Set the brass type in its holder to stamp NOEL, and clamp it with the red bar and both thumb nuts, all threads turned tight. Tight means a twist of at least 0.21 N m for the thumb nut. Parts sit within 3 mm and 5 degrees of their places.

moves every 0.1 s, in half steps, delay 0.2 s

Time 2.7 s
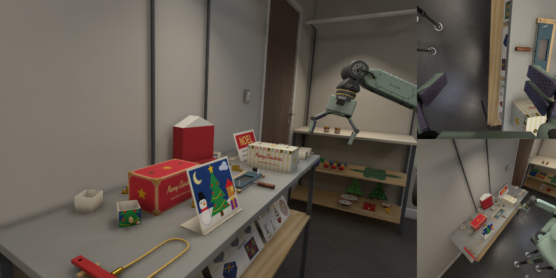C510 R608536481471596492417479552120e705517467

hold
R500494500
R500480500e500482500
R500464500e500464500
R500452500e500454500
R500452500e498454499
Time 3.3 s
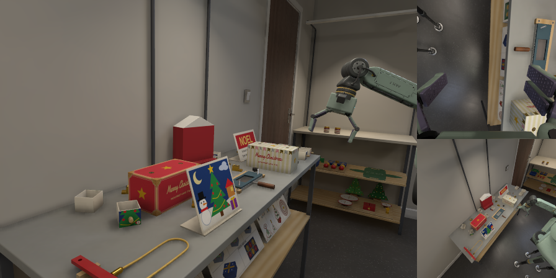C510 R608532481471595492417479552120e704513467

R500458500e500458500
R500474500e504468501
hold
hold
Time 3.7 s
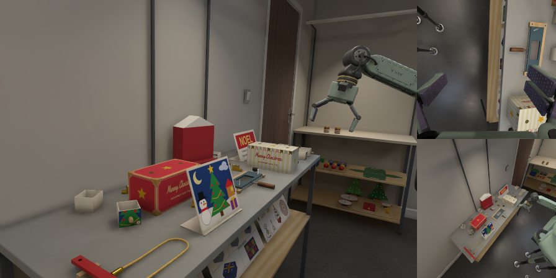C510 R608523481471596492417479552120e704505467

hold
hold
hold
R481504518495510503460
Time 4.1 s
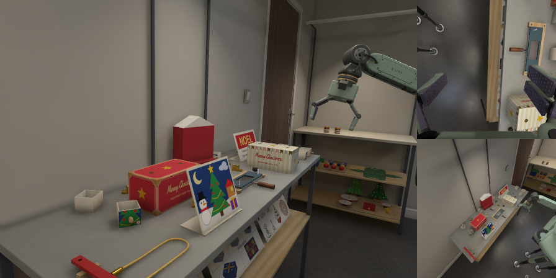C510 R608524481471596492417479552120e705504467

R460510541488522505460
R436518568481536509460e457516544
R420524584478544513460e448528555
R409526592477550515460e447524550
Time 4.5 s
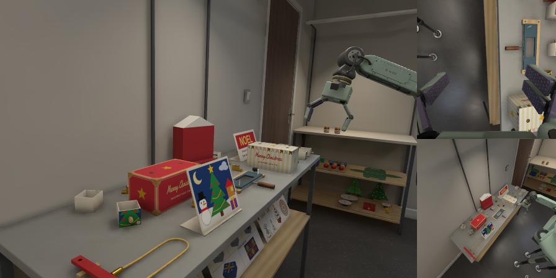C510 R601525489467594490426481564108e700505472

R406526595479552517460e448514540
R408526598482552520460
R405526601484552521466
R404526603489554520500
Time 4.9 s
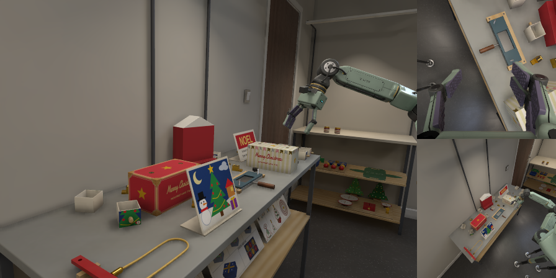C510 R582531508453588489455487588072e688509481

R405526601491554518500
R407526600494552515500
R405526601494552513500
R405526601495552511500
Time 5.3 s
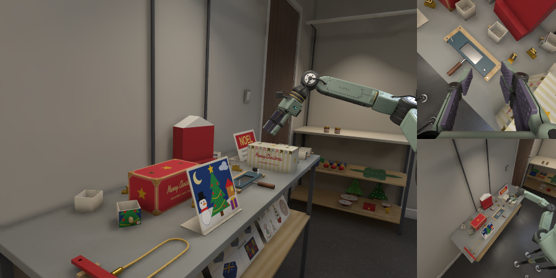C510 R562536529441581501491492599048e675511488

R407528601497554510500
R407530601498554506500
R409534600497552503500
R418542592497548503500
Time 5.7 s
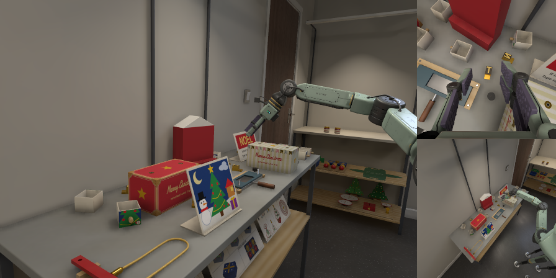C510 R543543550441578520528497596048e655511492

R424554585499544504500
R439568567501536502500
R454576550501526502500
R476568529501516502500
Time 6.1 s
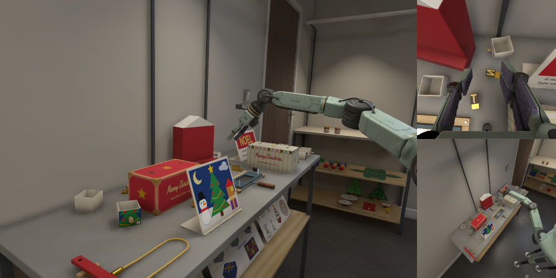C510 R528553567448578534554500584048e632516492

R490552514
R497530503
hold
hold
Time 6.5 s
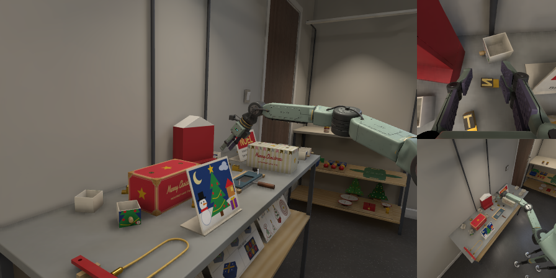C510 R524565571450578538560500580048e627522493

hold
R506522500
R511544499
R509558498
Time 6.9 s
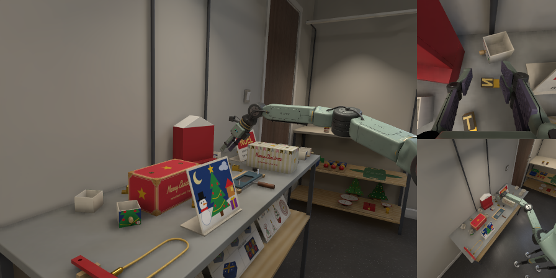C510 R525566570450578538560500580048e628522493

R502554499
R501546498
R500534500
R500518500
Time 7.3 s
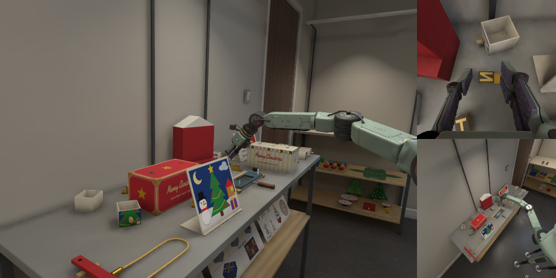C510 R526577570450578538560500580048e630526494

R500506500
hold
hold
R500500500500502500472
hold
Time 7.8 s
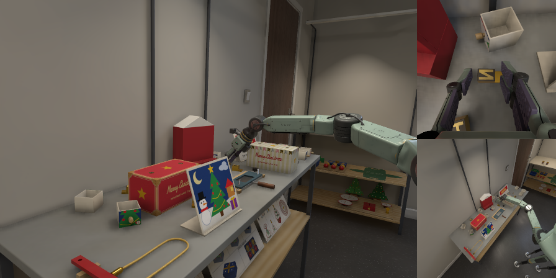C510 R526579570450578538560500580048e630527495

hold
hold
hold
hold
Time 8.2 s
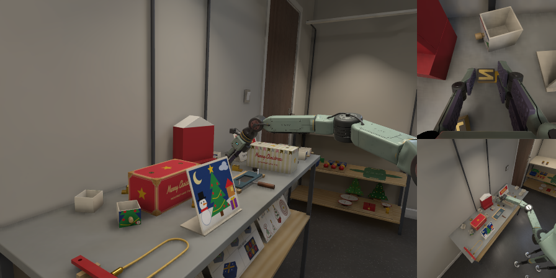C510 R526579570450578538561500579030e630527495

hold
hold
R501486498
R502462492500504500500
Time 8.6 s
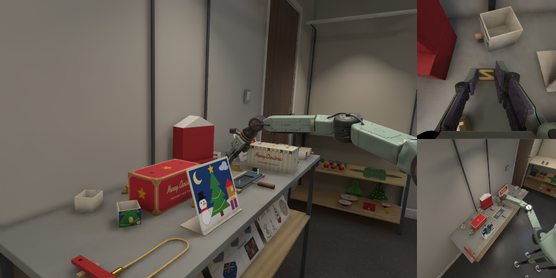C510 R526579570450578538561500579029e630527495

R507444475499520502500
R516444448499540502500
R523462428497556503500e519410476
R526476416499564504500e511438480
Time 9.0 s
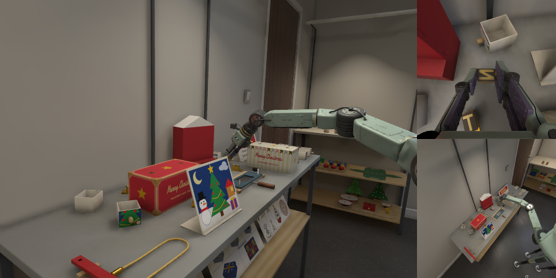C510 R527571565455577545572501570029e633517493

R528484412499568504500e501472490
R528488410499570504500e488502499
R526490410498570506500e472520503
R526496410499570504500e459538506
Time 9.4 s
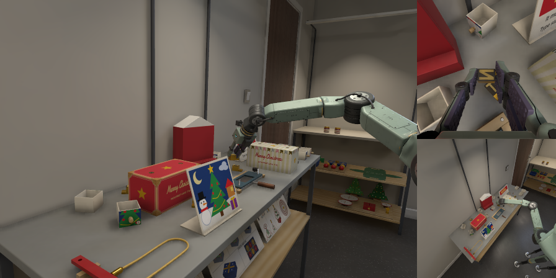C510 R533566547477576560595504531029e634509490

R528498412499570504500e447526498
R526502410497570503500
R526504410499568504500
R525508415497564503500e442496478
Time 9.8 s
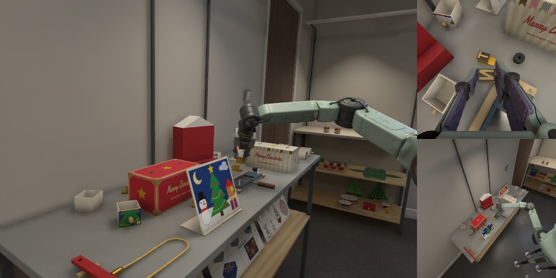C510 R539566529505576564598509482029e626513490

R521516429498554501500e453498481
R514524456498534501500
R506524477498518499500
R503516490
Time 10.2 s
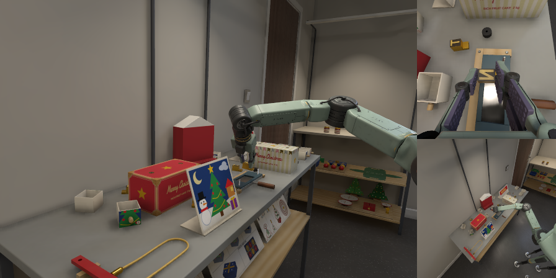C510 R542569515525577558585511449029e617513487

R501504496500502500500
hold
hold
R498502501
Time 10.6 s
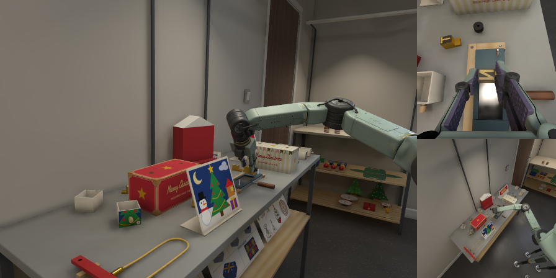C510 R543571514527577557583511446029e616514487

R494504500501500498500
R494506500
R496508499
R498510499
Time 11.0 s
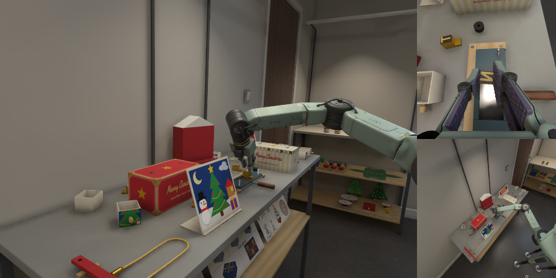C510 R542571514528577557583510446020e614514486

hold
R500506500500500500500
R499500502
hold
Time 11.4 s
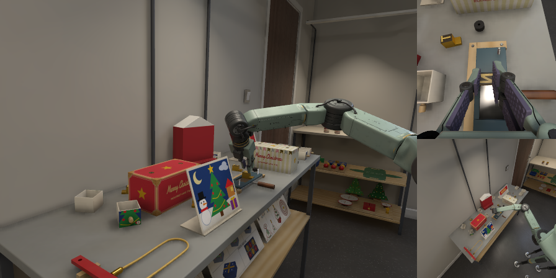C510 R542572514528577558583510446020e614515486

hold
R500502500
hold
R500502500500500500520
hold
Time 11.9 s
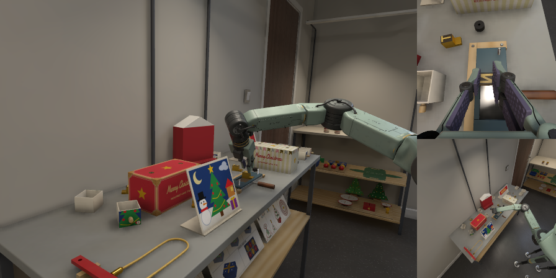C510 R542572514528577557583510446020e614515486

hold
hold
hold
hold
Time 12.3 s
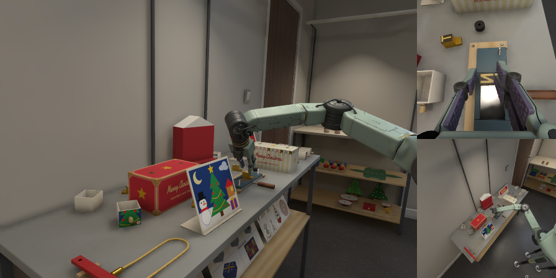C510 R542572514528577557583510446040e614515486

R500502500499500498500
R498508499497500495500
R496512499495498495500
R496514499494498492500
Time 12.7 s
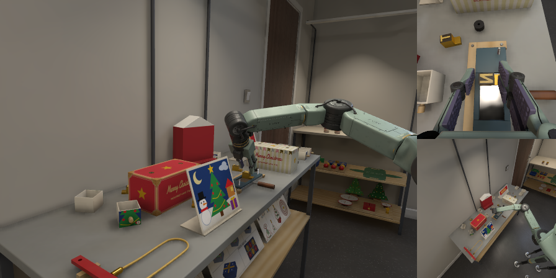C510 R542573514529577557583508446040e613515486

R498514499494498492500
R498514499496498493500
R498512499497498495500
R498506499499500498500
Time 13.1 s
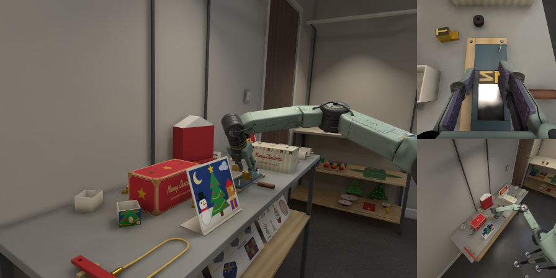C510 R541576514533578554585502447040e611517486

hold
hold
R500500500500500500480
hold
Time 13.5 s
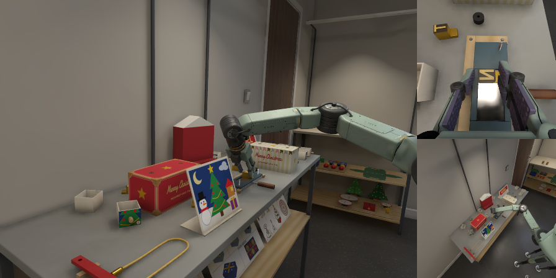C510 R541576514534578554585500447040e610518485

hold
hold
hold
hold
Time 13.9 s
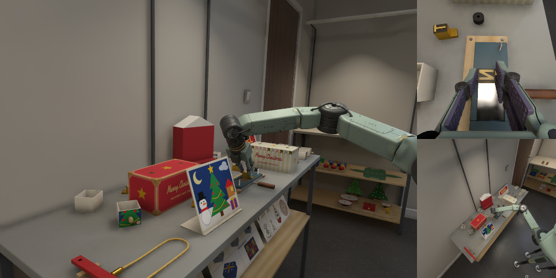C510 R541576514534578554585500447030e610518485

hold
hold
hold
R501500502
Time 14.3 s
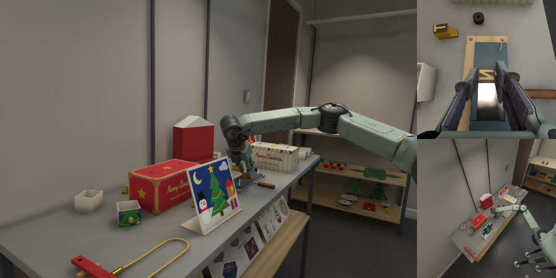C510 R541576514534578553585500447029e610518485

R503500505500502500500
R505500505
R503500505500502500500
hold
hold
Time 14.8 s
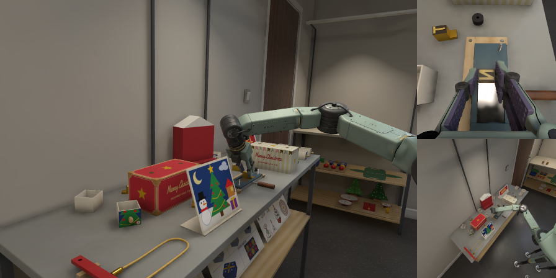C510 R542576515534578553584500446029e610518486

hold
R502500501500500500510
hold
hold
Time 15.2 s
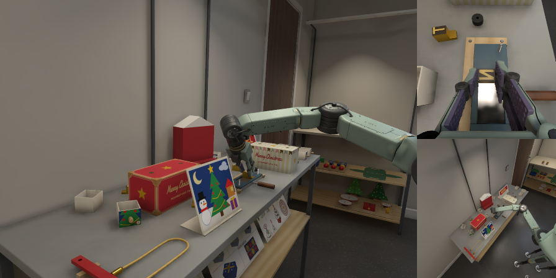C510 R542576515534578553584500445031e610518486

hold
R498488499
R498466499
R499436502
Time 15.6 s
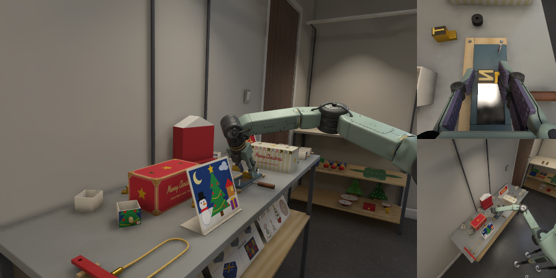C510 R542576515534578553584500445040e611518486

R501412504
R505396512
R507390520
R514396541501500498493
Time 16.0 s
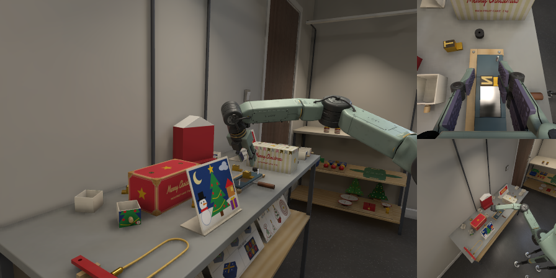C510 R542559516534578553584500446040e611510483

R520410563502498499500
R528440582
R529472586502498499500
R526492579502498499500
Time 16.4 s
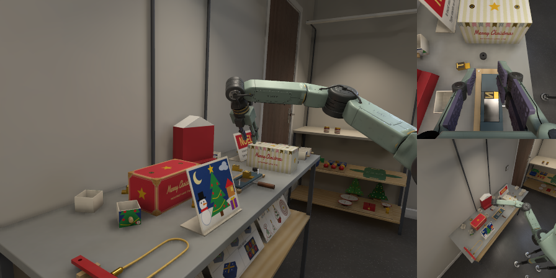C510 R546541527534577553584500446032e614502481

R519500559
R511502536
R504502516
hold
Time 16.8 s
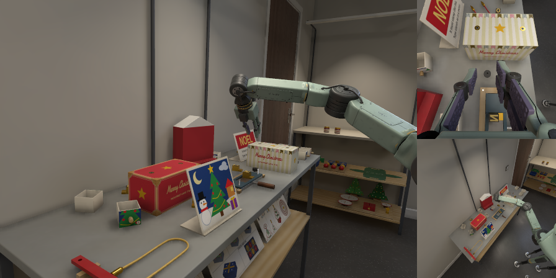C510 R550539540534577554585500447033e615503482

hold
R499500498
hold
hold
R498500499
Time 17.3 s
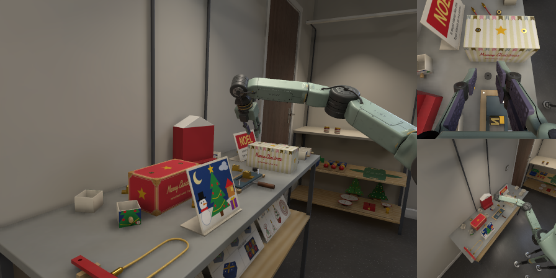C510 R550540541534577555585500447033e616503482

hold
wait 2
B502499500
B508495500
R500500500 B518489500
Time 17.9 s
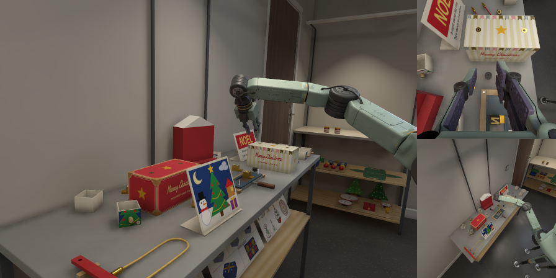C510 R550540541534577555585500447033e615504482

B527483500
R499504502500500500500 B537477500
R499504502 B543472500
B550468501
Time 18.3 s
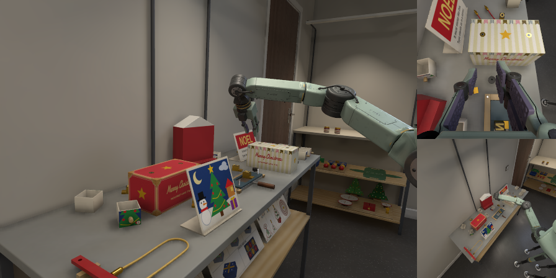C510 R549539550534576555585500447033e614503494

B555466501
B559464500
R499502502 B560462500
B559462500
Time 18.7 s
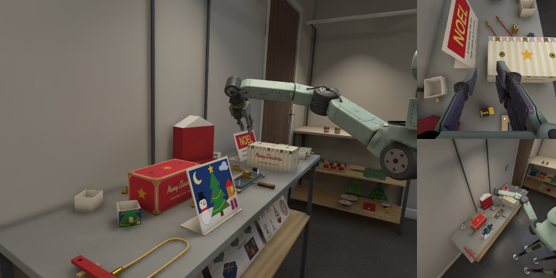C510 R545539574534576555585500447033e610503520

B557464501
B555466500
B550469500
B544472500
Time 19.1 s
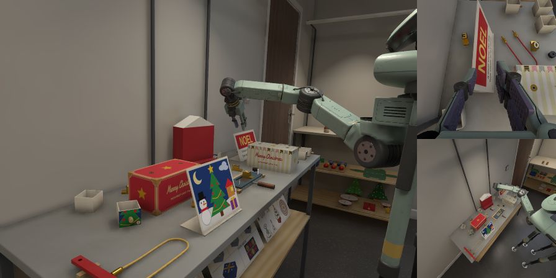C510 R543539600534576555585500447033e608503542

B536477501
B529482501
B520488500
B509494500
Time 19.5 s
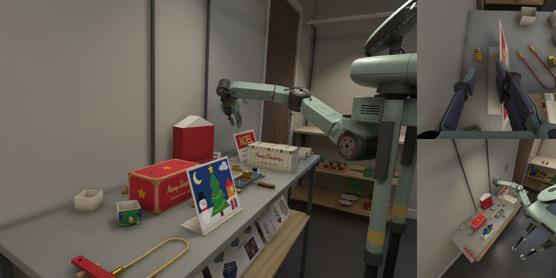C510 R539539623534576555585500447033e604503567

hold
hold
hold
hold
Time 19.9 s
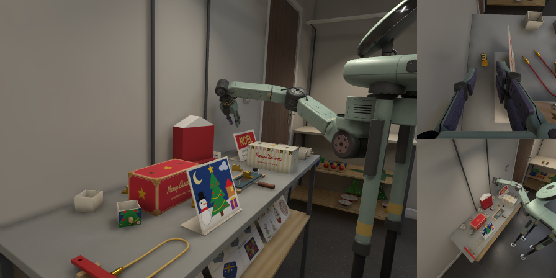C510 R539539627534576555585500447033e604503569

hold
hold
R509508519
R520520543
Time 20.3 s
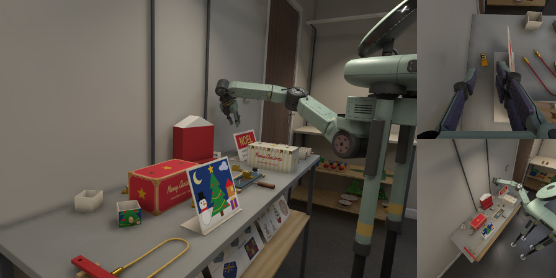C510 R538540627534576555585500447033e604503569

R534536567500498500500
R539546579
R540560583500498500500
R537572578500498500500
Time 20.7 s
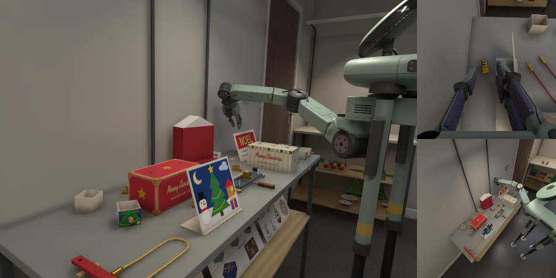C510 R544546639533576555585500448033e608507573

R527582555
R517582531499498502500
R505568514
R501548504
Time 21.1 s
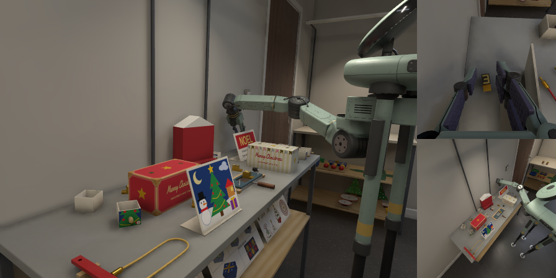C510 R550562651533577555586500449033e611516577

R500526500
hold
hold
hold
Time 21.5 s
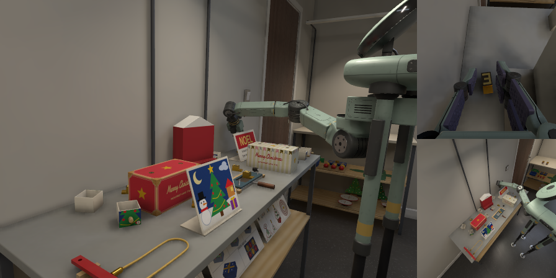C510 R551568652532577555586500449033e612518578

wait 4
R502516501501498498500
R501534502
R501544502
R500542500
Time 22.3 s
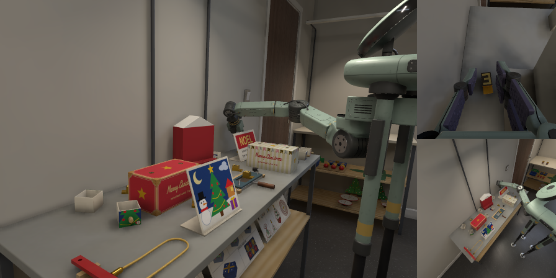C510 R551570652532577556586500450033e612520579

R501532498
R500524500
R500516500
hold
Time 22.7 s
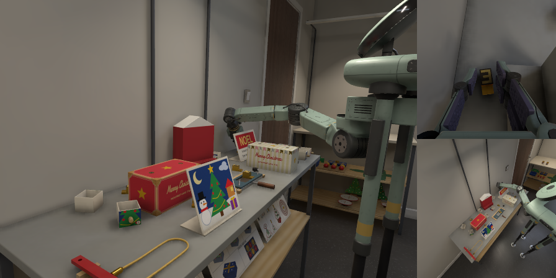C510 R551578652532577556586500450033e612523580

hold
hold
R500498500500500500479
hold
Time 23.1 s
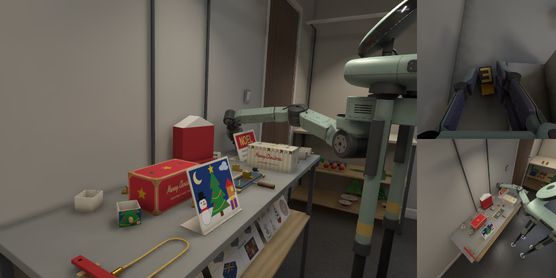C510 R551579652532577556586500450033e612523580

hold
hold
hold
hold
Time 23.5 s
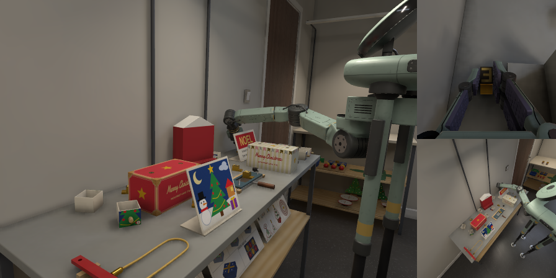C510 R551579652532577556586500450022e612523580

hold
hold
R500488500
R500466500
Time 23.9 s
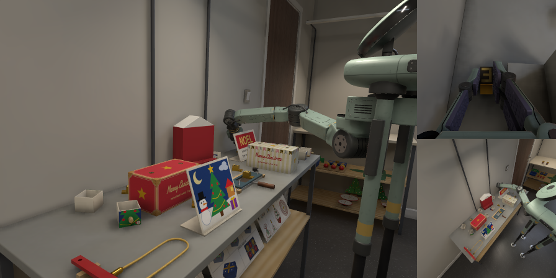C510 R551579652533577556586500450021e612523580

R500432500
R501406498502498501500
R501386496501496502500
R505380497501494504500
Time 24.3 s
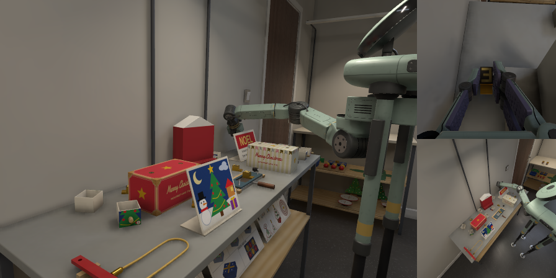C510 R551567652532576556587500450021e612518578

R508374494502490507500
R509376488504484509500e544448489
R513382483505476514500e570470502
R520400478506470518500e592490512
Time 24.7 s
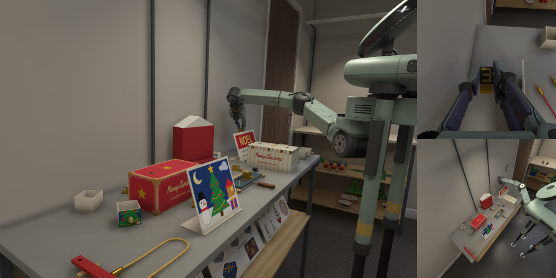C510 R552542651524577559590505457021e618506575

R522422481507470519500e591506514
R519442484506476516500e574510509
R509468490502484509500e542508505
R503486495
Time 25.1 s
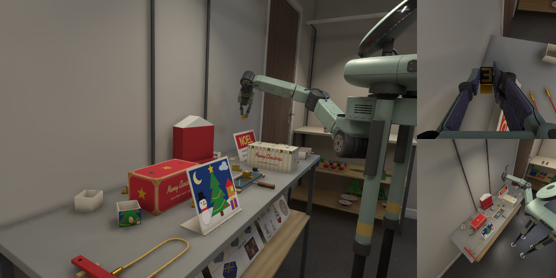C510 R556525646502576565595518476021e636506577

R501498498
hold
hold
hold
hold
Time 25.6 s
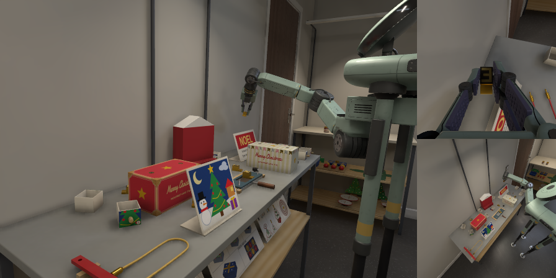C510 R556523646499576565596519479021e638506578

B498503500
B496507500
R499498498502500501500 B493513500
B491518500
B488523500
B486527500
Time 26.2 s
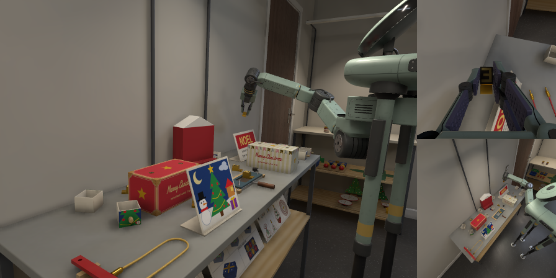C510 R555523642499575566596520479021e636506573

B483532500
B481535500
B480538500
B479540499
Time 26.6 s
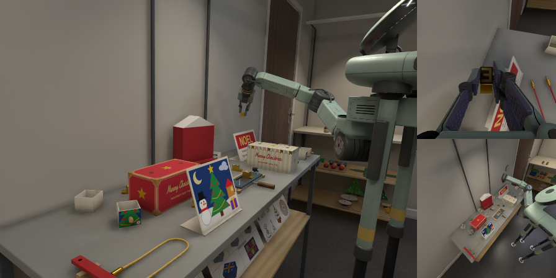C510 R549523630499575566596520479021e630506559

B478543499
B476545500
B476545500
B476545500
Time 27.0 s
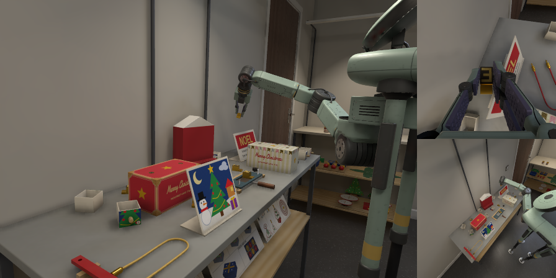C510 R542523612499575566596520479021e623506541

B477545500
B477544500
B479541500
B480537499
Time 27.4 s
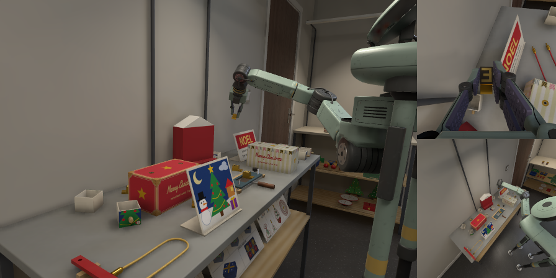C510 R534523593499575566596520479021e615506522

B482535499
B483532500
B486527500
B488522500
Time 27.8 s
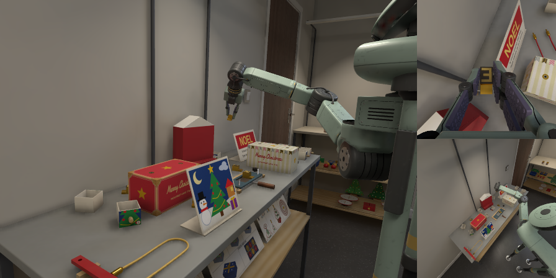C510 R528523577499575566596520479021e608506507

B490518500
B493513500
B496508500
hold
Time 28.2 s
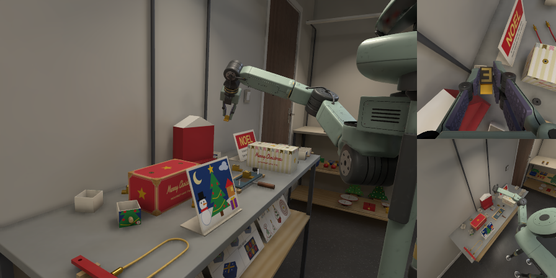C510 R524523567499575566596519479021e605506498

hold
hold
hold
hold
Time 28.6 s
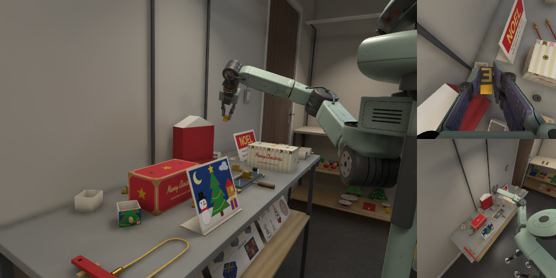C510 R523523566499575566596519479021e605506498

R506512479499488498500
R512528454497474495500
R520546427495456495500
R522558409494444492500
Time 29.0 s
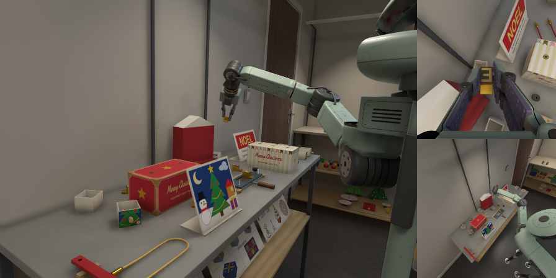C510 R524526562495576565598518487021e610507498

R528568396494438490500
R530570388495436488500
R531574384497434487500
R530574386497434487500
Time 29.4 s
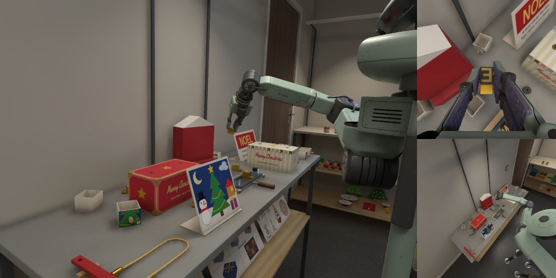C510 R529539541474578556595512528021e631516497

R528572396499438489500
R526568401501442490500
R522560417500452492500
R517554434500462492500
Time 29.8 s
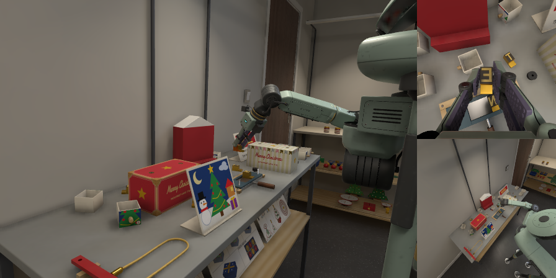C510 R535554519459581542575504566021e648528493

R514552448502470494500
R512552456501474496500
R508550471501482498500
R504546485501490498500
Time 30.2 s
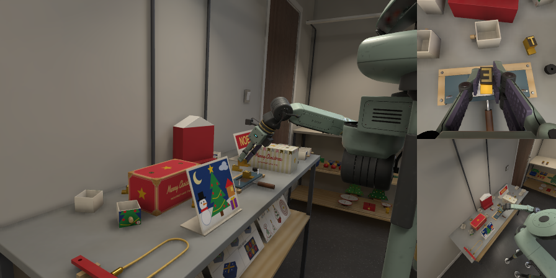C510 R538565508453582533558500581021e654537490

R502528494
R501510498
hold
hold
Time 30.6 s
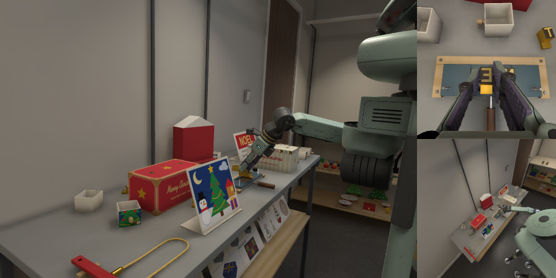C510 R539571506453582531554500584021e656541489

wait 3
R501498502
hold
hold
R500500500
hold
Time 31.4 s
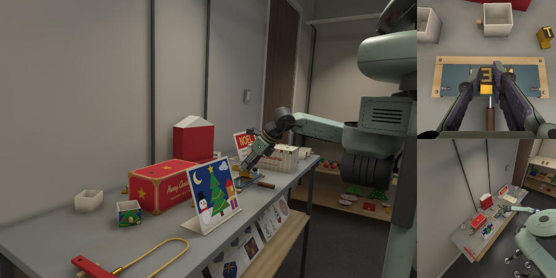C510 R539571506453582531554500584021e656541489

R498500499
R496500501
R494500500498502499500
R494500500
R496502501
R498504501501500498500
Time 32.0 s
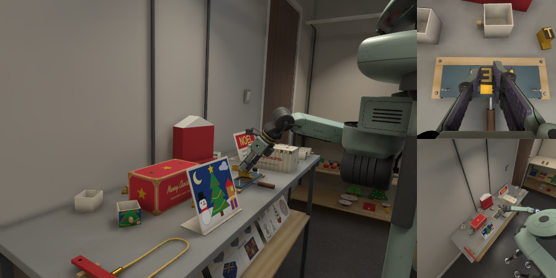C510 R538571506453583531555500584021e655541490

R500506500
R501506498
R501508498
R500508500
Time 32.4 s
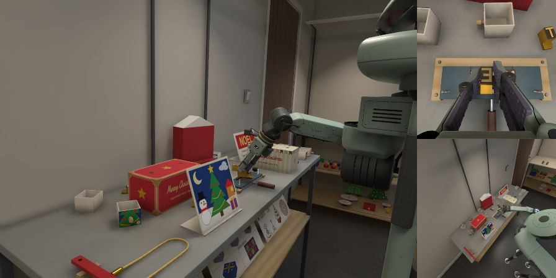C510 R537572506454583531555500583021e654541490

R500510500
R502508501
R500506500
R498504501
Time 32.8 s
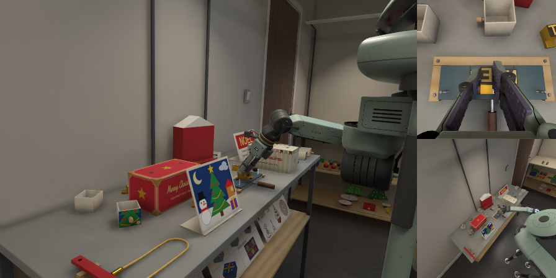C510 R537574506454583531555500583021e654541490

R498504501
R499502502501500502500
R500504500504500507500
R502504501506500510500
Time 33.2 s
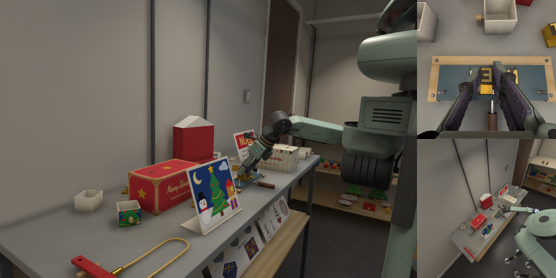C510 R537575506454583531555500584021e654542490

R502506499508500510500
R502504499508500510500
R502504499504500507500
R501506498501500504500
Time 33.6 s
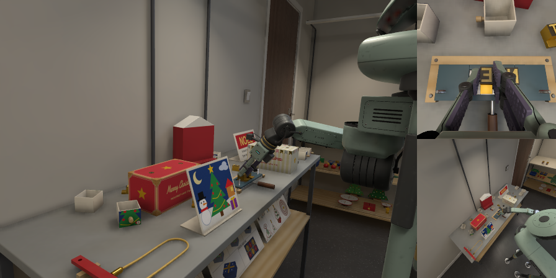C510 R538576506449579535555499583021e658547487

R500506500
hold
hold
R500500500500500500500
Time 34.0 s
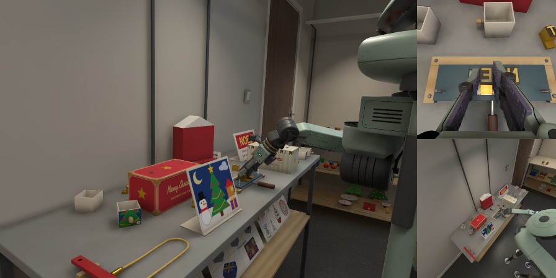C510 R538576506446576536555500583021e659548486

hold
hold
hold
R500500500500500500510
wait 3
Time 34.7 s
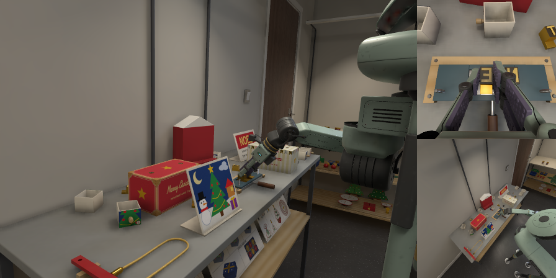C510 R538576506446577536555500583025e659548486

R500492500
R500470500
R504442507
R518412525
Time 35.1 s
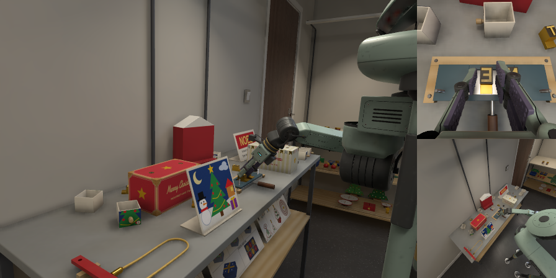C510 R538575506446576536555500583032e659547486

R535402549498500499517
R551414574498502499500
R564430594
R572450602
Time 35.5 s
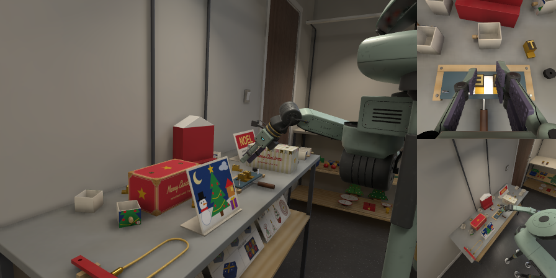C510 R543558513447577535555500583032e662539484

R577462607501502498500
R577474607499502498500
R578478610
R578486610501502498500
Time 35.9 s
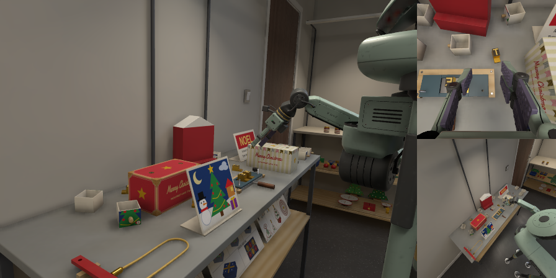C510 R558547534448578535556500583048e666539481

R578492612501504498500
R578498612
R580504612499504498500
R580512612
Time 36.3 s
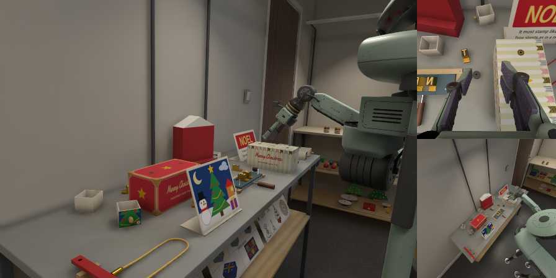C510 R573545554448578535557501582048e665539481

R579518614499504496500
R576526609
R573532606501504496500
R574542604501504496500
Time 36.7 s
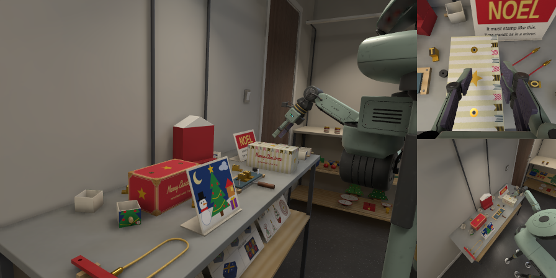C510 R591547580450580534558501582048e658537487

R563552591499502496500
R552566576499502496500
R534570552
R519564530503504497500
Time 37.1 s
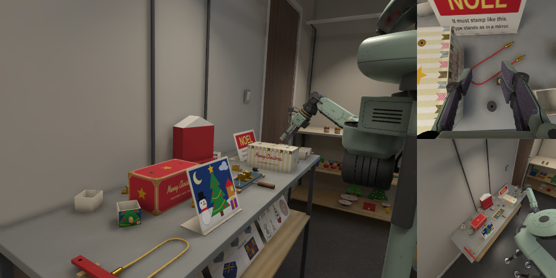C510 R606556600451581533558502581049e645536495

R507548512
R501524504
hold
hold
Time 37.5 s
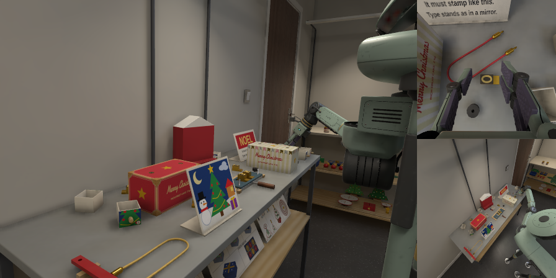C510 R610568605453581534559501581048e643540496

hold
R501516498
R501534496
R501542496
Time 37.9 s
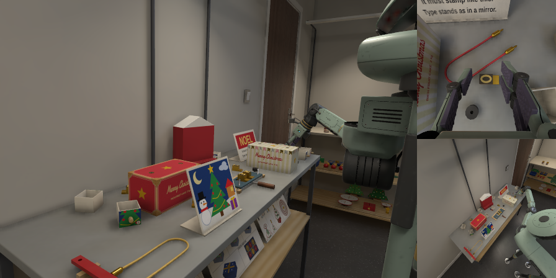C510 R609568605453581535560500580049e644540496

R501538498
R500532500
R500528500
R500516500
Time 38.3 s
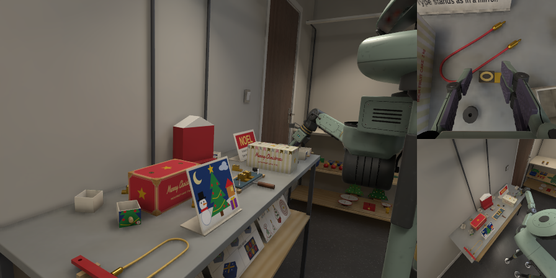C510 R610576605453581535560500580049e646545495

hold
hold
R500500500499500498472
hold
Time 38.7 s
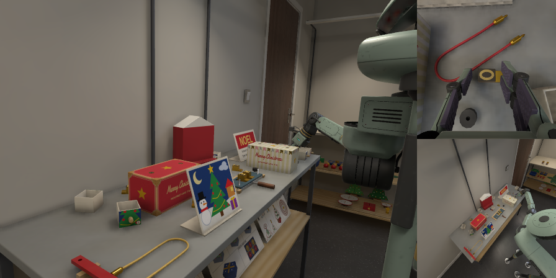C510 R610579605453581535560500580049e646546495

R500500500500500500500
hold
hold
hold
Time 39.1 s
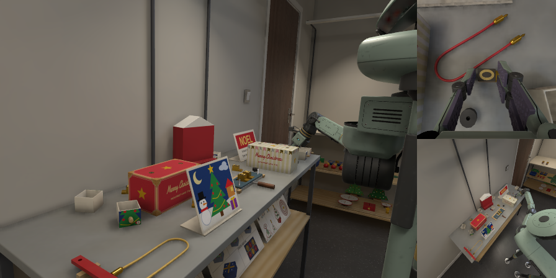C510 R610579605454582534560500580030e646546495

hold
hold
R500494500
R498472499
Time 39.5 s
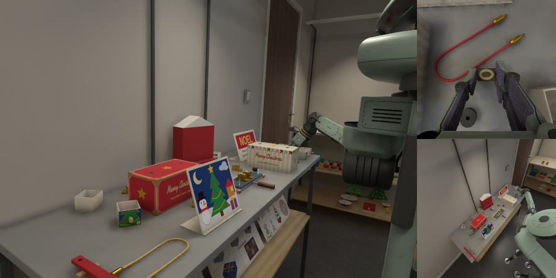C510 R610579605454582534560500580030e646546495

R497442497
R490408489500506500500
R483388477500512500500
R470384457499520502500e540462475
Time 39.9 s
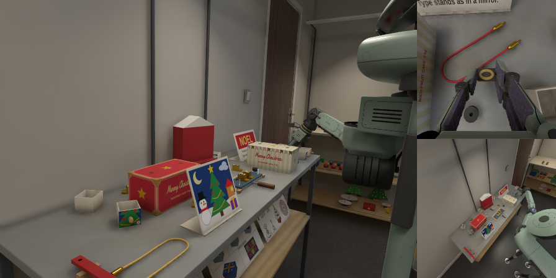C510 R609569604454582535561500579029e646541495

R456392439501526504500e552474466
R442408422501534504500
R434424412498540506500
R428440404498542506500
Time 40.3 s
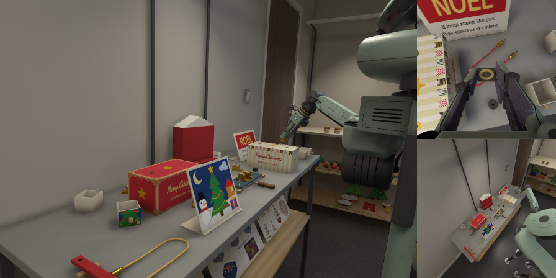C510 R602549594459581542572500569029e653535491

R423452399500544506500
R422464396501546504500
R421472394499548504500
R419482392499550504500e477440500
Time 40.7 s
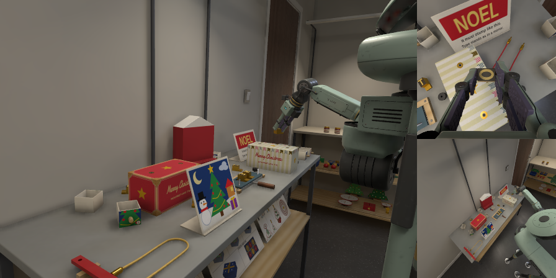C510 R585536572473579555592503540029e662525482

R419490392498550506500e462442511
R418500389497550505500
R421510392497548503500
R423520395497548503500
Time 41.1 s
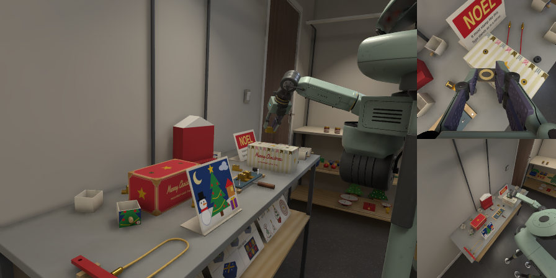C510 R568534549492579561600506505029e655512483

R421530394497548503500
R422540396495548503500
R427548402497544503500
R441552420497536503500
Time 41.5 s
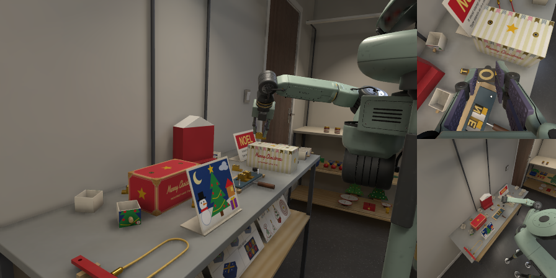C510 R553540528511580559595508471029e636501489

R453554436497528503500
R465556451497522503500
R474556464499516502500
R482562475499512502500
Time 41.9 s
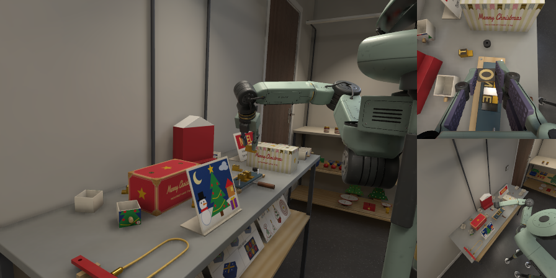C510 R542551514522581555587510451029e618500493

R486564482499508502500
R492560490
R497548495
R501528498e498520508
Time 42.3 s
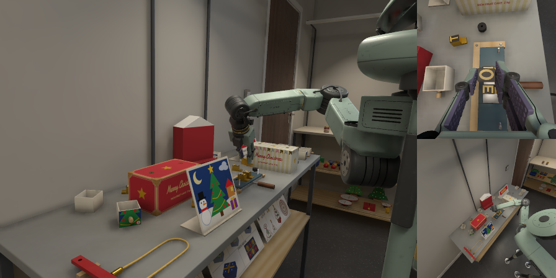C510 R539564510525581554583511446029e612504497

hold
hold
hold
hold
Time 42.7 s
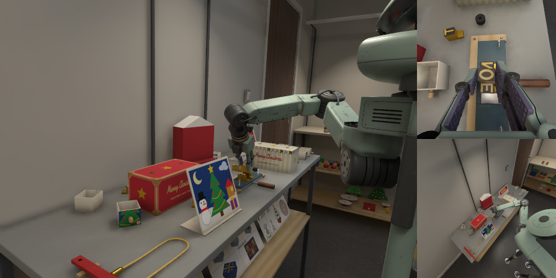C510 R539568509524581553583511446029e612506498

R499502502501500498500
R499506502
R500508500501500498500
R500510500
R500510500
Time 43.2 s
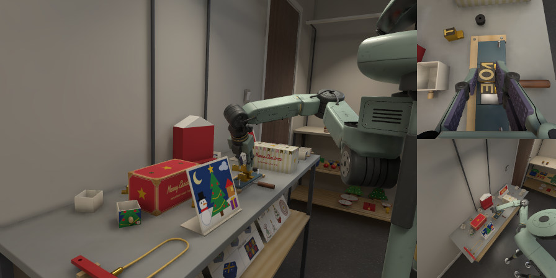C510 R539569510525581553583510446029e611507498

R500510500
R500512500
R500510500
R500510500
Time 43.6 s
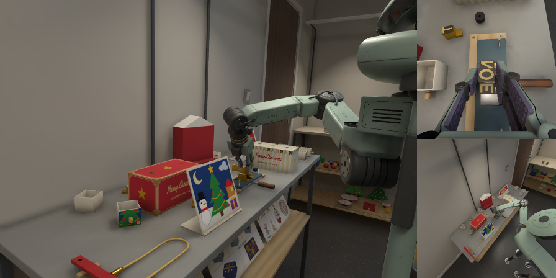C510 R539571510525581553584510446029e610508498

R500510500
R500510500
R500510500
R502508499
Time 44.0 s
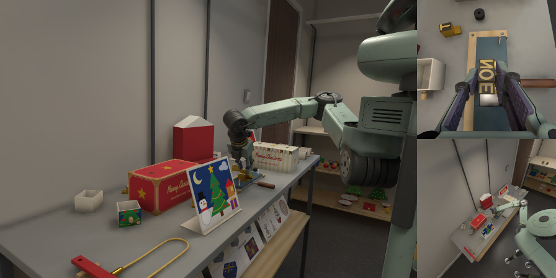C510 R539573510525581554584510446029e610509499

hold
R502502499501500498500
R500502500499500496500
R499504502496500493500
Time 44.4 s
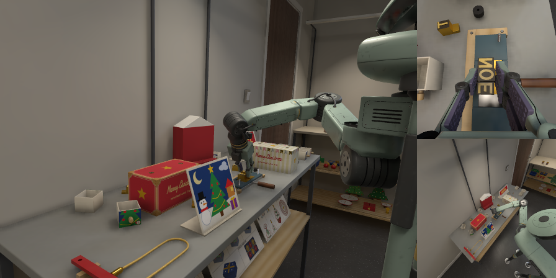C510 R539575510525581554584510446029e610509499

R498504501494500490500
R497506503494500490500
R497506503494500490500
R499504502
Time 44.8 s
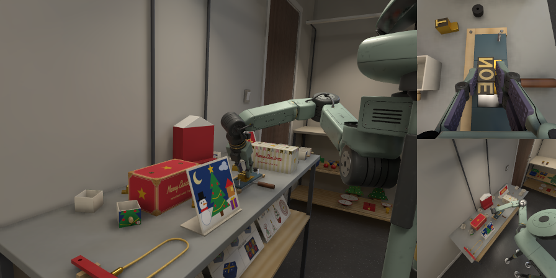C510 R539576510530581551584504446029e607510499

R499504502
hold
hold
R500500500
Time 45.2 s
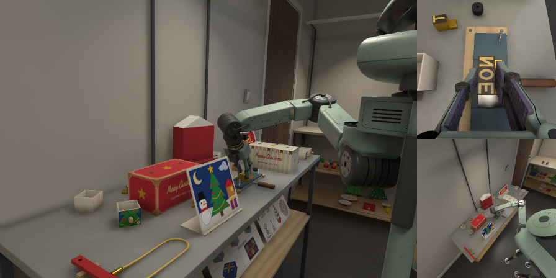C510 R539576510532581549584500446029e606510499

hold
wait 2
R500500500500500500510
hold
hold
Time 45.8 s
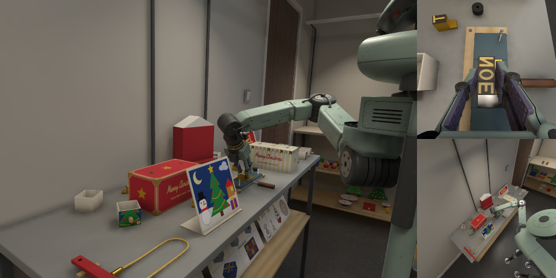C510 R539576510532581549584500446031e606510499

hold
R500492500
R499468502
R490442499500496500500
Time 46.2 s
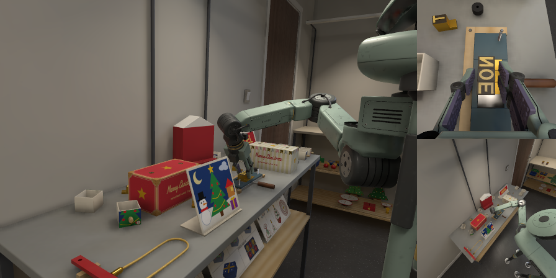C510 R539576510532581549584500446040e606510499

R468420487501490498500
R438414475501484498500
R410422466502476499500
R391438459502472499508
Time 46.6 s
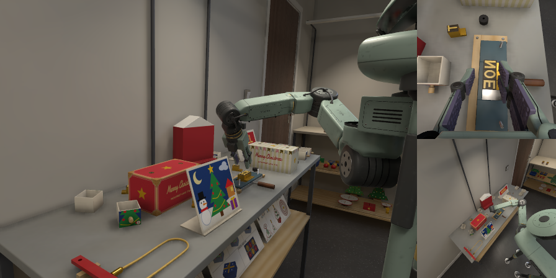C510 R532561508529580552587499451040e602503496

R382452454502468499500
R380462452502468501500
R378470451504466501500
R376474453504466501500
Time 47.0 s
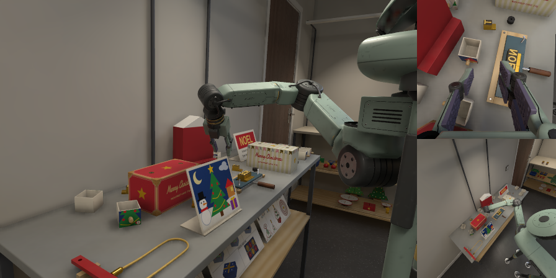C510 R509550499518580558596499471048e583499491

R372478452504464501500
R372480452504466501500
R377480451504466501500
R377480451503466503500
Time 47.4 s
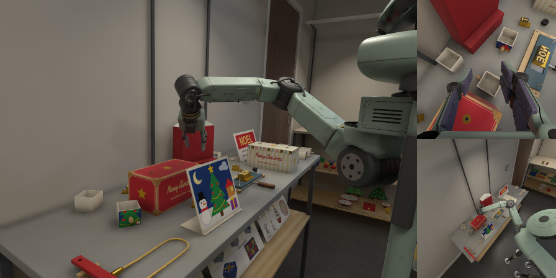C510 R483545489505578562600499494048e564498483

R388484456503468503500
R402488464503472503500
R424490474503478503500
R453494483501486502500
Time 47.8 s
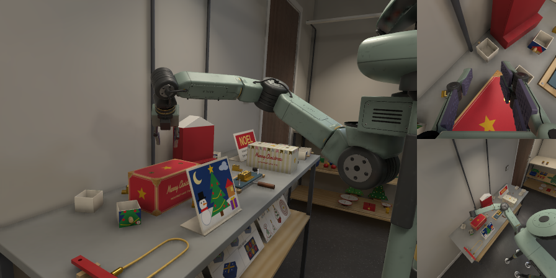C510 R460541479491577563599499516048e549500473

R477498494
hold
hold
R502500501
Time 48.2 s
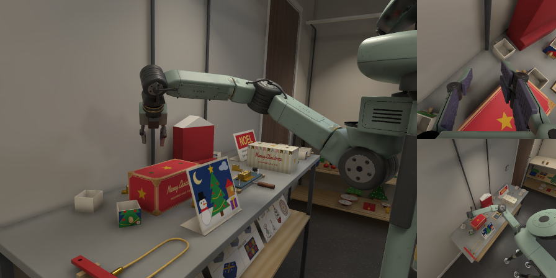C510 R453540477486577562598500522048e546501471

B501502500
B504508500
B508517500
B512527500
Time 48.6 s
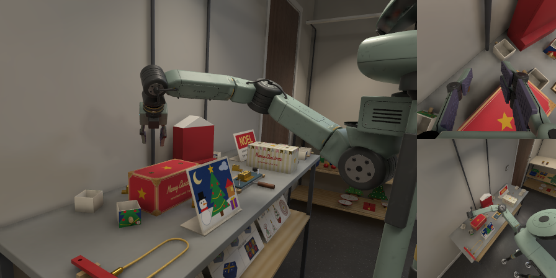C510 R452540477486577562598500522048e545501471

B515533500
B515533500
B513528499
B509520499
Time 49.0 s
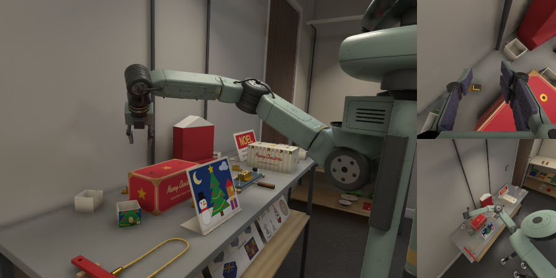C510 R439540473486577563598500522048e532501467

B505510500
hold
hold
hold
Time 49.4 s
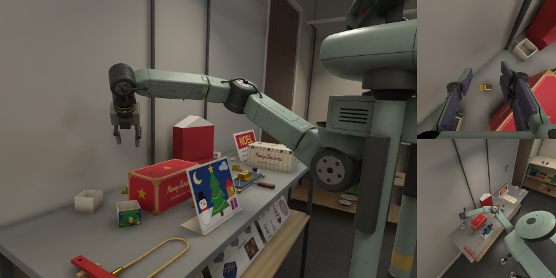C510 R433540472486577563598500522048e526501466

hold
hold
R506526500489498503500
R510558501476496506500
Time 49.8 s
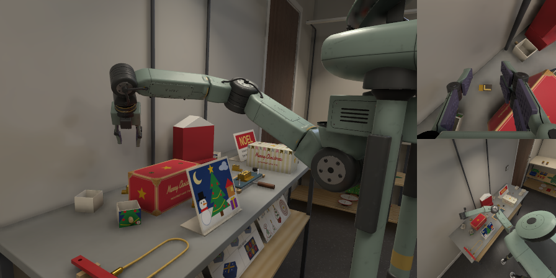C510 R434540472486577563598500522048e526501466

R512590501459496506500
R510606501448500501500
R504598499445504488500
R494576498452506477500
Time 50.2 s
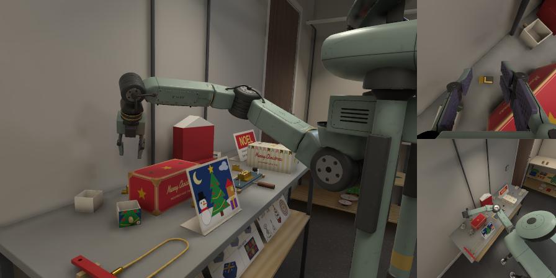C510 R436556472483590541597509522048e531510476

R493556496464504478500
R495540497479502486500
R498520499489500493500
R500508500
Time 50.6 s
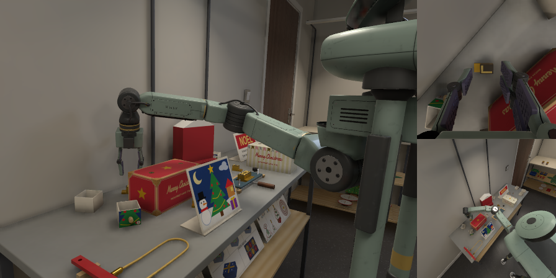C510 R435569472496599516598501518048e525520475

hold
hold
R500516500502500501500
R500532500
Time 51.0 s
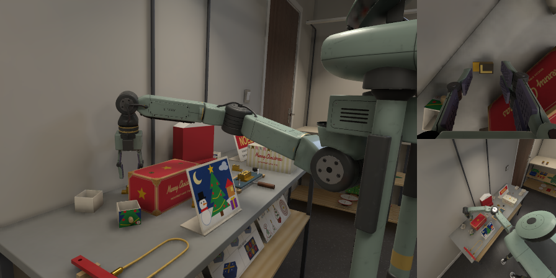C510 R435570472498599515598500518048e525521475

R500542500502500501500
R500538500
R500532500
R500526500
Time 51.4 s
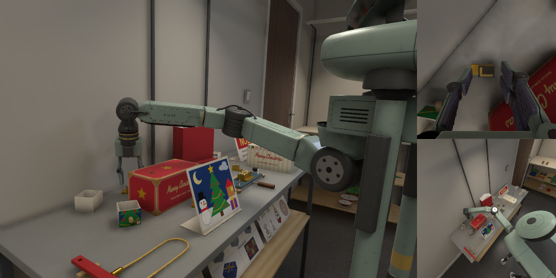C510 R435577472497599516598500518048e525524476

R500516500
hold
hold
hold
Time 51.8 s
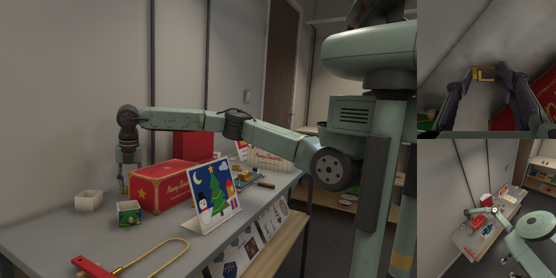C510 R435581472497599516598500518048e525526477

R500500500500498500472
hold
hold
hold
hold
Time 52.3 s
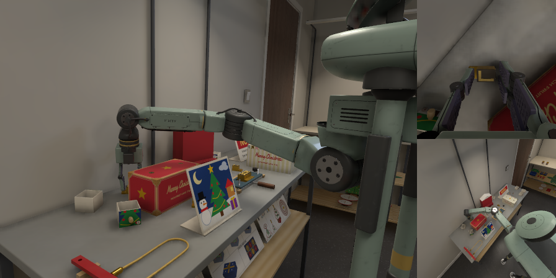C510 R435581472497599516598500519033e525526477

hold
hold
hold
R500484500
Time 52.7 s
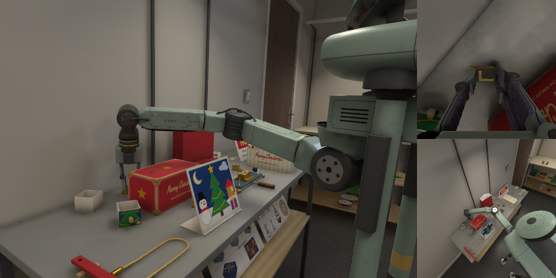C510 R435581472497599516598500519030e526526477

R500458500
R511426507505492503500
R528400520511478505500
R548396536519464507500
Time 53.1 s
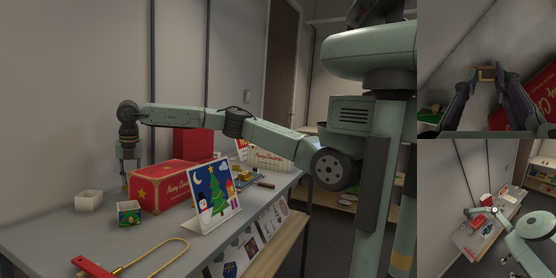C510 R435573472496598517598500521029e527522477

R564410548524450511500
R572434554527444515500
R578448558526440519500e643486563
R577462554522440520500
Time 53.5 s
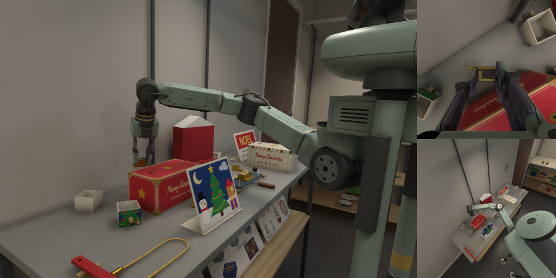C510 R447555481480593530586502552029e546511486

R577470554519438522500
R580476550515436523500
R585478545509434521500
R589484540502434515500
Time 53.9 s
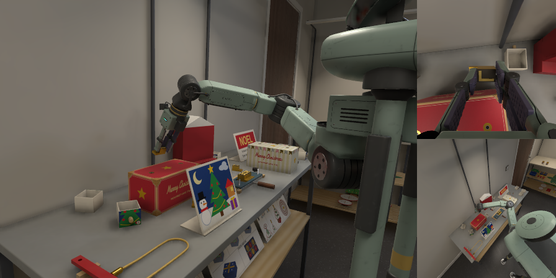C510 R464548492453584528555503584029e578516496

R592488537500432508500
R595496532498432501500
R597502526496432493500e551564497
R601508518496432484500e528544497
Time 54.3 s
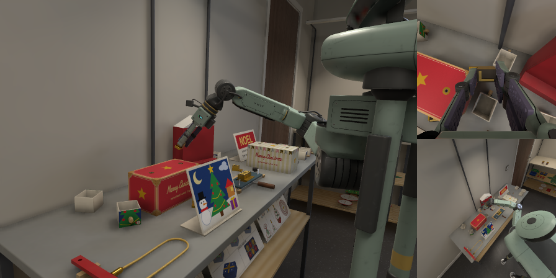C510 R483545499439580503510504599029e603532498

R596512511499434479500
R599516508503434472500
R600520506506436469500
R596526503511438468500e512454493
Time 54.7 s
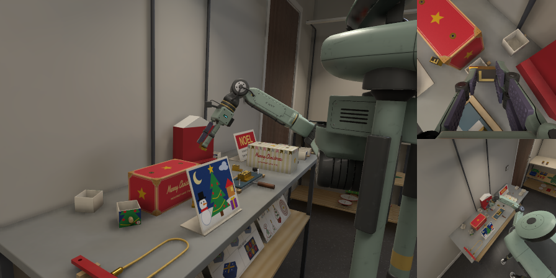C510 R504547502455586478464505593029e608538497

R596534503515440467500e529426483
R590538503516446471500e535418476
R578540504514452477500e536426472
R559546503512462485500e528454479
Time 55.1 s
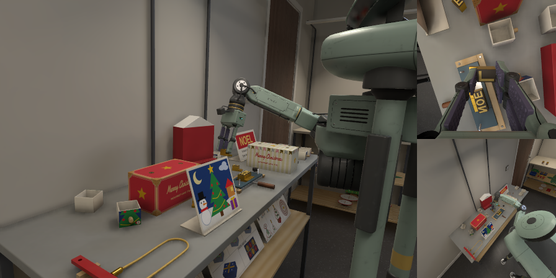C510 R523554503485596474430508571029e614526494

R547554504511472489500e528468481
R530556504508482492500e520482487
R516552502e512498495
R504538499e506510500
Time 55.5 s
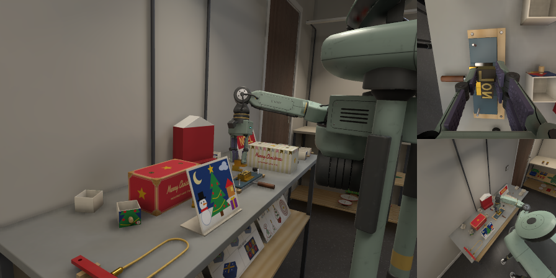C510 R533565504499598480417510556029e619519490

R500518500500498500500e502506501
hold
R500498500500500500500
hold
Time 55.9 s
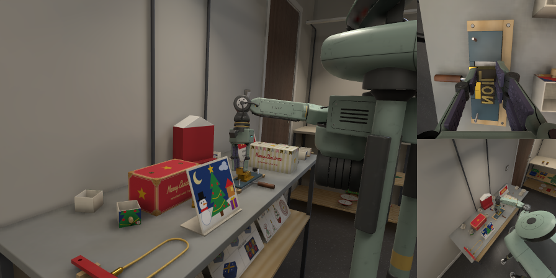C510 R534570504500598481416511554029e620520490

R499498498
R495498495500502500500
R495500495
R497502497
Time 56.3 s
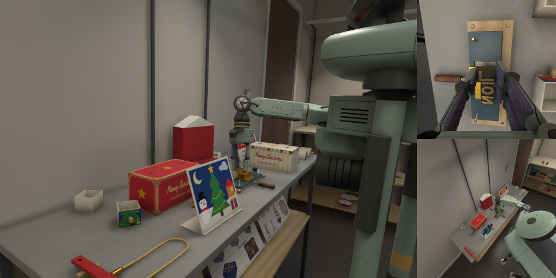C510 R534570503500598481417511555029e620520490

R498506499
R500508500
R500510500
R500512500
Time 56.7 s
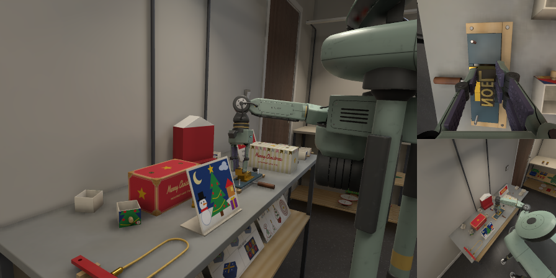C510 R533571503500598481417511555029e620520490

R500512500
R502512501
R501510502
R501508502
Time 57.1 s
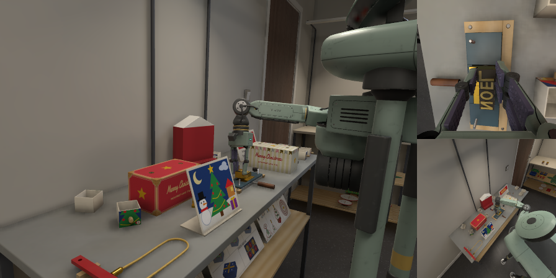C510 R533574503500598481417511555029e620522490

R500508500
R500510500
R500508500
R499504502
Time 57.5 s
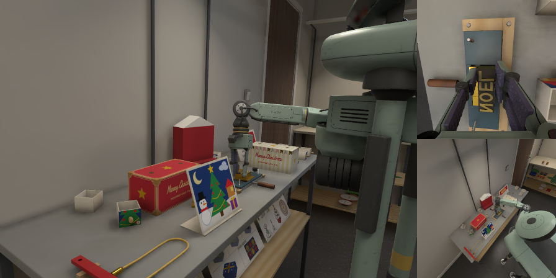C510 R533576503500598481417511555029e620523490

R498502501502500501500
R499502502503500503500
R500502500505500505500
R502502501504500509500
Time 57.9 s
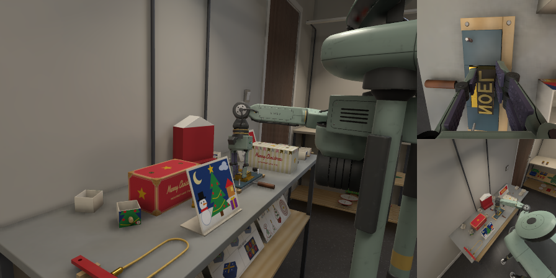C510 R533577503499598482417510555029e621523490

R502504499506502510500
R502504499508502510500
R502504499506500508500
R502504501
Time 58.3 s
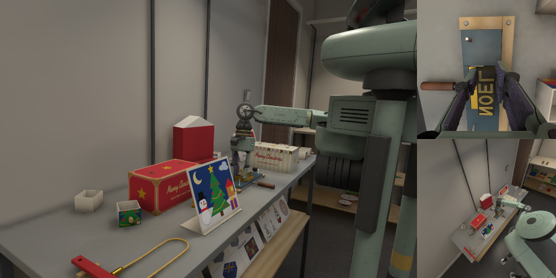C510 R534578503493599486417502556029e625525488

R500504500
hold
hold
R500500500
hold
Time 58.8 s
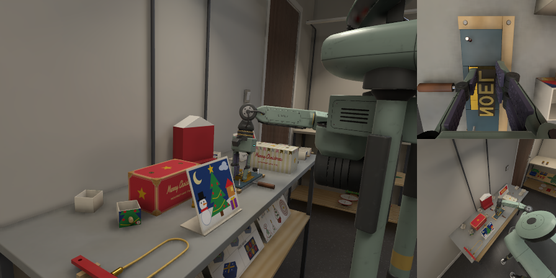C510 R534578503491599487417500555029e626525488

hold
hold
R500500500500500500510
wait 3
R500492500
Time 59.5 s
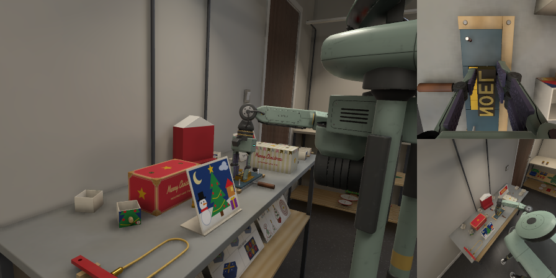C510 R534578503491599487417500555040e626525488

R500470500
R493442494498502501500
R472418480495508505500
R447410465490516508500
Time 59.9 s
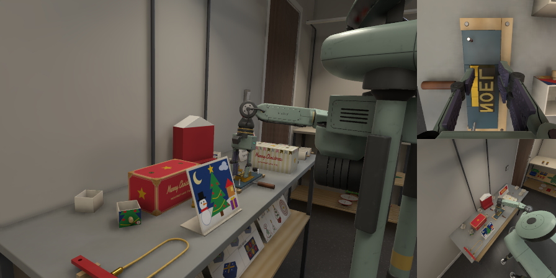C510 R533572502490599486417500556040e626523487

R422422450485522510500
R403438437482528514500
R392452430481530518500
R389462429480532520500e453484512
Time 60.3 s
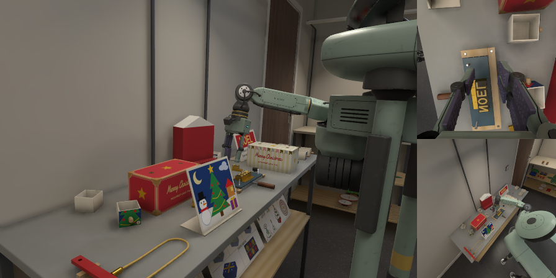C510 R519556493481596480426500567040e617516490

R387470427482534522500
R389476427484534523500
R390480423486534523500
R393484420488534522500
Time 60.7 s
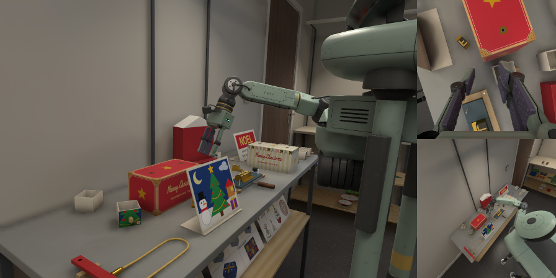C510 R496549478463589475444500583040e607513492

R399486413491534518500e441484505
R403488406494536515500e423498510
R409492399495536509500e401512515
R419496394499536504500e378512509
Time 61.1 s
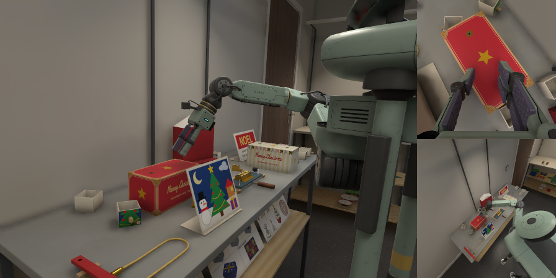C510 R475546461447583481466500594040e594509493

R428498390501536498500e365498493
R437502380502538494500e345500477
R446504378501536488500e338494457
R455508374501536482500e332498439
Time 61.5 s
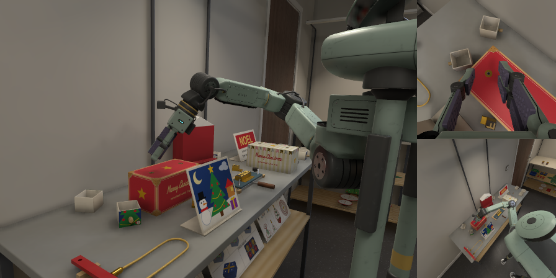C510 R460545438445584494491501600040e566510492

R466512373500536475500e333500418
R474516371499534473500e352494403
R481518371496532470500e376482390
R485520370492532469500e392482384
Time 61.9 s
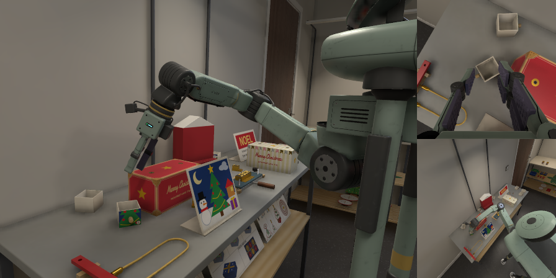C510 R452548412460591506516500599040e533509476

R487526368490532468500e401496381
R486532372489532470500
R487536385488528474500
R488542397490524477500
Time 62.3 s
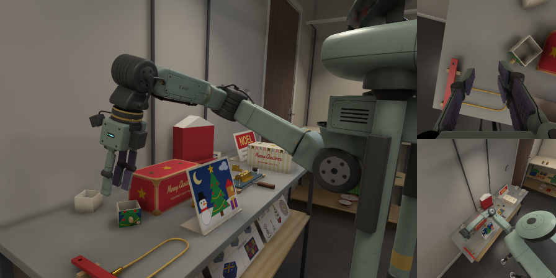C510 R449553385484598507539500592040e512508452

R490554413489520480500
R493560434491516487500
R497556466493510494500
R499542487
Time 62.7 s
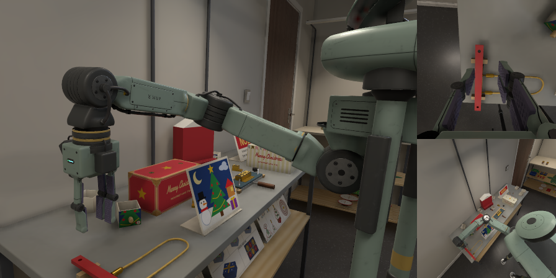C510 R446563366499600502553499585040e502514436

R499522498
hold
hold
hold
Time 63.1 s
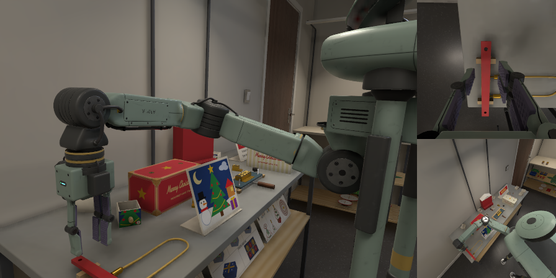C510 R446569365500600500554500584040e501517436

R495518503
R493534502
R493544502
R498542501500502500500
R500536500
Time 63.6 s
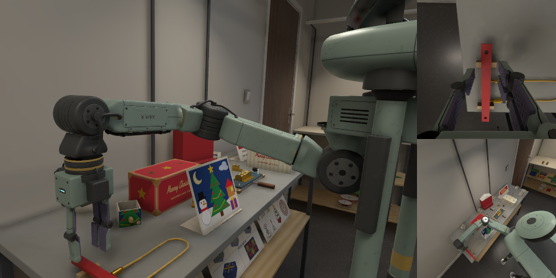C510 R445574365500600500554500584040e500520436

R500526500500500500500
R500514500
hold
hold
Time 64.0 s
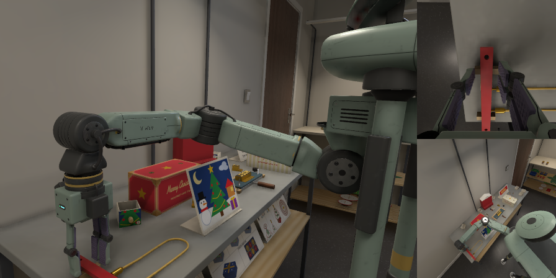C510 R445580365500600500554500584040e500523437

hold
R500500500500500500470
hold
hold
hold
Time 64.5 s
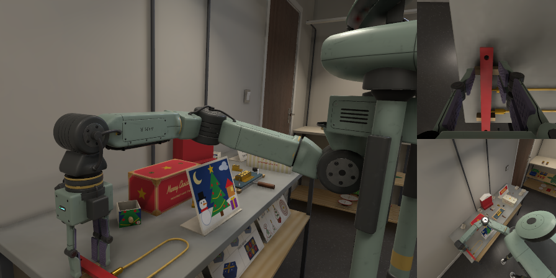C510 R445580365500600500554500584034e500523437

hold
hold
hold
hold
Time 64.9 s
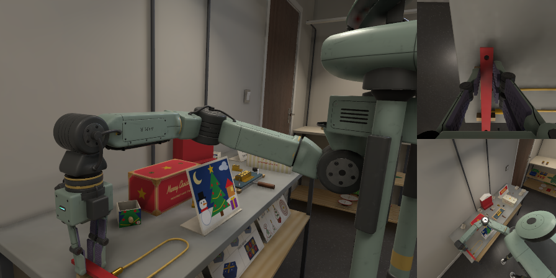C510 R445580365500600500554500584020e500523437

R500486500
R500460500
R507426506
R515396514501502502500
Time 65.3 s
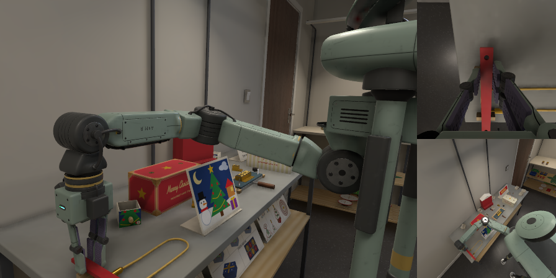C510 R445577365500600500554500584020e500521437

R527386530504504507500
R542386546507504512500e539434539
R556398562511506513500e550438555
R565412573512508516500
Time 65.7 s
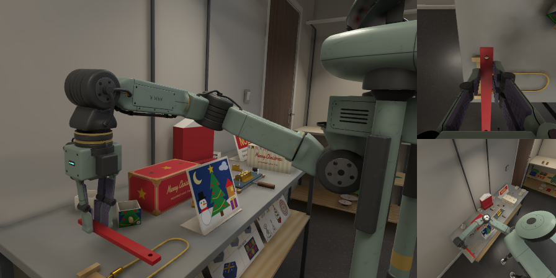C510 R450555371494600503556501583020e506509442

R574424580514508518500e561460572
R582434588516508519500e562476577
R585444593518510519500e571476575
R586454595520510520500e585468570
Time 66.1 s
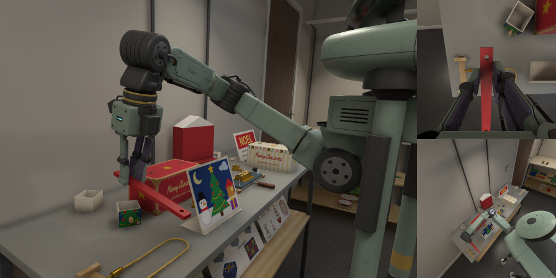C510 R465539387480597513560501580020e519500456

R588460596518512519500e592472568
R588466598516514517500e594482566
R587472602515516514500e595492564
R586476604514518510500e608490560
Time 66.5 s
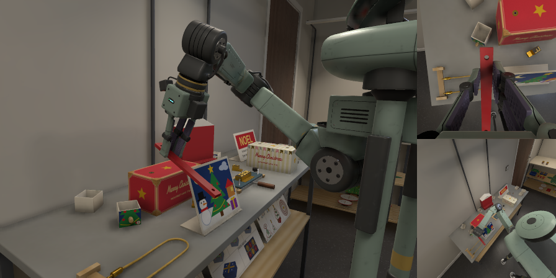C510 R483530407468591527566501575020e538495471

R584480605511522507500
R583484609507528504500
R580490612504530501500e627510544
R577496614501534498500e645502530
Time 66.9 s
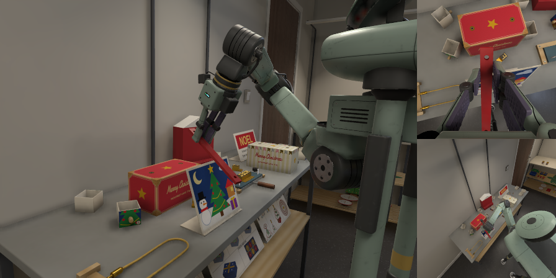C510 R501526428466586539576501565020e560495483

R576500611497536497500e653500516
R577506616493540494500e649510507
R572512617487544493500e641510492
R568516617483546493500e622522491
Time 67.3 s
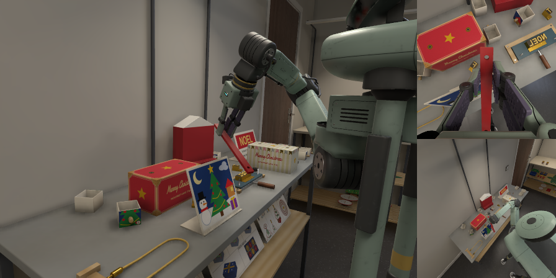C510 R517526451478587544590500544020e590496487

R564520616479548494500e610518482
R560524615474550495500e594518480
R560530617472554497500
R557536612471552501500
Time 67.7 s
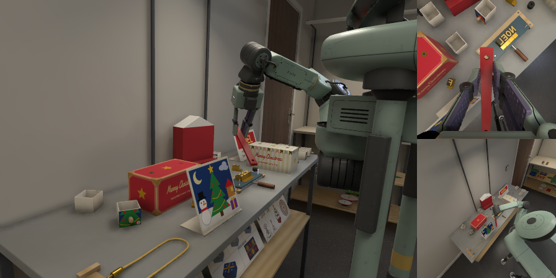C510 R529530472494593537599500516020e609500485

R555544612470552502500e558522482
R552550607472550505500e553518481
R547552595478544506500
R536552576481534507500
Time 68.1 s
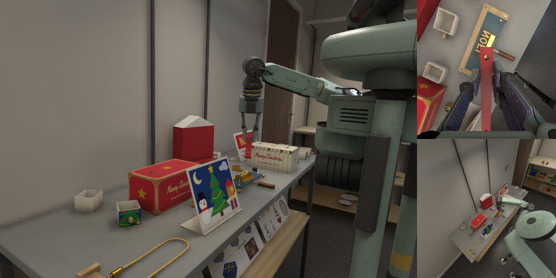C510 R542540498504599514597500474020e626506481

R527552561486528507500
R522552549488524505500
R518552540491518504500e515522500
R514556533493514504500e517506492
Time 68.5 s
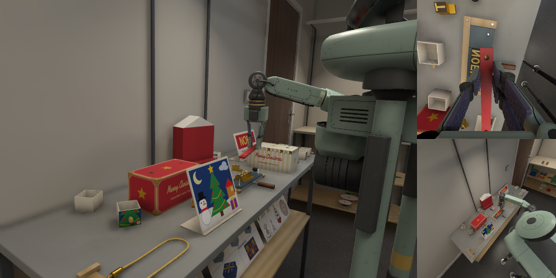C510 R549551512501600502589500454020e630513482

R512560526495512505500e516510494
R509562519497508503500
R505560512497504503500
R501554504498502501500
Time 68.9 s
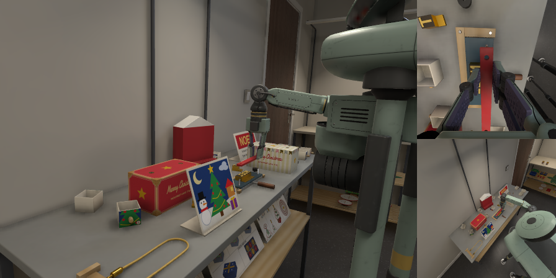C510 R551563518499600498585500447020e633516481

R500538500
R500516500
hold
hold
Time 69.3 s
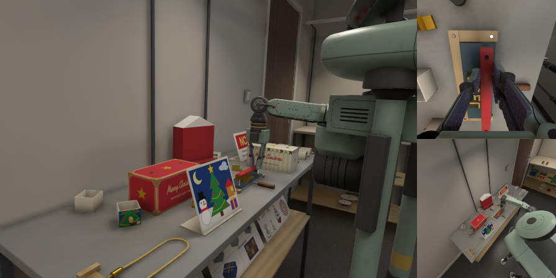C510 R552572518499600498584500446020e634520482

hold
R501498498
R499500498499502502500
R499504498
R501508498
R501508498
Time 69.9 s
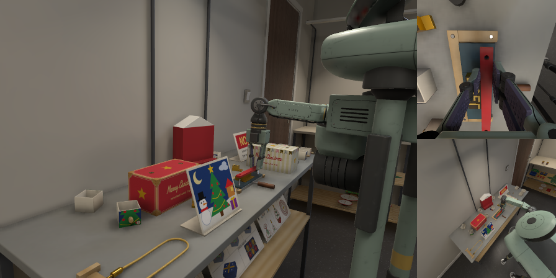C510 R552572518498600498584500445020e634521482

R501506498501500498500
R498504499
R498506499502500499500
R500508500
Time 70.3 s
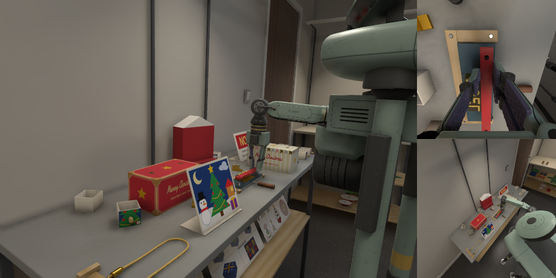C510 R552574518499600499584500445020e634521482

R502508499
R502512499
R500514500
R500508500
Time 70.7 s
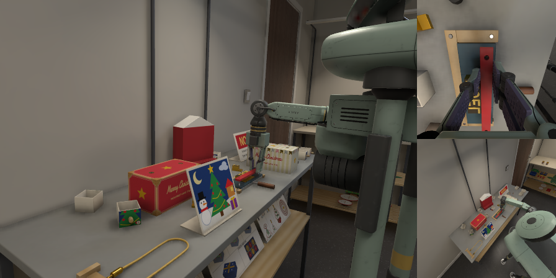C510 R552575518499600499584501445020e635521482

R500506500
R500508500
R500508500
R498506499
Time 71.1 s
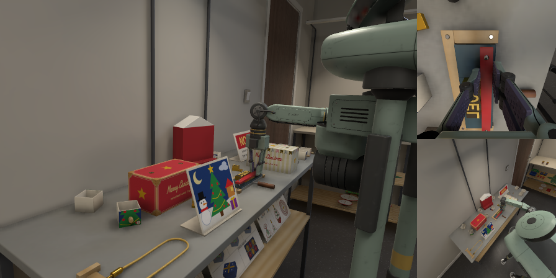C510 R552578518500600500584500445020e635523482

R500502500
hold
hold
R500502500500500500510
hold
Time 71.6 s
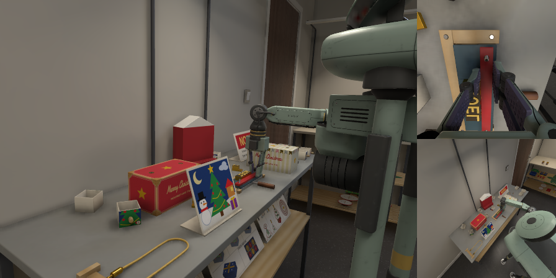C510 R552579518500600500584500445020e635523482

hold
hold
R500486500
R500462500
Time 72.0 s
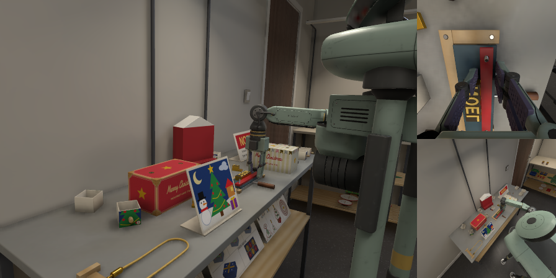C510 R552579518500600500584500445030e635523482

R503430503502498499500
R508404508503496497500
R521390522510490494500
R537392539517484490500e497450481
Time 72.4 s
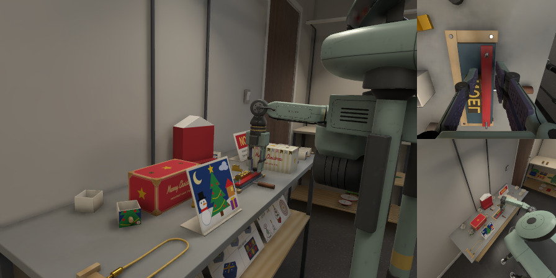C510 R552569518500600501584500446030e634516481

R557400559527476484516
R569416574536470483500
R577436585542466482500
R585450591545464485500
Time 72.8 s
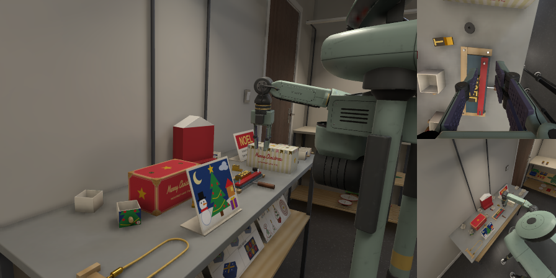C510 R561547527507599515591500458031e635507476

R587464593542462489500
R588476596537460493500
R588490596532458496500
R590502596525460498500
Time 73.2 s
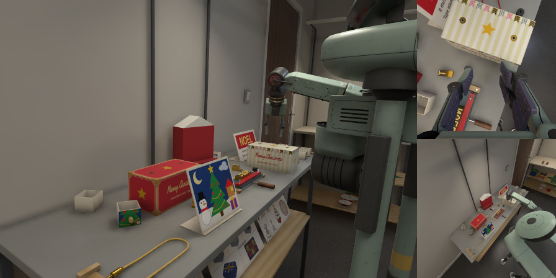C510 R578537546507589546599500483046e646509467

R588514596516460500500
R588526596508460500500
R585542591504460501500
R583556586500462500500
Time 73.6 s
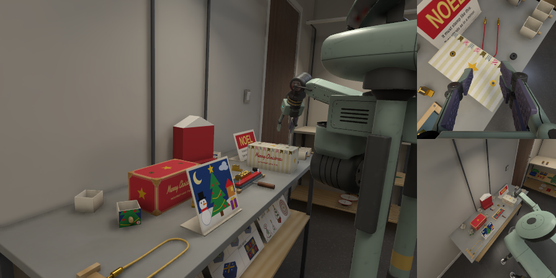C510 R596538566493581558599500512046e653522464

R575568578498466499500
R558576563498472499500
R543586547500480500500
R529590532501488498500
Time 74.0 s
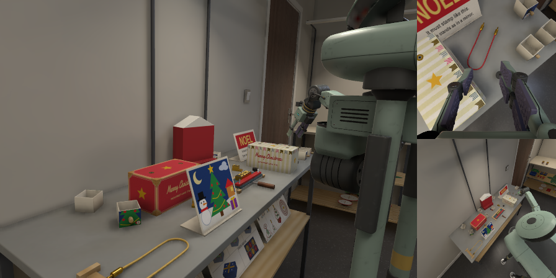C510 R613549582478582553593501537046e651532470

R518584519501492498500
R506568510
R501542502
R500520500
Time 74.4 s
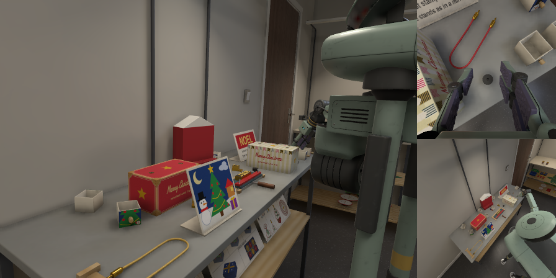C510 R618566588474582550589500546046e650541472

hold
hold
hold
hold
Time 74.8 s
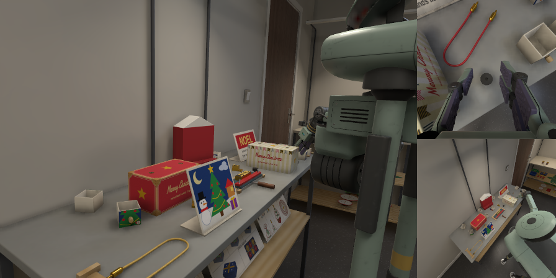C510 R618570588474582551589500545046e650542471

hold
hold
R498500499
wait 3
R502518501
R502536501
R502544501
R500538500
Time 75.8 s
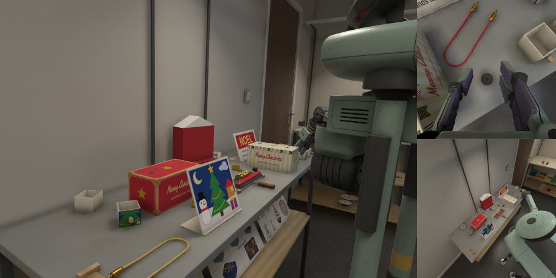C510 R618572588474582551589500545046e650544471

R500534500
R500528500
R500514500
hold
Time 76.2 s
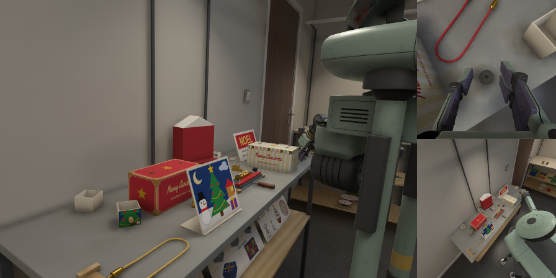C510 R618580588474582551589500545046e651548470

R500500500
hold
R500500500500500500471
R500500500
hold
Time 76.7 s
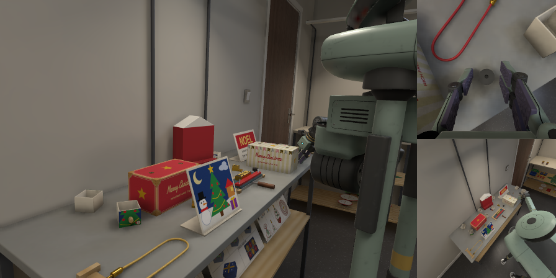C510 R618581588474582551589500545046e651548470

hold
hold
hold
hold
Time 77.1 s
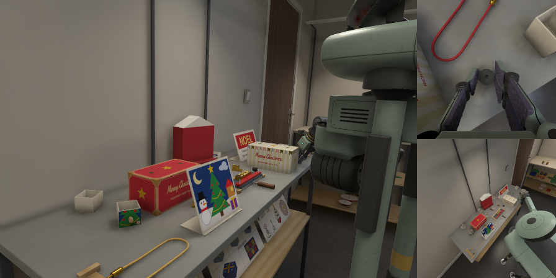C510 R618581588474582551589500545027e651549470

hold
R500496500
R500472500
R499442498
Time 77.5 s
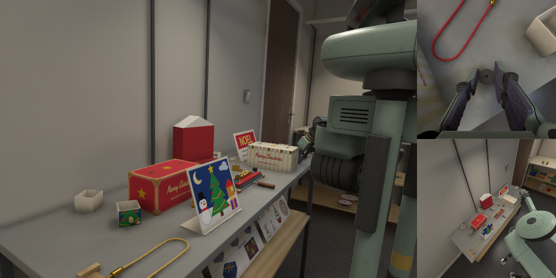C510 R618581588474582551589500545026e651548470

R494408492502498501500
R484388483502496501500
R469378469502492501500
R455386453502488501500
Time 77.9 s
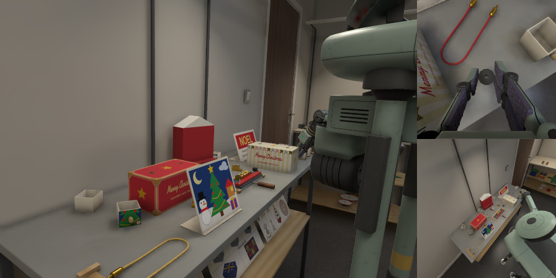C510 R617567587473582551589500546026e651540470

R440400437501484502500e510466484
R427416425503482503500
R417434414503480505500
R413448408501478502500
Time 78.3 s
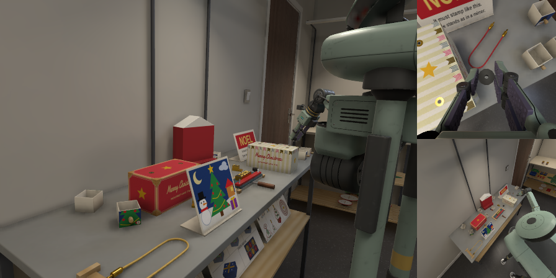C510 R607545577468581550584500554026e653532467

R408466403499476502500
R404484400499476502500
R404504400498476501500
R406520403496476499500
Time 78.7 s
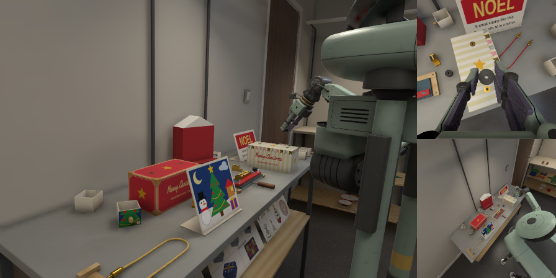C510 R589535557460579547576499566026e657530462

R406538403496474499500
R415552409497476497500
R427564423495480497500
R442566439496486499500
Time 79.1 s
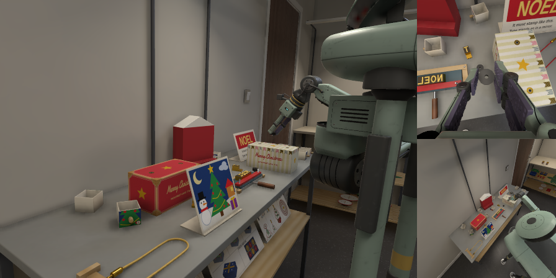C510 R569540537454580539564499577026e658533461

R458568456496490499500
R473564470498492499500
R482566481498494499500
R487568486
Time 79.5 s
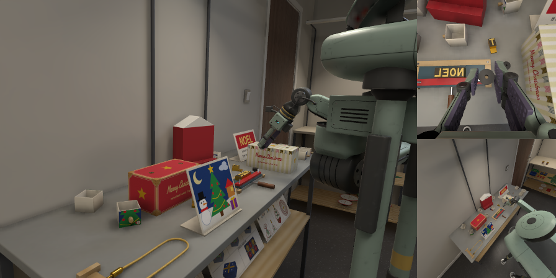C510 R559553526453582533556500583026e658539461

R492562492
R497552497
R500530500
hold
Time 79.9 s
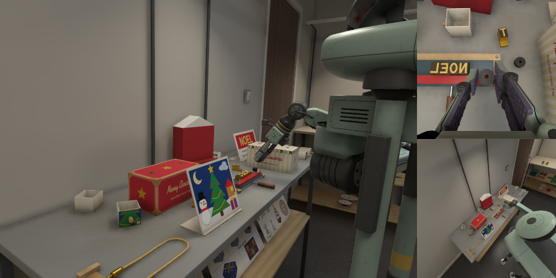C510 R556566523452582531555500584026e659546460

hold
hold
R500502500
R502504501
R502508501
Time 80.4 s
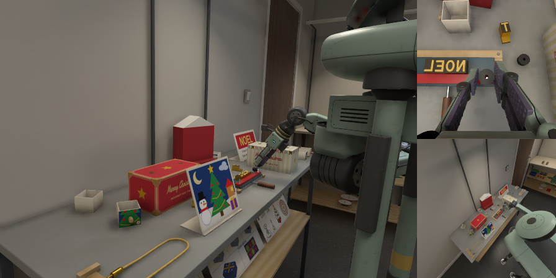C510 R556569523452582531555500584026e659547460

R502510501
R500512500
R500512500
R500512500
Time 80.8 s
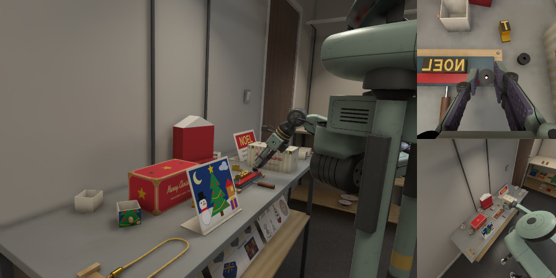C510 R557570524452582531555500584026e659548459

R500512500
R500508500
R500504500
R500500500501500498500
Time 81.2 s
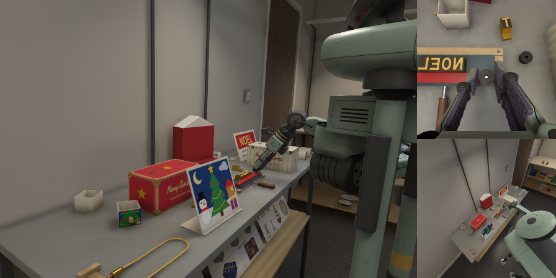C510 R556573523452582531555500584026e660549459

R500500500
hold
R500498500502500501512
hold
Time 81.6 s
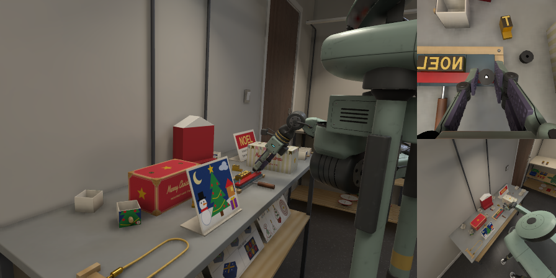C510 R556573523452582531555500584026e659549459

hold
hold
hold
hold
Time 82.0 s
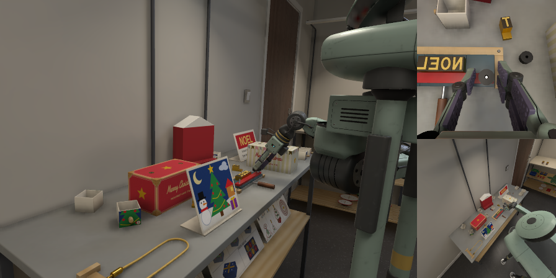C510 R556573523452582532555499584038e660549459

R499502502494496492500
R497504503485492479500
R493506504479484463500
R493506502477472453500
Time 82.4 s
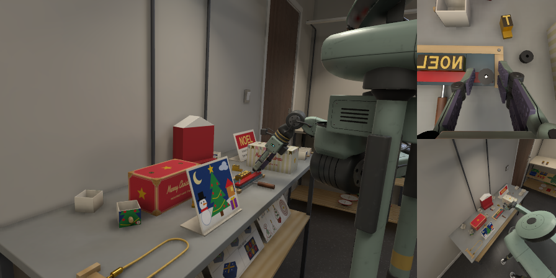C510 R556573524457586526552500585039e657545463

R496504501480452449500
R500502500484428450500
R502504501492410459500
R502502501500394469500
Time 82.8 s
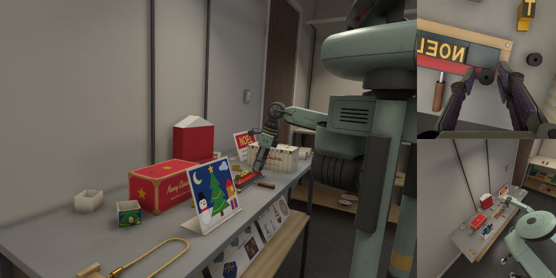C510 R555575524484599504521499598038e642531478

R501500498503388480500
R500498500503390490500e485490509
R500500500502392499500e496490501
R500500500502392501500
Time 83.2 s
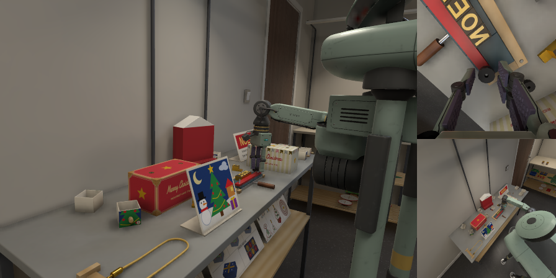C510 R556575524500600499447501585038e635528483

R500500500500392500500
R500500500500392500500e498502501
R500500500500390500500e501484496
R500500500500390500500
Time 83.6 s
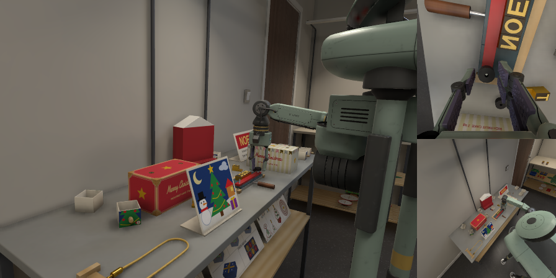C510 R556575524500600500403500523038e635528483

R500500500500392500500
R500502500500392500500
R500500500500416500483
R500500500500458500500
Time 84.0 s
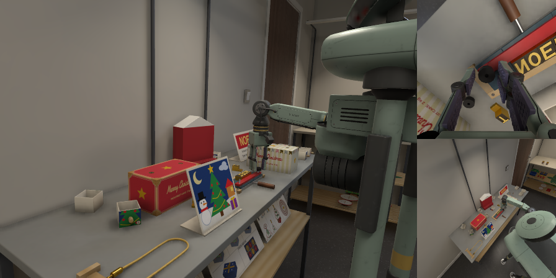C510 R556575524500600500415500447038e635529483

hold
hold
hold
hold
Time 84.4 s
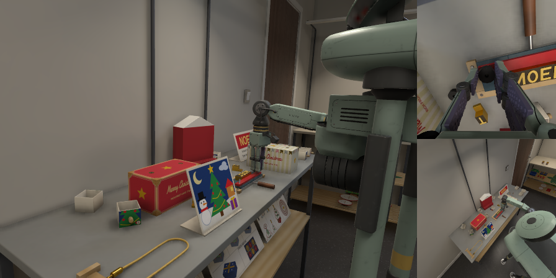C510 R556575524500600500426500432027e635530484

R500500500500528500494
R500500500500574500500
R500500500500610500500
R500500500500626500500
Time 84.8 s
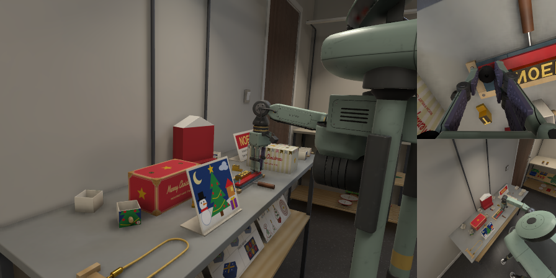C510 R556575524500600500413500451026e635529483

R500500500500626500500
R500500500500626500500
R500500500500626500500
R500500500500626500500
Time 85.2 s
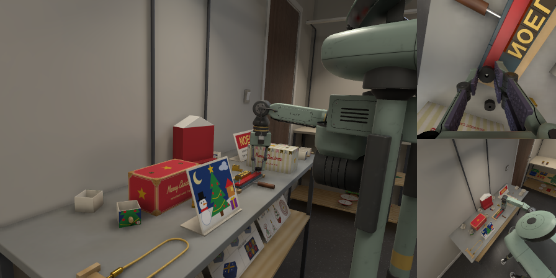C510 R556575524500600500407500537026e635524482

R499500502500626500500
R499500502500624500500
R499500502500624500500e494462490
R499500502500624500500
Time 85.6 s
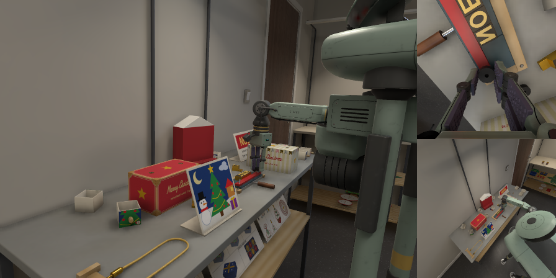C510 R556575524500600500472500596026e635518481

R499500502500626500500
R499500502500626500500e498494499
R499500502500624500500
R499500502500624500500e499504502
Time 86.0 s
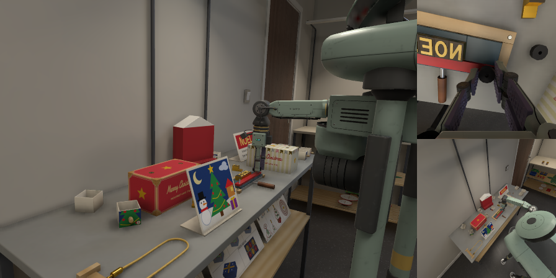C510 R556575524500600500557500582026e634513479

R501500502500628500500e500502500
R501500502500626500500e499504502
R502500501500628500500e499504502
R502500501500626500500
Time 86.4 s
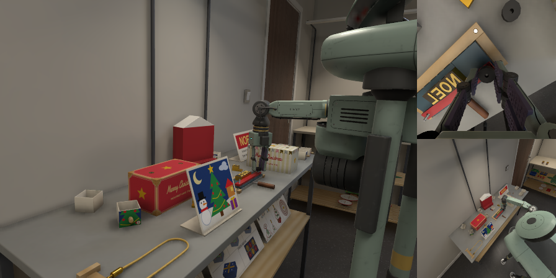C510 R556575524500600500600500506026e634513479

R502500501500624500500e500502500
R502500501500626500500e499504502
R500500500500628500500e498496499
R500500500500626500500e500500500
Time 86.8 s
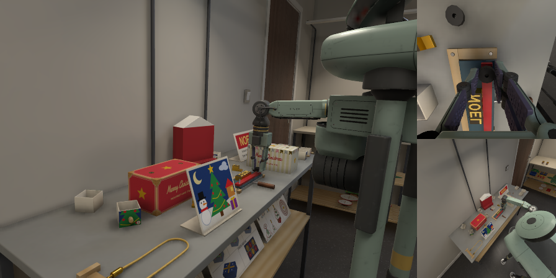C510 R556575524500600500567500426026e634513479

R500500500500600500500
R500500500500550500500
hold
hold
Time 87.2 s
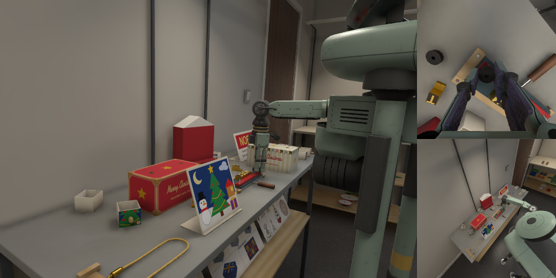C510 R556575524500600500507500400026e634512479

R500500500500500500512
hold
hold
hold
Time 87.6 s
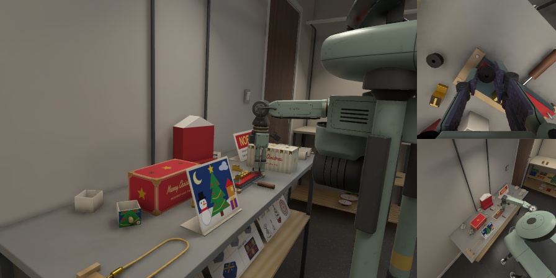C510 R556575524500600500506500400033e634512479

R500500500500492500500
R500500500500450500500
R500500500500404500500e506532510
R500500500500380500500
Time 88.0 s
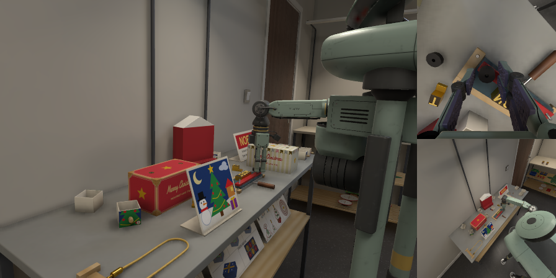C510 R556575524500600500520500402038e634513479

R500500500500374500500
R500500500500374500500
R500500500500376500500
R500500500500374500500
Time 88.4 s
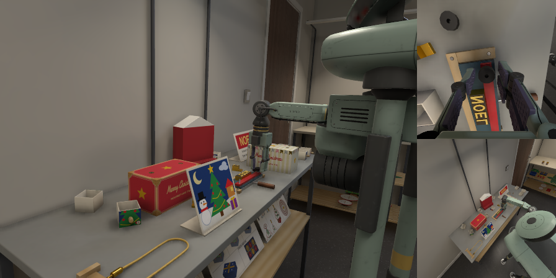C510 R556575524500600500582500442038e635519481

R500500500500374500500
R500500500500374500500e500534508
R500502500500374500500
R500500500500374500500
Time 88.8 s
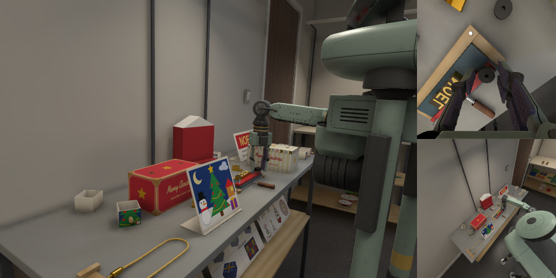C510 R556575524500600500592500538038e635526482

R500500500500374500500e499510502
R500500500500374500500e501486496
R500500500500374500500
R500498500502376501500
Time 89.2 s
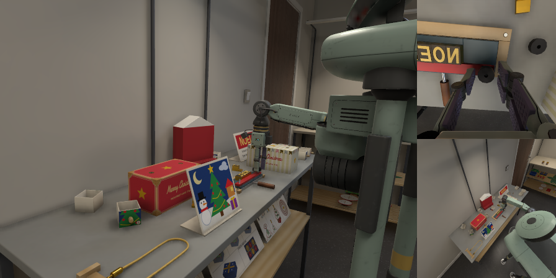C510 R556575524500600499527501596038e635528483

R500502500500376500500e500500500
R500500500500374500500e501490498
R500500500500376500500
R500500500500374500500
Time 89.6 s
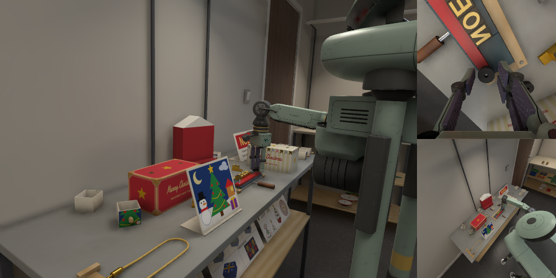C510 R556575524500600500441500581038e635527483

R500500500500376500500e500498500
R500500500500376500500e501484496
R500500500500376500500
R500500500500376500500
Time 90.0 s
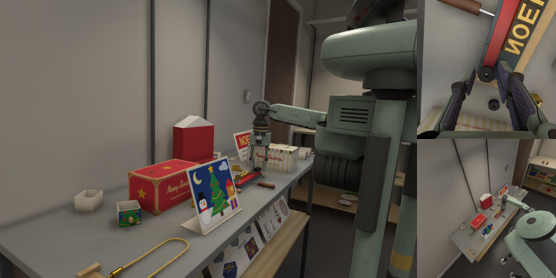C510 R556575524500600500400500504038e635527483

R500500500500384500484
R500500500500424500500
R500500500500472500500
R500500500
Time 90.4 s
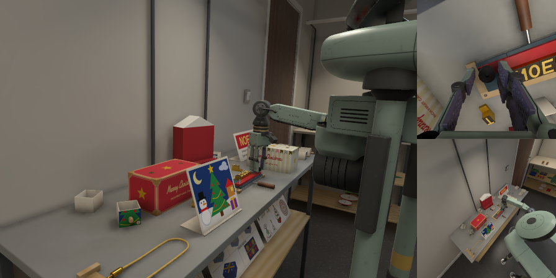C510 R556575524500600500425500434034e635531484

hold
hold
R500500500500508500494
R500500500500550500500
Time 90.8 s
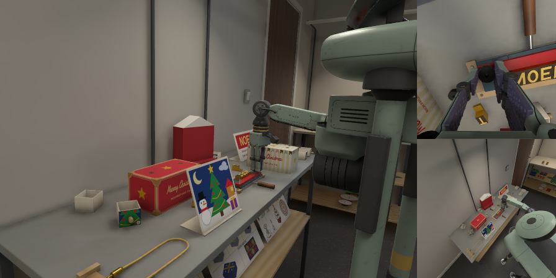C510 R556575524500600500426500433026e635531484

R500500500500596500500
R500500500500620500500
R500500500500624500500
R500500500500626500500
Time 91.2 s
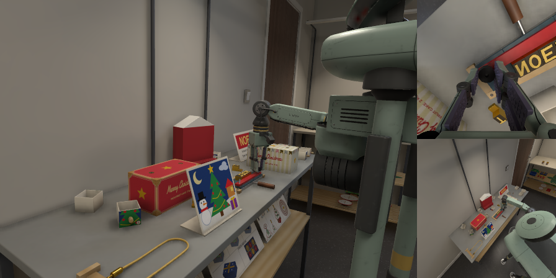C510 R556575524500600500402500482026e635528483

R500500500500626500500
R500500500500628500500
R500500500500626500500
R500500500500624500500
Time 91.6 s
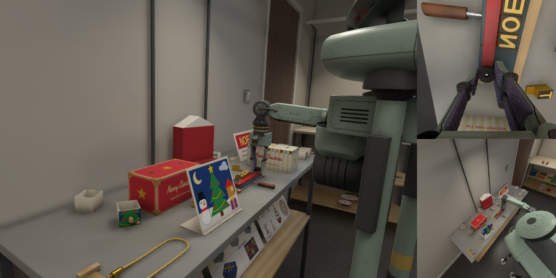C510 R556575524500600500425500567026e635523482

R499500502500626500500
R499500502500624500500
R499500502500626500500
R499500502500626500500
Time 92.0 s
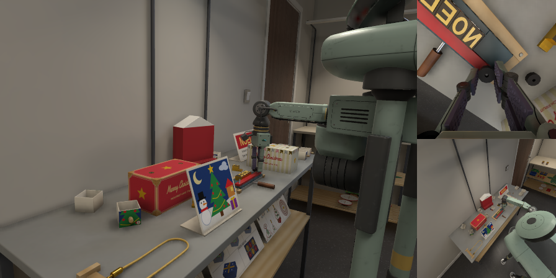C510 R556575524500600500504500600026e635517480

R499500502500626500500e496490499
R499500502500628500500
R499500502500626500500e499502502
R499500502500628500500e499502502
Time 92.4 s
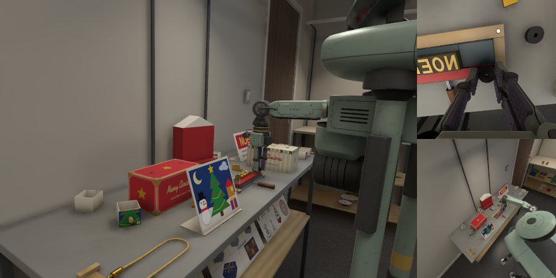C510 R556575524500600500580500559026e634513479

R499500502500624500500e500502500
R501500502500624500500e500502500
R502500501500624500500e498496499
R502500501500628500500e502504501
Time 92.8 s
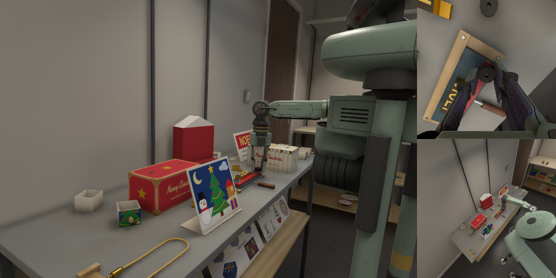C510 R556575524500600500597500474026e634513479

R502500501500626500500e500500500
R502500501500624500500
R502500501500616500500
R500500500500576500500
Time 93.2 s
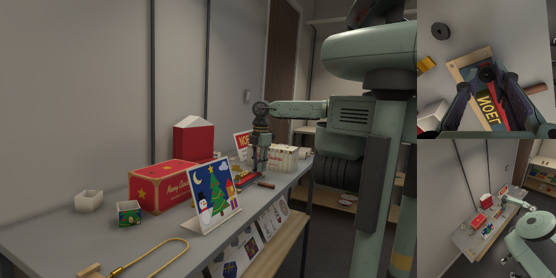C510 R556575524500600500539500408026e634512479

hold
hold
R500500500500500500500
R500500500500500500512
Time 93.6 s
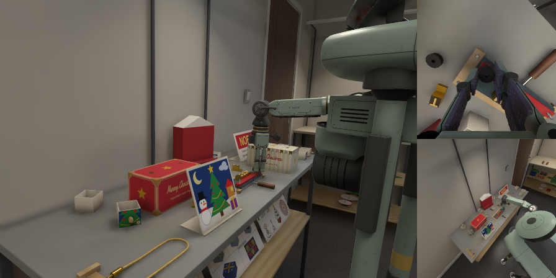C510 R556575524500600500506500400026e633508478

hold
hold
hold
R500500500500492500500
R500500500500450500500e504522507
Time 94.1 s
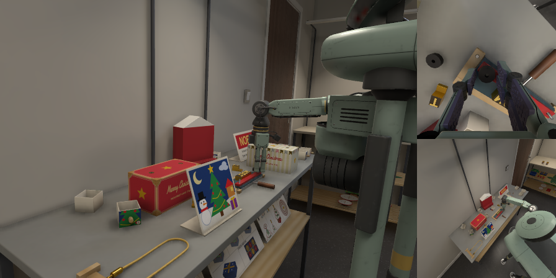C510 R556575524500600500506500400038e633508478

R500500500500404500500
R500502500500380500500
R500500500500376500500
R500500500500374500500
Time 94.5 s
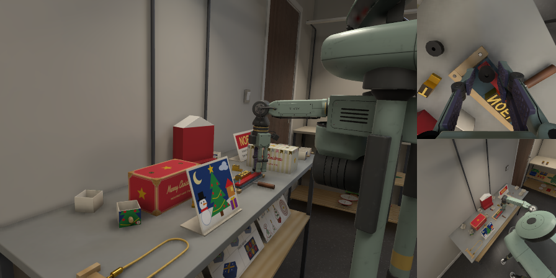C510 R556575524500600500549500413038e634514479

R500500500500376500500
R500502500500376500500
R500500500500376500500
R500500500500376500500
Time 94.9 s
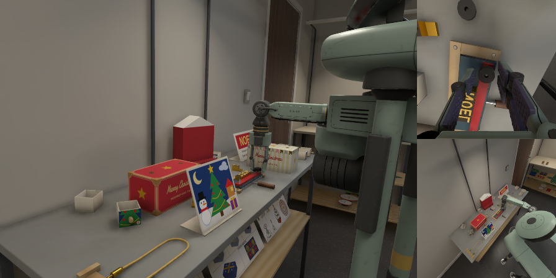C510 R556575524500600500599500484038e635520481

R500500500500374500500
R500500500500374500500e500534508
R500500500500376500500
R500500500500376500500
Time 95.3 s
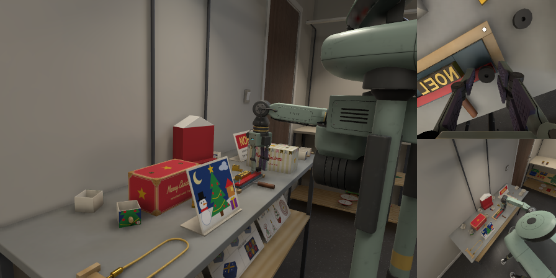C510 R556575524500600500574500567038e635526483

R500500500500376500500e500500500
R500500500500376500500e501484496
R500500500500376500500
R500500500500376500500
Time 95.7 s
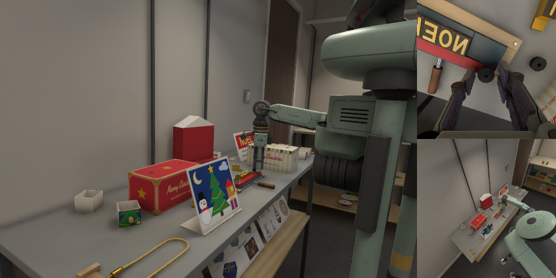C510 R556575524500600500493500600038e635527483

R500502500500376500500e500500500
R500500500500376500500e501490498
R500500500500374500500
R500500500500372500500
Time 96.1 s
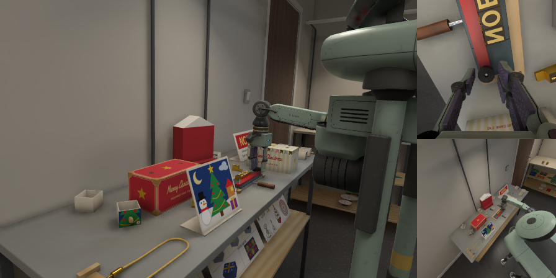C510 R556575524500600500418500558038e635528483

R500500500500374500500e500500500
R500500500500374500500e501484496
R500500500500384500484
R500500500500426500500
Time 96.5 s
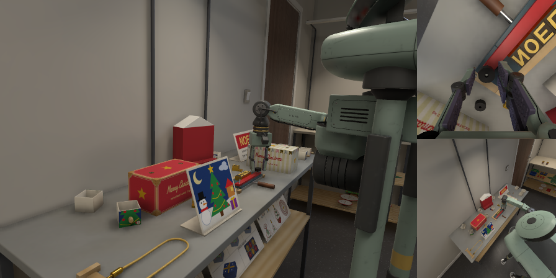C510 R556575524500600500404500471038e635528483

R500500500500470500500
hold
hold
hold
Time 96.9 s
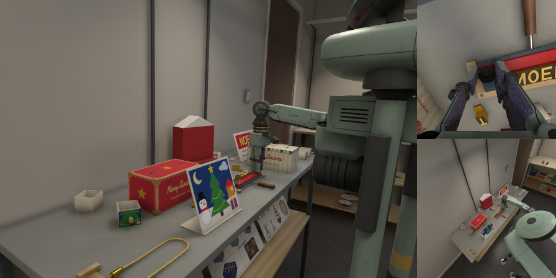C510 R556575524500600500426500432027e635529483

R500500500500508500494
R500500500500550500500
R500500500500596500500
R500500500500620500500
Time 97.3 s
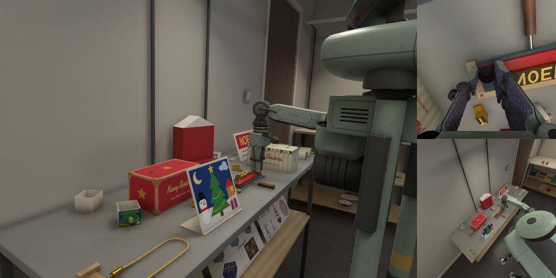C510 R556575524500600500423500437026e635528483

R500500500500626500500
R500500500500624500500
R500500500500626500500
R500500500500626500500
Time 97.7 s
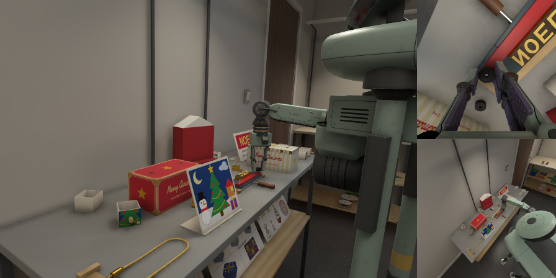C510 R556575524500600500401500516026e635523482

R500500500500624500500
R500500500500626500500
R500500500500626500500e494462490
R500500500500624500500
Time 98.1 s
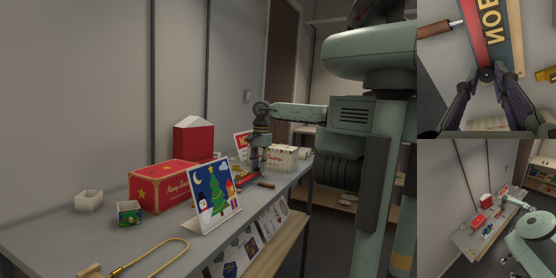C510 R556575524500600500451500587026e635517480

R500500500500626500500e497484495
R499500502500624500500e498498499
R499500502500628500500e501508502
R499500502500626500500e499504502
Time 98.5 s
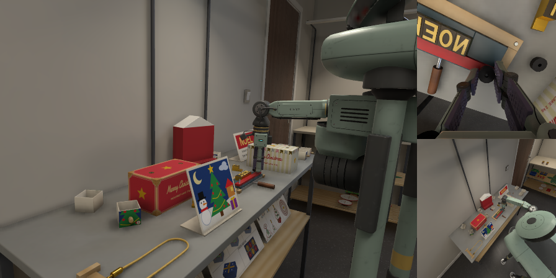C510 R556575524500600500537500593026e634513479

R499500502500626500500
R499500502500626500500e500500500
R500500500500626500500e500500500
R500500500500626500500e501508502
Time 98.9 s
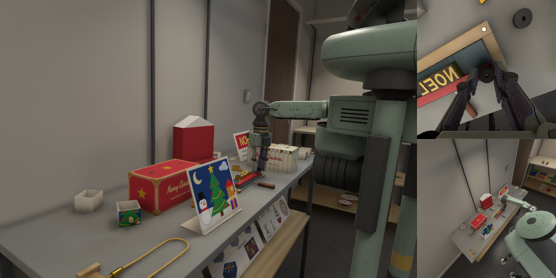C510 R556575524500600500596500529026e634512479

R500500500500624500500e499504502
R500500500500624500500e498494499
R500500500500626500500e499502502
R500500500500626500500
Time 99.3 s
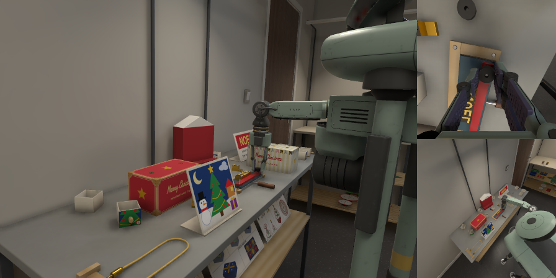C510 R556575524500600500582500443026e634513479

R500500500500618500500e495482495
R500500500500576500500
R500500500500532500500
hold
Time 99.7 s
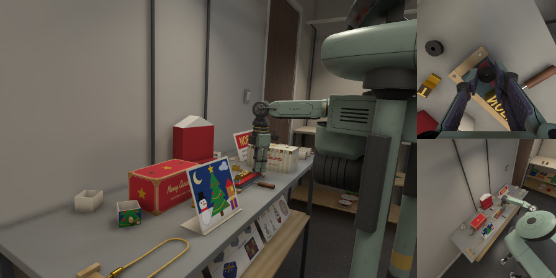C510 R556575524500600500512500401026e634510478

hold
R500500500500500500512
hold
hold
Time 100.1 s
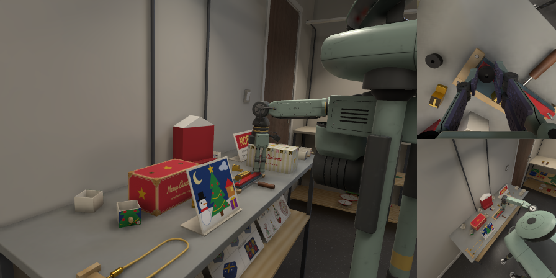C510 R556575524500600500506500400026e633510478

hold
R500500500500492500500
R500500500500450500500
R500500500500404500500
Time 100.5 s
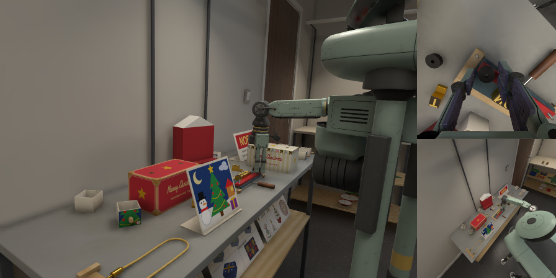C510 R556575524500600500506500400038e633510478

R500500500500380500500
R500500500500376500500
R500500500500372500500
R500500500500374500500e503538511
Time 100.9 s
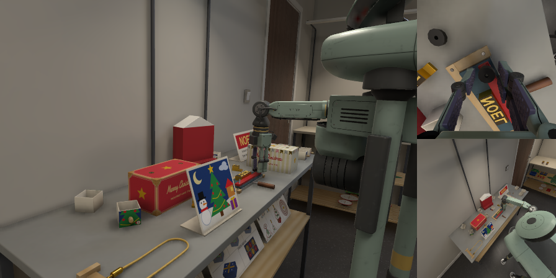C510 R556575524500600500567500425038e635516480

R500500500500376500500
R500500500500376500500
R500500500500374500500
R500500500500374500500
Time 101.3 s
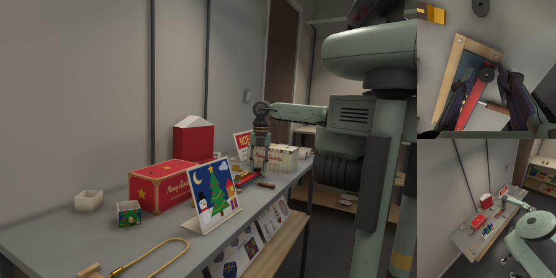C510 R556575524500600500600500506038e635523482

R500502500500376500500
R500500500500374500500
R500500500500374500500
R500500500500372500500e500500500
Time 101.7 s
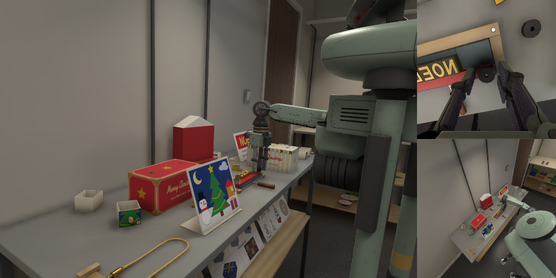C510 R556575524500600500566500575038e635527483

R500500500500374500500e501492498
R500500500500374500500
R500500500500376500500
R500500500500374500500e501494498
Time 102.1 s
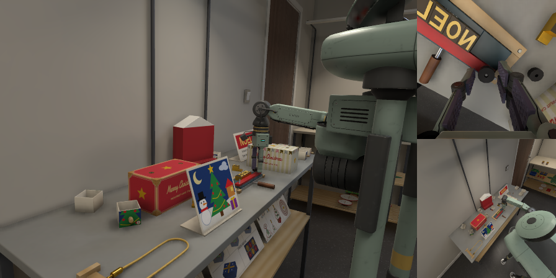C510 R556575524500600500472500596038e635528483

R500500500500374500500e501484496
R500500500500376500500
R500500500500374500500
R500502500500374500500e501494498
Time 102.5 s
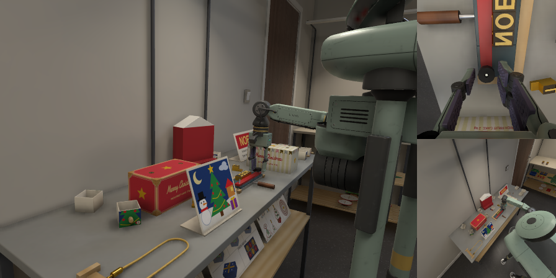C510 R556575524500600500407500538038e635528483

R500500500500374500500
R500498500500384500484
R500500500500426500500
R500500500500472500500
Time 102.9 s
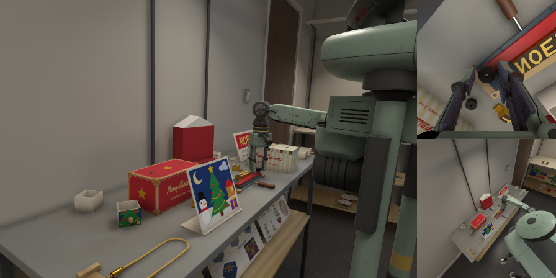C510 R556575524500600500413500450038e635529483

R500500500
hold
hold
R500500500500508500494
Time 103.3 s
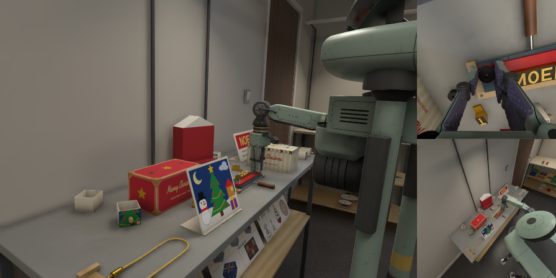C510 R556575524500600500426500433026e635530483

R500500500500550500500e501482496
R500500500500596500500
R500500500500622500500
R500500500500624500500
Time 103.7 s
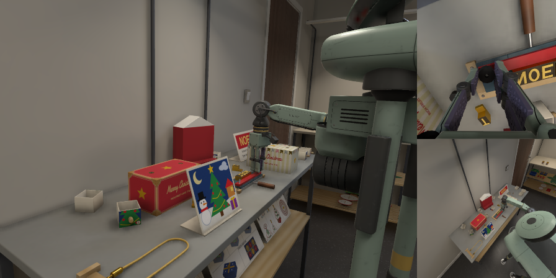C510 R556575524500600500413500452026e635527483

R500500500500624500500
R500500500500626500500
R499500502500626500500
R499500502500626500500
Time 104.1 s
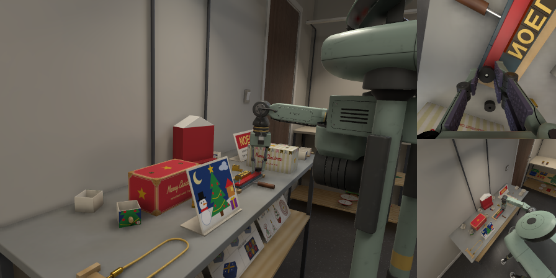C510 R556575524500600500407500537026e635522481

R499500502500624500500
R499500502500624500500
R499500502500626500500
R499500502500626500500e497486497
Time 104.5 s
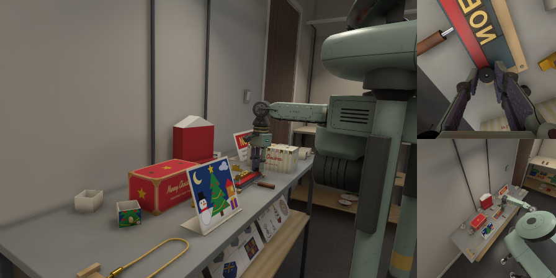C510 R556575524500600500471500596026e635515480

R499500502500626500500e498496499
R499500502500628500500
R499500502500626500500e500500500
R499500502500628500500e499502502
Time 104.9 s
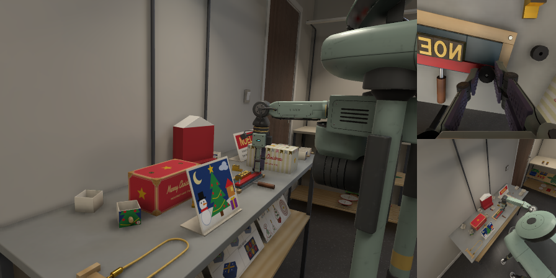C510 R556575524500600500557500582026e634512479

R500500500500626500500e501510504
R502500501500624500500e499502502
R502500501500626500500
R502500501500628500500e500500500
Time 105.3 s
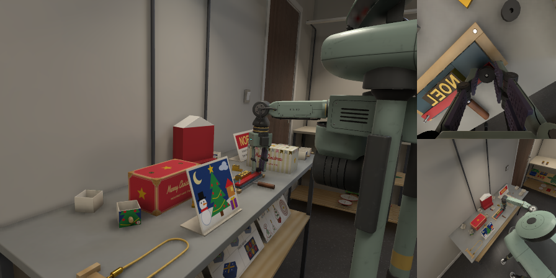C510 R556576524500600500600500507026e634513479

R500500500500628500500
R500500500500624500500e501514504
R500500500500624500500
R500500500500616500500e499492498
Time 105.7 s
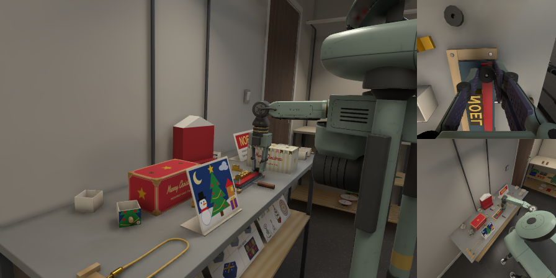C510 R556576524500600501567500425026e634513479

R500500500500576500500
R500500500500530500500
hold
hold
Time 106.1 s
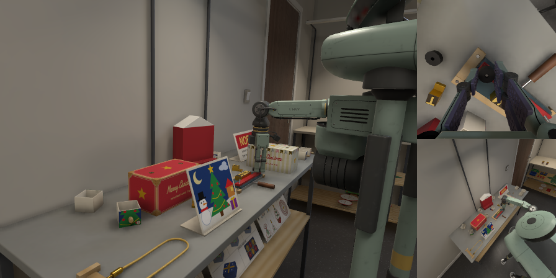C510 R556576524500600500507500400026e634511479

R500500500500500500512
hold
hold
hold
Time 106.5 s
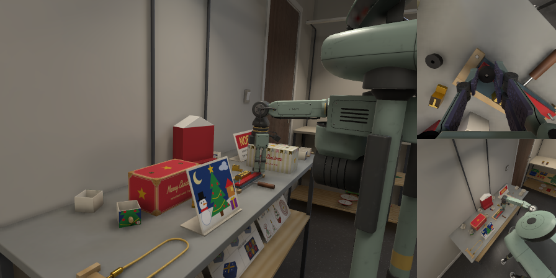C510 R556576524500600500506500400030e634511479

R500500500500492500500
R500500500500450500500
R500500500500404500500
R500500500500382500500
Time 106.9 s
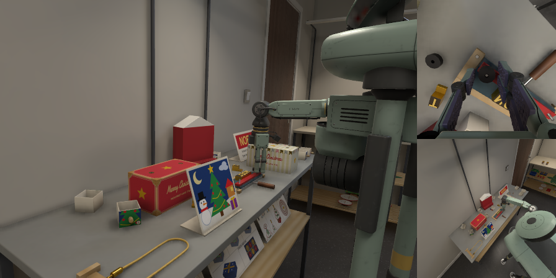C510 R556576524500600500511500401038e634512479

R500500500500376500500
R500500500500374500500
R500502500500376500500
R500500500500374500500
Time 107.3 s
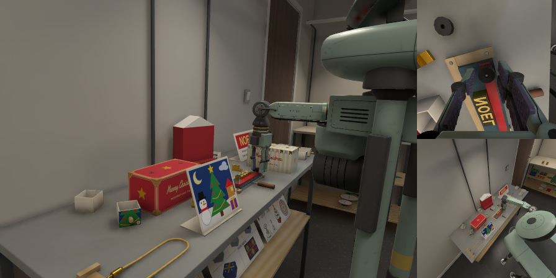C510 R556575524500600501581500442038e635519481

R500500500500374500500
R500500500500376500500e500532508
R500500500500378500500
R500502500500374500500
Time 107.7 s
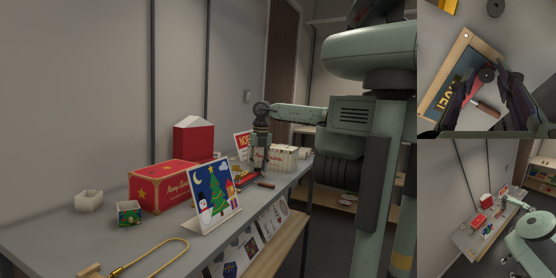C510 R556575524500600500596500527038e635525482

R500500500500376500500
R500500500500378500500
R500500500500376500500e498498501
R500500500500374500500e501490498
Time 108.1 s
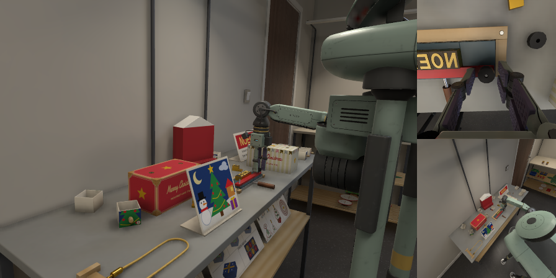C510 R556576524500600500540500592038e635529483

R500500500500378500500
R500500500500378500500
R500500500500376500500e501492498
R500500500500374500500
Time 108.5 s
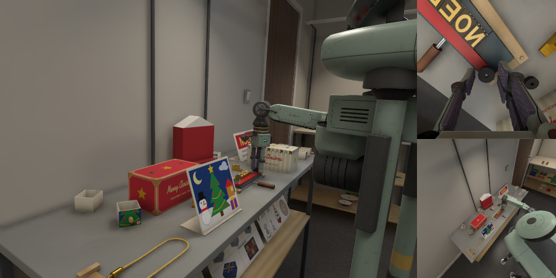C510 R556576524500600500454500589038e635530483

R500500500500382500484e500498500
R500502500500422500500
R500500500
hold
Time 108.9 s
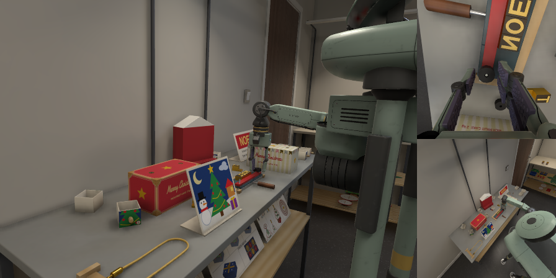C510 R556576524500600500403500524035e635529483

hold
hold
R500498500500508500494
R500498500500550500500
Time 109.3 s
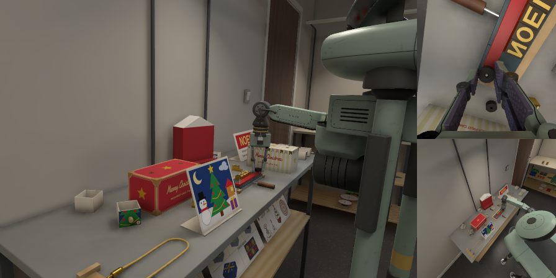C510 R556576524500600500402500519026e635529483

R500500500500594500500
R500500500500620500500
R500498500500624500500
R500498500500624500500
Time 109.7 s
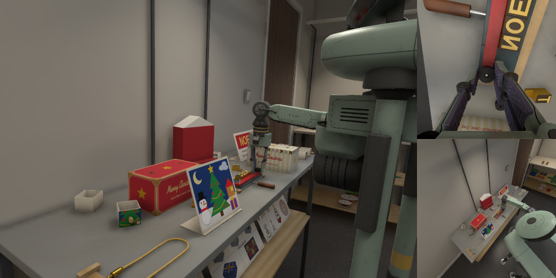C510 R556576524500600499420500560026e635526483

R500500500500624500500
R500500500500622500500
R499500502500624500500
R499500502500624500500
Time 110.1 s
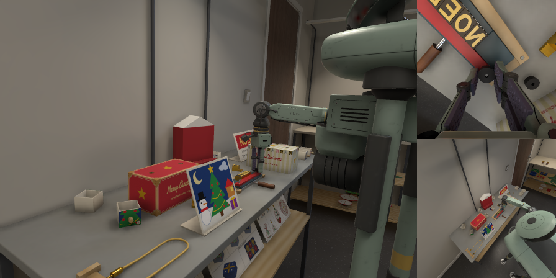C510 R556576524500600500496500600026e635521481

R499500502500626500500
R499500502501626498500
R499500502500628500500e493474494
R499500502500624500500e498498499
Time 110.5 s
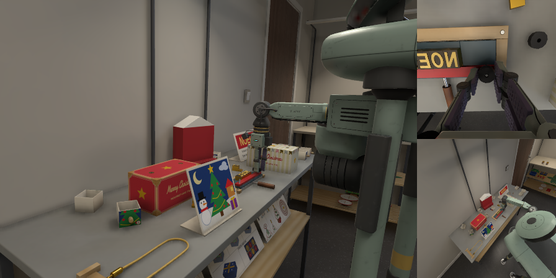C510 R556576524499600500575500566026e635514479

R499500502500626500500
R499500502500624500500e499504502
R501500502500624500500e499504502
R501500502500626500500e499504502
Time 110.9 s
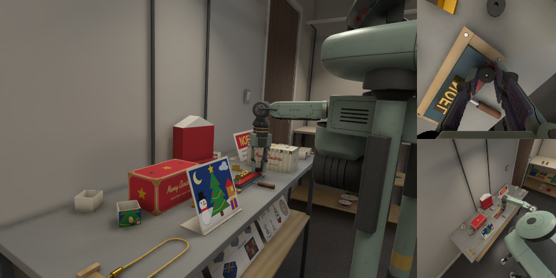C510 R556576524500600500599500483026e634513479

R502500501501624498500e499504502
R502500501501626498500
R502500501500616500500
R502500501500576500500
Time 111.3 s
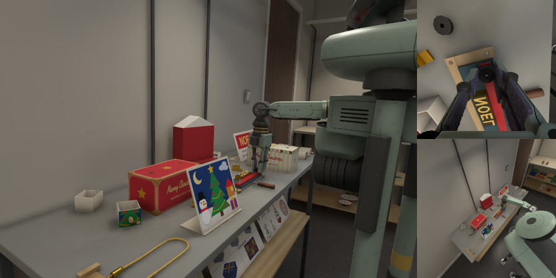C510 R556576524500600501549500413026e634513479

hold
hold
hold
R502498501500500500514
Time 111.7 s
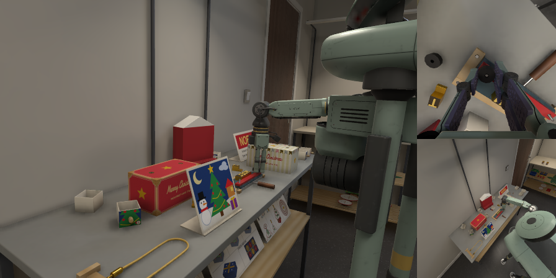C510 R556576524500600500506500400026e634510478

hold
R500500500
hold
hold
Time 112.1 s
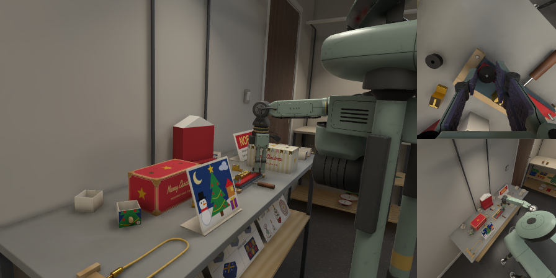C510 R556576524500600500506500400037e634510478

hold
R500488500499498498500
R499468502499494498500e495500503
R500458508502482494500e495514511
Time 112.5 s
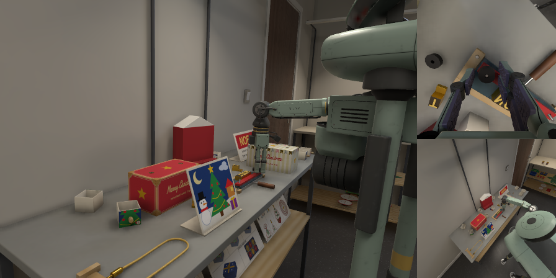C510 R556575524500600500507500400040e633509478

R504468516503464490500e487516517
R505480522504450485506e477502517
R504488524505442483500e476496514
R503490526509438482500e479492509
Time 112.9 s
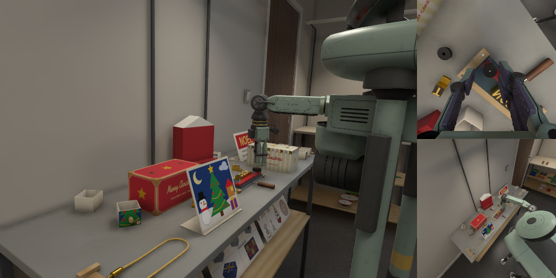C510 R556568527506600502529500404040e631511481

R503494526510440484500e488494505
R504496524512440485500e496496501
R503494526512440485500
R503496528514440487500
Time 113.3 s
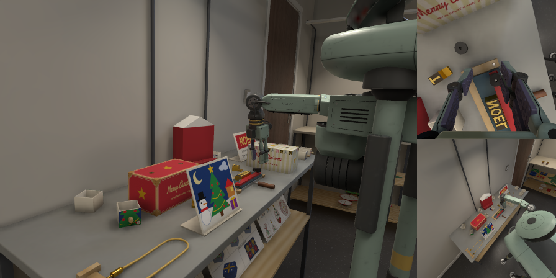C510 R557567532515598514567500426046e628510482

R503498528515440490500
R503498526519440493500
R502498525518440494500
R502500525518440496500
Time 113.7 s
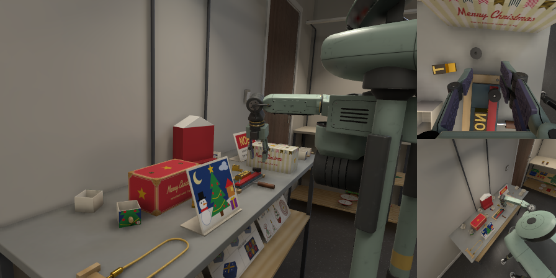C510 R558566538513594531592500461046e631510480

R501502527519440499500
R502502525519440499500
R502502525520440501500
R500504525518442503500
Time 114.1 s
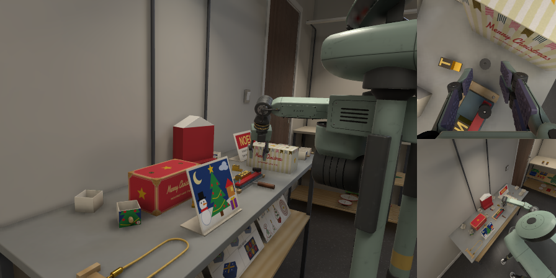C510 R558566543499589546600500503046e640515475

R500506523515446504500
R500510516513458506500
R501518511509472505500
R500518506505484503500
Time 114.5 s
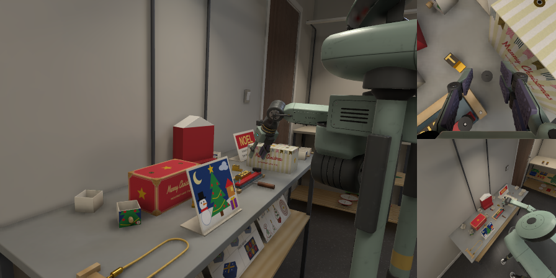C510 R558568548478583551592500540046e649524470

hold
hold
hold
R500518500498502499500
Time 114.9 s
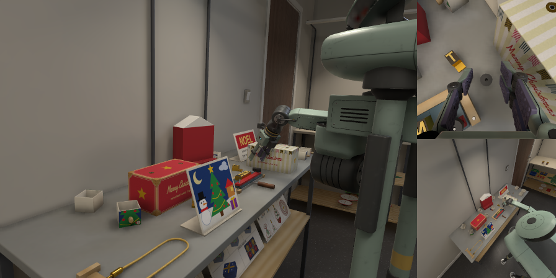C510 R558570549473582551589500546046e651527469

R500536500
R498544499
R501540498
R501536498
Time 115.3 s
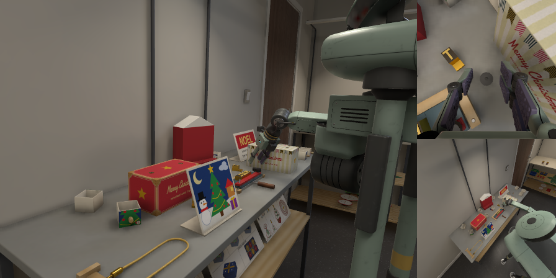C510 R558575549474582551589500545046e651530470

R500528500
R500514500
hold
hold
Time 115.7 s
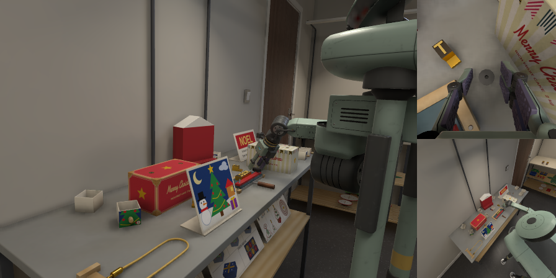C510 R558581548474582551589500545046e651532470

hold
R500500500500500500471
hold
hold
hold
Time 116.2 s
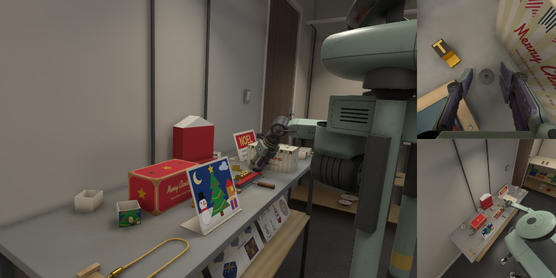C510 R558581548474582551589500545042e651533470

hold
hold
hold
hold
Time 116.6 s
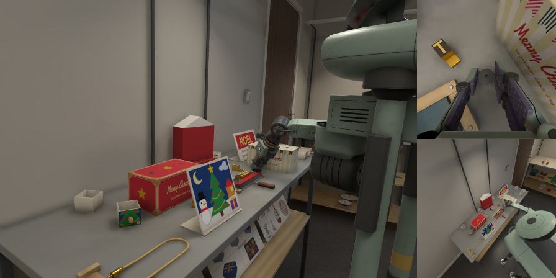C510 R558581548474582551589500545027e651533470

R500496500
R499476498
R496454491500494500500
R485438465500476500500
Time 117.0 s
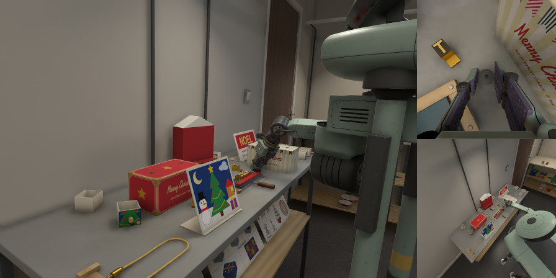C510 R558581548474582551589500545027e651532470

R472438435500458500500
R462452411501446502500
R456466399501438502500
R455480397501436502500
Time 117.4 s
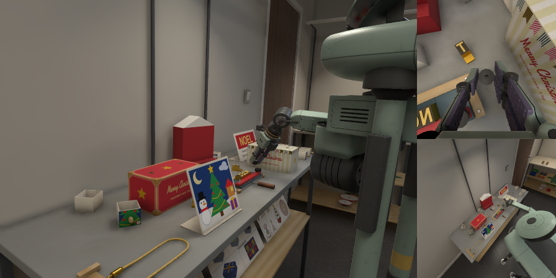C510 R554568539464582545578500562027e654529465

R455486397499434502500
R455492395498434501500
R455496395498434499500
R455500395498434499500
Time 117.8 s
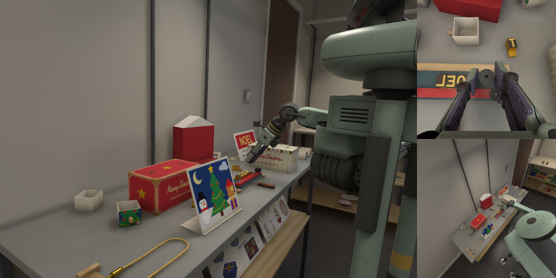C510 R545564518447581526543499590027e657535463

R457504396499436498500
R463508407499442498500
R469512421499452498500
R478520449499468498500
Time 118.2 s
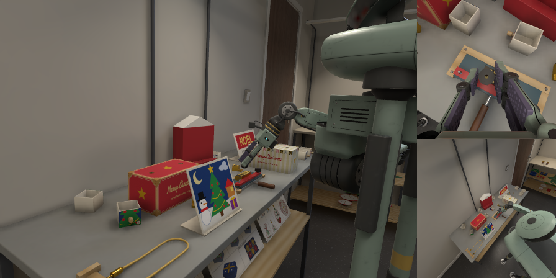C510 R536564497442582501500499600027e653541468

R489526472498482499500
R497520489498492499500
hold
hold
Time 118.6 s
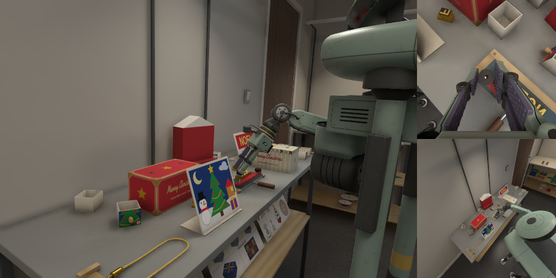C510 R532568487444582488480501598027e650544471

hold
R499502502
R499504502501500502500
R499508502
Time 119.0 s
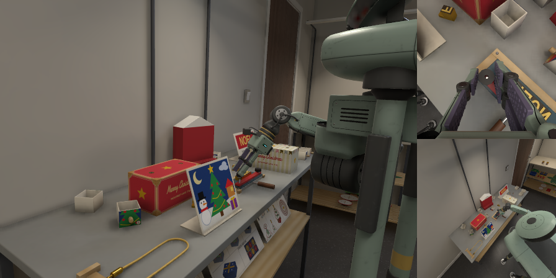C510 R532569487445582488479501598027e650544471

R500510500
R500512500
R500512500
R500510500
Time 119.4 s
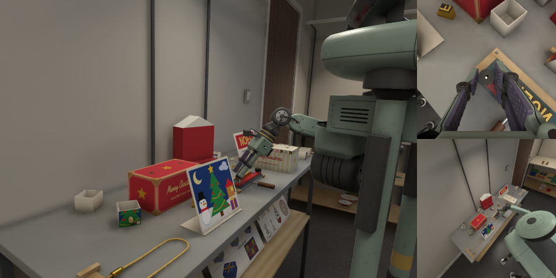C510 R532571487444582488479500598027e651546471

R500510500
R500510500
hold
hold
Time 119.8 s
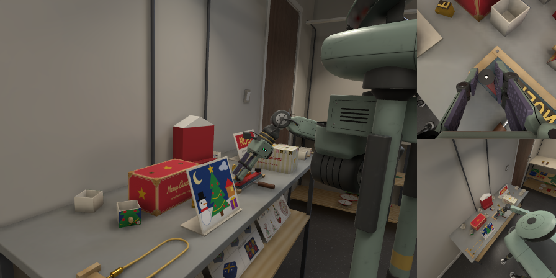C510 R532573487444582488479500598027e651547470

hold
R500500500500500500511
hold
hold
hold
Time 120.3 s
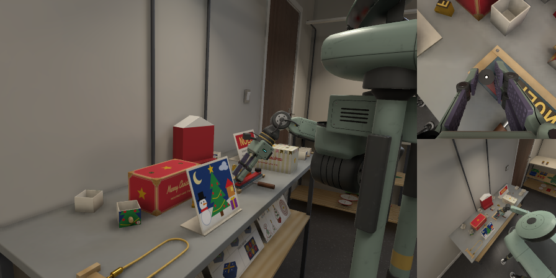C510 R532573487444582488479500598027e651547470

hold
hold
R498500501503498490500
R496502501507494475500
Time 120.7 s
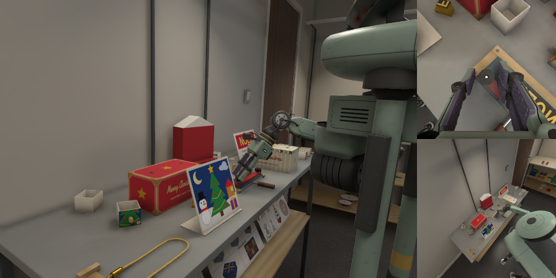C510 R532573487444582488479500598038e651547470

R494504498511484459500
R495506497515470450500
R496506499522452450500
R500506500525430453500
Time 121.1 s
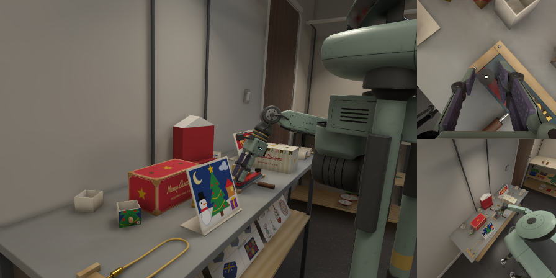C510 R532574487467594489468500595038e640532480

R502504501526410464500
R502500501523394477500
R500500500516386488500
R500500500507388496500
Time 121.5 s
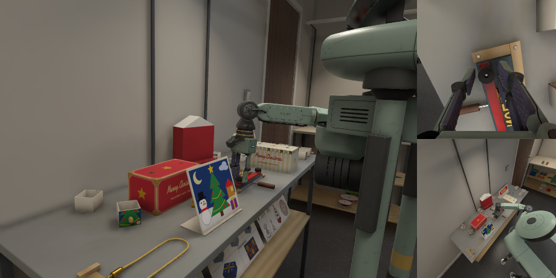C510 R532575487498600498419499558038e623522489

R500500500502386501500
R502500501500386500500e501522504
R500500500500388500500e498498499
R500500500500386500500
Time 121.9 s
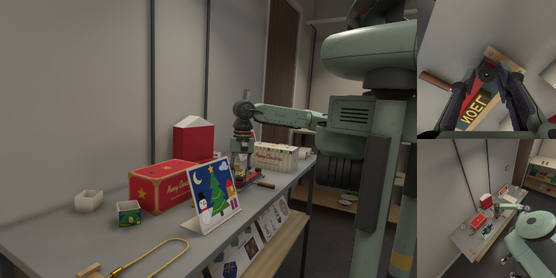C510 R532575487500600500402500482038e621528491

R500500500500388500500e499516504
R499502502500384500500e500498500
R500502500500412500484
R500500500500454500500
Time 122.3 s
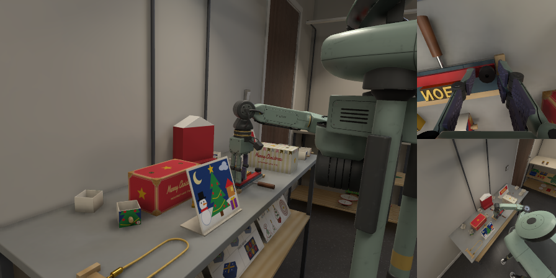C510 R532575487500600500447500415038e621528491

hold
hold
hold
hold
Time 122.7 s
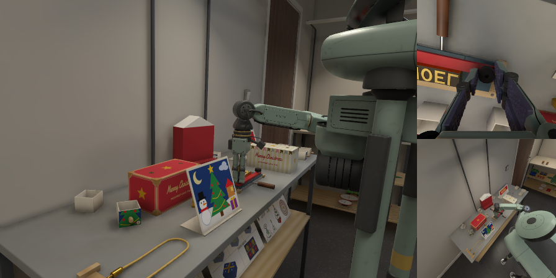C510 R532575487500600500465500406026e621529491

R500500500500528500494
R500500500500576500500e505468491
R500500500502612501500
R499500502500622500500
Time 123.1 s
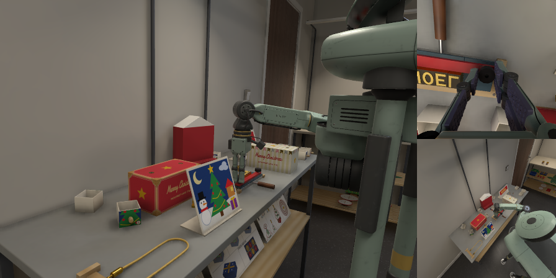C510 R532575487500600500443499418026e621526490

R499500502500624500500
R499500502501626498500
R499500502501626498500
R499500502500626500500e501470490
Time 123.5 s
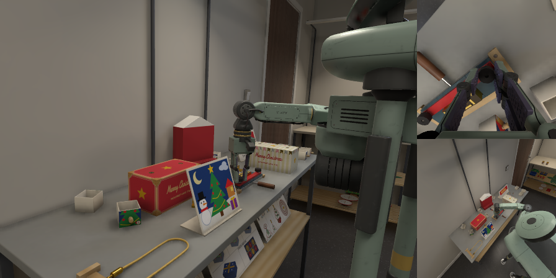C510 R532575487500600500400500491026e622517488

R499500502502626501500e500484494
R499500502502628499500e498500501
R501500502501626498500e496498501
R501500502500628500500e501494498
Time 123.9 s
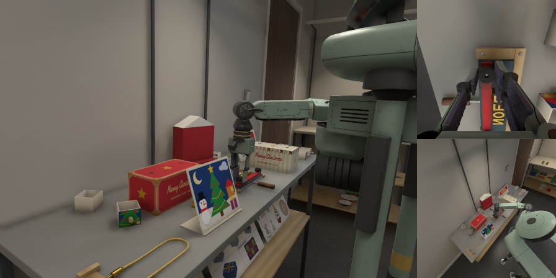C510 R532575487500600500431500572026e622513486

R501500502500624500500e501496498
R501500502500624500500e502498499
R501500502500626500500e498504501
R501500502501626498500e499500502
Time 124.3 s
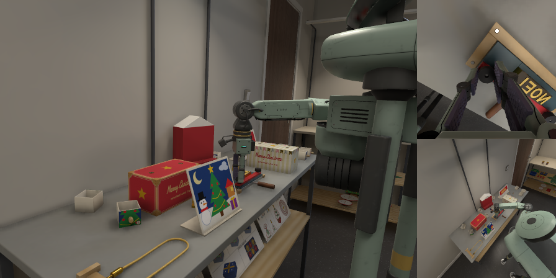C510 R531575487500600500513500599026e622512486

R501500502501626498500e499502502
R501500502500628500500e500502500
R502500501500624500500e500502500
R502500501500628500500e501498498
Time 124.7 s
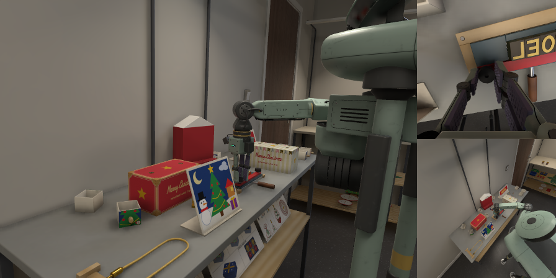C510 R531575487500600500586500551026e622513486

R502500501500624500500e500502500
R502500501500628500500e502500499
R502500501500624500500e500502500
R502500501498624499500
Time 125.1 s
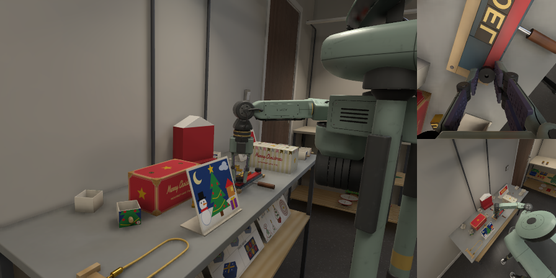C510 R531575487500600500593500464026e622513486

R502500501498598499500e501476490
R500500500500554500500
hold
hold
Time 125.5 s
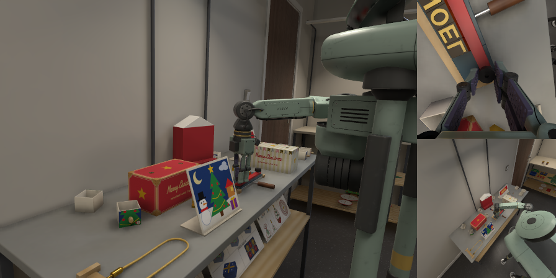C510 R532575487499600500551500414026e622509485

hold
R500500500501498498512
hold
R500500500500500500500
hold
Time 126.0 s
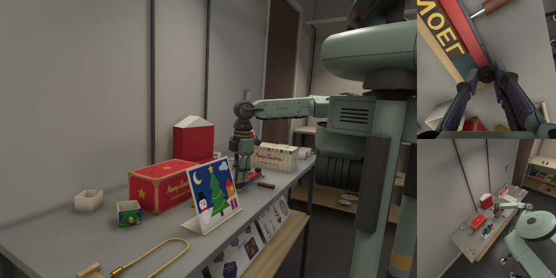C510 R532575487500600500551500414029e622509485

hold
hold
R500500500500472500500
R500500500500426500500
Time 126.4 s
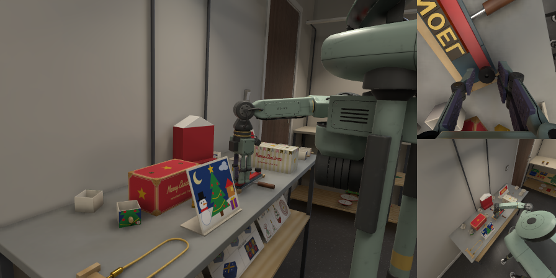C510 R532575487500600500550500414038e622509485

R500500500500390500500e499546518
R500500500500378500500
R500500500500374500500
R500500500500376500500
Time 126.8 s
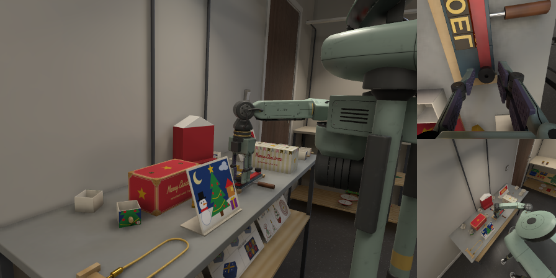C510 R532575487500600500589500454038e622517488

R500500500500374500500e492546514
R500500500500374500500
R500500500502374501500
R500500500500374500500e498502501
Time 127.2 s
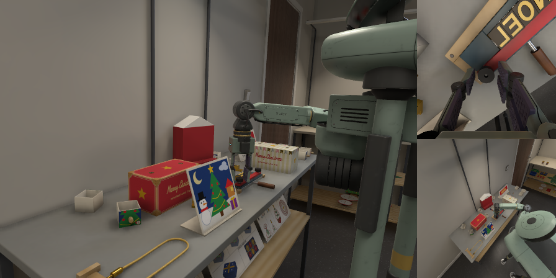C510 R532575487500600499592500540038e621526491

R500500500500372500500
R500500500500372500500e501490498
R500502500500374500500e502496499
R500500500502378501500
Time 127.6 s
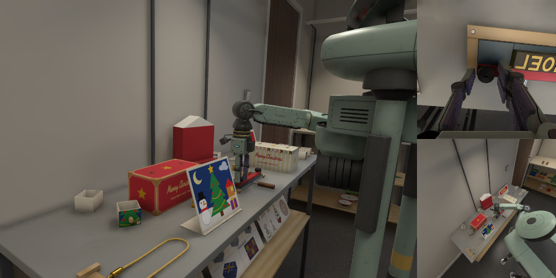C510 R532575487500600500524500597038e621527491

R500500500500376500500e502496499
R500500500500374500500
R502500501500374500500e498508501
R500500500500374500500e504500499
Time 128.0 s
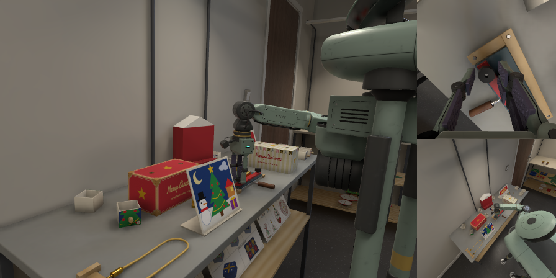C510 R532575487500600500440500580038e621527491

R499500502500376500500
R500500500500376500500e502496499
R500500500500374500500e502496499
R500500500500374500500
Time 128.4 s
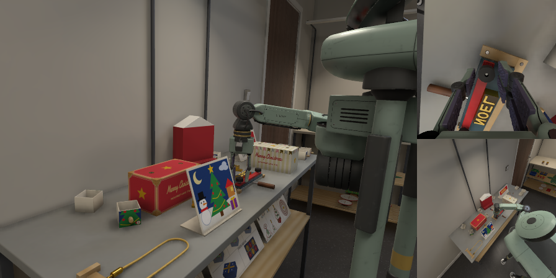C510 R532575487500600500400500503038e621528491

R500500500500374500500e502496499
R500502500500376500500
R500500500500402500484
R498500499500450500500
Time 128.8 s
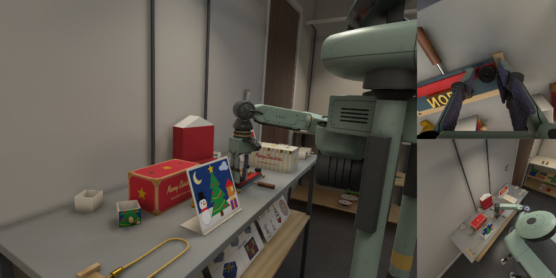C510 R532575488500600500436500423038e621528491

hold
hold
hold
hold
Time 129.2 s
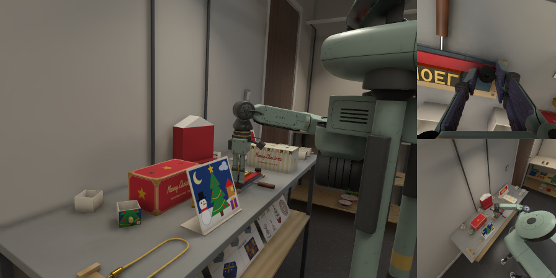C510 R531575487500600500465500406027e621530492

R502500501500526500494e505484495
R502500501500574500500
R502500501500612500500
R500500500500626500500
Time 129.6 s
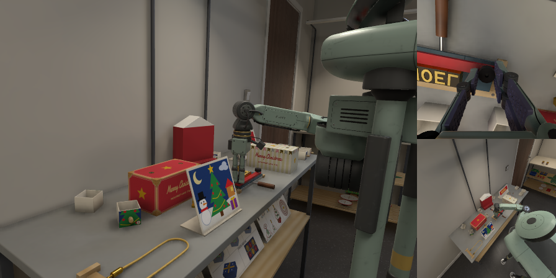C510 R531575487499600500453500412026e621527491

R500500500500628500500
R500500500500624500500
R500500500500626500500
R500500500500624500500
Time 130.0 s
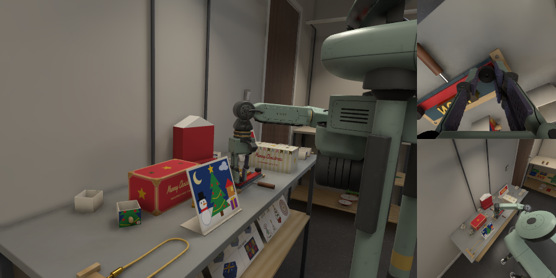C510 R532575487500600500402500481026e622519488

R500500500500626500500e498474491
R499500502500626500500e497484495
R499500502500626500500e498502501
R499500502500626500500e498496499
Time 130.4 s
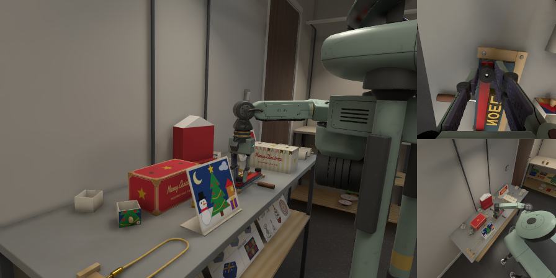C510 R532575487500600500424500564026e622513486

R499500502500626500500e499504502
R499500502500624500500e498498499
R499500502500624500500e498500499
R499500502500626500500e502496499
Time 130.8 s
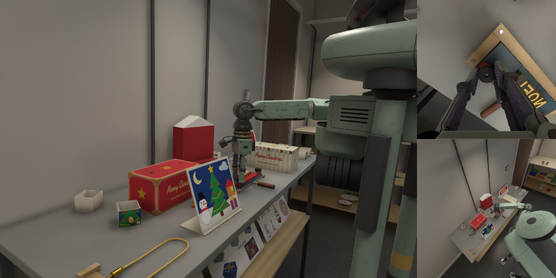C510 R532575487500600500503500600026e622513486

R499500502500626500500e499502502
R501500502500628500500e500500500
R501500502500628500500e500504500
R501500502500624500500e500502500
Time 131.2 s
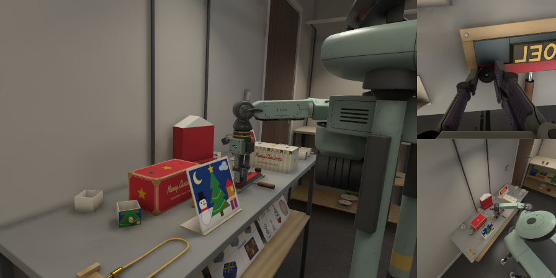C510 R531575487500600500580500560026e622512486

R501500502500624500500e502504501
R501500502500624500500e504500499
R501500502500626500500e501492496
R501500502500628500500e502498499
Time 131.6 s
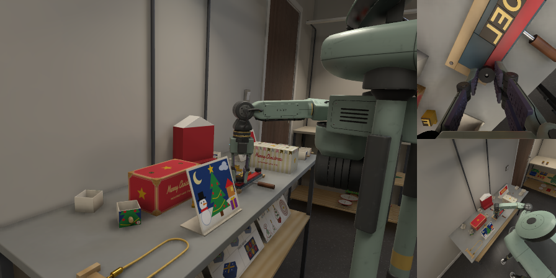C510 R531575487500600500597500475026e622513486

R502500501500602500500
R502500501500552500500
hold
hold
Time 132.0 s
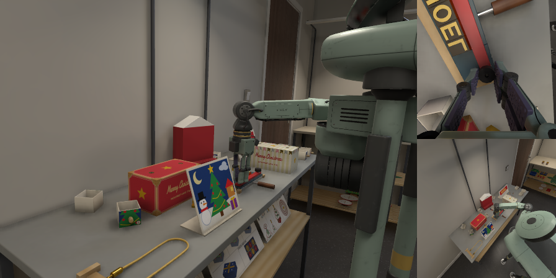C510 R531575487499600500552500415026e622511486

R502500501500500500512
hold
hold
hold
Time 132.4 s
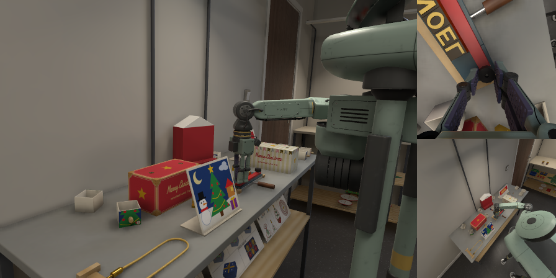C510 R532575487499600500550500413029e622511485

R500500500500490500500
R500498500500448500500e497524510
R500498500500404500500
R500500500500380500500
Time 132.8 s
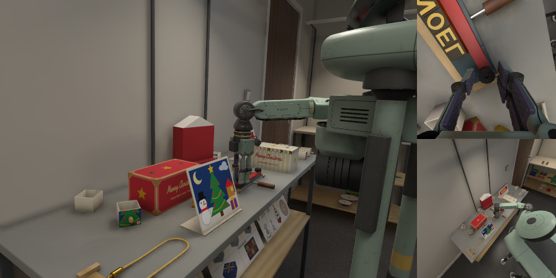C510 R532575487499600500555500417038e622513486

R500502500500374500500
R500500500500376500500e494544515
R500500500500374500500
R500500500502376501500
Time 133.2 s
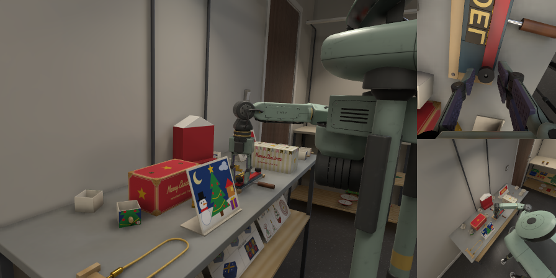C510 R532575487500600499599500486038e622522489

R500502500502374501500
R500502500500374500500e495508503
R500500500500372500500
R500498500500376500500e501490498
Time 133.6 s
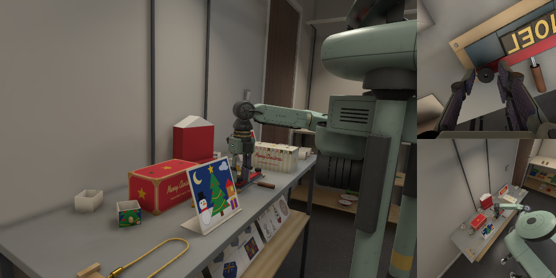C510 R532575487500600500573500568038e621528491

R500500500500376500500e501492498
R500500500500376500500
R500500500500374500500e502496499
R499500502500372500500
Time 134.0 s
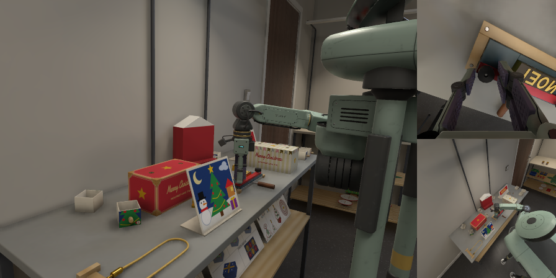C510 R532575487500600500493500600038e621528491

R500500500500376500500e502494499
R500500500500374500500e502496499
R500500500500376500500
R500500500500376500500e502504501
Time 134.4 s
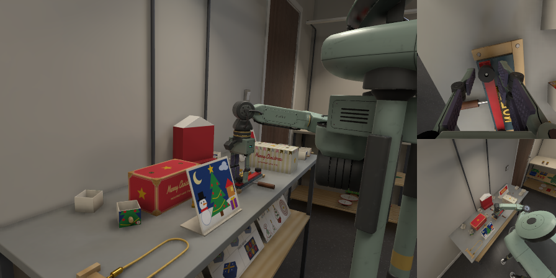C510 R532575487500600500416500555038e621527491

R500500500500376500500e502498499
R500500500500376500500e502504501
R500500500500376500500e502496499
R500500500500374500500
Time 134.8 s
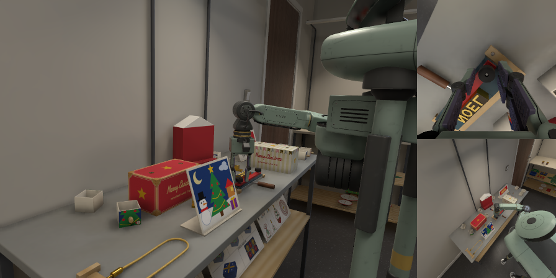C510 R532575487500600500405500470038e621528491

R500500500500384500484e499516504
R498500499500424500500
R500500500500470500500
hold
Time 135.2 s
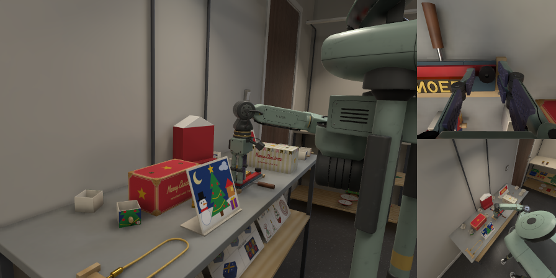C510 R532575487499600500459500409035e621530492

hold
hold
R502500501500508500494
R502500501500550500500
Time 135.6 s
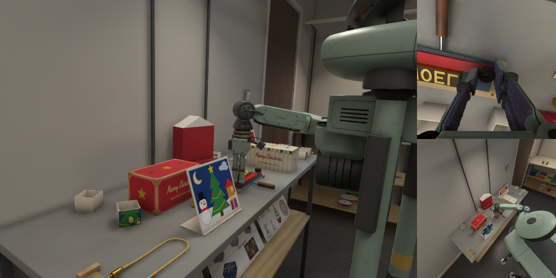C510 R531575487499600500464500407026e621530492

R502500501500596500500
R500500500500622500500
R500500500500628500500
R500500500500628500500
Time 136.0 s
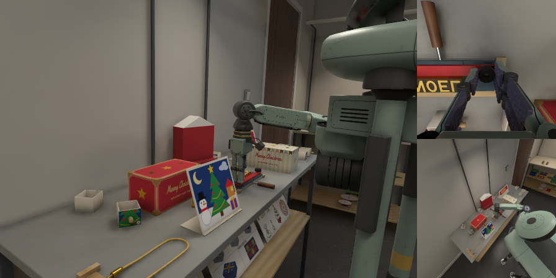C510 R532575487499600500428500431026e622526490

R500500500498624499500
R500500500498624499500
R500500500500624500500e501446482
R500500500501626498500e499462487
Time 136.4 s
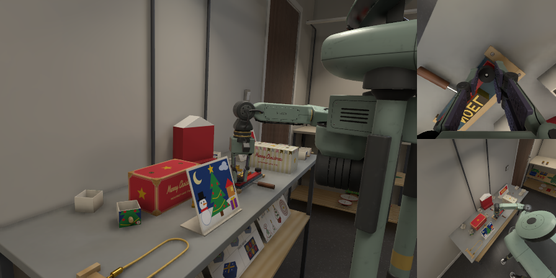C510 R532575487500600500400500504026e622519489

R499500502501624498500e499484496
R499500502500624500500e496500501
R499500502500628500500e499502502
R499500502500624500500e499502502
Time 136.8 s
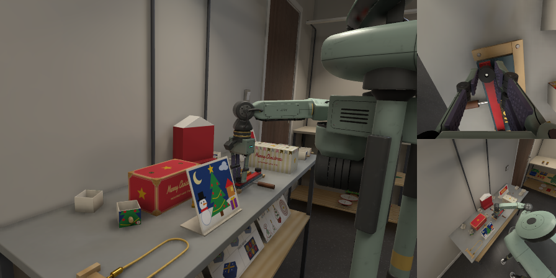C510 R532575487500600500450500586026e622512486

R499500502500626500500e499504502
R499500502500626500500e498504501
R499500502500626500500e500502500
R501500502500628500500e500500500
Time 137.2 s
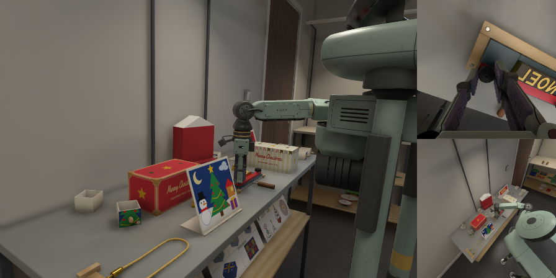C510 R532575487500600500535500594026e622513486

R501500502500626500500e500502500
R501500502500624500500e501492496
R501500502500626500500e498500499
R501500502500624500500e501496498
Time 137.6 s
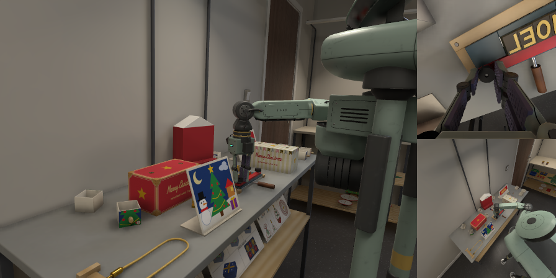C510 R531575487500600500595500530026e622512486

R501500502500624500500e502506501
R501500502500626500500e501492496
R501500502500618500500
R502500501500578500500
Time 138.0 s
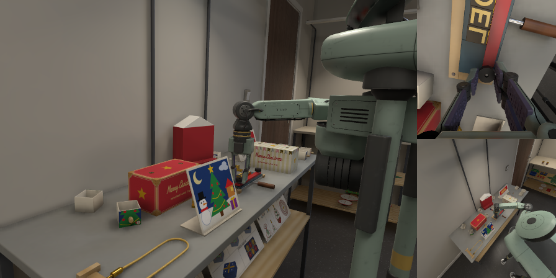C510 R531575487500600500583500445026e622512486

R502500501500530500500
hold
hold
R502500501501500498512
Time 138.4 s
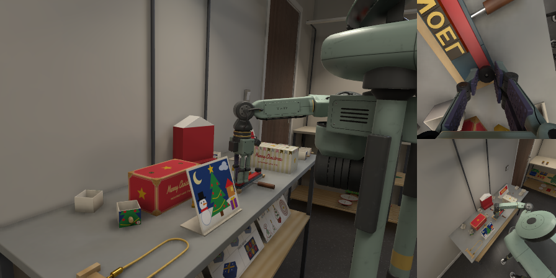C510 R531575487499600499550500413026e622508484

hold
R500500500500498500500
hold
R500500500500490500500
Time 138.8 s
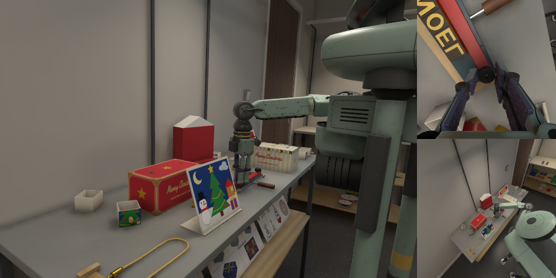C510 R532575487500600500550500413036e622508484

R500500500500450500500
R500500500500406500500
R500502500500378500500e499552520
R500500500500374500500
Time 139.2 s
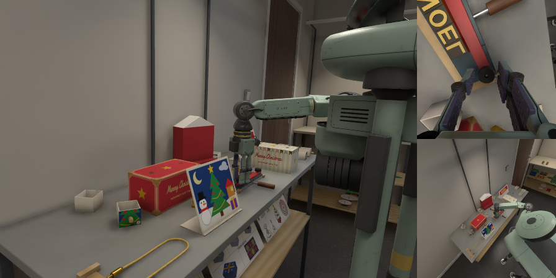C510 R532575487500600500569500427038e622512486

R500500500500374500500
R500500500500376500500
R500502500500376500500
R500502500500374500500e494546513
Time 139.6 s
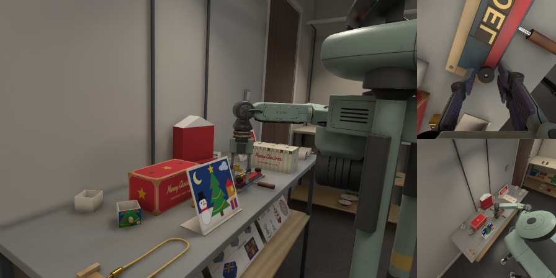C510 R532575487500600499600500508038e622521489

R500500500502376501500
R500500500500376500500e499506502
R500500500500374500500
R500500500500376500500e500500500
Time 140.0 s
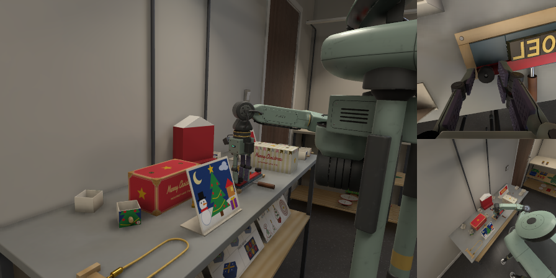C510 R532576487500600500565500576038e621528491

R500500500500374500500e501494498
R500500500500376500500
R500498500500374500500e502494499
R500500500500374500500e502494499
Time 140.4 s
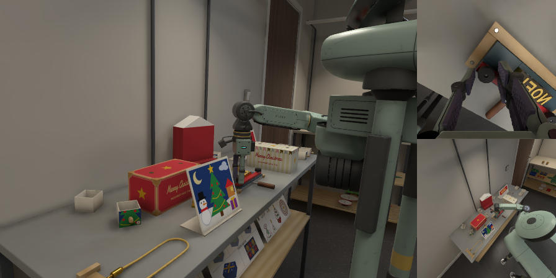C510 R532576487500600500470500595038e621528491

R500500500500374500500
R500500500500376500500e500502500
R499500502500374500500e502496499
R500500500500374500500e500500500
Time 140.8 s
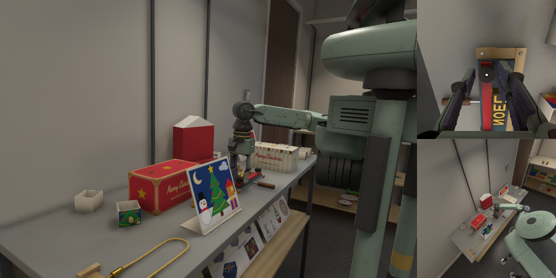C510 R532575487500600500407500536038e621528491

R500500500500374500500e502498499
R500500500500374500500
R500500500500374500500
R500500500500384500484
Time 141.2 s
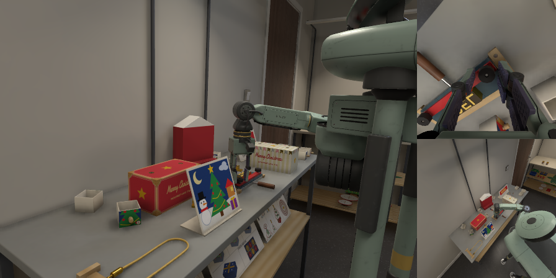C510 R532576487500600500414500449038e621529491

R500502500500426500500
R500500500500472500500
hold
hold
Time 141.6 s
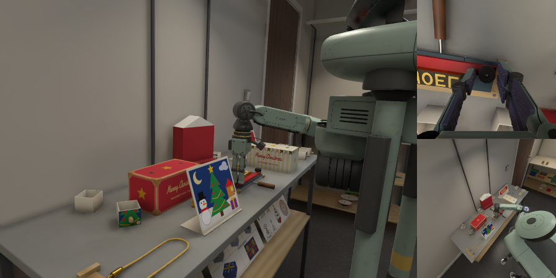C510 R532576487499600500464500407031e620534492

hold
R500500500500508500494
R500500500500550500500
R500500500500596500500
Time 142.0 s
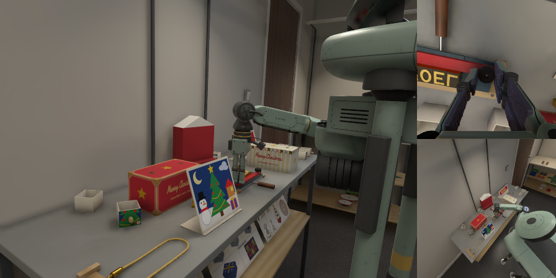C510 R532576487500600500464499407026e620533492

R499500502500618500500e507454489
R499500502500624500500
R499500502500626500500
R499500502500626500500
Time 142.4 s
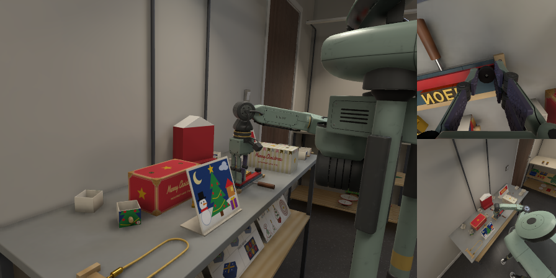C510 R532576487499600500414499449026e622526490

R499500502501624498500
R499500502501628498500
R499500502500624500500
R501500502500624500500e499466487
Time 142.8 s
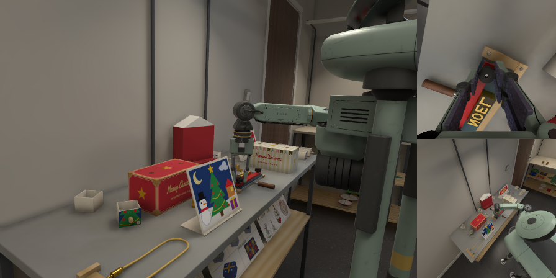C510 R532576487500600500407500536026e622517488

R501500502500624500500e502486494
R501500502501626498500e498494499
R499500502501626498500e497504503
R501500502501626498500
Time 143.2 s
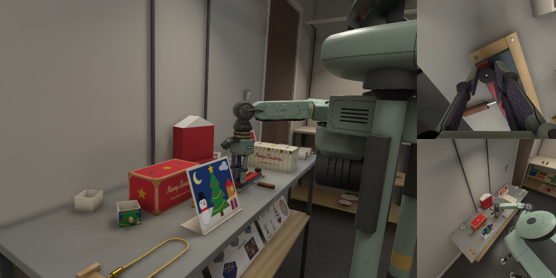C510 R532576487500600500469500595026e622513486

R501500502500628500500e502500499
R501500502500628500500e501496498
R501500502500624500500e501508502
R502500501500626500500e501498498
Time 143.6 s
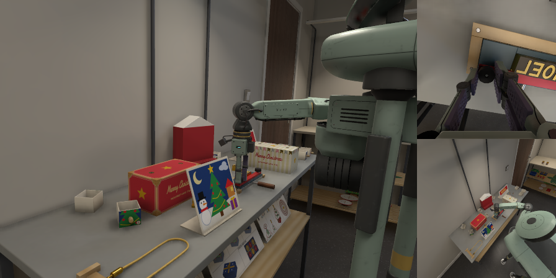C510 R531576487500600500555500583026e622512486

R502500501500624500500e499508502
R502500501500626500500e501496498
R502500501500628500500e499506502
R502500501500628500500e499492496
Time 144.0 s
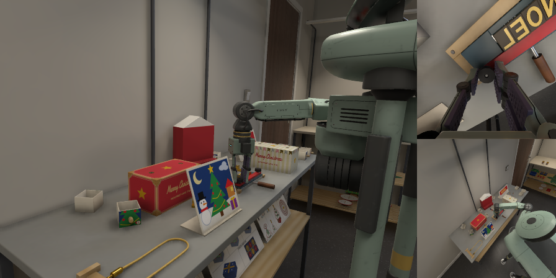C510 R531576487500600500600500509026e622512486

R502500501500626500500e498502499
R502500501500616500500e501498498
R502500501500578500500
hold
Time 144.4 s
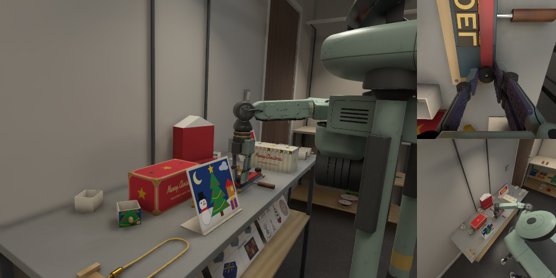C510 R532576487500600500569500428026e622512486

hold
hold
R500500500498500499512
hold
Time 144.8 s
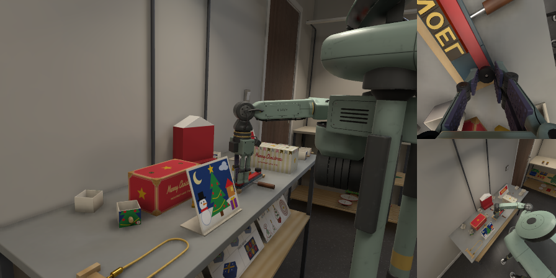C510 R532576487499600500550500414026e622511486

R500500500
hold
R500500500500472500500
R500500500502424501500
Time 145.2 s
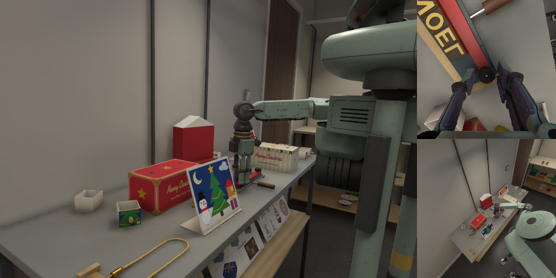C510 R532576487500600499550500413038e622512486

R500500500502390501500e498544516
R500500500500378500500
R500500500500376500500
R500500500500372500500
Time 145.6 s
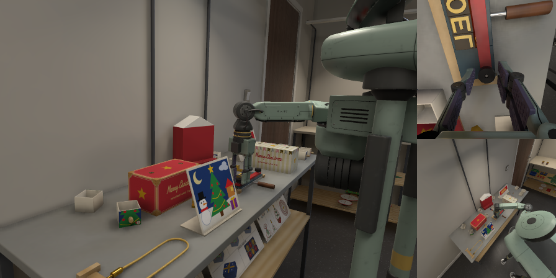C510 R532576487500600500588500453038e622519488

R500502500500374500500e494544513
R500500500500374500500
R500500500500376500500e493512504
R500500500502376501500e498496499
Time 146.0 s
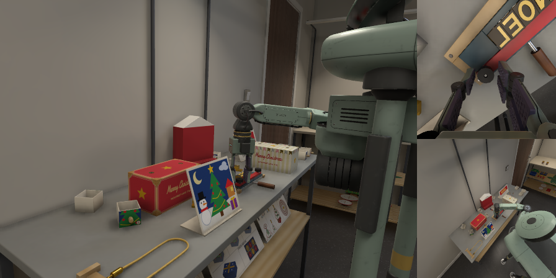C510 R532576487500600499591500541038e621528491

R500500500502374501500
R500500500500374500500e500498500
R500500500500376500500
R500500500500376500500e500500500
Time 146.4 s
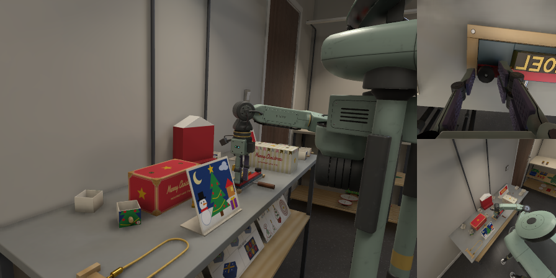C510 R532576487500600500524500597038e621528491

R500500500500376500500e501494498
R500500500500376500500
R500500500500372500500e500502500
R500500500500372500500e502496499
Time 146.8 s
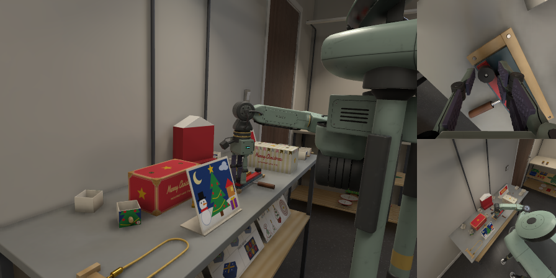C510 R532576487500600500441500581038e621528491

R500500500500374500500
R500500500500376500500e502494499
R500500500500376500500
R500500500500376500500e499508502
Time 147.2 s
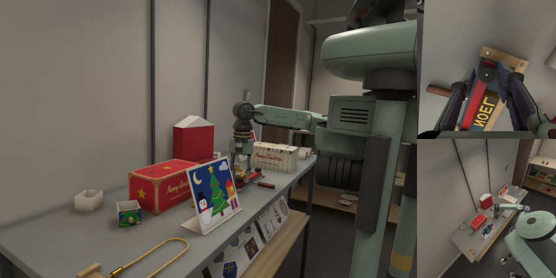C510 R532576487500600500400500503038e621528491

R500500500500376500500e502496499
R500500500500376500500
R500500500500402500479e499508502
R498502499500448500500
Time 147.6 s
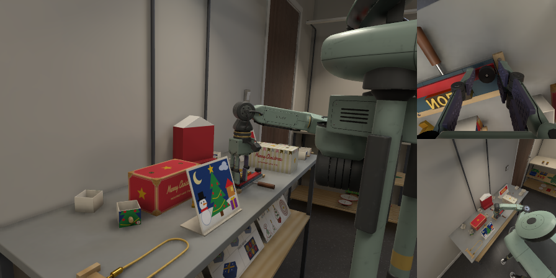C510 R532576487500600500435500424038e621529491

R500500500
hold
hold
hold
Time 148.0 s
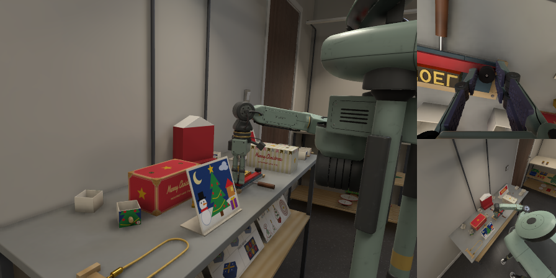C510 R532576487500600500465500406027e621530491

hold
hold
R500500500500526500500
R500500500500570500500
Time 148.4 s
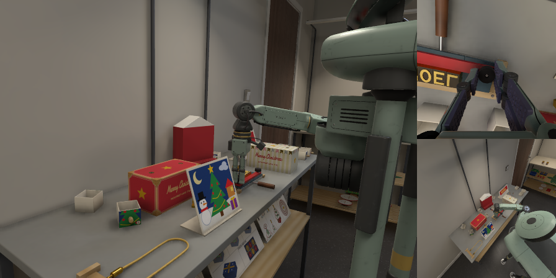C510 R532576487500600500465500406026e621530491

R500500500500604500500
R500500500500612500500
R500500500500616500500
R500500500500616500500
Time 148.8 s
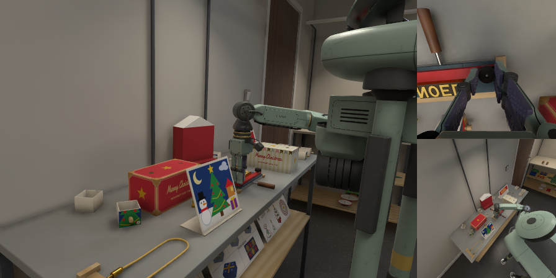C510 R532576487500600500422500437026e622524490

R499500502500616500500
R499500502500616500500
R499500502500618500500
R499500502500618500500e500480494
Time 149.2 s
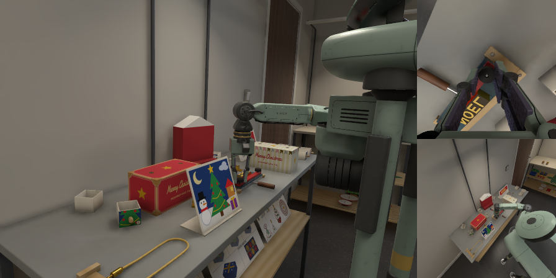C510 R532576487500600500401500515026e622516488

R499500502500618500500e501488496
R499500502500616500500e499492498
R499500502501618498500e498498501
R499500502501618498500e498494499
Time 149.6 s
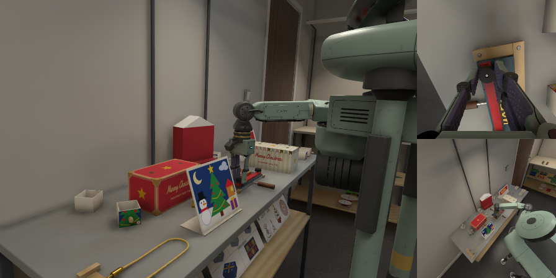C510 R532576487500600500444500583026e622513486

R501500502500616500500e498504501
R501500502500620500500e498500499
R501500502500618500500e501508502
R501500502500616500500e501496498
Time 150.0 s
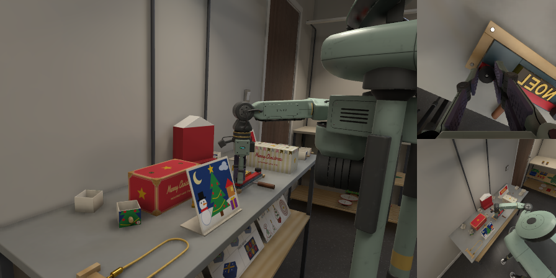C510 R531576487500600500525500597026e622513486

R501500502500618500500e499506502
R501500502500618500500e500502500
R501500502500618500500e501498498
R501500502500620500500e502498499
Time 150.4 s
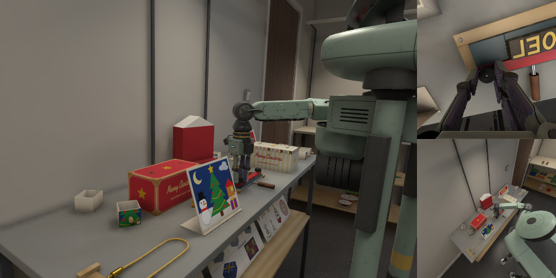C510 R531576487500600500588500548026e622513487

R501500502500600500500
R502500501500574500500
R502500501500550500500e503496497
R502500501500540500500e500520506
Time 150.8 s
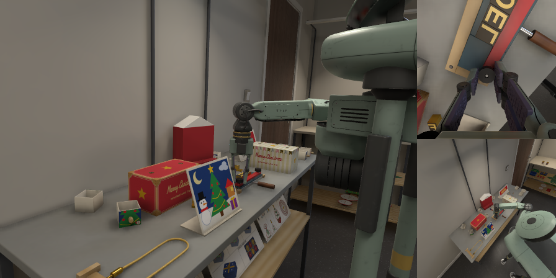C510 R531576487500600500597500474026e622511486

R502500501501540498500e500520508
R502500501501540498500
R502500501500532500500
hold
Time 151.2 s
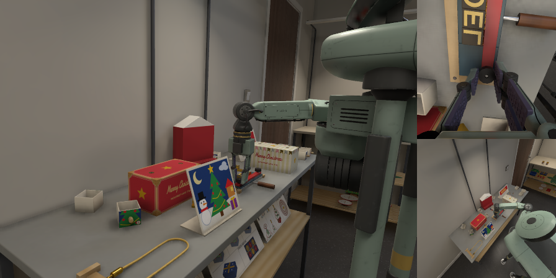C510 R531576487500600500587500451026e622513487

hold
hold
R500500500500502500512
hold
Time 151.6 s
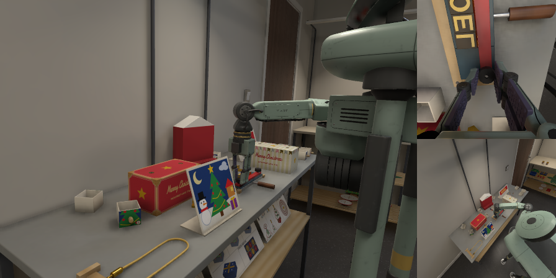C510 R532576487500600500580500439026e622513486

hold
hold
hold
hold
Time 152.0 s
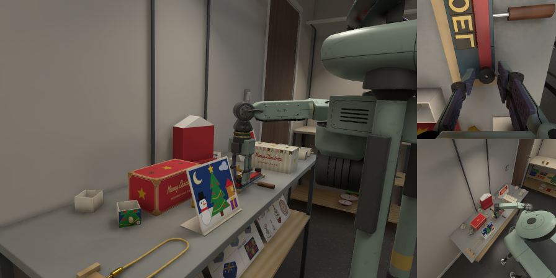C510 R532576487500600500579500439038e622512486

R500488500
R501466502500496500500
R513454520500476500500
R534460550500442500500
R550476577500416500500
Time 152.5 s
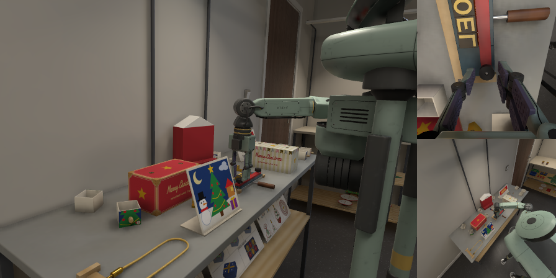C510 R533570489500600500583500444038e623511485

R559488590501400498500
R560498593501394498500e529558501
R558500592501394498500
R555504587500402500500e522528494
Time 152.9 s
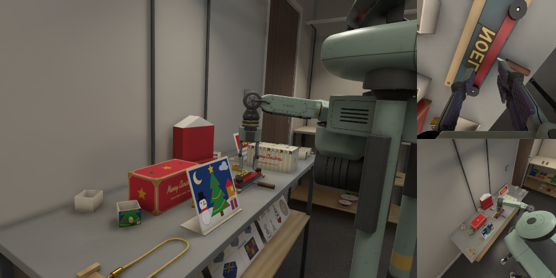C510 R544567506500600500600500507038e630520484

R547510571502418501500e518494486
R537518555502436499500e512474485
R525526540502454499500e509484490
R514534524502472499500
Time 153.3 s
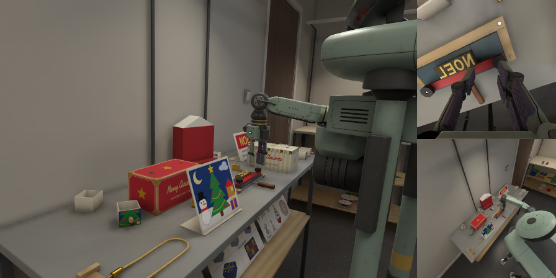C510 R554569521500600499579500562038e634522482

R507538512502488501500
R501530502500496500479
hold
hold
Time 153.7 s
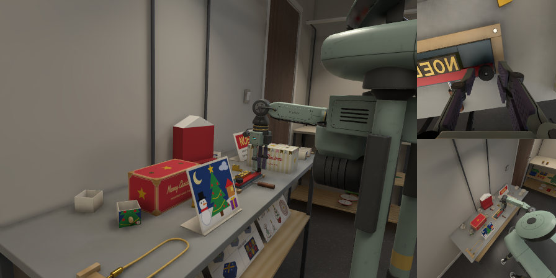C510 R556575524500600500570500572036e635524482

hold
hold
hold
hold
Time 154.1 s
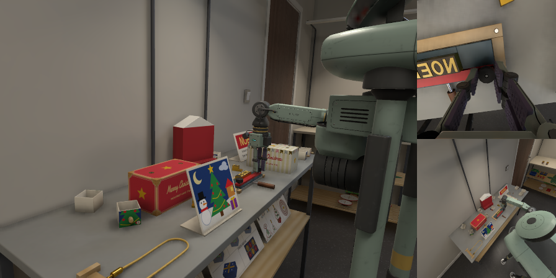C510 R555576524500600500569500572026e635524482

hold
R502500501502512501500
R502500501500532500500
R502500501500548500500
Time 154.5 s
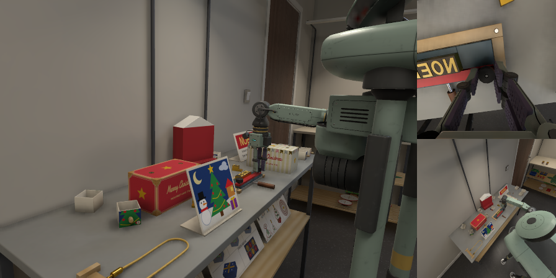C510 R555576524500600500571500571026e635524482

R502500501500556500500
R500500500500556500500
R500500500501556498500
R500500500501542498500
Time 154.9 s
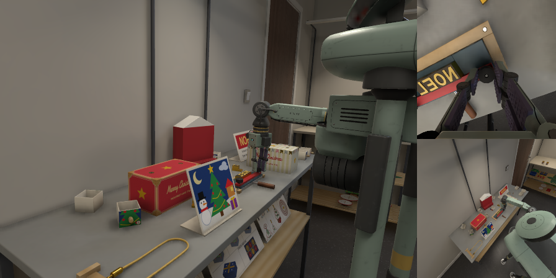C510 R556576524500600500591500542026e635522482

R500500500500522500500
R500500500500508500500
hold
hold
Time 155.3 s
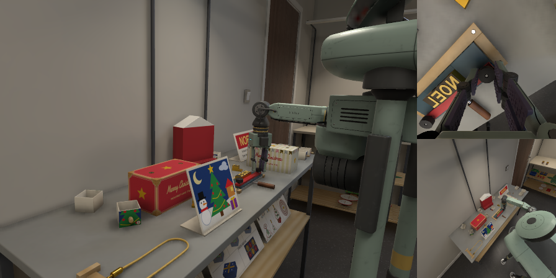C510 R556576524500600500597500525026e635521481

R500500500500502500514
hold
hold
hold
hold
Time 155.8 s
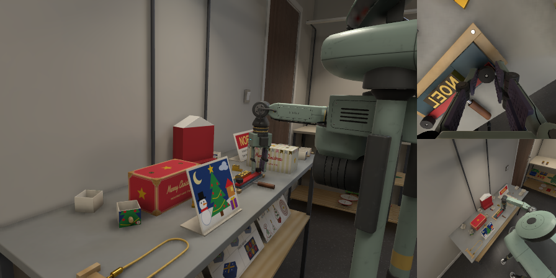C510 R556576524500600500597500524036e635520481

hold
R500486500
R500462500
R502434492510500503500
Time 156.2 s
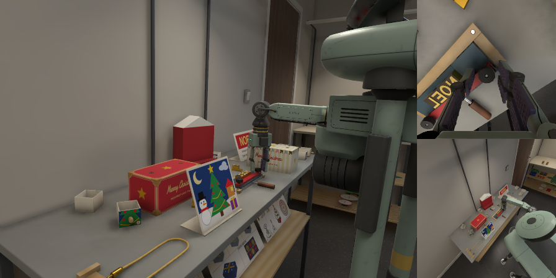C510 R556575524500600500597500524040e635520481

R506416477527500507500
R510414463543500511530
R512426454554500514500e571474421
R512446454556500515500e571492421
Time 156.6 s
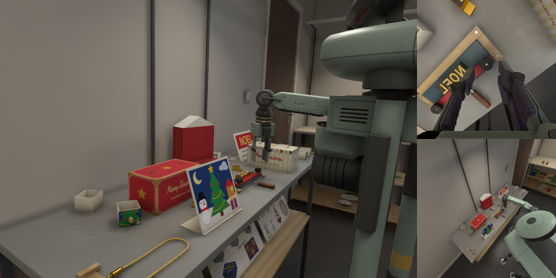C510 R557559520496598517597500524041e641512473

R512460456554500514500
R510466461544502512500
R507476473531500508500
R502486484519500505500
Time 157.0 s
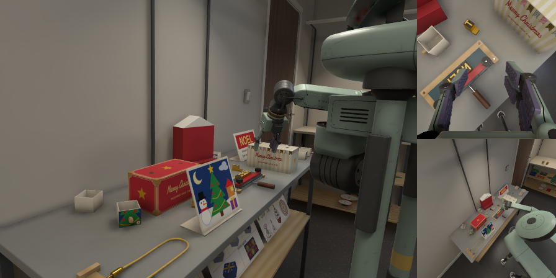C510 R559549511487584553597500523070e654511458

hold
hold
hold
hold
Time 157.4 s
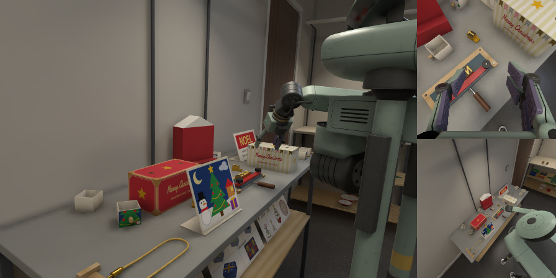C510 R559548508486579560597500523070e656511454

hold
hold
hold
hold
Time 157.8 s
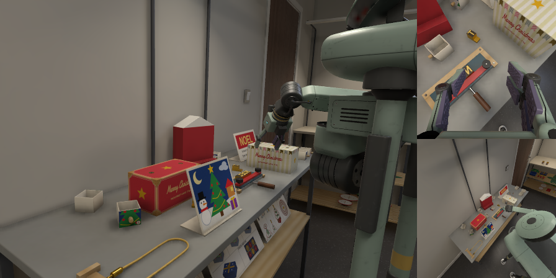C510 R559548509486579560597500523070e656511455

hold
hold
hold
hold
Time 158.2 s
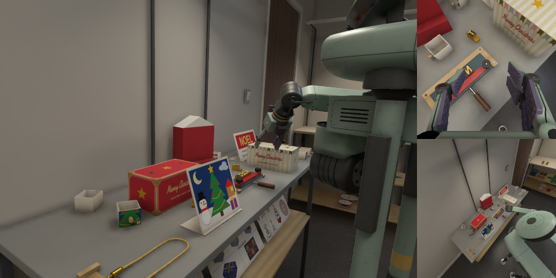C510 R559548509486579560597500523070e656511455

done
